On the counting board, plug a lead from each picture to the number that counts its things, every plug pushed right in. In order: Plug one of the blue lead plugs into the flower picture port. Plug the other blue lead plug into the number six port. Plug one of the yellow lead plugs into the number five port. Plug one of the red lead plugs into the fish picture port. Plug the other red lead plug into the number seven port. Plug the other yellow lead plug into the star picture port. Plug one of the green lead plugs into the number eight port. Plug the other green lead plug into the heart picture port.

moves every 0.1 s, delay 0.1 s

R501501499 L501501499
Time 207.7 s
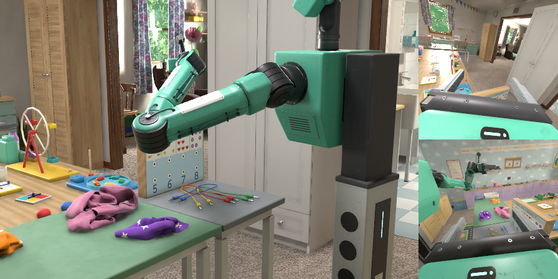C511 R565558798425508434433491574110e669608792 L467527737464507593593499536110e461567608

R501498499 L501498499
R501492499e498491502 L501492499e499492502
R501485499e498482501 L501485499e499484502
R501478499e498477502 L501478499e499478503
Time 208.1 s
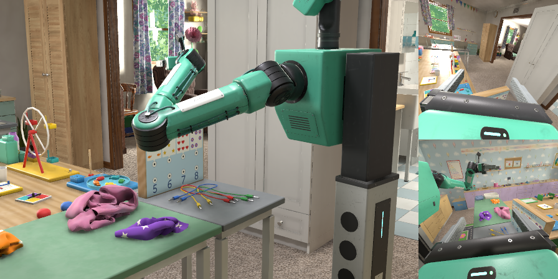C511 R564554798425508434433491574110e669604792 L466523737464507593593499536110e460564608

R501474499e497476504 L502474498e498476505
R501476500e498476504 L501476499e498477504
R501479500e499478503 L501479499e499479503
R501482499e498480501 L501482499e499481502
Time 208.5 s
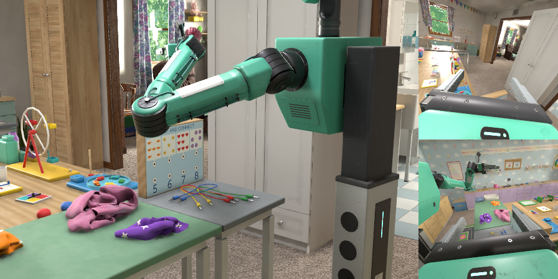C511 R565543798425508434433491574110e669594793 L467512737464507593593499536110e460553609

R501482499e498480501 L501482499e499481502
R501481499e498479501 L501481499e499480502
R501482499e499479501 L501482499e500480502
R501487499e500482498 L501487499e501483500
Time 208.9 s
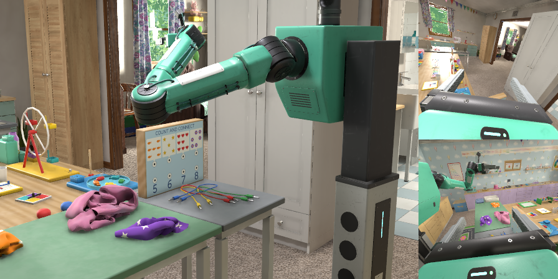C511 R565534798425508434433491574110e669585792 L467503737464507593593499536110e460545609

Le501491500
hold
hold
hold
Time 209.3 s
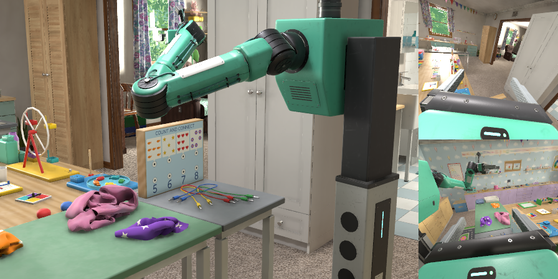C511 R564533798425508434433491574110e669583792 L467502737464507593593499536110e461542608

hold
B500500499
B502494491
B505484475
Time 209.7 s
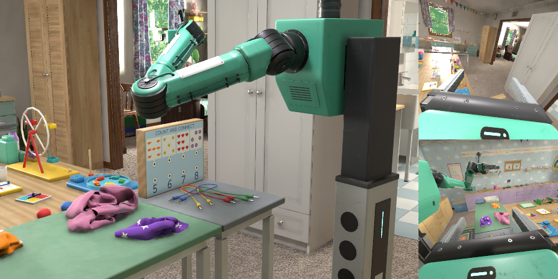C511 R566532798425508435434491575110e671583792 L467502739465507593594499535110e460542611

L504500503 B507473458
B509465447
B510461441
B509463444
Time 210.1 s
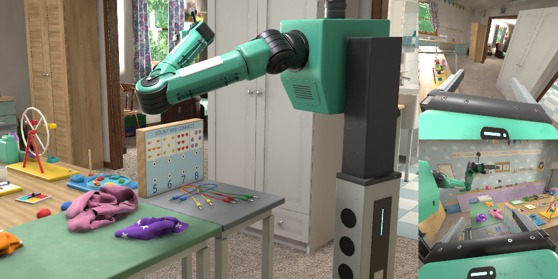C511 R595533817416507447446491584110e697583793 L489502773480507598598499520110e462543647

B508469453
B505480468
B502491485
hold
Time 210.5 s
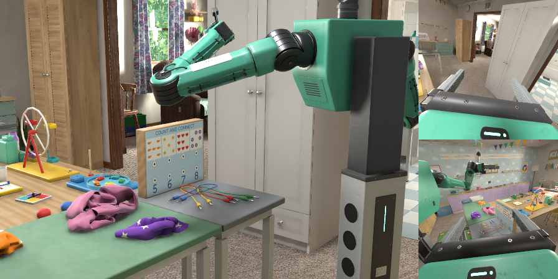C511 R617533825411507456455491589110e715583791 L507501792489507599599499511110e466542668

hold
hold
hold
hold
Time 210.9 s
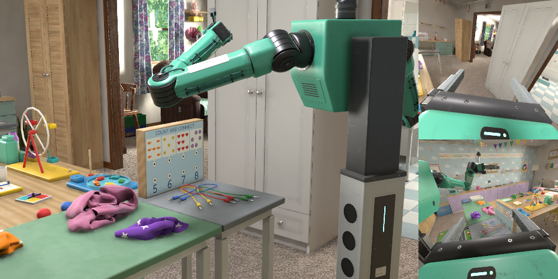C511 R615533824411508456455491589110e715583791 L505502791490507599599499511110e465542668

hold
hold
hold
hold
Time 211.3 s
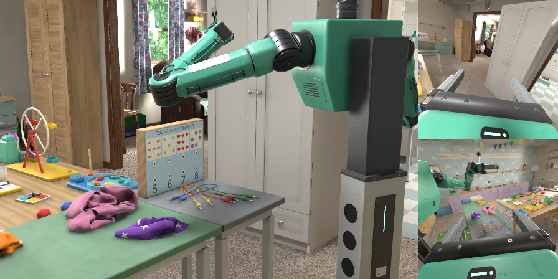C511 R615533824411508456455491589110e715583791 L505502791490507599599499511110e466542668

hold
L501503501499500499500
L498510504497499495500
L495520509495498490500e500503508
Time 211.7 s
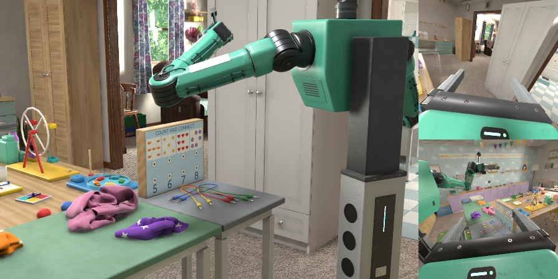C511 R615533824411508456455491589110e715583791 L505504792489510599599496511110e466543669

L492531514492497486500e500503510
L491542518489496482500e501506514
L491554520486494478500e501506516
L493566522484492475500e502508519
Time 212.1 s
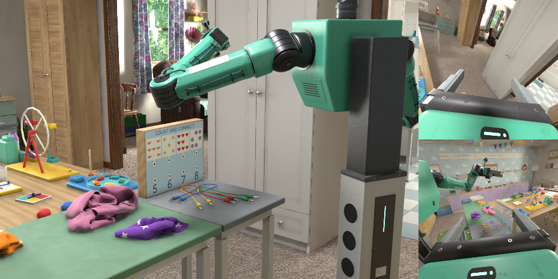C511 R615533824411508456455491589110e715583791 L500522801488529595594471520110e466545674

L495576520481490473500e503509521
L498585517478487471500e504509525
L502593512475484471500e504508527
L506599505473481473500e505508529
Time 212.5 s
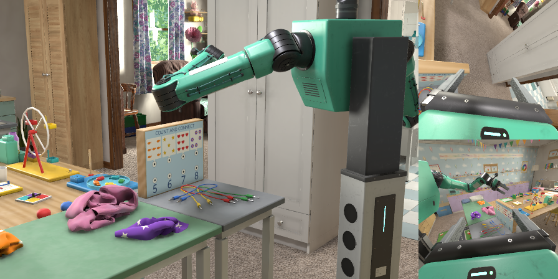C511 R615533824411508456455491589110e715583791 L499559809491562578567446551110e468550684

L508602496471478476500e507508532
L509602486470475480500e507506531
L509599477469472485500e508505532
L506593468469471490500e509504533
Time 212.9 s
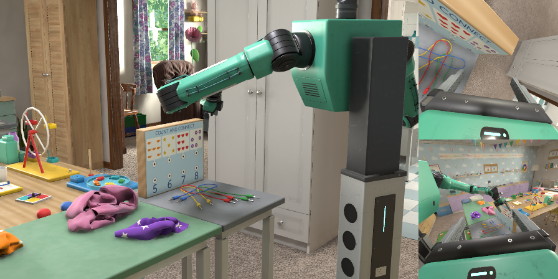C511 R615533824411508456455491589110e715583791 L502605804493592539523464590110e471553697

L502585461469470496500e510503534
L497575455470469502500e510501533
L491563453473469507500e510499531
L484552453476471512500e511500529
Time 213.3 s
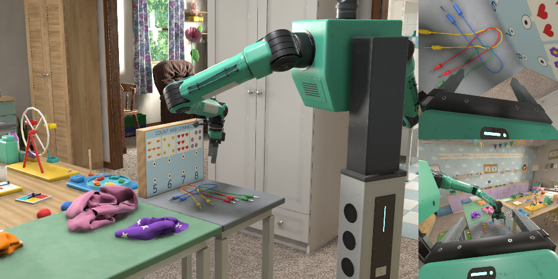C511 R615533824411508456455491589110e715583791 L501639785486598490477507597110e475554710

L479539455478473516500e511499528
L476528458481475519500e511497527
L473519463485478521500e510496525
L472511469488481522500e510496522
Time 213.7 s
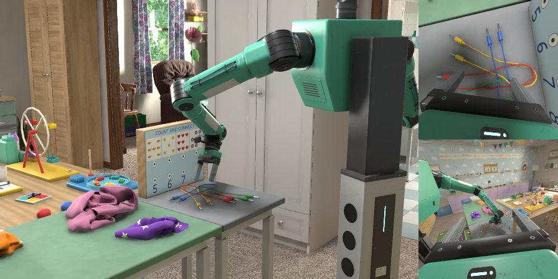C511 R615533824411508456455491589110e715583791 L490652767471584454438520576110e479553721

L473504475490483521500e509496519
L475500480493486519500e508497517
L479498485495490517500e506496512
L483497488496492514500e506498511
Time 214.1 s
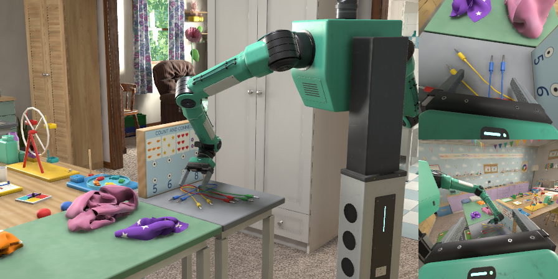C511 R615533824411508456455491589110e715583791 L479653757461567437419507558110e482552727

L488497492497495510500e504497508
L493498496499497505500e502498505
hold
L500500499
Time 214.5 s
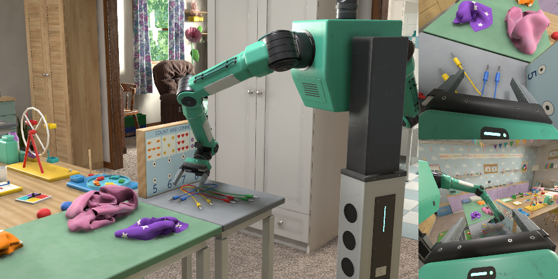C511 R615533824411508456455491589110e715583791 L475652756458562433415500553110e483551730

hold
hold
L500501499
hold
hold
L500502498
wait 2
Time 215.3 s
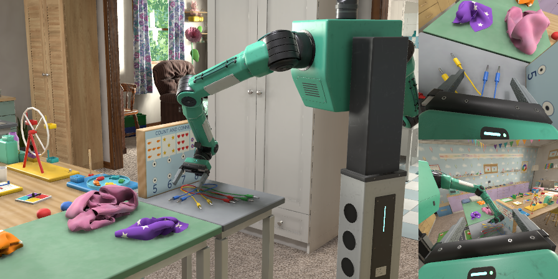C511 R615533824411508456455491589110e715583791 L475652755458562433415500553110e483551729

hold
L497510492500502501460
L494519485500504501460
L495522486500504500460
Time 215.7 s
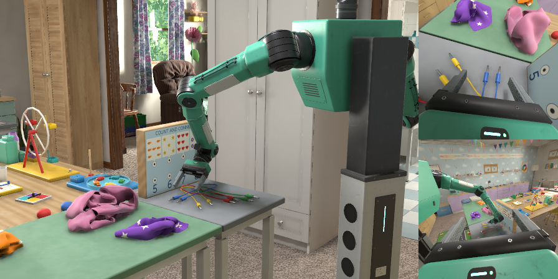C511 R616533824411508456455491589110e715583791 L474656752456561434417500556076e483554728

L497520492500502500460
L499515496500501500462
L500509499
L501506500
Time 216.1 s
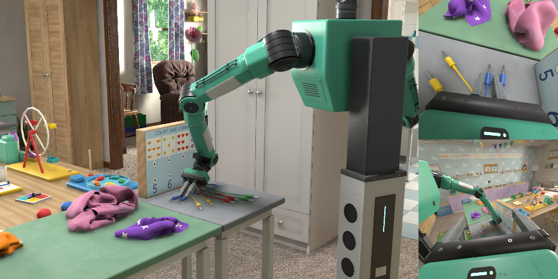C511 R615533824411508456455491589110e715583791 L473663750455561435418500557019e486558728

L500504500
hold
L500501499
L500501499500500500480
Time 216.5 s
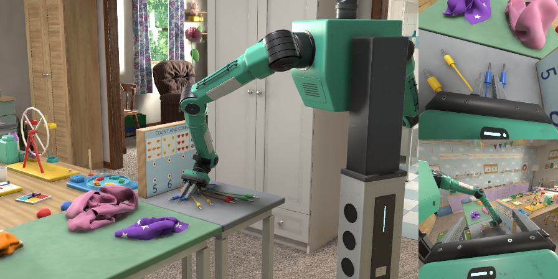C511 R615533824411508456455491589110e715583791 L473664750455561435418500558019e486558728

hold
hold
hold
hold
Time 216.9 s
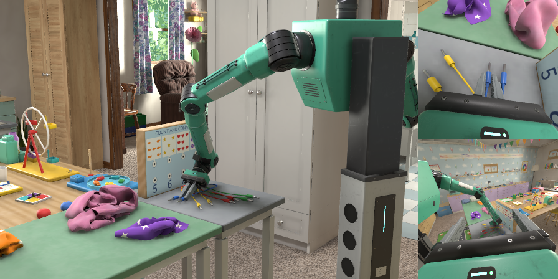C511 R615533824411508456455491589110e715583791 L473664750455561435418500557012e486559728

hold
L501490499500503500500
L501479500500506500500
L503472504500510501500e487475500
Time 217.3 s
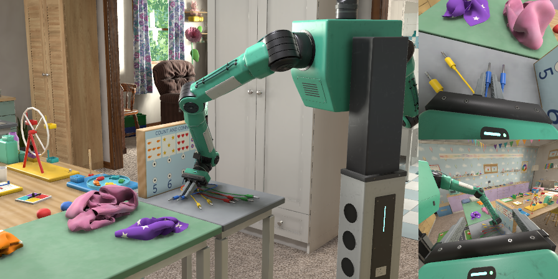C511 R615533825411508456455491589110e715583791 L473659750452561438421500561012e483555727

L506471508500514501500e490474504
L509474513500516500500
L512480516499517500500
L513485518499518501500
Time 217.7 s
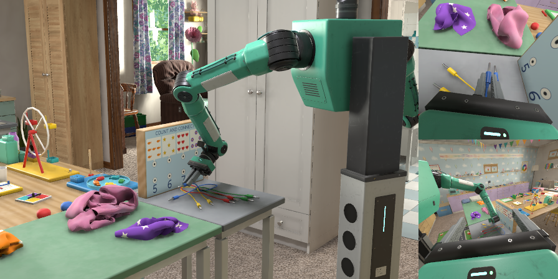C511 R615533824411508456455491589110e715583791 L477647756438561451438500578012e480546729

L514489519500518501500
L514490520500518501500
L513491520499518501500
L513491520500518500500
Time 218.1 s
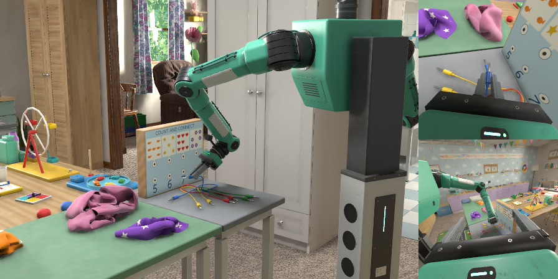C511 R615533824411508456455491589110e715583791 L483642765426560470462500593012e482542734

L514491519500519500500e502496505
L514491520500518501500e502497504
L514492520500518501500
L514492520500518500500e503493507
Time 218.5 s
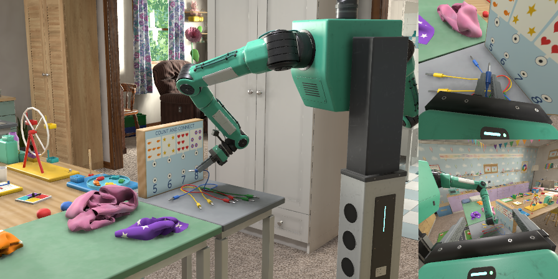C511 R615533824411508456455491589110e715583791 L489638775420559492490500599012e484540737

L514493520500518500500e499498500
L514493520501518501500e498501497
L514493520501518501500e498503496
L514494520500519500500e497501496
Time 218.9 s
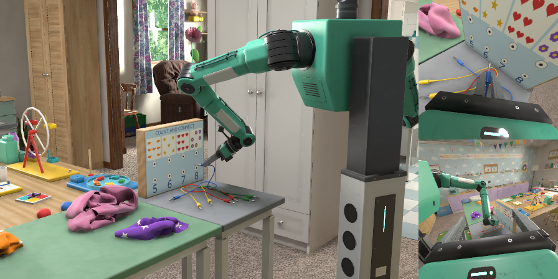C511 R616533824411508456455491589110e715583791 L495635784420559514518500598012e483540736

L513495520500519500500e496502494
L512494522501518501500e496501494
L510494523501518501500e495500493
L503495525500519500500e493495493
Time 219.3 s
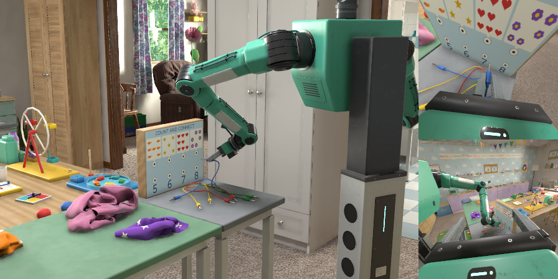C511 R616533824411508456455491589110e715583791 L501632794427558536545500589012e482541734

L496496527500518500500e491493491
L490497523501513500500e491497488
L487498516501508500500e493498490
L490500509
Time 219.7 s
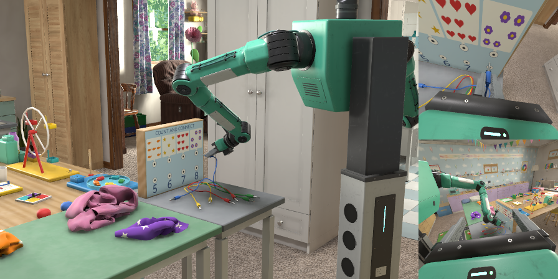C511 R615533824411508456455491589110e715583791 L497630805436558551562500579012e479540730

L493500505500502500500
L497500502
L498500501
hold
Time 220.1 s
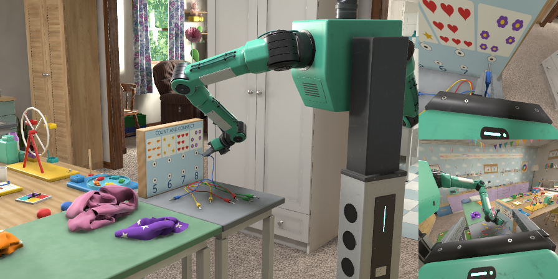C511 R616533824411508456455491589110e715583791 L495630806437558552563500577012e478539729

hold
hold
L498501503500502499500
L496501506500503499500
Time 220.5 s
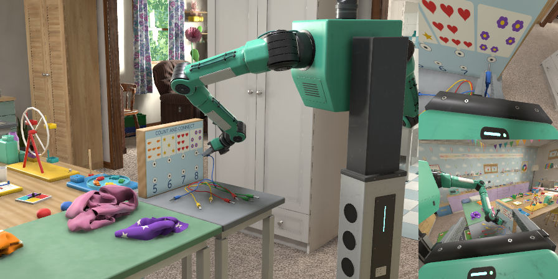C511 R616533824411508456455491589110e715583791 L495630807438558552564500577012e478539729

L495501506
L494501505500501500500
L493500506
L492500506
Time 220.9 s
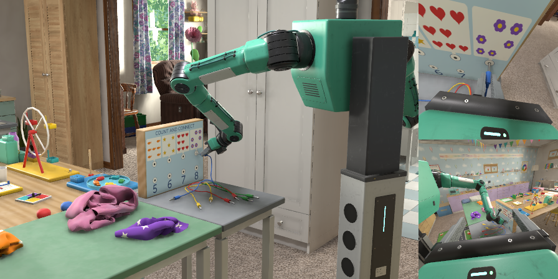C511 R615533824411508456455491589110e715583791 L492631810439559553566500575012e478538729

L491500507
L490500508
L488500509
L489499509
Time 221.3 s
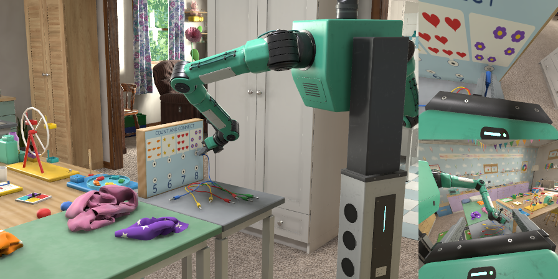C511 R616533824411508456455491589110e715583791 L489630812439559553566500575012e478538729

L488500510
L491500508
L494499505
L493499505
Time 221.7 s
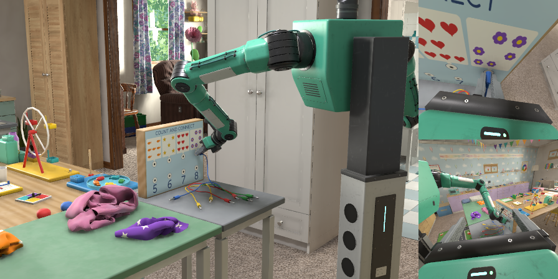C511 R616533824411508456455491589110e715583791 L487631814440560553566500575012e478538729

hold
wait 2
L497500502
L500500499
L501500499
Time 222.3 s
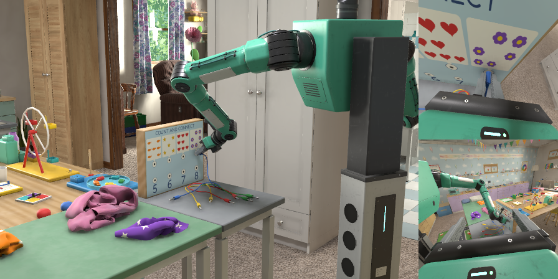C511 R615533825411508456455491589110e715583791 L487631814439559553566500576012e478538729

L501500499
hold
hold
L501500499500500500519
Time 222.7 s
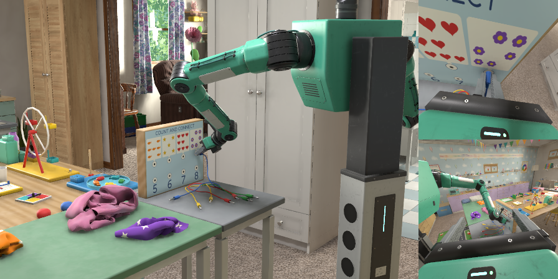C511 R615533824411508456455491589110e715583791 L487631814439559553566500575012e478538729

hold
hold
hold
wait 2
L508493492500498500500e500494503
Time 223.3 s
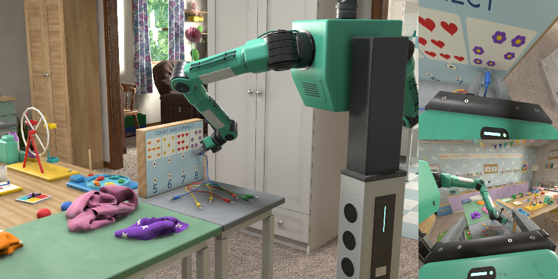C511 R616533824411508456455491589110e715583791 L487630814439559553566500575031e478538729

L515486483500495500500
L514484475500490500500
L507487470500485500503
L498494470500482500500
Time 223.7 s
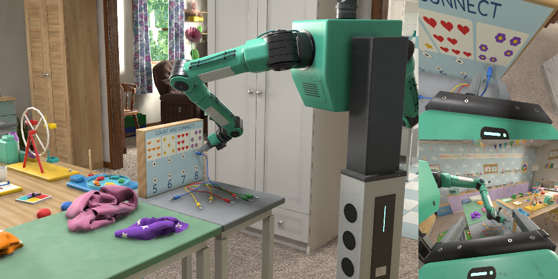C511 R616533824411508456455491589110e715583791 L493625806434559546557500582031e477537728

L490502473500482500503
L487506474500482500500
L486507475500482500500
L486506475500483500500e500505497
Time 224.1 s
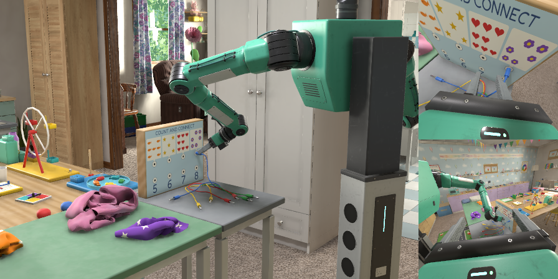C511 R615533824411508456455491589110e715583791 L489625794424559526532500595035e476541726

L487507474500483500500
L487508475500482500500
L487509476500482500500
L487510475500482500500
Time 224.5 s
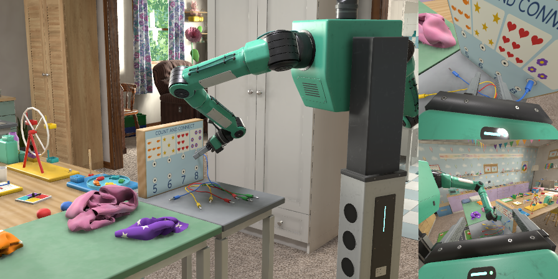C511 R616533824411508456455491589110e715583791 L483628783420560505506499600035e476544723

L487510475500483499500
L488510476500483499500
L488510476500482500500
L488512477500482500500
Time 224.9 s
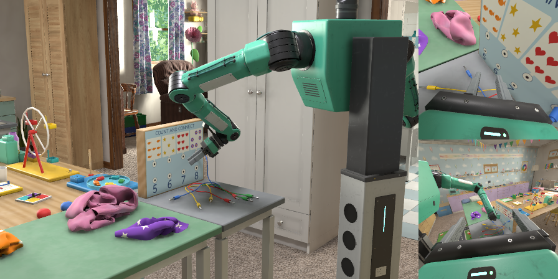C511 R615533824411508456455491589110e715583791 L477632773422560483479499598035e476548719

L488514478500483500500
L489516480500483500500
L490520482500482499500e505510501
L491523486500483499500
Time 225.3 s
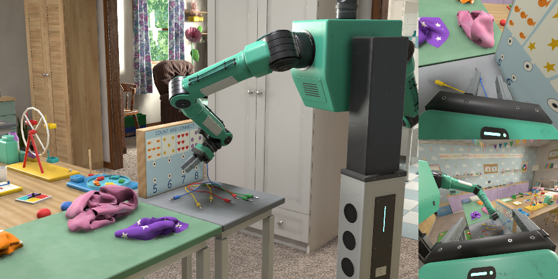C511 R615533824411508456455491589110e715583791 L472639764429560463453500588035e477553717

L493525489500484500500
L496521493501487500500
L498515496501492500500
L499510498500496500500
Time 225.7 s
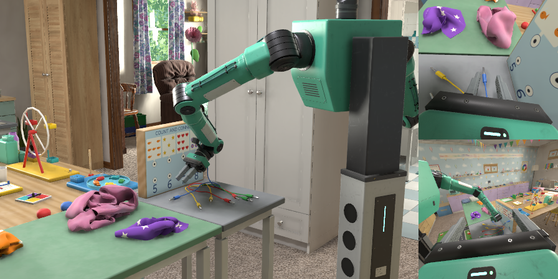C511 R615533825411508456455491589110e715583791 L469648760440561448435500576035e481559718

L499506499500498500500
L499503499500498500500
L500502499
L500502499
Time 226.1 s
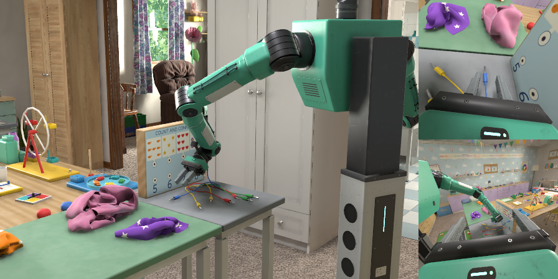C511 R615533824411508456455491589110e715583791 L469651759442560446432500573035e482560719

hold
hold
hold
L497506495501501500496
L494513492501502500490
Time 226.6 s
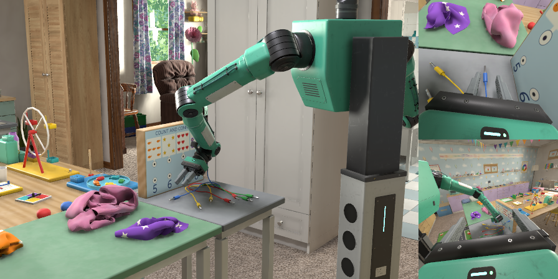C511 R615533824411508456455491589110e715583791 L468651759442561446432500573034e482560719

L493520489500503500500
L493523490500504500500
L495520493
L498514497
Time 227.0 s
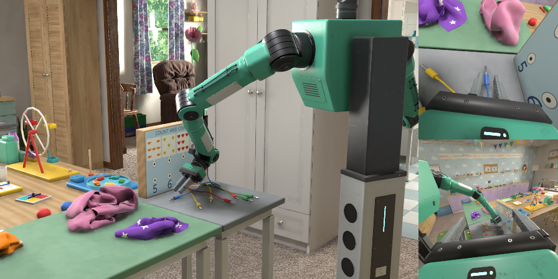C511 R615533824411508456455491589110e715583791 L465660755439561449435500576025e484564717

L500509500
L501506500
L500504499
hold
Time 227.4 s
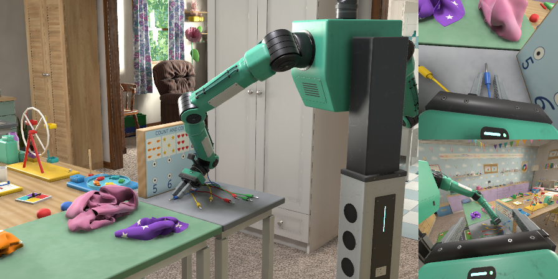C511 R615533824411508456455491589110e715583791 L465663755439561449435500576025e485566718

hold
L501501499500500500474
hold
hold
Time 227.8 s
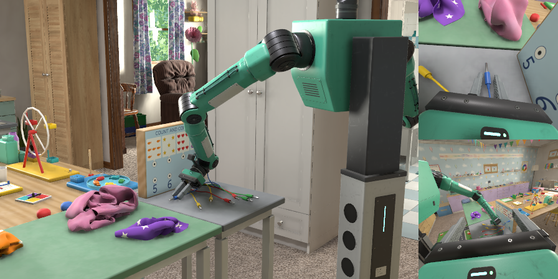C511 R615533824411508456455491589110e715583791 L465664755439561449435500576013e485566718

hold
hold
hold
hold
L500497499501504500500
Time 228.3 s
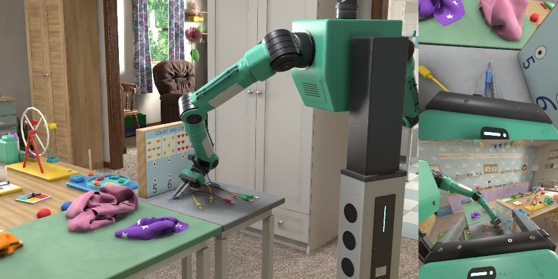C511 R615533824411508456455491589110e715583791 L465664755439561449435500576012e485566718

L499494499501508500500
L499491499500511500500e489487495
L500488499499514500500e487483493
L500485500500517500500e486483491
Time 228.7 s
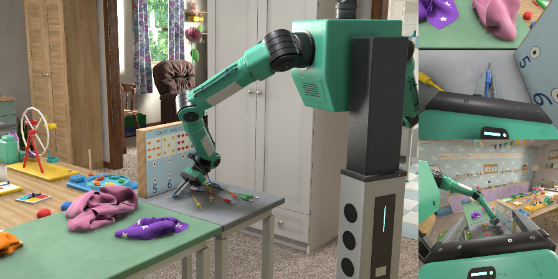C511 R615533824411508456455491589110e715583791 L465660755433561458447500585012e480561715

L500485499500518500500
L500486500500518500500
L501487500500518500500
L501487501500518500500
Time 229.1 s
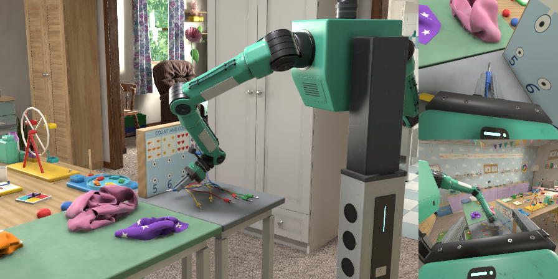C511 R615533824411508456455491589110e715583791 L465653755424561478472500596012e475554709

L501489502500518500500
L502490505500518500500
L503492505500518500500
L504494506500518500500
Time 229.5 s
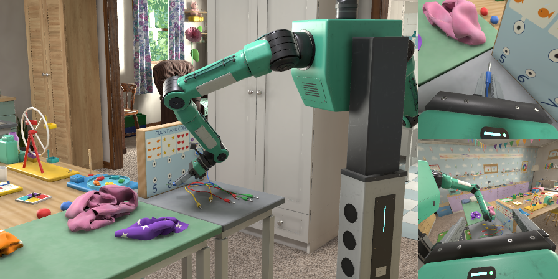C511 R615533824411508456455491589110e715583791 L466648757421562500499500600012e470548704

L505496508500519500500e494488495
L506497510501519500500e495489497
L507499511501518500500e496492496
L507502512500518500500e497499489
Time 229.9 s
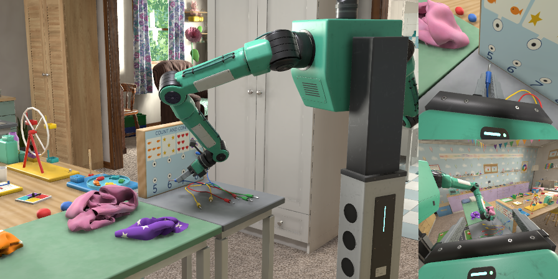C511 R615533824411508456455491589110e715583791 L468646761424562522528499596012e468544702

L505502515500519500500e497500487
L502502516500518500500
L500502517500517500500
L497502515500514500500
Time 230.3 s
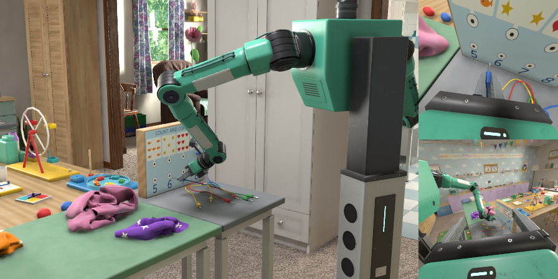C511 R615533824411508456455491589110e715583791 L470647768433562542553500585012e467544698

L495501510500509500500e498498493
L495500506500505500500e498501491
L496501504501503500500e499501493
L497501503501502500500e499500496
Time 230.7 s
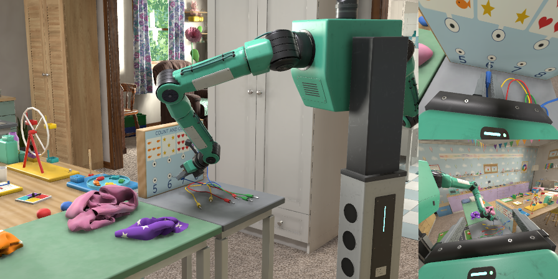C511 R615533824411508456455491589110e715583791 L468647773439562550563500577012e467544695

L498500501
L499500500
L500500500500500500500
L500500500
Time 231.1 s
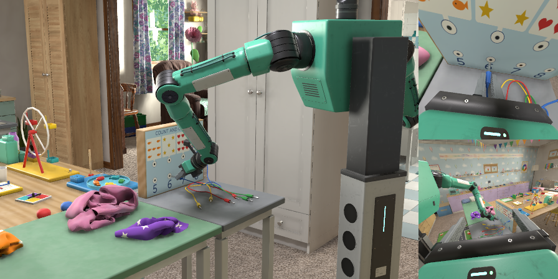C511 R615533824411508456455491589110e715583791 L467648773440561551564499577012e467544695

hold
hold
L498501501500501500500
L497502503
L496502504
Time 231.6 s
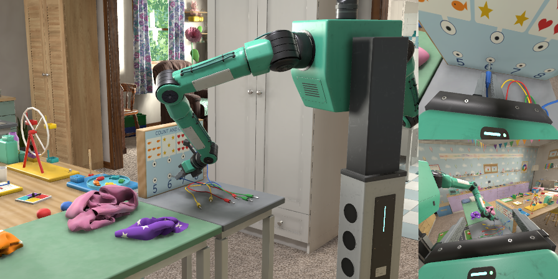C511 R615533824411508456455491589110e715583791 L466648774440562551565500576012e467544695

L496501505
L494500506
L492500506
L492500507
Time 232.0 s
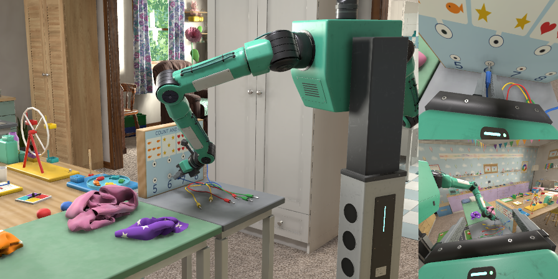C511 R615533824411508456455491589110e715583791 L463648777440562551565499576012e467544696

L490500508
L489500510500500501500
L489499509
L489499509
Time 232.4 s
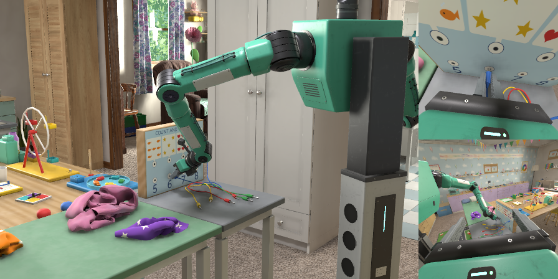C511 R616533824411508456455491589110e715583791 L461648779440562551565500576012e467544698

L491499507
L493499506
hold
hold
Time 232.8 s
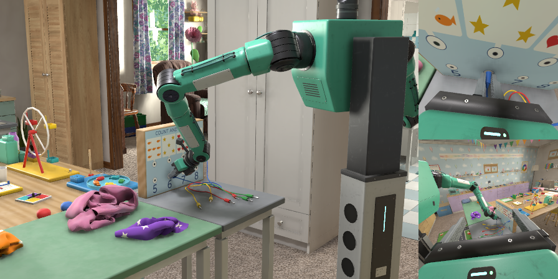C511 R616533824411508456455491589110e715583791 L459648780441563550565500576012e467543698

hold
L498500502
L501500499
L502500499
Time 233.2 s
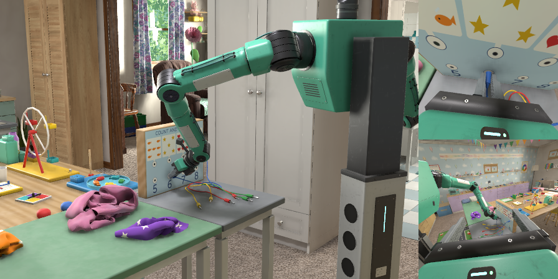C511 R615533824411508456455491589110e715583791 L459648780440562551565500576012e467544698

L502500499
hold
hold
L502500499500501500519
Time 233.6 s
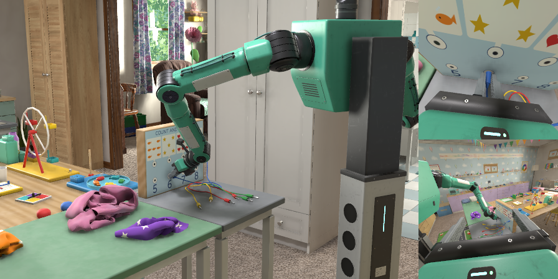C511 R615533824411508456455491589110e715583791 L459648780440562551565500576012e467544698

hold
hold
L500500499
hold
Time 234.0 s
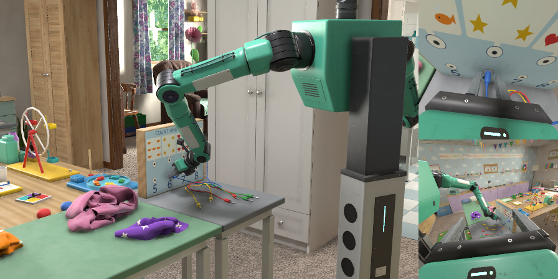C511 R615533824411508456455491589110e715583791 L460648780440562551565500576031e467544697

hold
hold
L508494493500495500500
L515487486500490500500e499495501
L517486484500486500500
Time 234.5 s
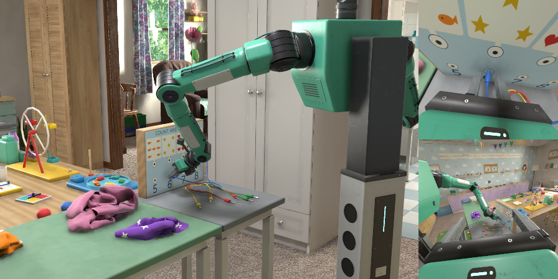C511 R615533824411508456455491589110e715583791 L462646778438562548561500579031e467543697

L516489484500483500500
L514493484500483499500
L511495485500483499500
L510497486500482500500
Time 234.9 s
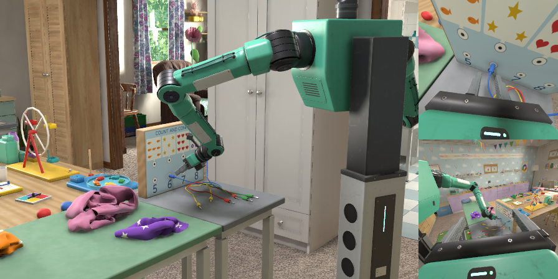C511 R615533824411508456455491589110e715583791 L468641771429563532540500592031e468545699

L509498487500482500500
L509499487500482500500
L508499487500482500500e505506512
L507500488500482499500
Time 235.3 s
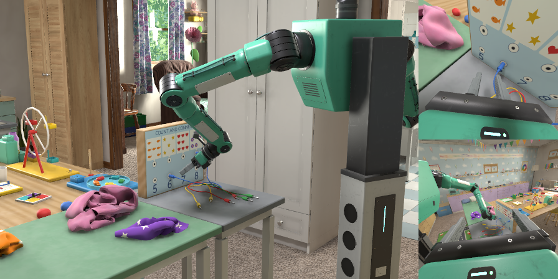C511 R615533824411508456455491589110e715583791 L472640765423563511514500599031e470549703

L506500489500482499500
L507501488500482499500
L507501488500482500503
L507501488500482500500
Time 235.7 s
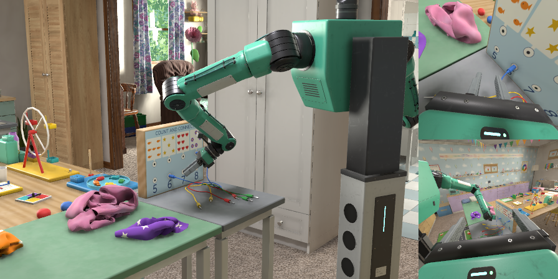C511 R615533824411508456455491589110e715583791 L475640761424564490486499599031e472552706

L507500489500482499500
L506500488500482499500
L506501488500483500500
L507501488500483500500
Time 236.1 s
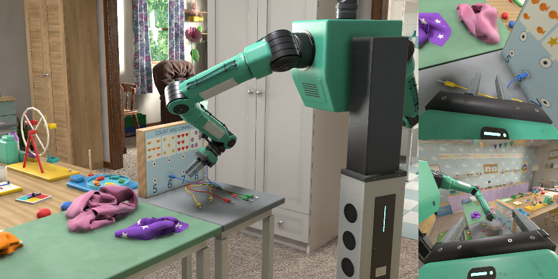C511 R615533824411508456455491589110e715583791 L478640756430564469459500591034e474556707

L507501488500482499500
L506501489500482499500
L507501488501483499500e502502501
L507500488501483500500e500497503
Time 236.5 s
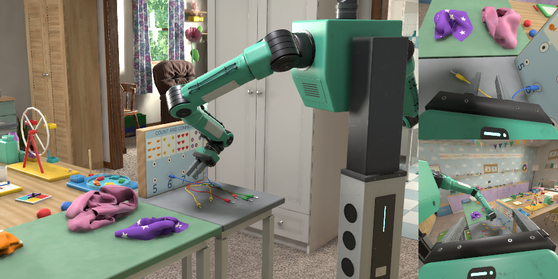C511 R615533824411508456455491589110e715583791 L481640751442565452436500577034e476558706

L506500489500482500500e499494506
L506502489500482499500e498493506
L506502489501482499500e498494504
L505502489501482500500e498494504
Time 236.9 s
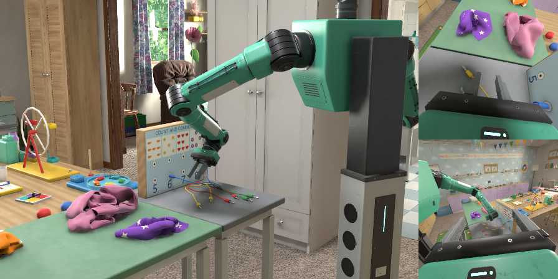C511 R615533824411508456455491589110e715583791 L484640746457566438418500557034e475556708

L505504490501483500500e498493503
L505505490500483500500e499498499
L505505491500482499500e499502495
L505507491501482499500
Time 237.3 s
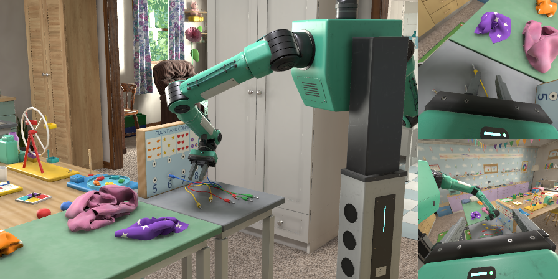C511 R615533824411508456455491589110e715583791 L486642742475566429406500533034e474555707

L504509491501482500500
L503510491501482500500
L503511492501483500500
L503512493501483500500
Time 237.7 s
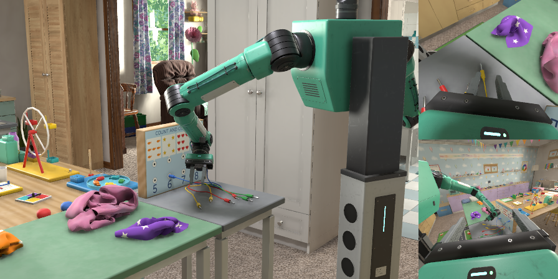C511 R615533824411508456455491589110e715583791 L487645739496567426400500506034e474558703

L502513494501483500500
L501510495500487500500
L501507497500492500500
L501505499501495500500
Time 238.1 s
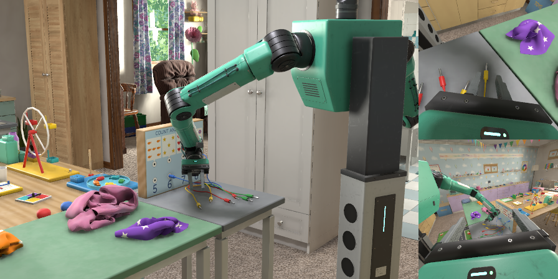C511 R615533824411508456455491589110e715583791 L488650737512567427401500483034e475560701

L501503499501497500500
L501502498
L500502499500499500500
L500501499
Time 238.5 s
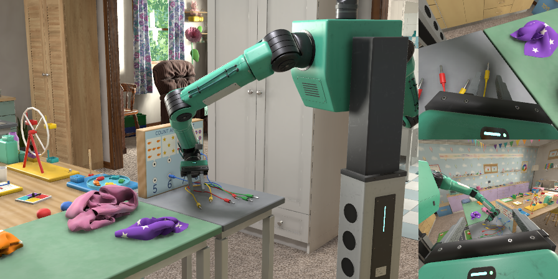C511 R615533824411508456455491589110e715583791 L488651736515568428402500479034e475561700

hold
hold
L502506495500500500495
L503513490500500500485
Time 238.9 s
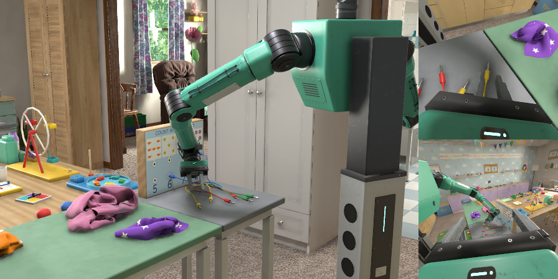C511 R615533824411508456455491589110e715583791 L488652736516568428402500479029e475561700

L503519487
L502522487
L502519491e504505504
L501514496
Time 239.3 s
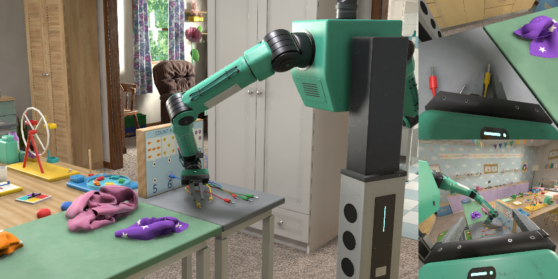C511 R615533824411508456455491589110e715583791 L490660731516567428402500479019e477564699

L500509499500500500500
L501506499
hold
L500502500
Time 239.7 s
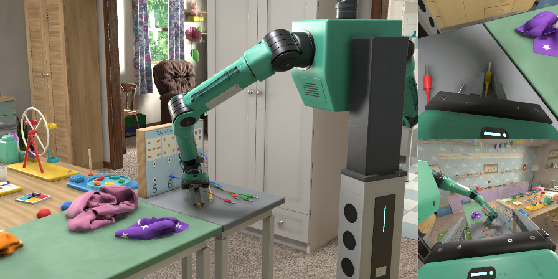C511 R615533824411508456455491589110e715583791 L490663731516567428402500479019e478565700

L500502499500500500480
hold
hold
hold
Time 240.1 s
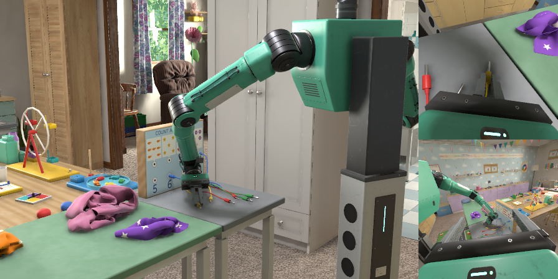C511 R615533824411508456455491589110e715583791 L490663731516567428402500479012e478566700

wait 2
L500498500500504500500
L500495500500508500500
L501492500500511500500
L501490499500514500500
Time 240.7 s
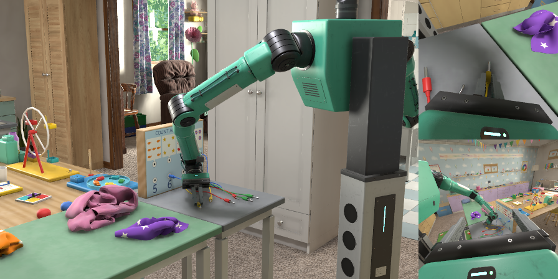C511 R615533824411508456455491589110e715583791 L489662731510567427401500487012e478564701

L500488499500516501500
L500488499500517501500
L500488500500518500500
L499489500500518500500
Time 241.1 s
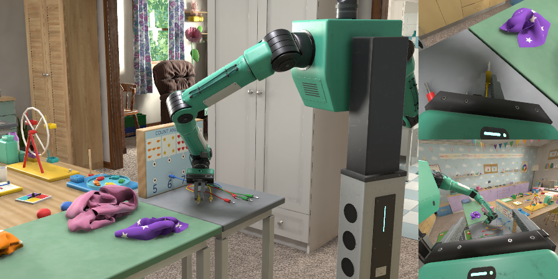C511 R615533824411508456455491589110e715583791 L490656731491568427401500512012e476561701

L498490501499518500500
L497491502499518500500
L496492502500518500500
L495492503500517500500
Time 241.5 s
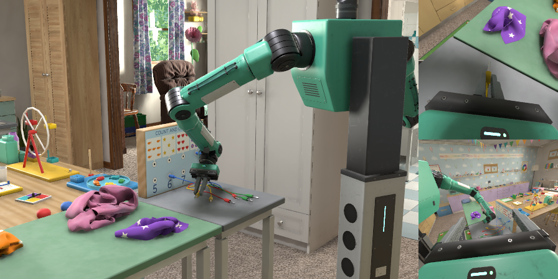C511 R615533824411508456455491589110e715583791 L488652732471567432408500539012e474558702

L495493503500517500500e496490505
L494495503500518501500
L493495505500518501500
L493496505500518500500
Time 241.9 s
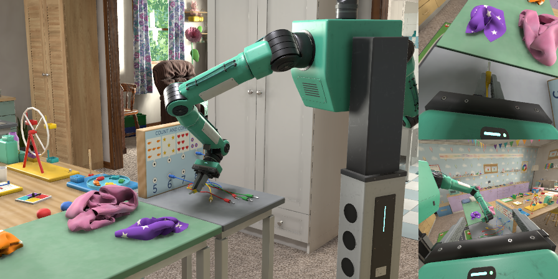C511 R615533824411508456455491589110e715583791 L486649733453567442422500563012e473555703

L491497506500518500500
L490498506500518500500
L490499507500518500500
L489500508500518500500
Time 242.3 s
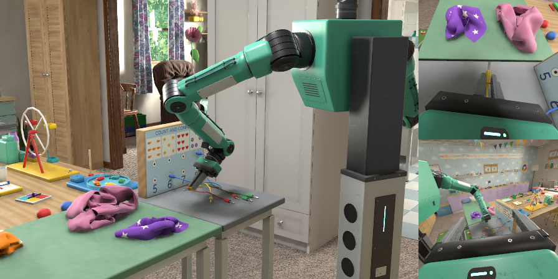C511 R615533824411508456455491589110e715583791 L482647736439567457442500582012e471552702

L489500507500518500500
L489500507500518501500
L489500508500517501500
L489500508500518500500e495489497
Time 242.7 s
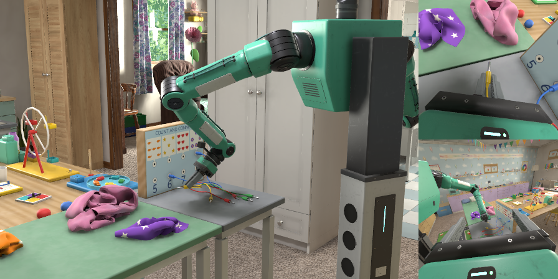C511 R615533824411508456455491589110e715583791 L476647740429566475467500594012e470549701

L489500507500518500500e494487495
L489499507500518500500e494488493
L488500507500518500500e494489491
L488500508501518500500
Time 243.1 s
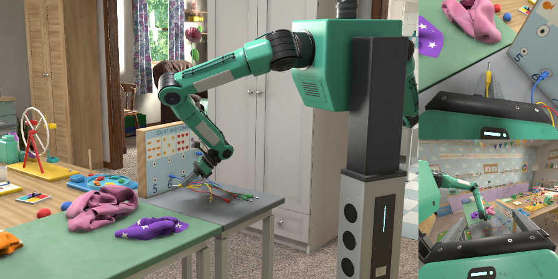C511 R615533824411508456455491589110e715583791 L471647744426567495494500600012e467544698

L489500508501518500500e494492484
L489500508500518500500e495495480
L487500508500518500500e495493480
L487500508500518500500e496494480
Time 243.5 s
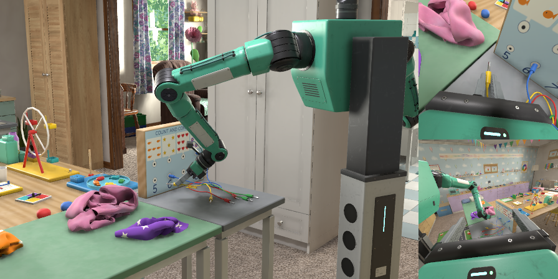C511 R615533824411508456455491589110e715583791 L466646748427567516522500598012e465541690

L488501508500518500500e496494478
L487501508501518500500
L486502510501518500500
L485503511500517500500
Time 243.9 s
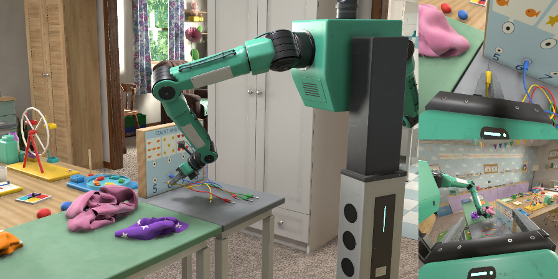C511 R615533824411508456455491589110e715583791 L460647752435567536548500588012e464538682

L488502509500513500500
L491501506500509500500
L494500504500505500500
L495500503500503500500
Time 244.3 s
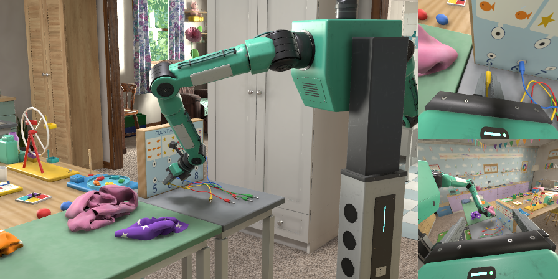C511 R615533824411508456455491589110e715583791 L455647755442567547563500578012e463536680

L497501502
L499501501
L500500501
hold
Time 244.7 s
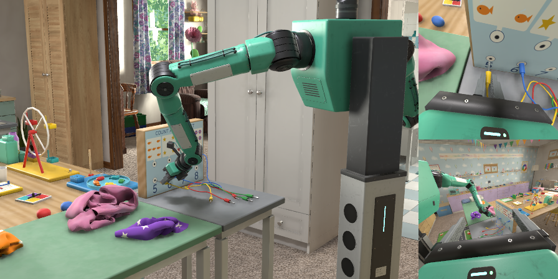C511 R615533824411508456455491589110e715583791 L453648756443567548564500577012e463536680

L501500500501501500500
hold
hold
hold
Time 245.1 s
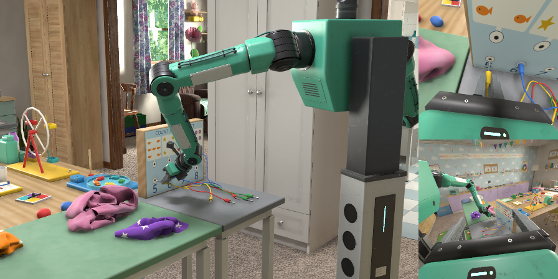C511 R615533824411508456455491589110e715583791 L453647757443567549565499576012e463536680

hold
hold
L501500500
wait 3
L499501501499501501500
L496501502499503501500e500500498
L495501503e500501495
L495501503e500501497
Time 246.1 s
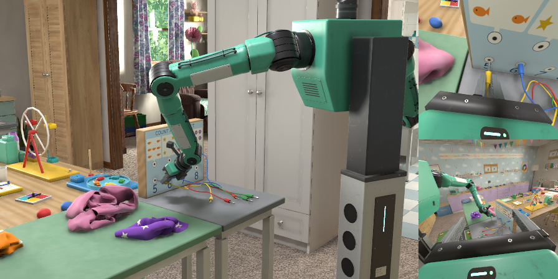C511 R615533824411508456455491589110e715583791 L452648758444567549567501575012e463537679

L494500505e500500500
L493500507
L492500508
L491499508
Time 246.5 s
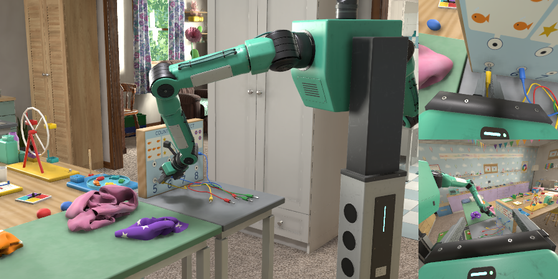C511 R615533824411508456455491589110e715583791 L449648760444567549567501575012e464537680

L489499510
L490499509
L489499510
L492499507501500501500
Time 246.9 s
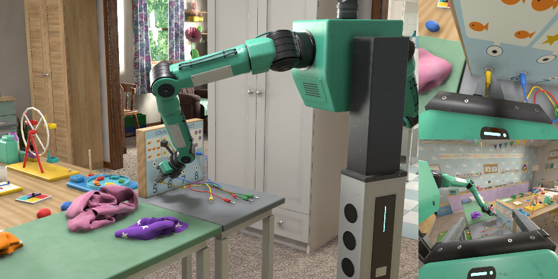C511 R616533824411508456455491589110e715583791 L446648763445568549567501575012e464537682

L495499505
L494499505
hold
hold
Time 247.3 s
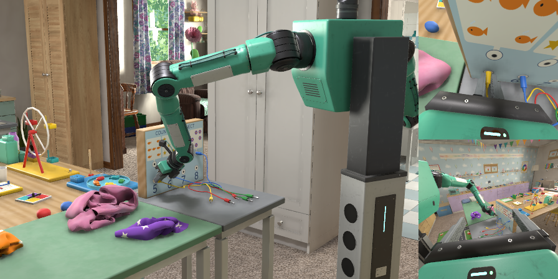C511 R616533824411508456455491589110e715583791 L446648763445568548567501575012e464537682

hold
L498500502
L501500500
L502500499
hold
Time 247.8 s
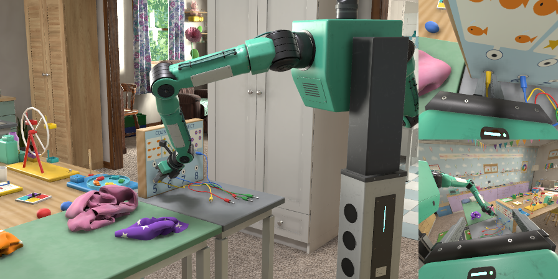C511 R615533825411508456455491589110e715583791 L446648763444567549566501575012e463538681

hold
L502499500500500500520
hold
L501500499
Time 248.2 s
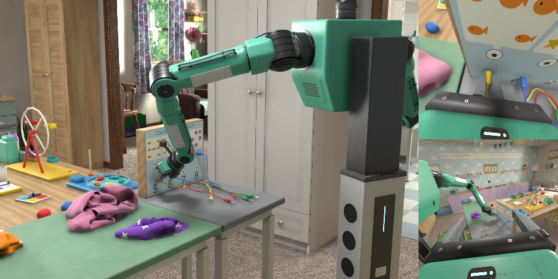C511 R615533824411508456455491589110e715583791 L446647763444567549566501575031e463537682

hold
hold
hold
hold
L509493493500496500500
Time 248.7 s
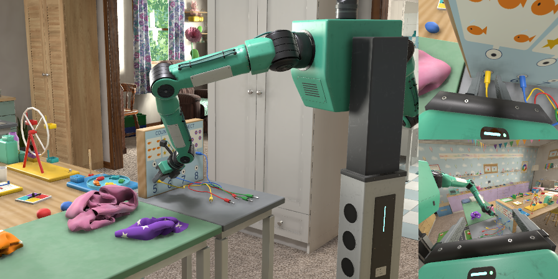C511 R615533824411508456455491589110e715583791 L446647763444567549566501575032e464537681

L517486487500491500500
L521485486500487500500
L522488488500484500500
L521491491500482500500
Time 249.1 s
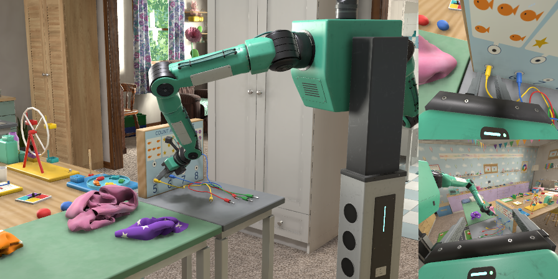C511 R615533824411508456455491589110e715583791 L453642758437567540554501584032e463537680

L520494494500482500500
L518496495500482500500e503507520
L517498496500482500500
L516498498500482500500
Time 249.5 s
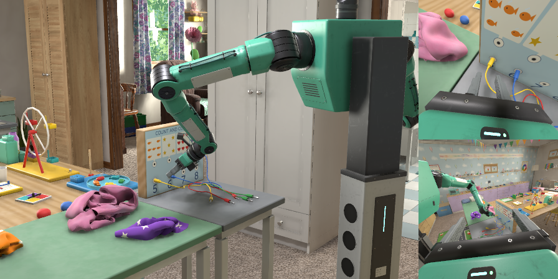C511 R615533824411508456455491589110e715583791 L461639756429567521529500596032e465540687

L517499498500482500500
L516499498500482500500
L516500498500482500503
L516500498500482500500
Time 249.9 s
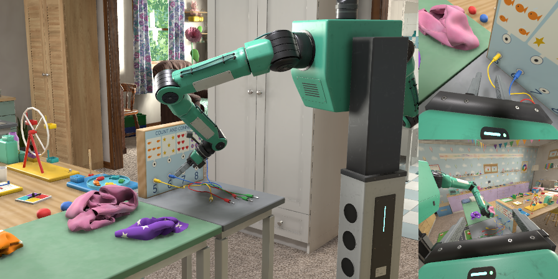C511 R615533824411508456455491589110e715583791 L468638755426567501502500600033e467546696

L516499498500482500500
L516499498500482499500
L516500498500482499500e508508517
L515500498500482500500
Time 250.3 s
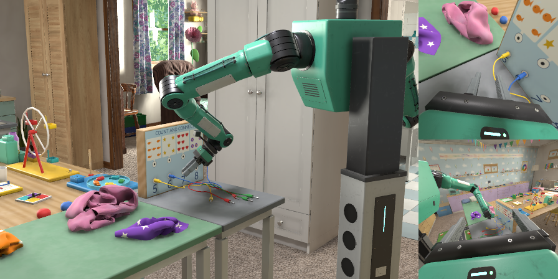C511 R615533824411508456455491589110e715583791 L475638754429568481474501597035e471550702

L515500498500482500500
L516501498500482500500
L516501498500482500500
L515500498501482500500
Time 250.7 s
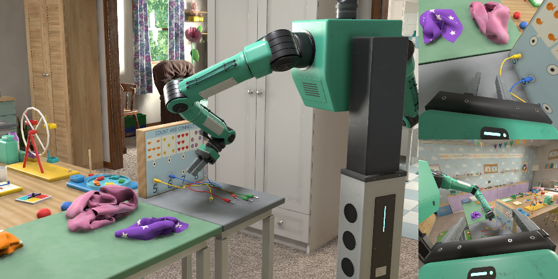C511 R615533824411508456455491589110e715583791 L482638754437568462448500586035e474555707

L515501497501482500500
L516501497500483499500e506503512
L515501498500483499500e504496516
L515501499500482500500e504495516
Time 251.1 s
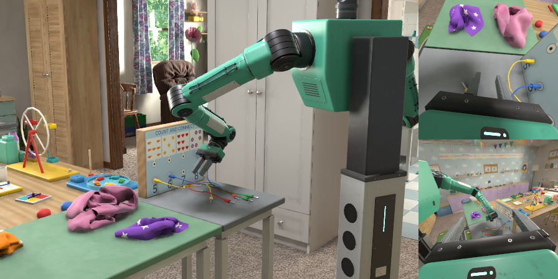C511 R615533824411508456455491589110e715583791 L489638753450569447427500569035e477557712

L516501498500482500500e503496513
L516501498500482500500e502495511
L515502498500482500500e502495510
L515502498501482500500e501494509
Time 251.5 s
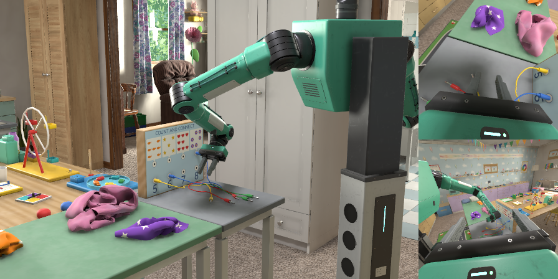C511 R615533824411508456455491589110e715583791 L496638753467568435411500546035e478555717

L515502498501482500500e501494507
L515502498500482499500e501495506
L515502498500482499500e500494505
L515503498501482500500e499498501
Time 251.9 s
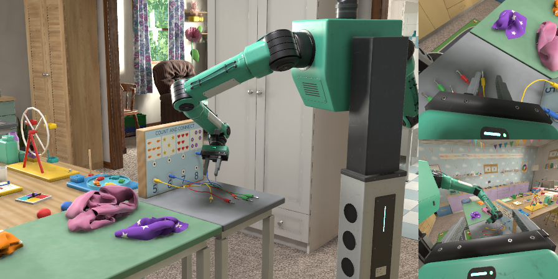C511 R615533824411508456455491589110e715583791 L502639753486569429402500520035e478553719

L514503498501482500500
L513505496500482500500
L512506497500482500500
L512508497500482500500
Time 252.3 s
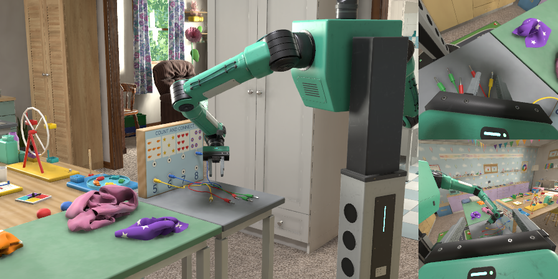C511 R615533824411508456455491589110e715583791 L508640752506569428400500492035e478555716

L511509497501483500500
L509511496501483500500
L508512495500482500500
L507514495500482500500
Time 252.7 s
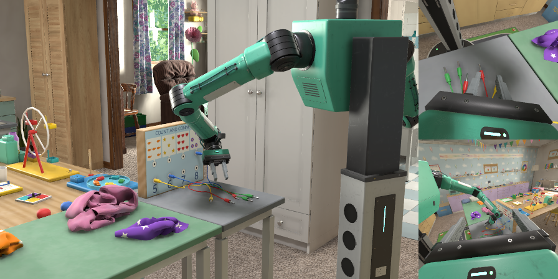C511 R616533824411508456455491589110e715583791 L513644751525569432406500465035e478559711

L505514496501483500500e498504489
L503512496501486500500e498502491
L502509497501491500500
L502506498501495500500
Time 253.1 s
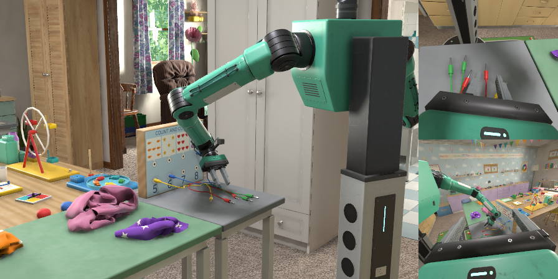C511 R615533824411508456455491589110e715583791 L515650749540570440417500445035e477560706

L501503499
L501502499500499500500
L501502499500499500500
hold
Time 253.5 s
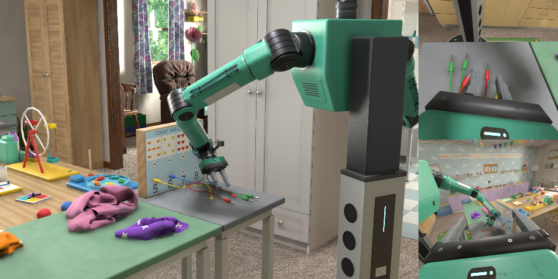C511 R615533824411508456455491589110e715583791 L515651749542570442419500442035e477561706

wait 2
L500501499
hold
L500501499
hold
L500501499
hold
L500501499
L501502498500499500485
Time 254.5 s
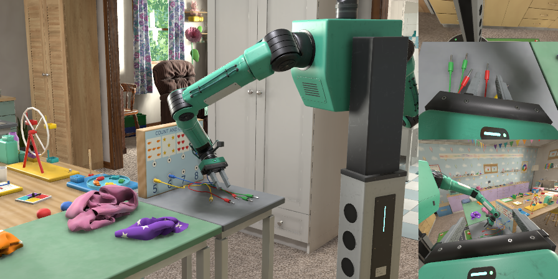C511 R615533824411508456455491589110e715583791 L515651749542570442419500441035e477561705

L504511493500497500500
L508520488500496499500
L507523488500497499500
L505521493500498500500
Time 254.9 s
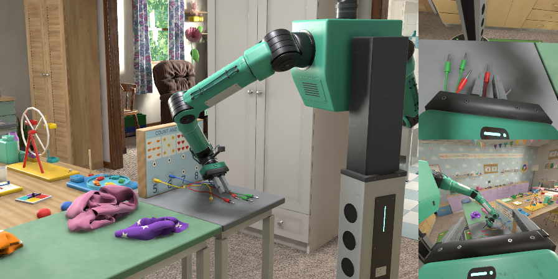C511 R615533824411508456455491589110e715583791 L518658745545569444422501438020e479565703

L502516497
L501510499
L501505499
L501503499
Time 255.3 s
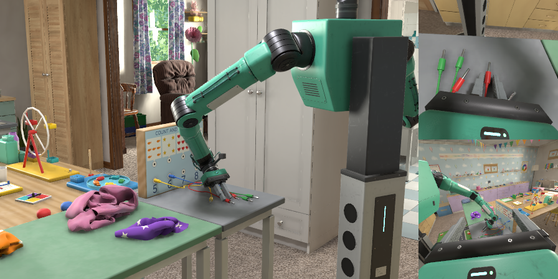C511 R615533824411508456455491589110e715583791 L518663745546569444422500437020e481567704

L500502499
hold
hold
L500501499500499500480
hold
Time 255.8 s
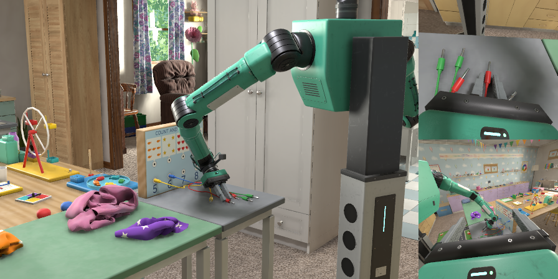C511 R615533824411508456455491589110e715583791 L518663745546569444422500437019e481567704

L500501499500500500500
hold
hold
hold
L501494499500504500500
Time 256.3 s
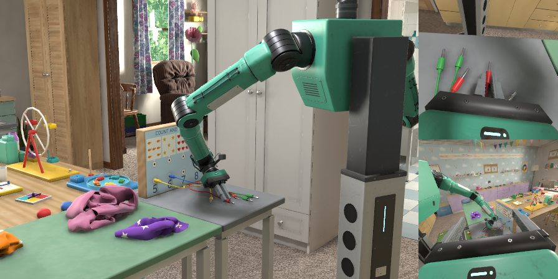C511 R615533824411508456455491589110e715583791 L518663745546569444423500437012e481567704

L500486499500508500500
L499480500500511500500
L498478500500514500500e494486510
L496479500500517500500
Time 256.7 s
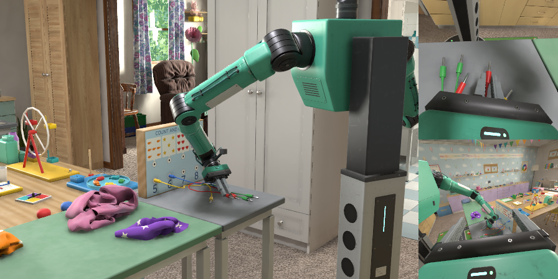C511 R615533824411508456455491589110e715583791 L518655745536569438413500450012e478563706

L494481500499518500500
L492484500499518500500
L490487500500518500500
L489490500500519500500
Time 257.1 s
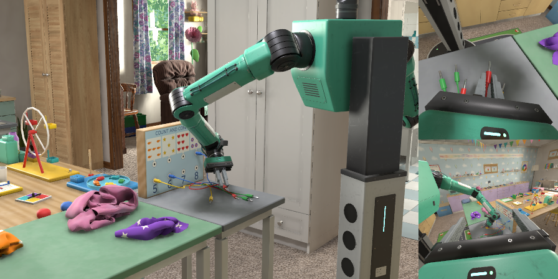C511 R615533824411508456455491589110e715583791 L514648745518569430403501476012e478559711

L489492500500519501500
L488493500500518501500
L488494500500518500500
L487494500499518500500e500490511
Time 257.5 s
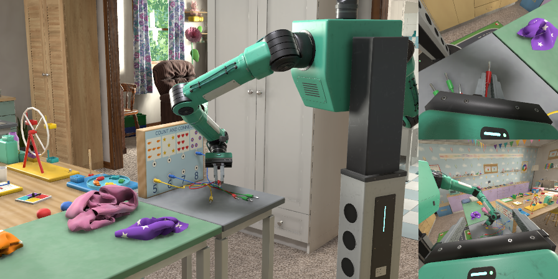C511 R615533824411508456455491589110e715583791 L509644745497569428400500505012e477556714

L487494501500518500500
L487495501500519500500
L487495500500519500500
L486495500500518501500
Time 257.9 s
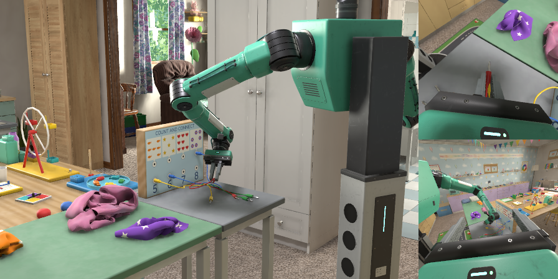C511 R615533824411508456455491589110e715583791 L503641746477569431405500532012e477552717

L486495500500518501500
L487496500500518500500
L486496501500518500500
L486496500500518501500
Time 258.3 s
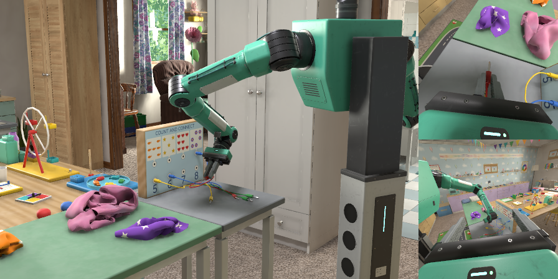C511 R615533824411508456455491589110e715583791 L496639746458569441418500557012e475549717

L487495500500518501500
L487495501500518500500e495488500
L487496500499518500500e494486499
L486496500500518500500e494487497
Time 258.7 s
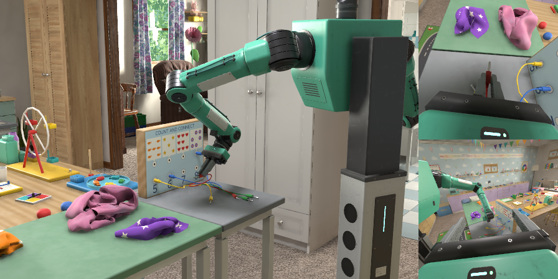C511 R615533824411508456455491589110e715583791 L490637747443568454437500578012e473544716

L486497500500518500500
L486497500500518500500
L486496500500518501500
L486496501500518501500
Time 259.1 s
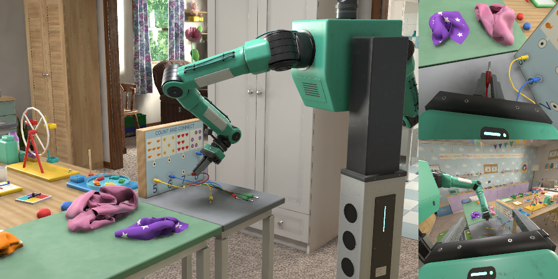C511 R615533824411508456455491589110e715583791 L484635747432568472461500592012e470539713

L486497500500519500500
L486497500500519500500
L486497500500518500500e491495475
L487497500500518500500e491501467
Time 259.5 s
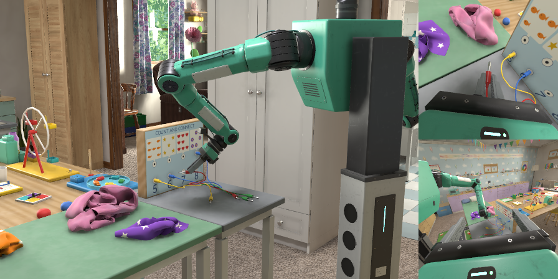C511 R615533824411508456455491589110e715583791 L478633748427568492489500599012e467536705

L486497499500518500500e492498468
L486497501501518500500e493496468
L485498501501518501500e493494467
L485498501500518501500e494492469
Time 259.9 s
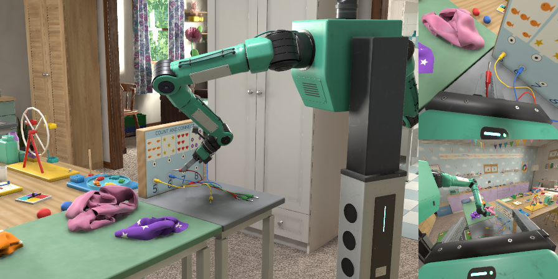C511 R615533824411508456455491589110e715583791 L471632748428568512517500599012e463535690

L484497503500519500500e495491465
L483497504500519500500e496489467
L482497505501518500500
L480498509501518500500
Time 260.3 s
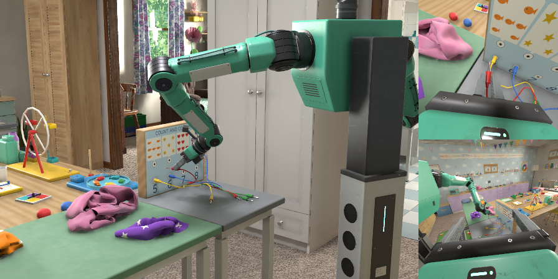C511 R615533824411508456455491589110e715583791 L464631750434568532544500590012e462530677

L479498512500518500500e500493474
L482499510500513500500
L487500508500508500500
L492500507500505500500
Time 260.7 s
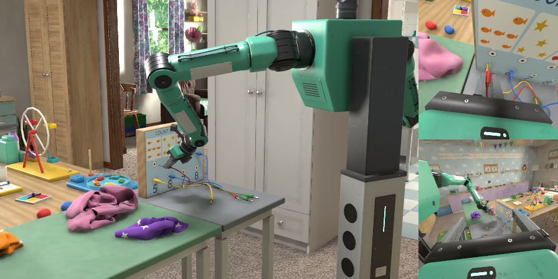C511 R615533824411508456455491589110e715583791 L456630755442568545562500579012e462528670

L495500504500503500500
L498500502500502500500
L499500501
L499500500
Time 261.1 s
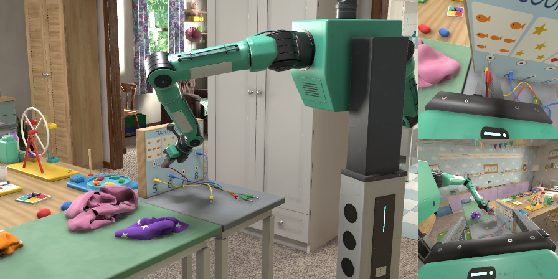C511 R615533824411508456455491589110e715583791 L454630756444568547564500577012e462528669

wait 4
L501500500
hold
hold
L501500499
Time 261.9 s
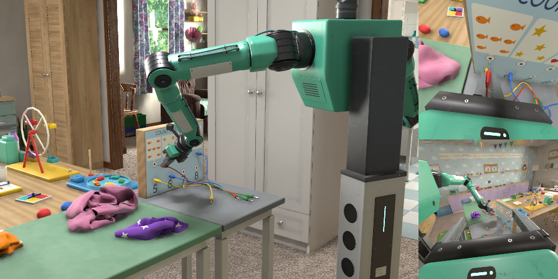C511 R615533824411508456455491589110e715583791 L454630757443568547564500577012e462528669

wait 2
L499501501501502500500
L496502502501503500500
L495501503500502500500
L495500504
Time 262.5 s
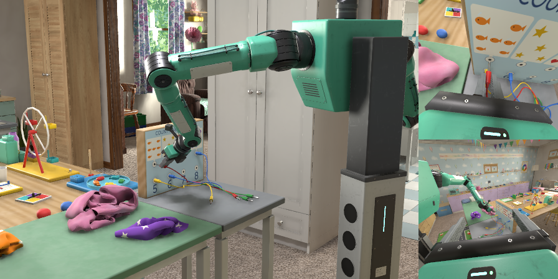C511 R615533824411508456455491589110e715583791 L452630758445568549566500575012e462527669

L494500506
L493500506
L492499507
L491499508
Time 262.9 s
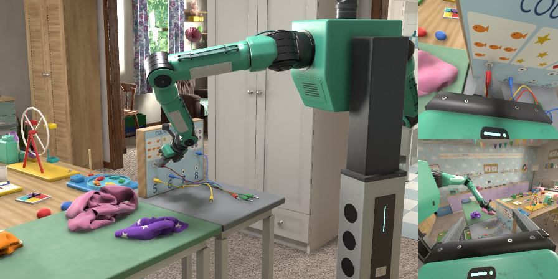C511 R615533824411508456455491589110e715583791 L449630760445568548566500575012e462527670

L489499510
L490499509
L490499509
L491499508
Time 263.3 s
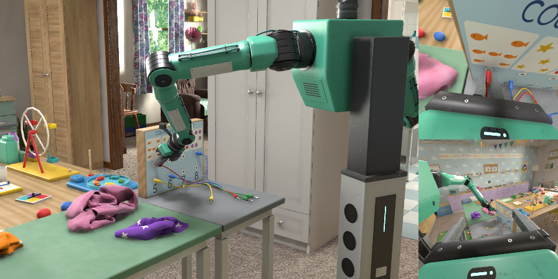C511 R616533824411508456455491589110e715583791 L446630762446569548566500575012e462527672

L493499506
hold
hold
L495499505
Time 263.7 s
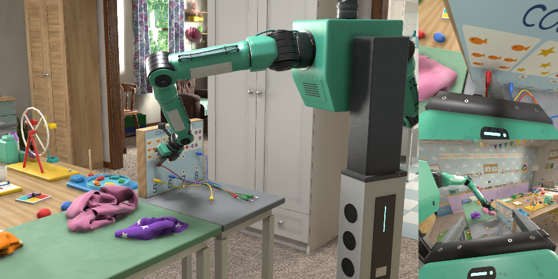C511 R616533824411508456455491589110e715583791 L446630763446569548566500575012e462527673

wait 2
L499499502
L502500499
hold
L502500499
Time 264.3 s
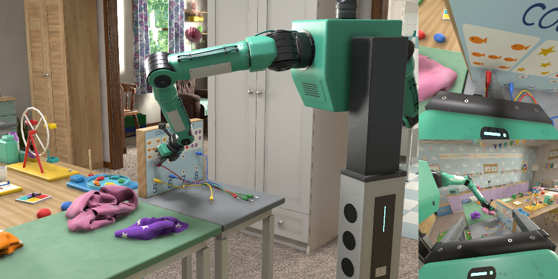C511 R615533825411508456455491589110e715583791 L446630763445568548566500575012e462528672

hold
hold
L502500499501501500520
hold
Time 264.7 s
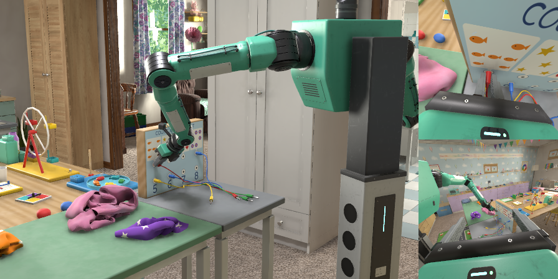C511 R615533824411508456455491589110e715583791 L446630763445568549566500575017e462528672

L502500499500500500500
L501500499
hold
hold
L509493492500497500500
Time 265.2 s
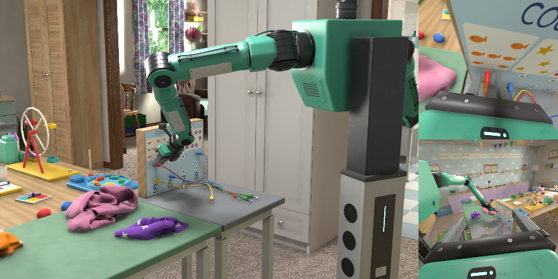C511 R615533824411508456455491589110e715583791 L446630763445568549566500575032e462528672

L519485486500492500500
L525485486500487501500
L528489490500484500500e499500515
L527494496500482500500e499504524
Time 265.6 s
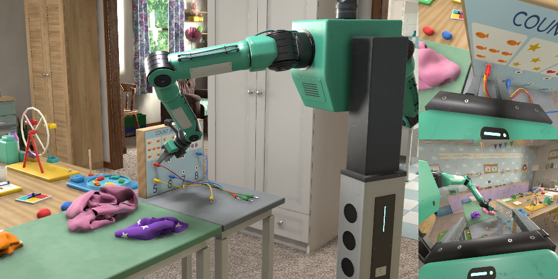C511 R615533824411508456455491589110e715583791 L454625758439568541555500584032e462527672

L524498500500482500500
L523502501500482500500
L522502501500482500500
L522503502500482500500
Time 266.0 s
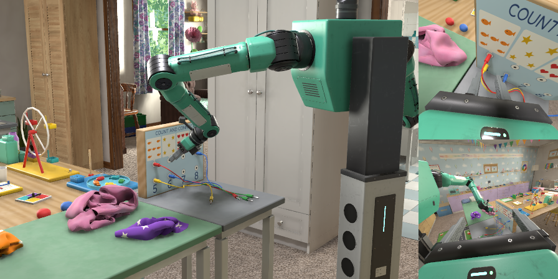C511 R615533824411508456455491589110e715583791 L465624758430568523530499595032e463533685

L521503503500482500500
L521503503499482500500
L521503502500482500503
L522504502500482500500
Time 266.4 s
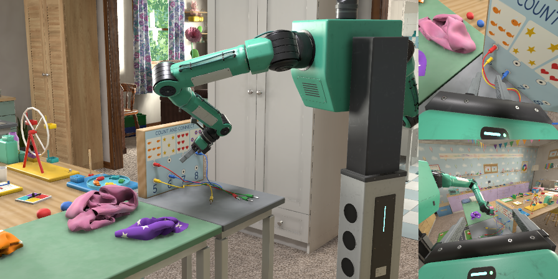C511 R615533824411508456455491589110e715583791 L474625760427568503503500600032e466540698

L521504502500482500500
L521504503500482500500e512513527
L521504502500482500500
L521504503500482500500
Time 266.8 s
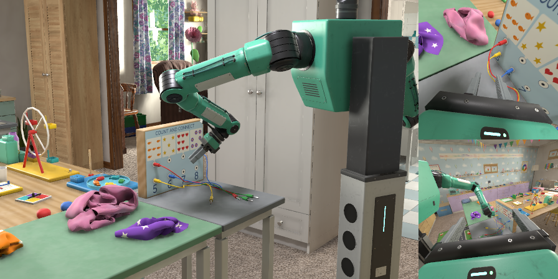C511 R615533824411508456455491589110e715583791 L483626761429568482475499597035e471546709

L521505502500482500500
L521505502500482500500e513508522
L520504502500483500500e512501525
L520505502500483500500e511500523
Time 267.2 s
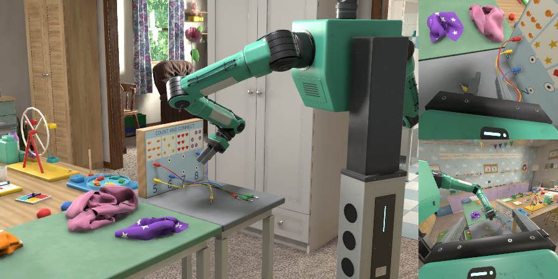C511 R615533824411508456455491589110e715583791 L492628763436568463450500586035e477550718

L520505502500482500500e511501521
L520505503500482500500e511499521
L520506503500482499500e511498520
L520506502500482499500e510498517
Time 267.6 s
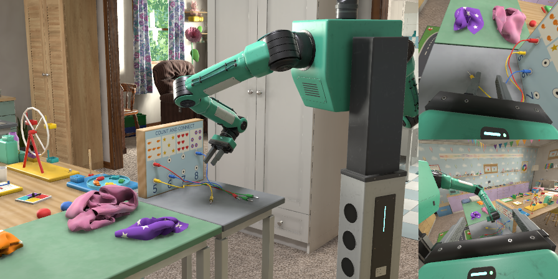C511 R615533824411508456455491589110e715583791 L501630764449568447428500570035e481551727

L520505502500482500500e510498516
L520506502500483500500e509498515
L520506502501483500500e508498513
L520506502501482500500e508497512
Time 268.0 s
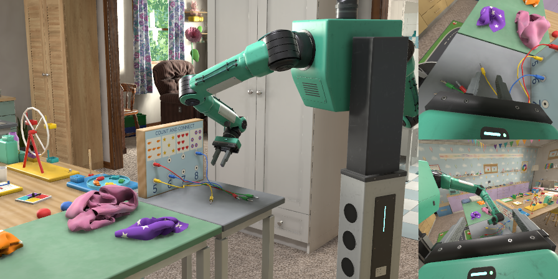C511 R616533824411508456455491589110e715583791 L510633765465568435412500548035e485551733

L519506502500482499500e508497512
L518508501500482499500e506497510
L517510501501482500500e505499508
L515511500501483500500e504504502
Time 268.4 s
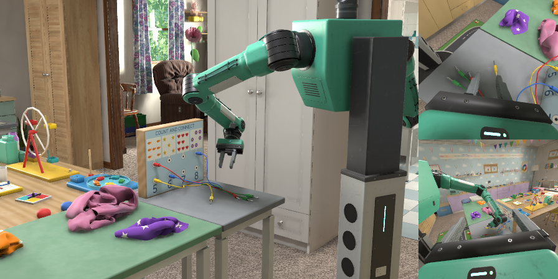C511 R616533824411508456455491589110e715583791 L519635767484568428402500521035e488550738

L513513499500483500500e503509497
L511516497500482500500e502512494
L508518497501482500500e501512493
L505520495501482499500
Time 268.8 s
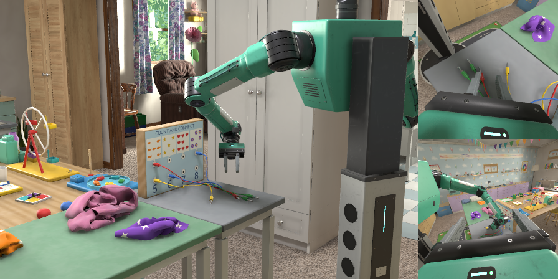C511 R616533824411508456455491589110e715583791 L524641767504568427400499494035e489555735

L504521495501483499500
L502518495500487500500
L501512496500491500500
L501507498501495500500
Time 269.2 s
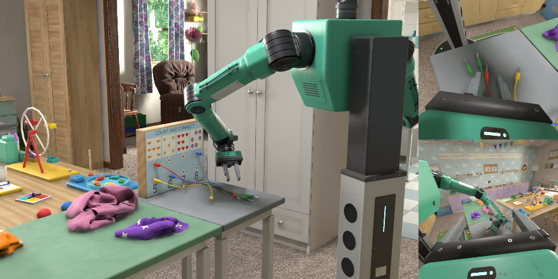C511 R615533824411508456455491589110e715583791 L525649765520568430404500472035e489560731

L500505498501497500500
L500503499
L500502499
L500501499500500500500
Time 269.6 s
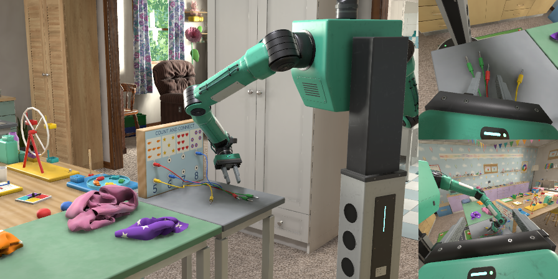C511 R616533824411508456455491589110e715583791 L526651765523568431405500468035e489560730

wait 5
L499501499
hold
hold
hold
L503506488500498500493
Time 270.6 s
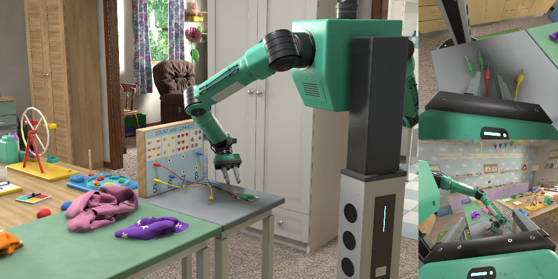C511 R616533824411508456455491589110e715583791 L525651765523568431405500468035e489560730

L505512477500497500481
L507517469500497500500
L507519468500496500500e493506483
L505518478
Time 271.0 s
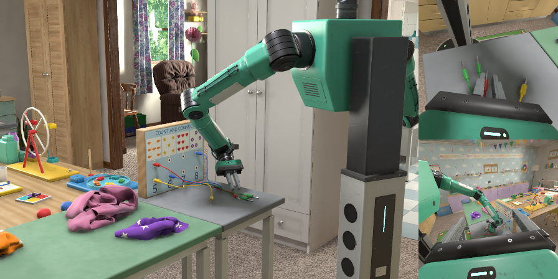C511 R616533824411508456455491589110e715583791 L528658753527568432407500463016e486563723

L502515491
L501511498
L500507499
L500504499
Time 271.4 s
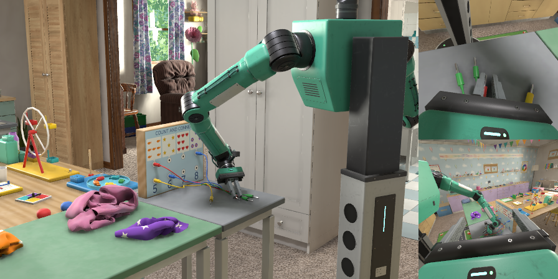C511 R616533825411508456455491589110e715583791 L529662751527568432407500462016e487566722

hold
L500501500
L500501500501500500484
hold
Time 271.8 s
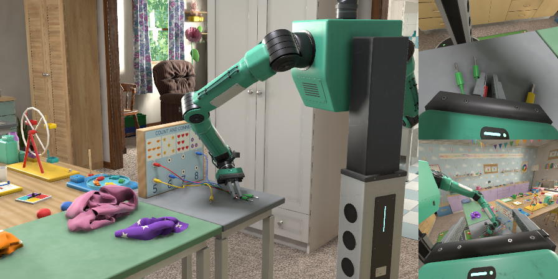C511 R615533824411508456455491589110e715583791 L529663751528568432407500462006e487566722

hold
hold
hold
hold
L498499499
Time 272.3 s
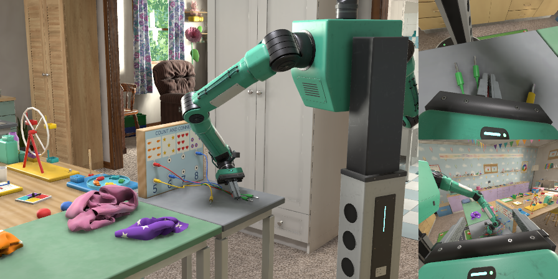C511 R616533824411508456455491589110e715583791 L529663751527569433407500462005e487566722

L496498498
L493499496
L491500495
L493502496
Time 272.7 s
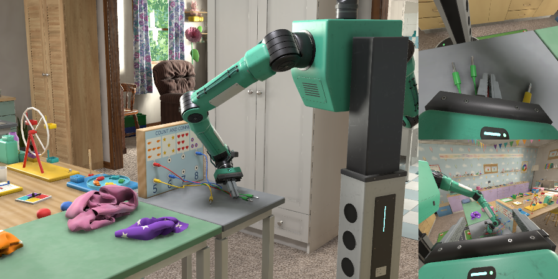C511 R616533824411508456455491589110e715583791 L526662750528569433407500462005e486565720

L496503497500500500511
L498503498
hold
hold
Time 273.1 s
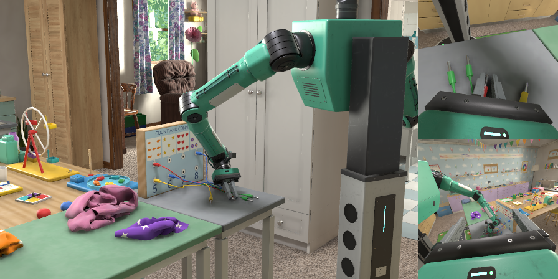C511 R615533824411508456455491589110e715583791 L525663749528569433407500462016e486565720

L500500499
L500497499
L500492500500500500503
L499487504
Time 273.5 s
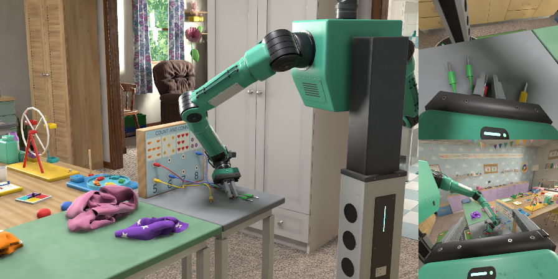C511 R615533824411508456455491589110e715583791 L525661749528569433407500462017e485564719

L496483508500500500513
L492482518e499488511
L490484526500500500504e504490518
L491489524
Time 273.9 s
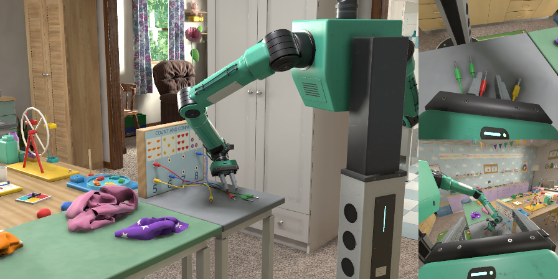C511 R615533824411508456455491589110e715583791 L521653757527569433407500462034e484560723

L494493515
L497496508
L498498504
hold
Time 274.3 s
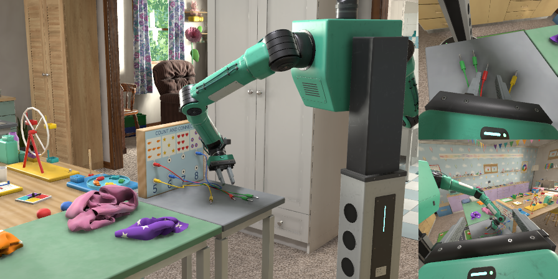C511 R615533824411508456455491589110e715583791 L520651762527569433407500462034e485559726

L500500501500500500503
hold
L500500500
hold
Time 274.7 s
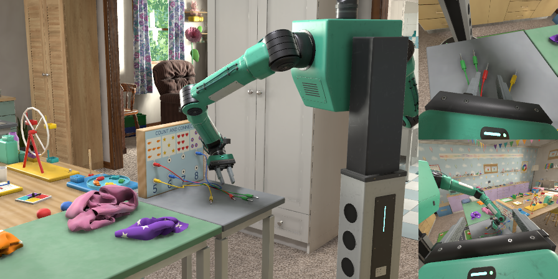C511 R616533824411508456455491589110e715583791 L519651763528568432407500462037e486559726

hold
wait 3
L502506495500502500492
L505513491500505500483
L508519489500506500500
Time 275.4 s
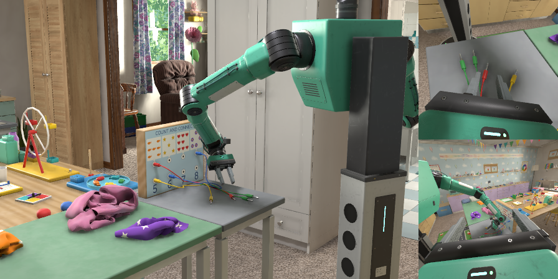C511 R615533824411508456455491589110e715583791 L520652761526568432407500464023e487560727

L508522489500506500500
L505520492500504500500
L503515496500502500500
L500510499
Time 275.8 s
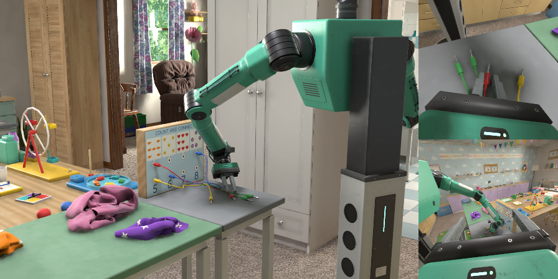C511 R616533824411508456455491589110e715583791 L523661758521568430404500471020e491565728

L500506499
L500503499
L500502499
hold
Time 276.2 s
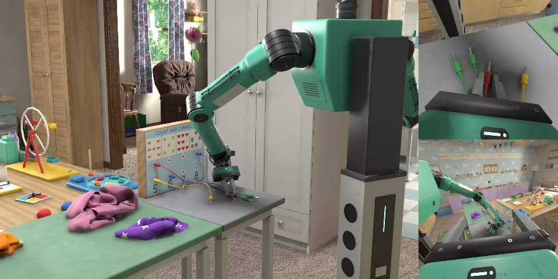C511 R616533824411508456455491589110e715583791 L523663758521568430404500471020e492566728

hold
L501501499500500500480
hold
L500501499
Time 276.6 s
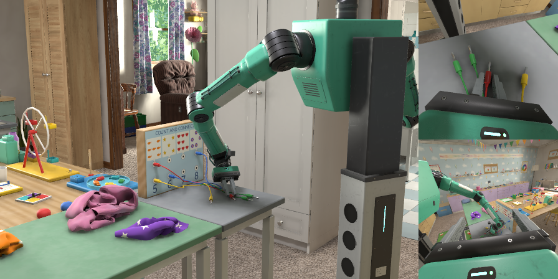C511 R616533824411508456455491589110e715583791 L523663758521568430404500471013e492566728

hold
hold
hold
L500495499501504500500
L500489499501508500500e496489506
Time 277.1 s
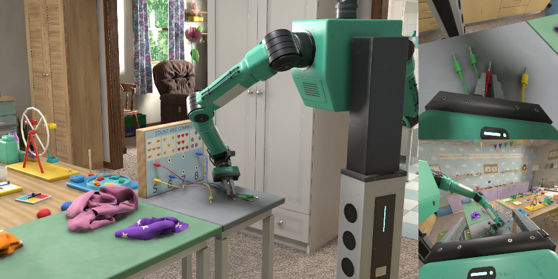C511 R616533824411508456455491589110e715583791 L523663758520568430404500472012e491566728

L500483499500512500500e496485509
L500478500500515500500
L500475500500517500500
L499475499499518500500
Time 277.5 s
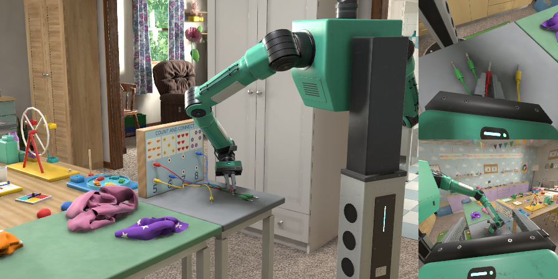C511 R616533824411508456455491589110e715583791 L523654758506569428400500492012e489559731

L497477501499518500500
L496480503500518501500
L494484504500519500500
L492487505500519500500
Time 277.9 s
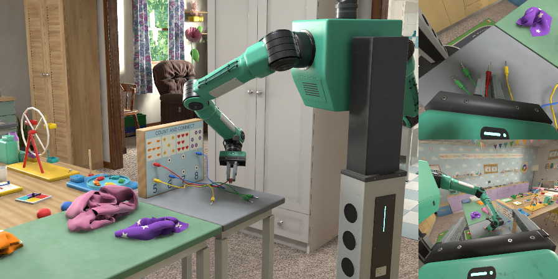C511 R616533824411508456455491589110e715583791 L521644759485569429402500520012e488553735

L491490506500518500500e502486512
L490492508500519500500
L488494509500519501500
L488496509500518501500
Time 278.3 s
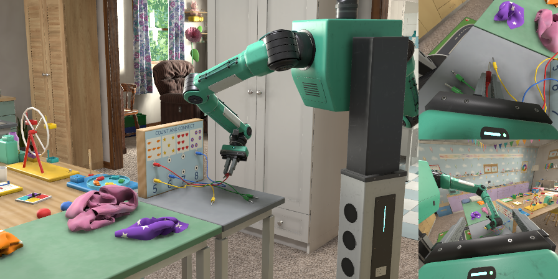C511 R616533824411508456455491589110e715583791 L517640762465568436412500548012e489548739

L488496509500518500500
L487497509500519500500
L486497509501519500500
L486497509501519500500
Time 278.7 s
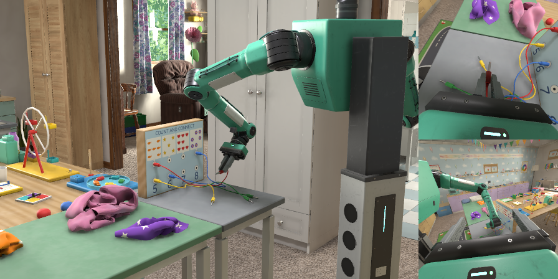C511 R616533824411508456455491589110e715583791 L512638767448568448429500570012e489544741

L486497509500518500500e499487506
L487497510500518500500
L487498510500519500500
L487498509500519500500
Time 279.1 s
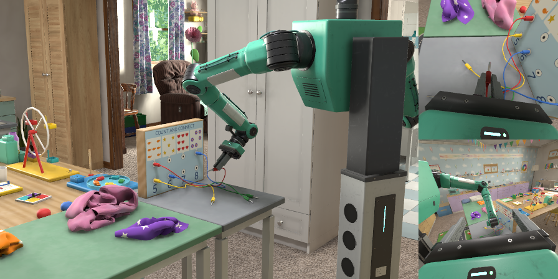C511 R616533825411508456455491589110e715583791 L505636772436568465452500588012e488539743

L487498509501518500500
L487498509501518500500
L487499509500519500500e492495492
L487499510500519500500e488503484
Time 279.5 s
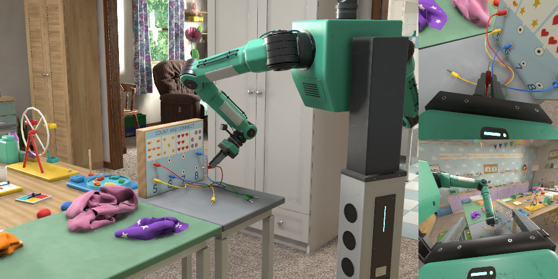C511 R616533824411508456455491589110e715583791 L500635776429569485479500598012e485535741

L487499509500518501500e487504482
L487500509501519501500e486501481
L488501509501519500500e485503477
L488502508500519500500e485506474
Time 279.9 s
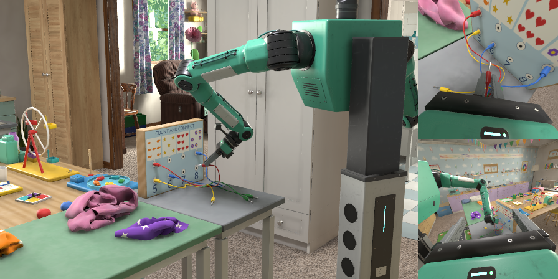C511 R616533824411508456455491589110e715583791 L494635781427568506508500600012e479538732

L488503508500519500500e487500479
L488505508501519500500e489499481
L488508508501518500500e489502479
L490512507500518500500e490506477
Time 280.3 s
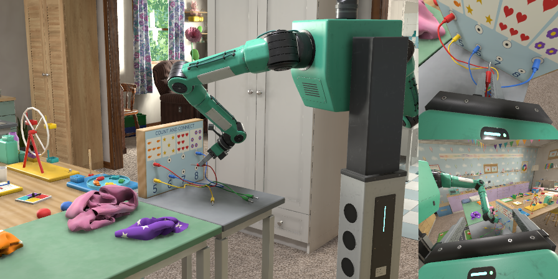C511 R616533824411508456455491589110e715583791 L489637785432568527536500593012e474539722

L491515506500519500500e492508478
L491517505500518500500e494504483
L493518505501514500500e498504492
L495517504501509500500e500508493
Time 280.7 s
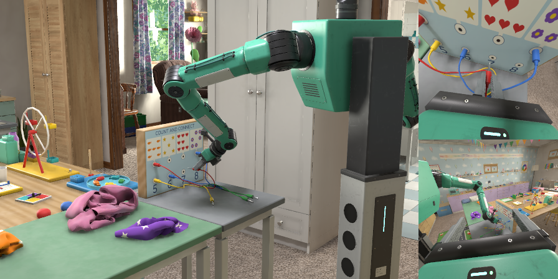C511 R615533824411508456455491589110e715583791 L485643788441568544560500580012e472542715

L496512503500504500500e500509492
L496506502e500506494
L497502502500501500500e499502497
L498501501
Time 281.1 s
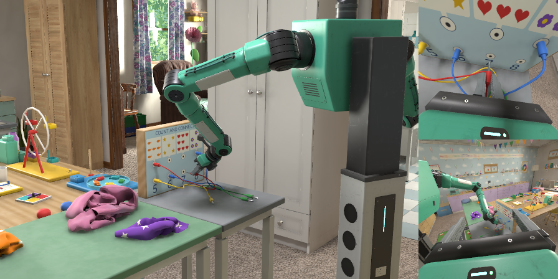C511 R615533824411508456455491589110e715583791 L483647789444568547564500577012e472545712

hold
L499501500
hold
hold
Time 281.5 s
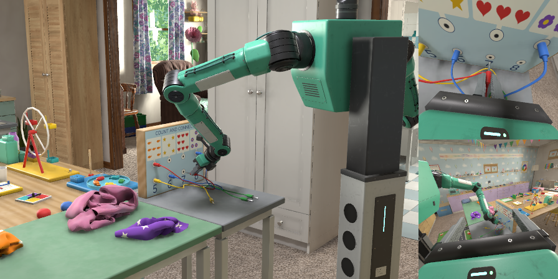C511 R615533824411508456455491589110e715583791 L482648790444568547565500576012e472545712

L501500499
hold
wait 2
L497500502501500501500
L494500504502500503500
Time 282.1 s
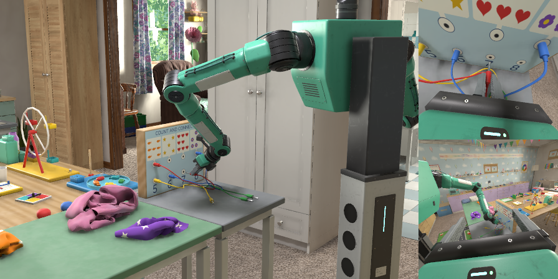C511 R615533824411508456455491589110e715583791 L482647790444567548565500576012e472545713

L493501505502500502500
L493501505
L492500506
L492500506
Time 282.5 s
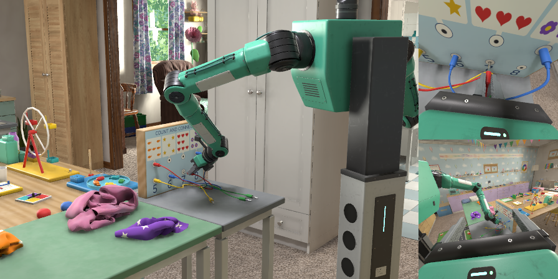C511 R615533824411508456455491589110e715583791 L478648793443566549565500576012e472546713

L491499507
L490499508
L489499509
L489499509
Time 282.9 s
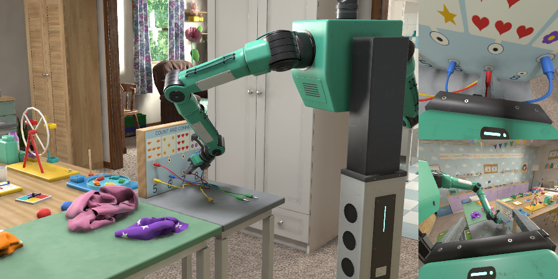C511 R616533824411508456455491589110e715583791 L476647795443567548565500576012e472545714

L488499510
L490500508
L493500506
hold
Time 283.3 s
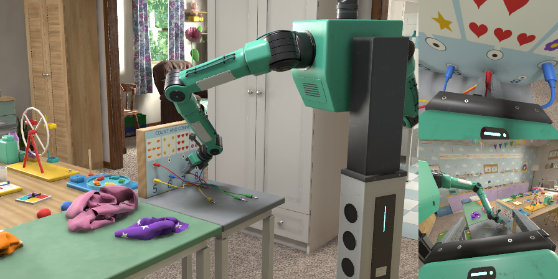C511 R616533824411508456455491589110e715583791 L474647797443567548565500576012e473545714

L494499505
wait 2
L497500502
L500500499
L501500499
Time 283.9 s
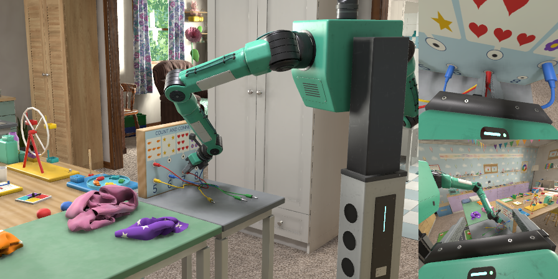C511 R615533824411508456455491589110e715583791 L474647797443567548565500576012e472545714

L501500499
hold
hold
L501500499501501500519
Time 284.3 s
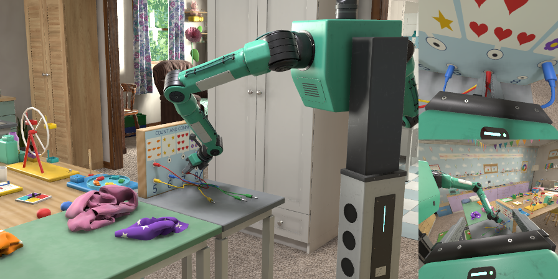C511 R615533824411508456455491589110e715583791 L474647797443566549565500576012e472545714

hold
L501500499500500501500
hold
L500501499500500500500
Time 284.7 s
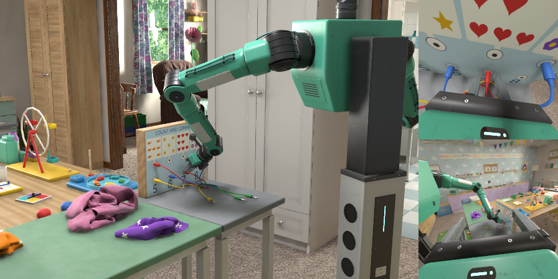C511 R615533824411508456455491589110e715583791 L474647797443565549565500576031e473545714

hold
hold
hold
L509492492500499500500
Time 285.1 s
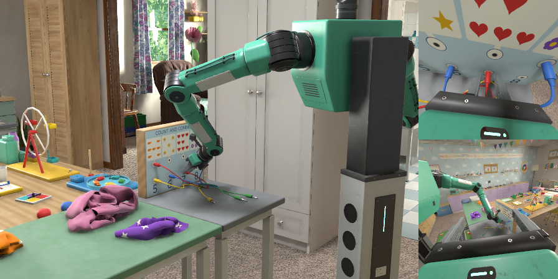C511 R615533824411508456455491589110e715583791 L474647797443566549565500576031e472545714

L517483485500497500503e495490496
L516479485500490500500e498490503
L513479489500484499500
L509483493499482499500
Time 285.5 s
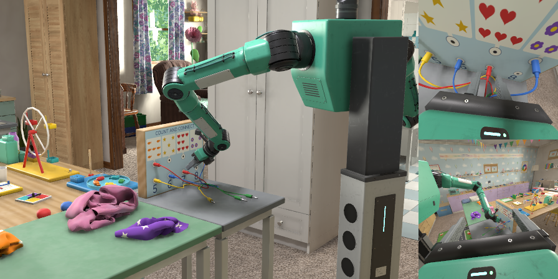C511 R615533824411508456455491589110e715583791 L480639791437566541554499584034e471542714

L506487494499482499500
L505490492500481499500
L505493490500481499500
L506495489499481500500
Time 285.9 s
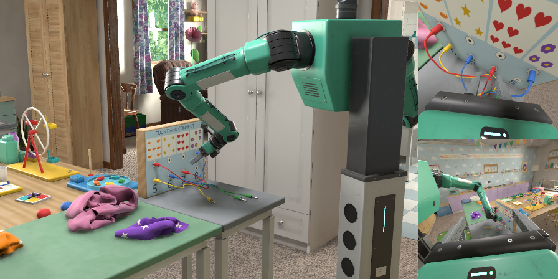C511 R615533824411508456455491589110e715583791 L483634788429568521528499596034e473544718

L506496488499481500500
L506498488500482499500
L506499486500482499500
L506500485500481499500
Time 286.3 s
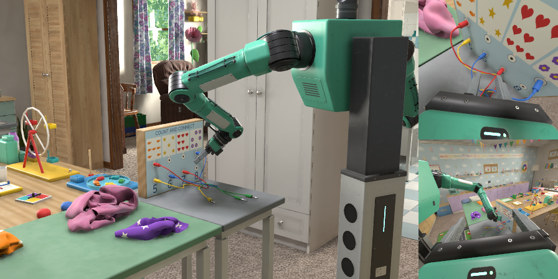C511 R615533824411508456455491589110e715583791 L485632783427568500500500600034e476547720

L506500485500481499500e505505506
L506500485500482499500
L506500486500482499500
L507500485500481499500
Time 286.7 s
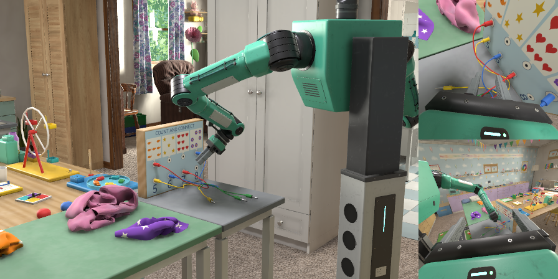C511 R616533824411508456455491589110e715583791 L488632777431570480472500596034e478550721

L506500485500481499500
L506501485500482499500
L506501485501482500500
L507501485501482500500e500497503
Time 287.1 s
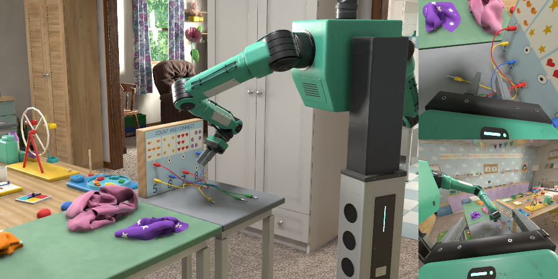C511 R615533824411508456455491589110e715583791 L491632770440571462445500584034e479554720

L507500485501482499500e498487508
L506499486500482499500e497485507
L506500486500482499500e497485506
L507501485501482499500e496485505
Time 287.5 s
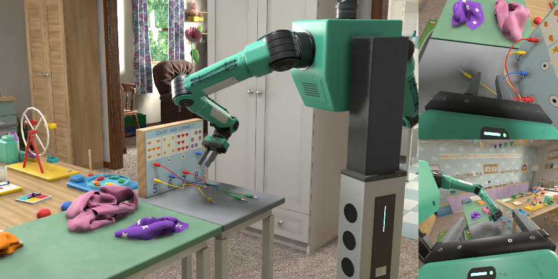C511 R616533824411508456455491589110e715583791 L494632764454571447424500566034e478549723

L506501485501482499500e496490501
L505502486501481499500e496498494
L505504487501481499500
L505507488501482499500
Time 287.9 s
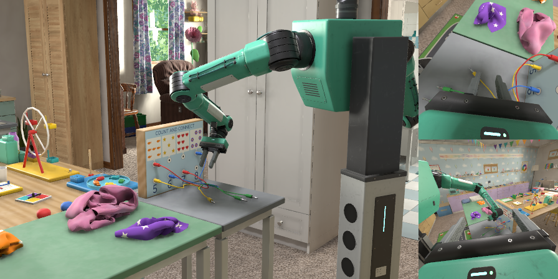C511 R616533824411508456455491589110e715583791 L496633758472573437409500541034e476547720

L504509491501482500500
L503512492501481500500
L502513493501481500500
L502515494501482500500
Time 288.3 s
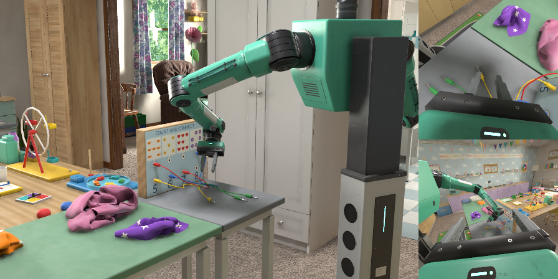C511 R615533824411508456455491589110e715583791 L498637755490574433401500514034e476551716

L502516495501482500500
L502517495501482500500
L501518496501482500500e501506494
L501518496502482500500e500506494
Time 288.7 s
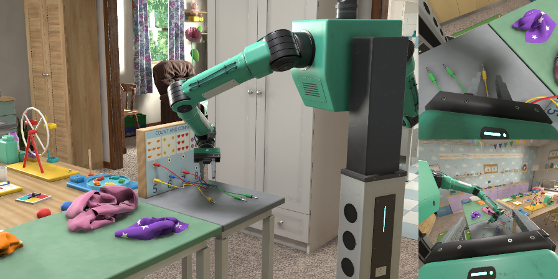C511 R615533824411508456455491589110e715583791 L498644754509574434401500486034e476555713

L501517496502482500500
L501513497501487500500
L501509498501491500500
L501505499501495500500
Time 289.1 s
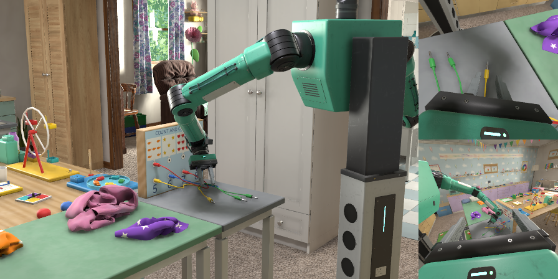C511 R615533824411508456455491589110e715583791 L499650752523575438406500465034e476558709

L500503499500497500500
L501502499
L501502499500499500500
hold
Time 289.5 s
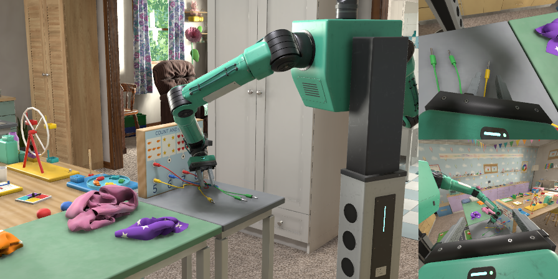C511 R615533824411508456455491589110e715583791 L499651752525575439407500462034e477558709

hold
hold
L502507495501500500495
L503513491501500500485
L504519489
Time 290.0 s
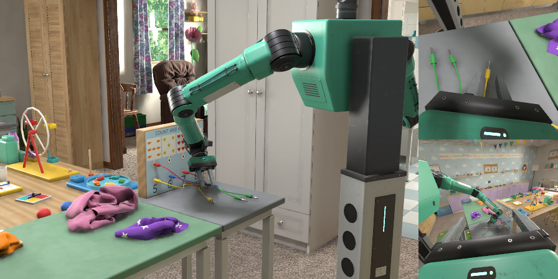C511 R615533824411508456455491589110e715583791 L499653751525576440407500462020e477559708

L504523489
L503521492
L501515497
L501509499
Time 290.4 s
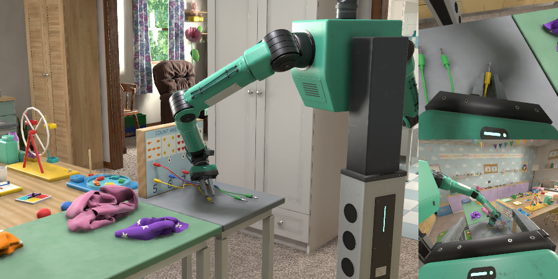C511 R615533824411508456455491589110e715583791 L501662748525576440407500462019e479564708

L500506499
hold
L500502499
L500501500500500500480
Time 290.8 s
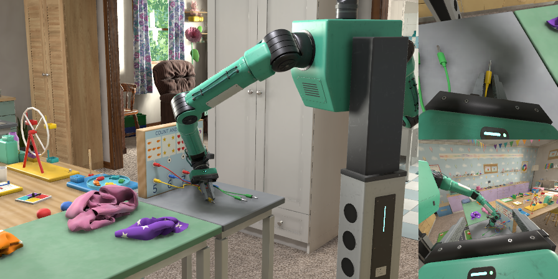C511 R615533824411508456455491589110e715583791 L501664747525576440407500462019e480565708

hold
hold
hold
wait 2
L501496499500504500500
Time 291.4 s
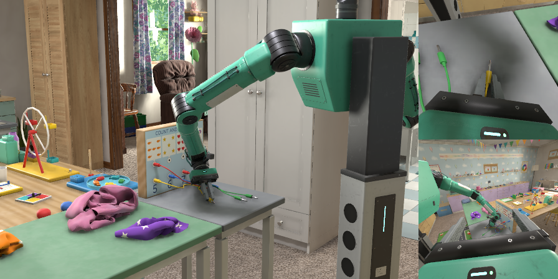C511 R615533824411508456455491589110e715583791 L501664748525576440407500462012e480565708

L501491499500508500500
L500487499500511500500e495489505
L500483499500514500500
L500480500500516500500
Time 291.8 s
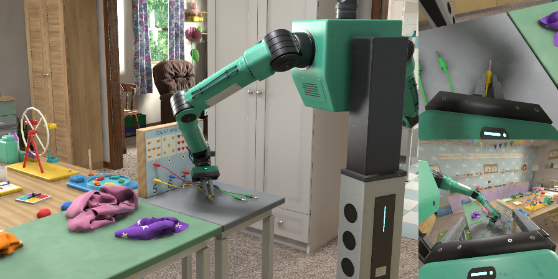C511 R615533824411508456455491589110e715583791 L501659747517576437403500475012e478561710

L500479499499518500500
L500479500499518501500
L499481500500518500500
L497484502500518500500
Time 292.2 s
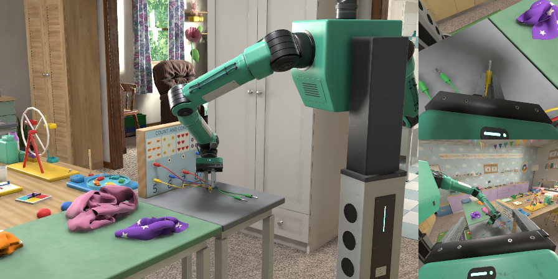C511 R615533824411508456455491589110e715583791 L501649748498576435400500502012e476556711

L496486502500518500500
L495487503500518500500
L494488504499519501500e499489509
L494490505499519501500e499488510
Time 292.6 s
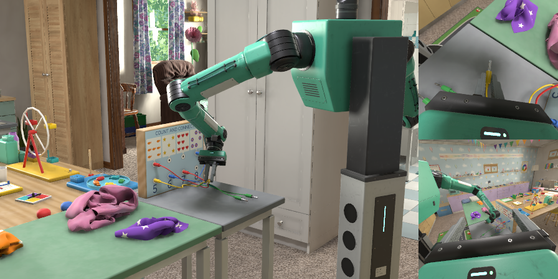C511 R615533824411508456455491589110e715583791 L498643749480576438405500530012e475551714

L493491505500518500500
L493492505500518500500
L492492506500518500500
L491493506500518500500
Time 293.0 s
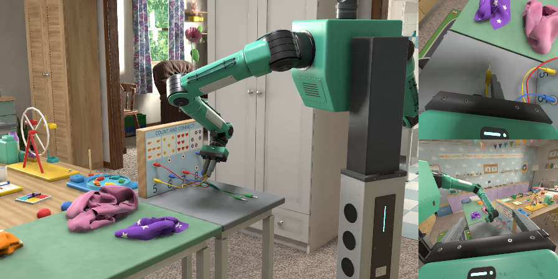C511 R615533824411508456455491589110e715583791 L495639752463575446417500556012e474547716

L491493506500518500500
L491494506500518500500
L491494506500518500500
L492494506500518500500e496487501
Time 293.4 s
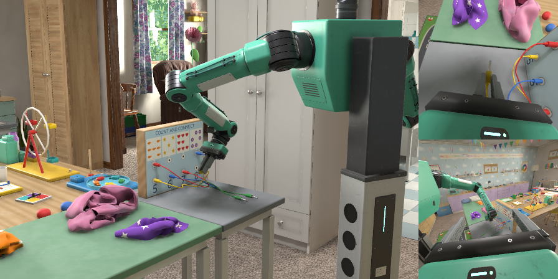C511 R615533824411508456455491589110e715583791 L491636755450575458436500577012e472544715

L491494506500518501500
L491494506500518501500
L491495506500518500500
L491495507500518500500
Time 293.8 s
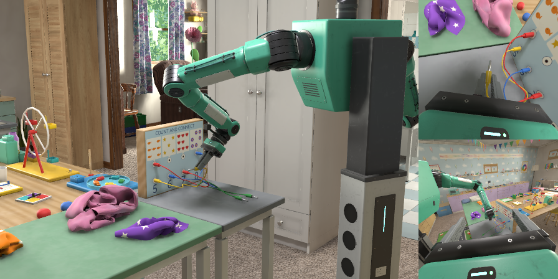C511 R615533824411508456455491589110e715583791 L487633758439575473460500592012e471539714

L491495507501518500500
L491495506501518500500
L490495506500519500500
L490495507500519500500e494485492
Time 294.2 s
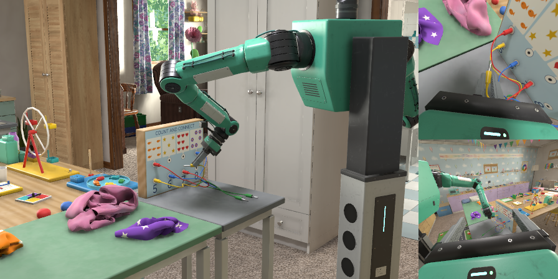C511 R615533824411508456455491589110e715583791 L483630761435575492487500599012e468534710

L491496507500518500500
L491496507500518500500
L491497506500518500500e493494481
L490497507500518500500e493498476
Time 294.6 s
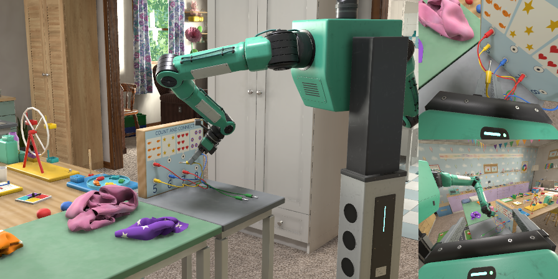C511 R615533824411508456455491589110e715583791 L479628765435575510515500599012e465530704

L489498507500519500500
L489499507501519500500
L490500507501518500500e495498476
L491501507500518500500e496500476
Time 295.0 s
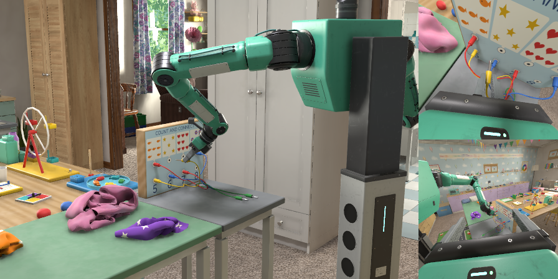C511 R615533824411508456455491589110e715583791 L474627768440575528543500590012e463528694

L490502507500518500500
L492504506500513500500
L494507504500508500500
L495506504500504500500
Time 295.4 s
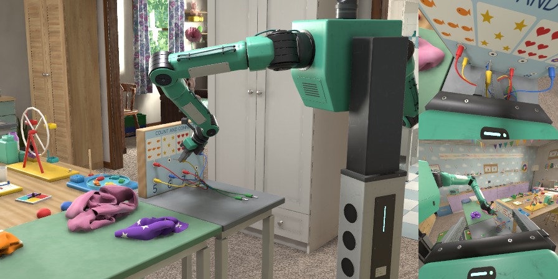C511 R615533824411508456455491589110e715583791 L470629771448575541562500578012e462527689

L496504503501502500500
L498502502
L499501501
hold
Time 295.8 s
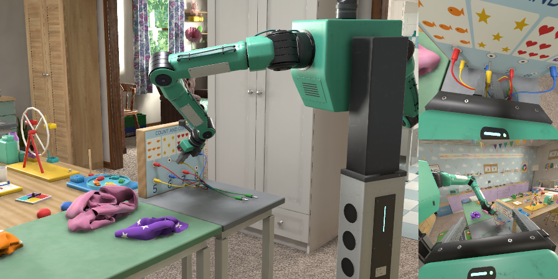C511 R615533824411508456455491589110e715583791 L468630773449575543564500577012e462528689

L500500500
hold
hold
hold
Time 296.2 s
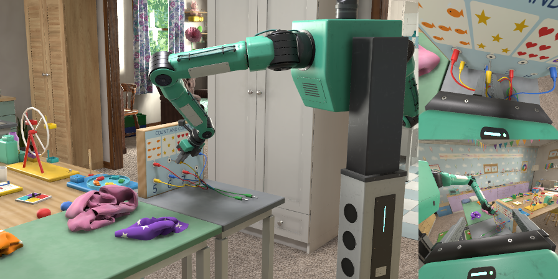C511 R615533824411508456455491589110e715583791 L468630773449575543564500577012e462528689

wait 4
L499501501
L497502503499501500500
L495502504
L494501505
L493500506
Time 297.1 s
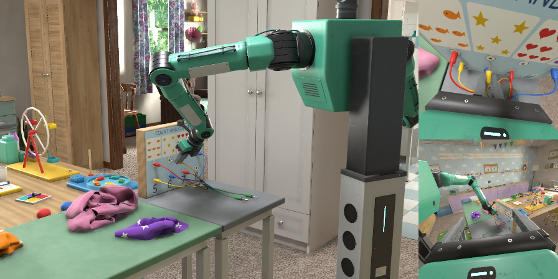C511 R615533824411508456455491589110e715583791 L466631775450575542565501576012e462528690

L492500506
L491500507
L491499508
L489499509
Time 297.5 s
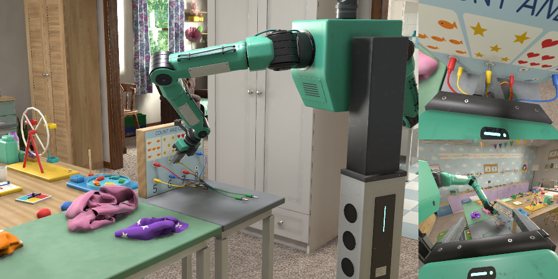C511 R615533824411508456455491589110e715583791 L463631777450576542565501576012e462527692

L490499509
L489499509
L492499507
L495499505
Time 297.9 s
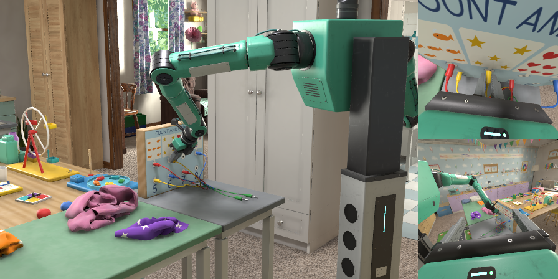C511 R615533824411508456455491589110e715583791 L460631780451576541565501576012e462527693

hold
L495499505
hold
hold
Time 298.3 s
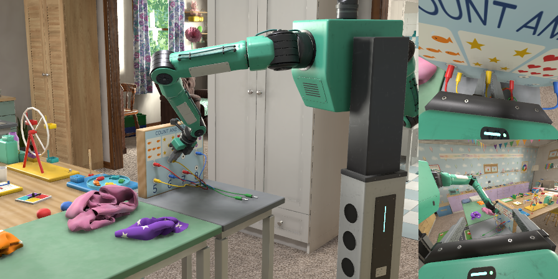C511 R616533824411508456455491589110e715583791 L460631780451577541565501576012e462527693

L499500502
L502500499
hold
L502500499
L502500499
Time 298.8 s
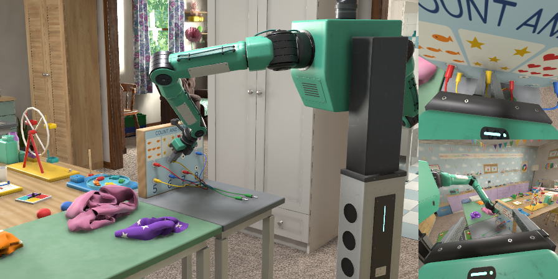C511 R615533825411508456455491589110e715583791 L460631780450576542565501576012e462527693

hold
L502500499501500500519
hold
hold
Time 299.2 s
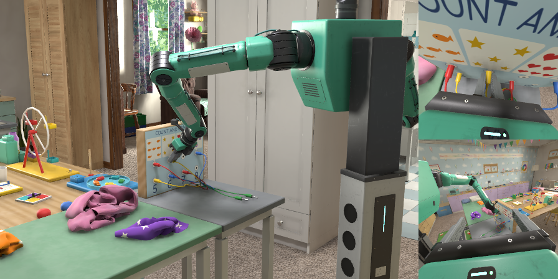C511 R615533824411508456455491589110e715583791 L460631780450575542565500576022e462528692

hold
hold
hold
L509493492500496500500
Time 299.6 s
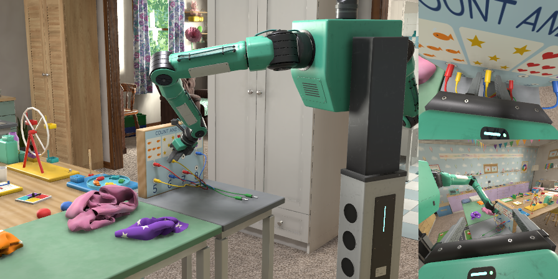C511 R615533824411508456455491589110e715583791 L460631780450575543565500576031e462528692

L518486486500492500500e499494499
L523484485500487501500e500496505
L524488486500483501503e502502512
L523493490500482500500e504504519
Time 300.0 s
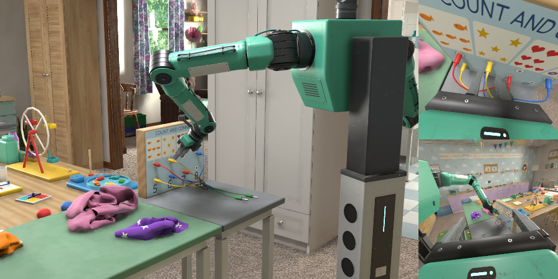C511 R615533824411508456455491589110e715583791 L469624774442575533549500587034e462527693

L521498493500482500500
L519502496500481501500
L518504497500481501500
L517503498500482501500
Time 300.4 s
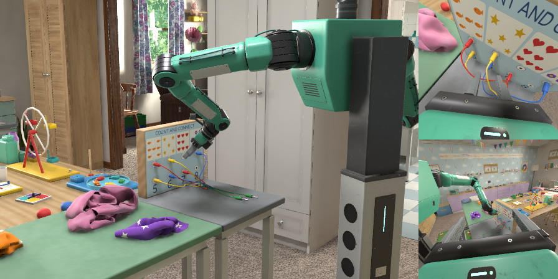C511 R615533824411508456455491589110e715583791 L477624772435574515523500597034e465532704

L517503497500482501500
L517503497500482500500
L517503497500482500500
L517504497500482501500
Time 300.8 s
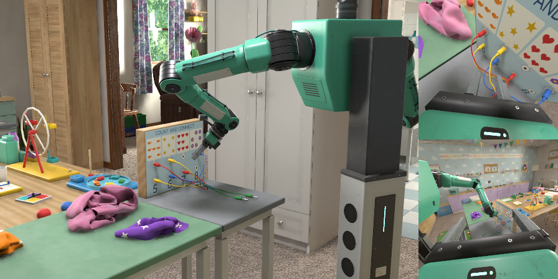C511 R615533824411508456455491589110e715583791 L485625771433574497496500600034e470537713

L517504498500482501500
L517504498500482500500
L517504497500482500500e511509517
L516504497499482501500
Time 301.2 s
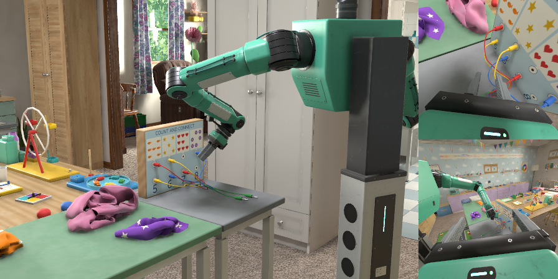C511 R615533824411508456455491589110e715583791 L492627771436573478468500595034e475543720

L516504498499482501500
L516504497500482500500e510506514
L516505497500483500500e509499517
L517505498500483500500e510497518
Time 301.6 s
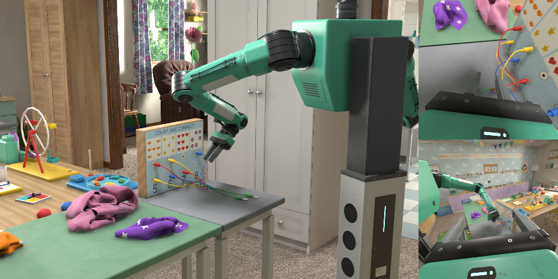C511 R615533824411508456455491589110e715583791 L499629770443573461444501583034e479546727

L517505497500482500500e510497517
L515504497500482501500e509497515
L516505498500482500500e509498515
L516505497500482500500e508497513
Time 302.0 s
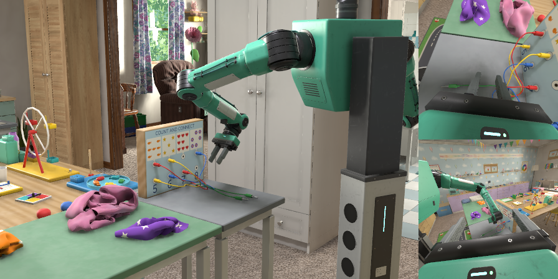C511 R616533824411508456455491589110e715583791 L506630769456572447423500564034e483545733

L516505497500482500500e508497513
L515505498500482500500e506502507
L515506498499482500500e505507502
L515506497499482500500
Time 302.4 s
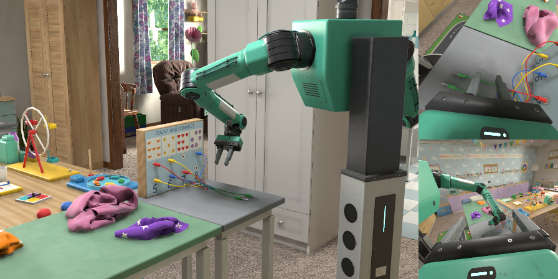C511 R616533824411508456455491589110e715583791 L513633769472571436408500540034e486546737

L516506497500482500500
L516506497500482500500
L515506497500482500500
L515506497500482500500
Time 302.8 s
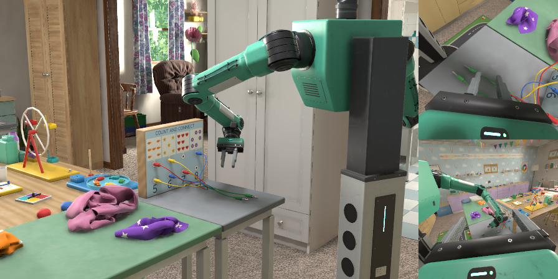C511 R616533824411508456455491589110e715583791 L520635768491571430401500513034e487551735

L516506497500482500500
L516506497499482500500
L515506497499482500500
L514508496500482500500e498505493
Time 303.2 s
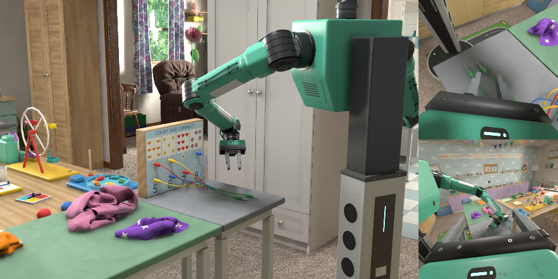C511 R616533824411508456455491589110e715583791 L528637767510570429401499485034e487555732

L513509497500482499500
L512510497500482499500
L512511496500482500500
L511512496500482500500
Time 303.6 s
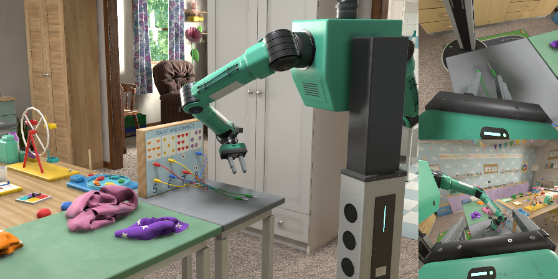C511 R616533824411508456455491589110e715583791 L533641766529570435409500459034e486559727

L509514496500482500500
L508516495500482500500
L507517495500483499500
L504514496500487499500
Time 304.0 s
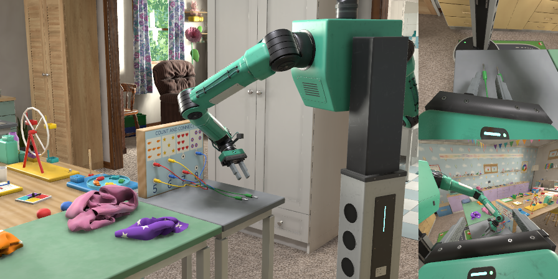C511 R616533824411508456455491589110e715583791 L537648765546569445423500436034e485563720

L502509497500491500500
L502506498500495500500
L502504498500497500500
L501503499
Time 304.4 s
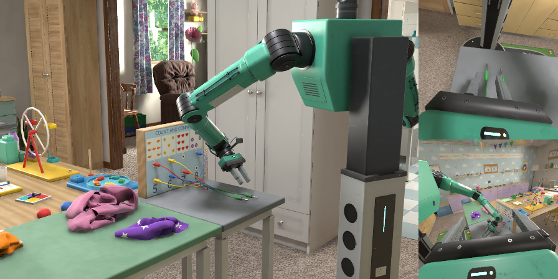C511 R615533824411508456455491589110e715583791 L538651764552569449430500428034e484565717

hold
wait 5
L499501499
hold
L500501499500499500500
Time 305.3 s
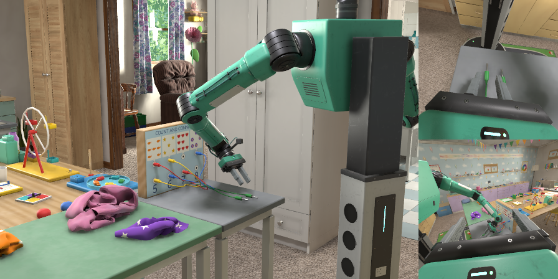C511 R615533824411508456455491589110e715583791 L538651764552569449430500428034e484565717

hold
hold
L505511494501497500485
L510521490501493500500
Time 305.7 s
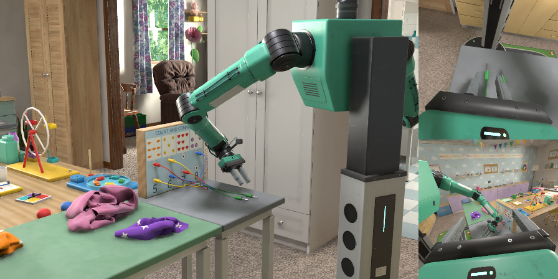C511 R615533824411508456455491589110e715583791 L538652764552569450431500427033e484566715

L510524490501493500500
L506521495501496500500
L503516498
L501510499
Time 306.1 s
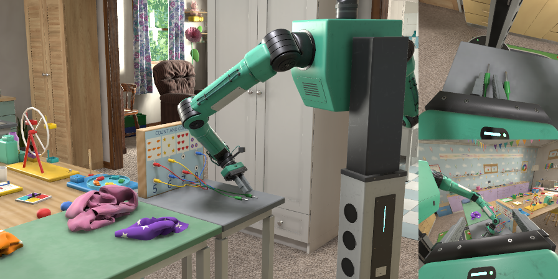C511 R615533824411508456455491589110e715583791 L541661761556569455437500422019e487571713

L500506499
L500504499
hold
hold
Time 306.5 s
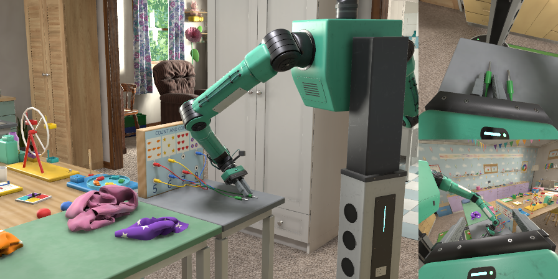C511 R615533824411508456455491589110e715583791 L542663761556569455437501422019e488572713

L499501499500499500480
hold
L500500499
hold
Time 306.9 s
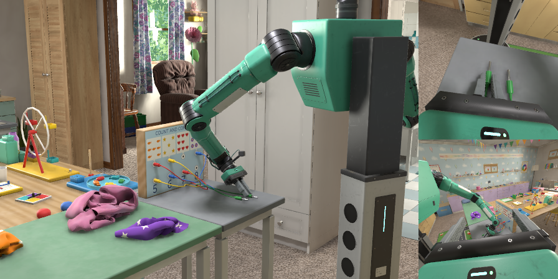C511 R615533824411508456455491589110e715583791 L541663761557569456438500422012e488572713

hold
hold
L500495499500504500500
L500488499500508500500
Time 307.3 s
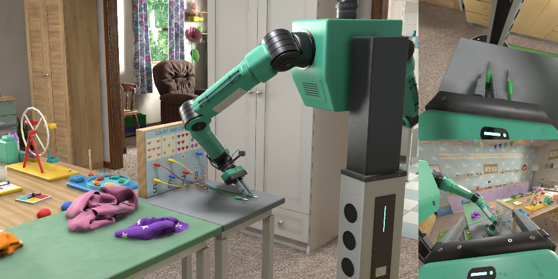C511 R615533824411508456455491589110e715583791 L541662761556569454436501423012e487571713

L500481500500512501500
L500478500500515501500
L499477502500517500500
L498479503500518500500
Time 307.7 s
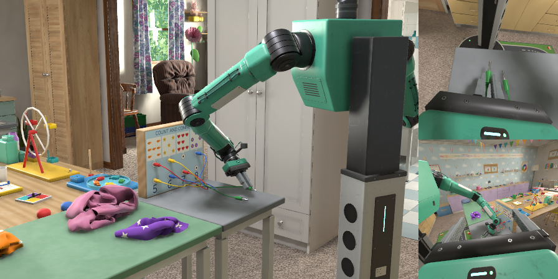C511 R616533824411508456455491589110e715583791 L541653761544570444421500439012e487567719

L496481504499518500500
L495484506499519500500
L495487507500519500500
L494489508500519500500e508489523
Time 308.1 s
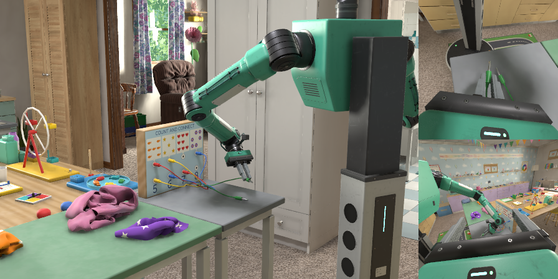C511 R615533824411508456455491589110e715583791 L539645764526570433407500463012e489563727

L493491509500518500500e509489523
L492492509500518500500
L492493509500519500500
L492493510500519500500
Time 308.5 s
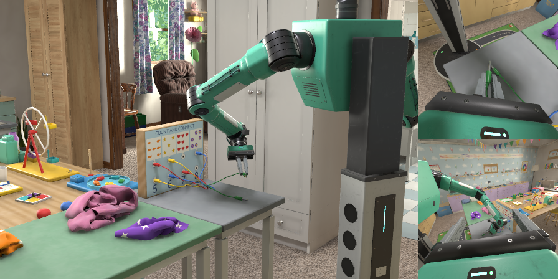C511 R616533824411508456455491589110e715583791 L536641769506570429400500491012e493559736

L492494509500518501500
L492494510500518501500
L492494510500518500500e508486518
L492494510501519500500e508479522
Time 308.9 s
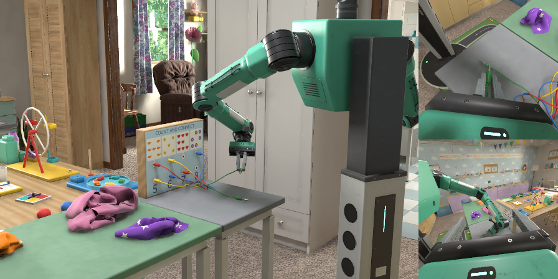C511 R616533824411508456455491589110e715583791 L532638774486569429402500519012e497555743

L492494510501519500500e508481519
L491494510500518500500
L491494510500518500500
L491494510500519500500
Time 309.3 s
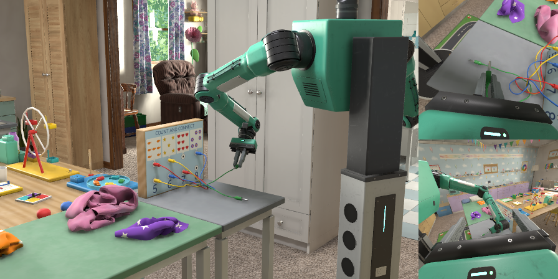C511 R616533825411508456455491589110e715583791 L528635779466570437412500547012e499549749

L492494509500518500500
L492494509500518500500
L492494510500518500500
L491494510500518500500e502485508
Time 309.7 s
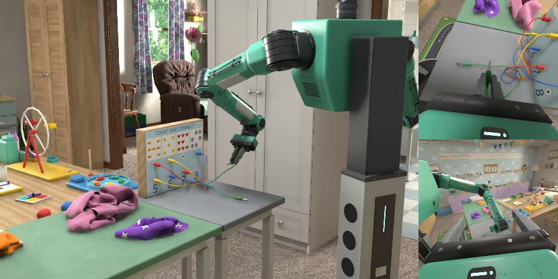C511 R616533825411508456455491589110e715583791 L524633783450569448428500569012e501545752

L491494510501519500500
L491494510501519500500
L492494510500518500500
L492494510500518500500
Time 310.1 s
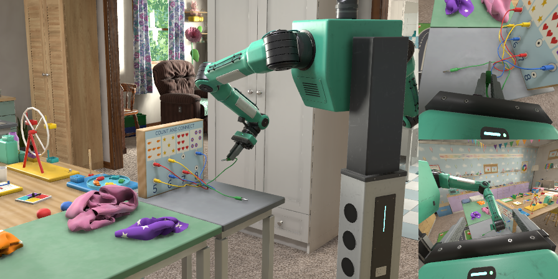C511 R616533824411508456455491589110e715583791 L520630788437570465451500587012e500539754

L491495510500518500500
L491495509500518500500
L491494510500519500500e493491497
L491495510500518500500e492490496
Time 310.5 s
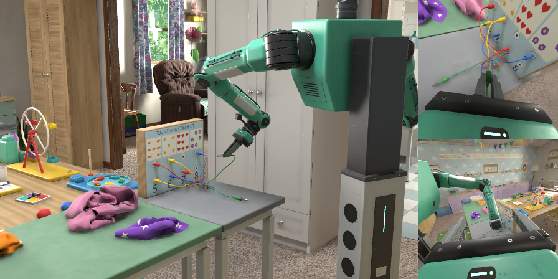C511 R616533825411507456455491589110e715583791 L517627793430570484478500597012e498534754

L491496510501518500500e493486498
L491496511501519500500
L491497510500519500500
L491497510500518500500e489492492
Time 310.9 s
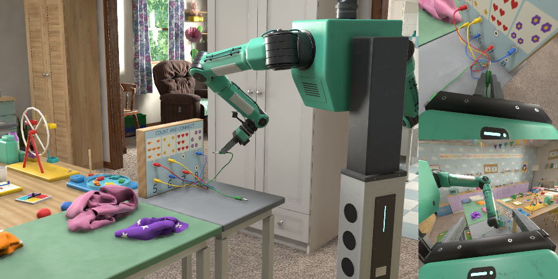C511 R616533825411508456455491589110e715583791 L513625798428570504506500600012e495529753

L491500510500518500500e486497488
L490504510500518499500e485503485
L492510509500519500500e485509483
L493517507501519500500e487515482
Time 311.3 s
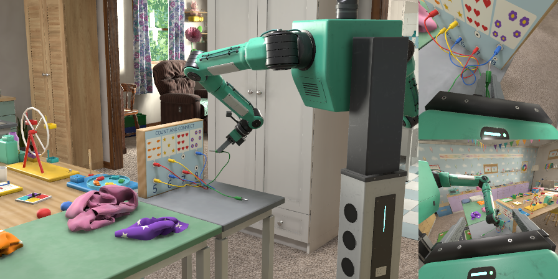C511 R616533824411508456455491589110e715583791 L509627803433570524534501594012e489530746

L495529503501518500500e490522482
L496538502500518500500e493527482
L490542502500517500500e492529478
L481539503500515500500e491525476
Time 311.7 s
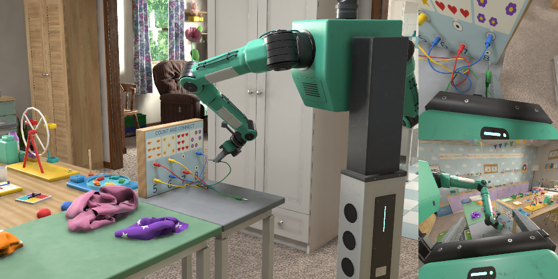C511 R616533824411508456455491589110e715583791 L506641805441570541558501581012e485542738

L478524503501509499500
L480508503501503499500
L487501502
L491501501
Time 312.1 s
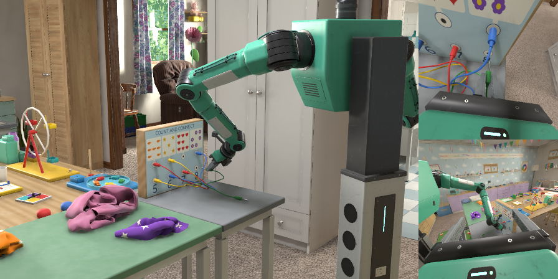C511 R615533824411508456455491589110e715583791 L498647807446570546565500576012e482545733

L495501500
L497501500
hold
hold
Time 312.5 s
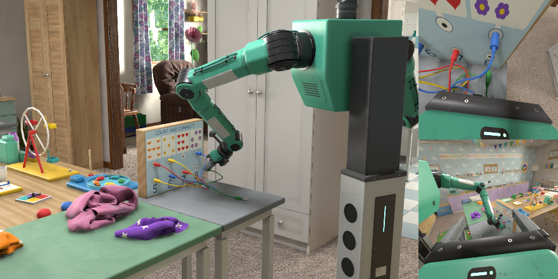C511 R616533824411508456455491589110e715583791 L496647807445570546564500576012e482544732

L500500499
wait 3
L497502501500501500500
L493502502
L492502503500501501500
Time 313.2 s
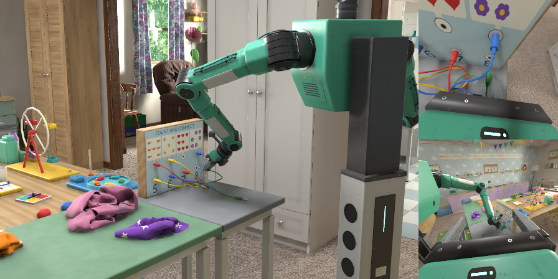C511 R616533824411508456455491589110e715583791 L495648808446570546565500576012e482544732

L492501505
L493500506
L492500506
L491500507
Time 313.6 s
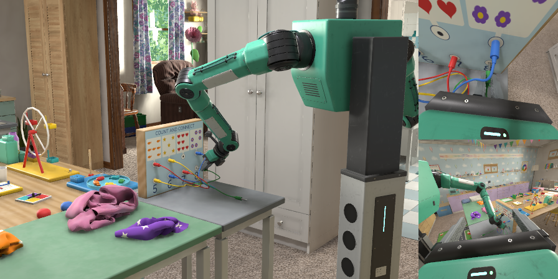C511 R616533824411508456455491589110e715583791 L491648810446570546565501576012e482544733

L490499508
L488499510
L489499509501500500500
L488499509
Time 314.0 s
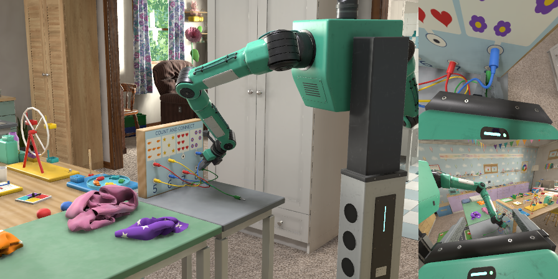C511 R616533824411508456455491589110e715583791 L488648813446571546565501576012e482544733

L491500507
L493500505
hold
hold
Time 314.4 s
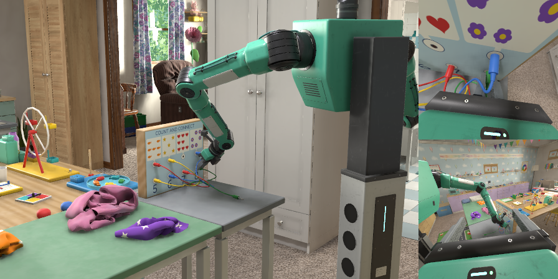C511 R616533824411508456455491589110e715583791 L487648814446571546565500576012e482544733

L494499505
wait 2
L497500502
L500500499
L501500499
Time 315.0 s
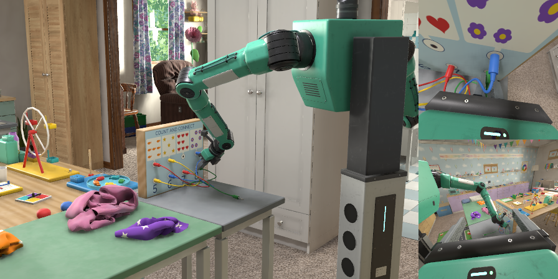C511 R615533825411508456455491589110e715583791 L487648814446571546565500576012e482544733

hold
L501500499
hold
L501500499501501500520
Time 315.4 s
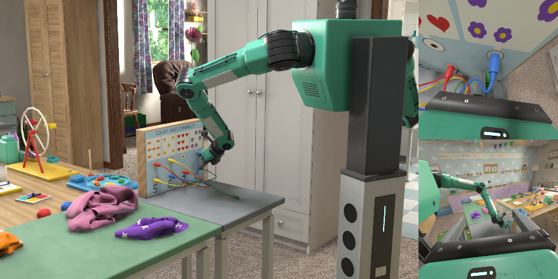C511 R615533824411508456455491589110e715583791 L487648814446570546565500576012e482544733

hold
L501500499500500500500
hold
hold
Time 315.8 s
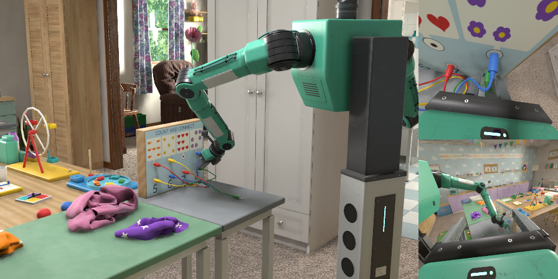C511 R616533824411508456455491589110e715583791 L488648814446570547565500576032e482544733

hold
hold
L505495493500495500500
L512490488500490500500e502496505
L518485485500486500500e504496508
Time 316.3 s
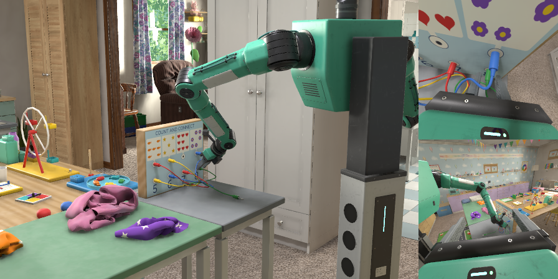C511 R615533824411508456455491589110e715583791 L490646811443570542560500580032e482543733

L521481482500483500500e505497509
L519481483500482501500
L516483485500482501500
L512485488500481500500
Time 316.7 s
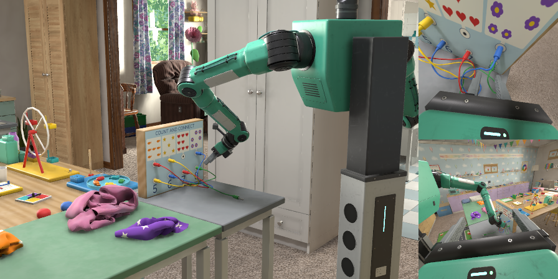C511 R616533824411508456455491589110e715583791 L499637804433570526537500593032e484543737

L509485491500481500503
L508486493500482500500
L507487493500482500500
L506488492500481500500
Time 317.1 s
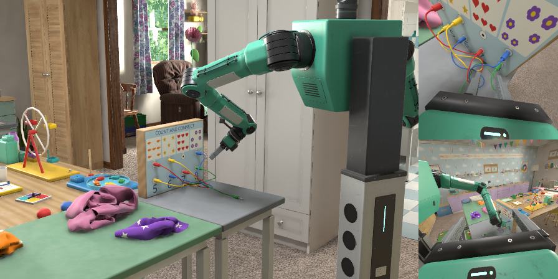C511 R616533825411508456455491589110e715583791 L502631801429570507509500600035e487544740

L506490491500481500500
L506494491500482500500
L505496490500482500500
L506497488500482500500e507504506
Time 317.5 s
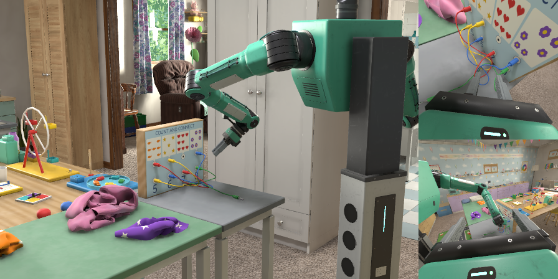C511 R616533824411508456455491589110e715583791 L505627798430570486481500598035e490547742

L506499487500482500500e507503506
L506501487500482500500e507499508
L506502486500482500500e507492512
L506503486500482500500e506489512
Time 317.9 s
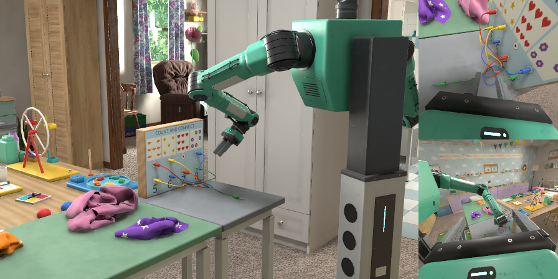C511 R616533824411508456455491589110e715583791 L508627792436570467454500589035e493546745

L507504486500482500500e506489511
L506505485500481500500e505488510
L506505485500481500500e502494504
L506505485500482500500e500502499
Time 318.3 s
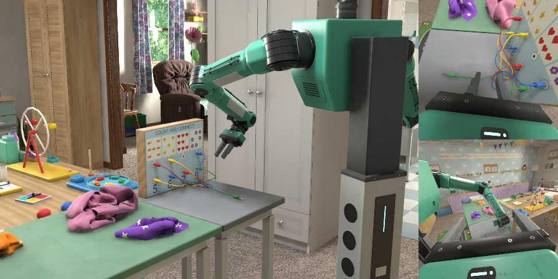C511 R616533825411508456455491589110e715583791 L511629786448570451431500572035e494543748

L506505484500482500500e499497500
L506505484500482500500e498498499
L507505485500482499500e497504496
L506506485500482499500
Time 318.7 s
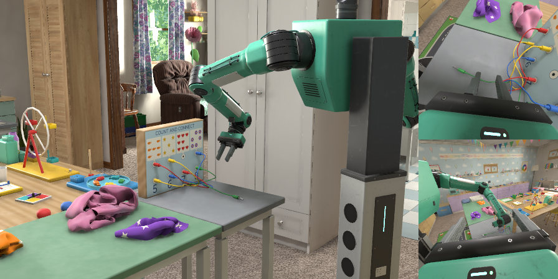C511 R616533825411508456455491589110e715583791 L514631780464570438414500550035e493543747

L505505485500482500500
L506505484500482500500
L506506484500482500500
L506506485500482500500
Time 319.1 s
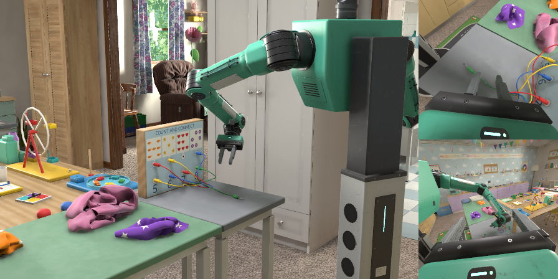C511 R616533824411508456455491589110e715583791 L517633774482570430403500525035e490547741

L506506486500482500500
L506507486500482500500
L505508487500482500500
L505510487500482500500
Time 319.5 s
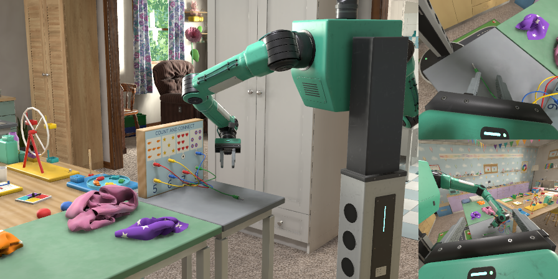C511 R616533824411508456455491589110e715583791 L519636768502569428400499497035e486551734

L505510489500482500500e492504486
L505512490501482499500e493505487
L504513491501481500500
L504515492500481500500
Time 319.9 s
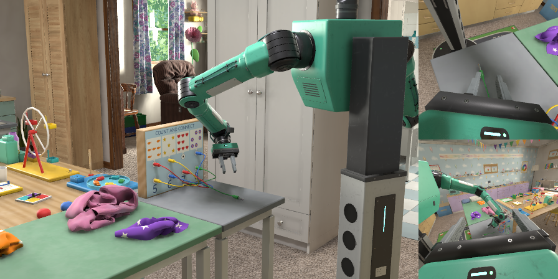C511 R616533824411508456455491589110e715583791 L522641764522570432405499469035e483553727

L503516493500482499500
L503518494500482500500
L502518495500483500500
L502515497501487500500
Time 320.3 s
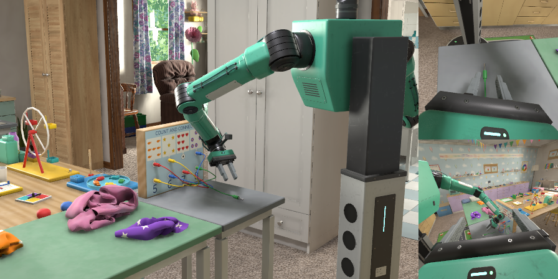C511 R615533824411508456455491589110e715583791 L523648762540569440417499444035e481558720

L501510498501491500500
L501505498500495500500
L501503498500497500500
L501503499
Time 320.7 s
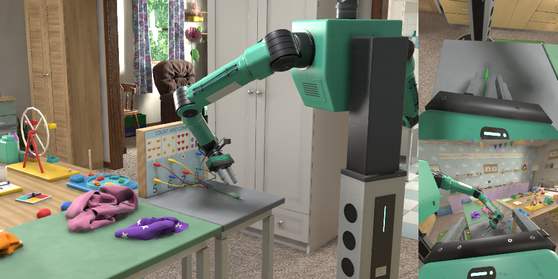C511 R615533824411508456455491589110e715583791 L523651761546570444423500436035e481560717

hold
hold
L500501499500499500500
hold
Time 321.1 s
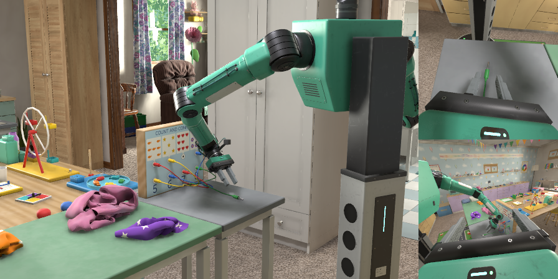C511 R615533824411508456455491589110e715583791 L523651761546570445423500436035e481560717

hold
hold
L504505496500501500494
L507512492500501500485
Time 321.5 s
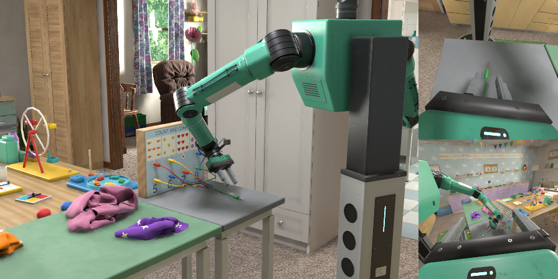C511 R615533824411508456455491589110e715583791 L524652760546570445423500436034e481561717

L509518489501501500500
L509522489501501500500
L507520492500501500500
L503515496
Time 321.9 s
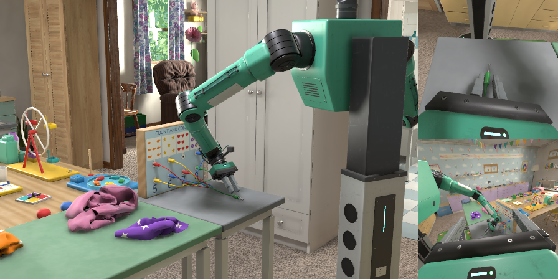C511 R615533824411508456455491589110e715583791 L527660757545570444422500437020e484565716

L501509499
L500506500
L500504499
hold
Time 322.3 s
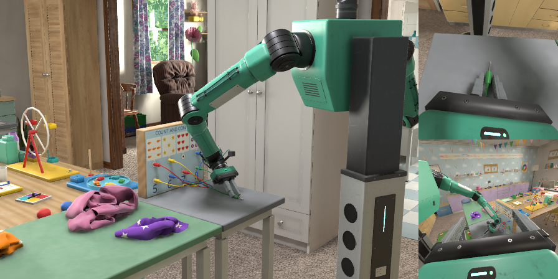C511 R615533824411508456455491589110e715583791 L528663757545570444422500437020e486567717

L500501499
L500501499500500500480
hold
hold
hold
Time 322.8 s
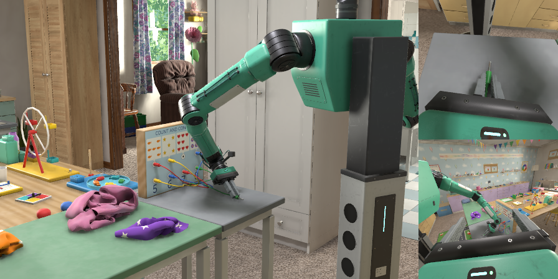C511 R615533824411508456455491589110e715583791 L528663757545570444422500437012e486567717

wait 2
L500496499500504500500
L500491499500508500500
L500486500500511500500
L500482500500514500500
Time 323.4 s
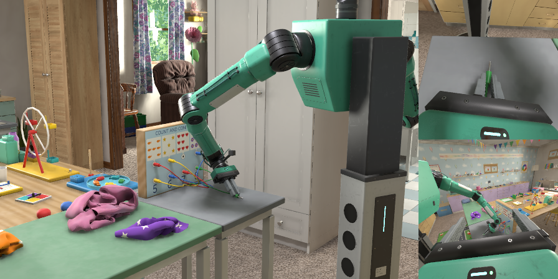C511 R615533824411508456455491589110e715583791 L528661756541570441417500444012e485565719

L500479499500517500500
L500478499500518500500
L499480500500518500500
L497482502500518500500
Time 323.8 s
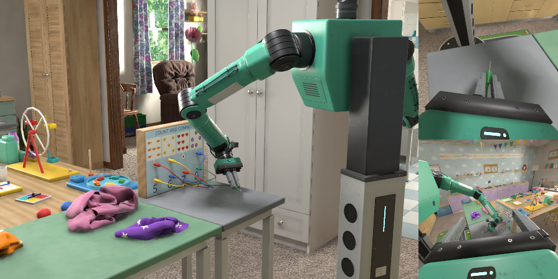C511 R615533824411508456455491589110e715583791 L527651757524570433406500466012e484560723

L496485503500519500500e503487517
L495487503500519500500
L494489503500518500500
L493490504500518500500
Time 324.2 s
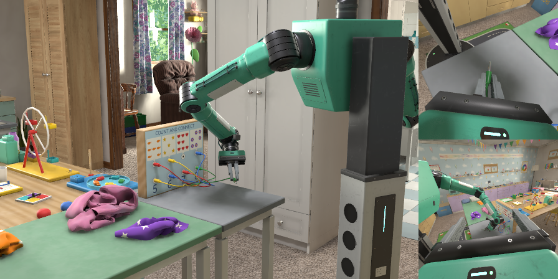C511 R616533825411508456455491589110e715583791 L525644758504570429400500495012e485555730

L492492504500518501500
L492492505500518501500
L491493506500518500500
L490494506500518500500
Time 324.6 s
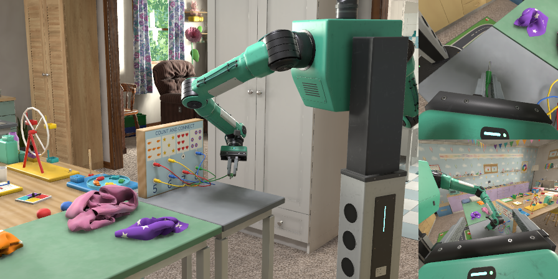C511 R616533824411508456455491589110e715583791 L522640761484570430403500522012e487552734

L490496506500518500500e503489511
L490496506500518500500
L490495507500519500500
L490496506500519500500
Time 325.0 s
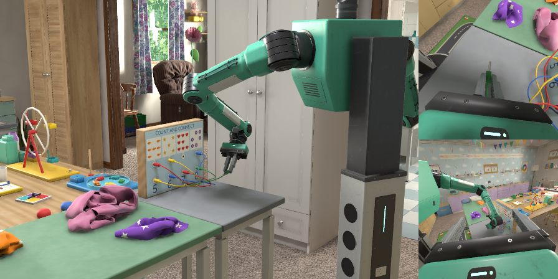C511 R616533824411508456455491589110e715583791 L517638764465570437413500549012e488548738

L490496506501518500500
L490497506501518500500
L489496506500518501500
L489496506500518501500
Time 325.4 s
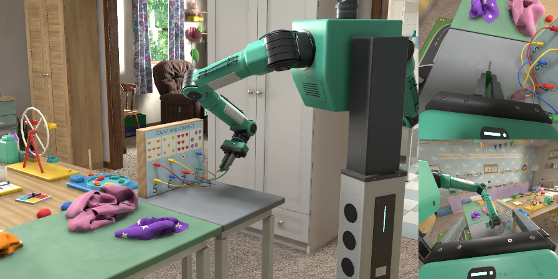C511 R616533824411508456455491589110e715583791 L513636767449570450430500571012e488544740

L490497507500518500500e498487504
L490497507500518500500e498486504
L490497506500518500500e497487502
L489497506500518500500e496487501
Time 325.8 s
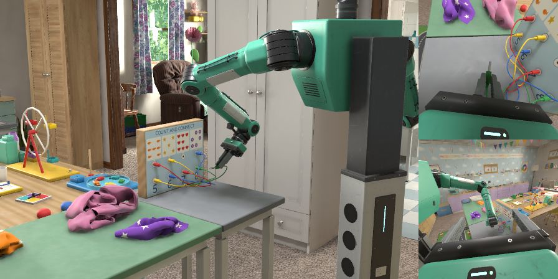C511 R616533825411508456455491589110e715583791 L508634770437570466453500588012e487539741

L489498506501518500500
L489498507501518500500
L489498507500518500500
L489498507500518500500e491492492
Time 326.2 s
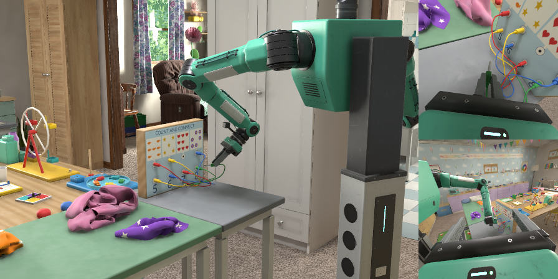C511 R616533824411508456455491589110e715583791 L503633773430570485479500598012e484534740

L490498506500518500500e488497486
L489498506500518500500e486500481
L488498507500518500500e485503477
L488499507501519500500e484504474
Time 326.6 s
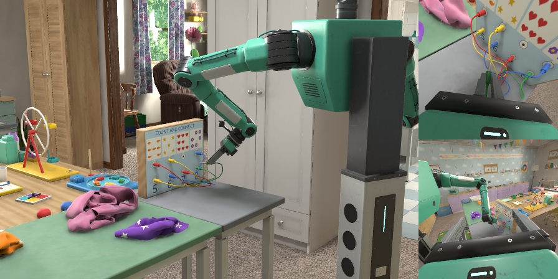C511 R616533824411508456455491589110e715583791 L498632777429570504506500600012e478535732

L487499508501519500500e485501475
L487499509500518500500e486500475
L486499510500518500500e487499475
L485499511501518500500e486497473
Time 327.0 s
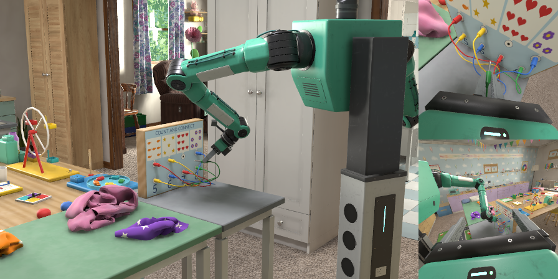C511 R615533824411508456455491589110e715583791 L493631781433570524534500594012e472535721

L482498513501518500500e488493477
L481499514500518500500e490489482
L484499513500514500500e493495484
L488500509501509500500e495501485
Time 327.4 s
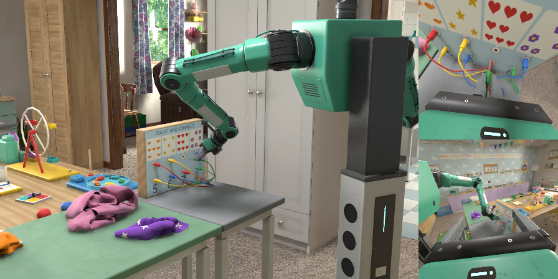C511 R615533824411508456455491589110e715583791 L485630787442570541558500581012e468533712

L492500505501505500500e497501490
L495500504500503500500
L497500502
L498501501500501500500
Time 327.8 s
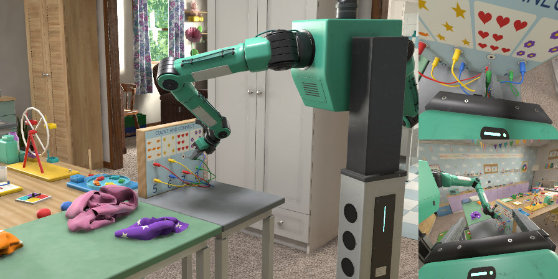C511 R615533824411508456455491589110e715583791 L481630790445570546564500577012e467533709

hold
hold
L500500499
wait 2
L499501501
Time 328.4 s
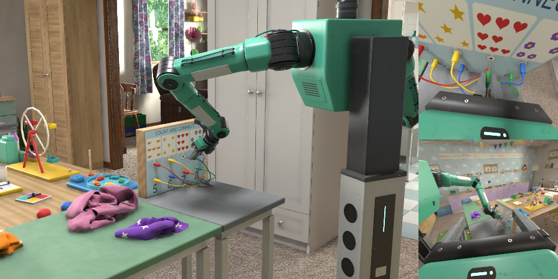C511 R615533824411508456455491589110e715583791 L481630790446570546564500576012e467533709

L497501503
L496500504500501500500
L495500504
L493500505
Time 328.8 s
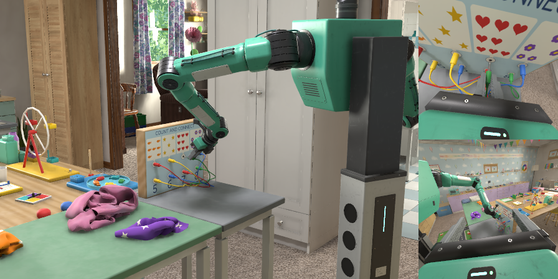C511 R615533824411508456455491589110e715583791 L479630792446570546565500576012e467533709

L492500506
L491500507
L490499508
L489499509
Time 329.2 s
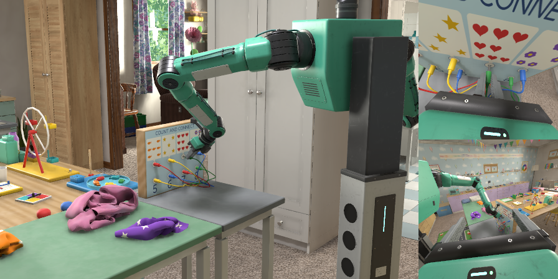C511 R616533824411508456455491589110e715583791 L476630795446571546565500576012e467532710

L489499509
L488499510
L488499509
L492499506
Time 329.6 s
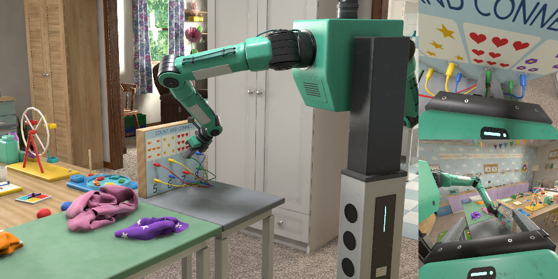C511 R616533824411508456455491589110e715583791 L474630797447572545565500576012e467532710

L494499504
hold
hold
hold
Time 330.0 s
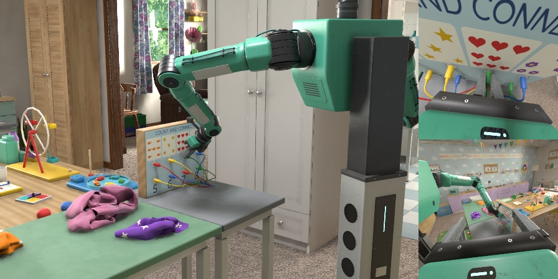C511 R616533824411508456455491589110e715583791 L473630797447572546565500576012e467532710

L497499502
L500500499
L501500498
hold
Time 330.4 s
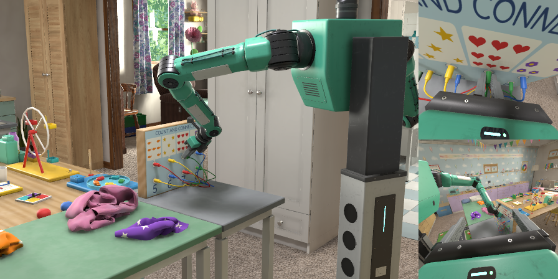C511 R615533825411508456455491589110e715583791 L473630797446570546565500576012e467532710

hold
L501500499501500500520
hold
hold
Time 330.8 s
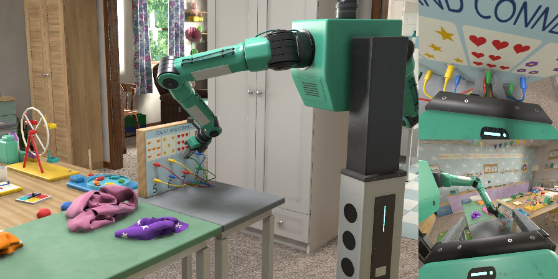C511 R615533824411508456455491589110e715583791 L474630797446570547565499576032e467532710

hold
hold
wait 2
L508493492
L517485485500500500504
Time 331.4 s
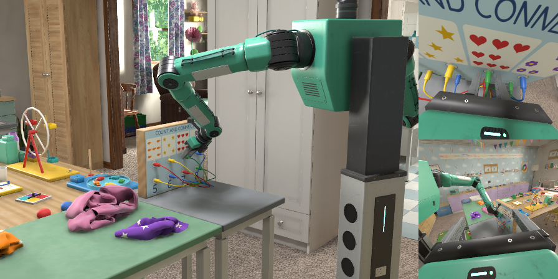C511 R615533825411508456455491589110e715583791 L475629796446570547565499576032e467532709

L524478479
L528474475500499501514e495487492
L529470475
L528468476500500500510
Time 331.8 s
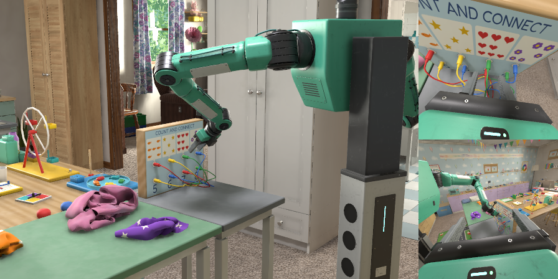C511 R615533824411508456455491589110e715583791 L487617786446570547565499576047e465527704

L526469477
L524472479499500500504
L518478485
L511487490
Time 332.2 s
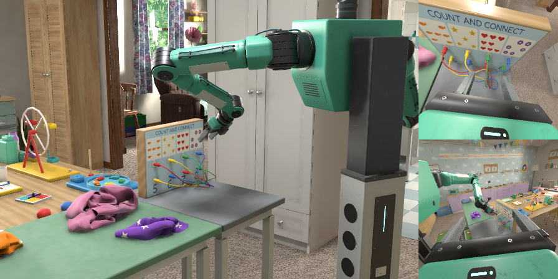C511 R615533824411508456455491589110e715583791 L497605777446570546565500576061e463523700

L506494495
L503497497
L502499498
hold
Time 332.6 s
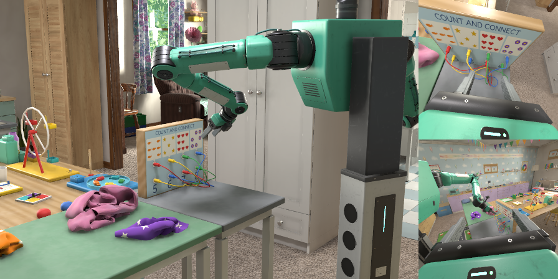C511 R615533824411508456455491589110e715583791 L499603776446570546565500576061e463523700

hold
L500500499
hold
hold
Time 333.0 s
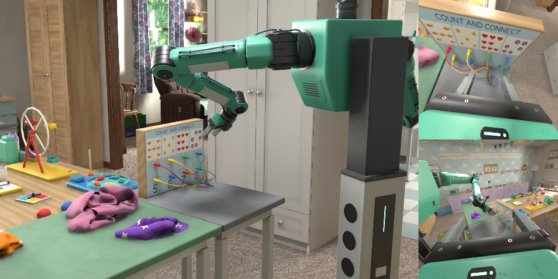C511 R615533824411508456455491589110e715583791 L499603776446570546565500576061e463523700

hold
hold
hold
hold
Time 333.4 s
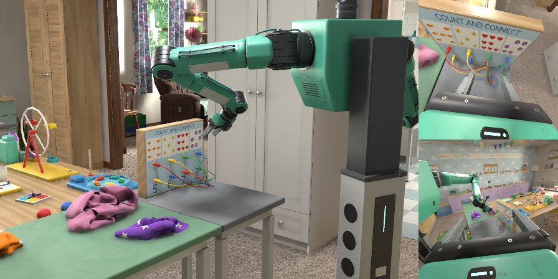C511 R615533824411508456455491589110e715583791 L499603776446570546565500576061e463523700

done
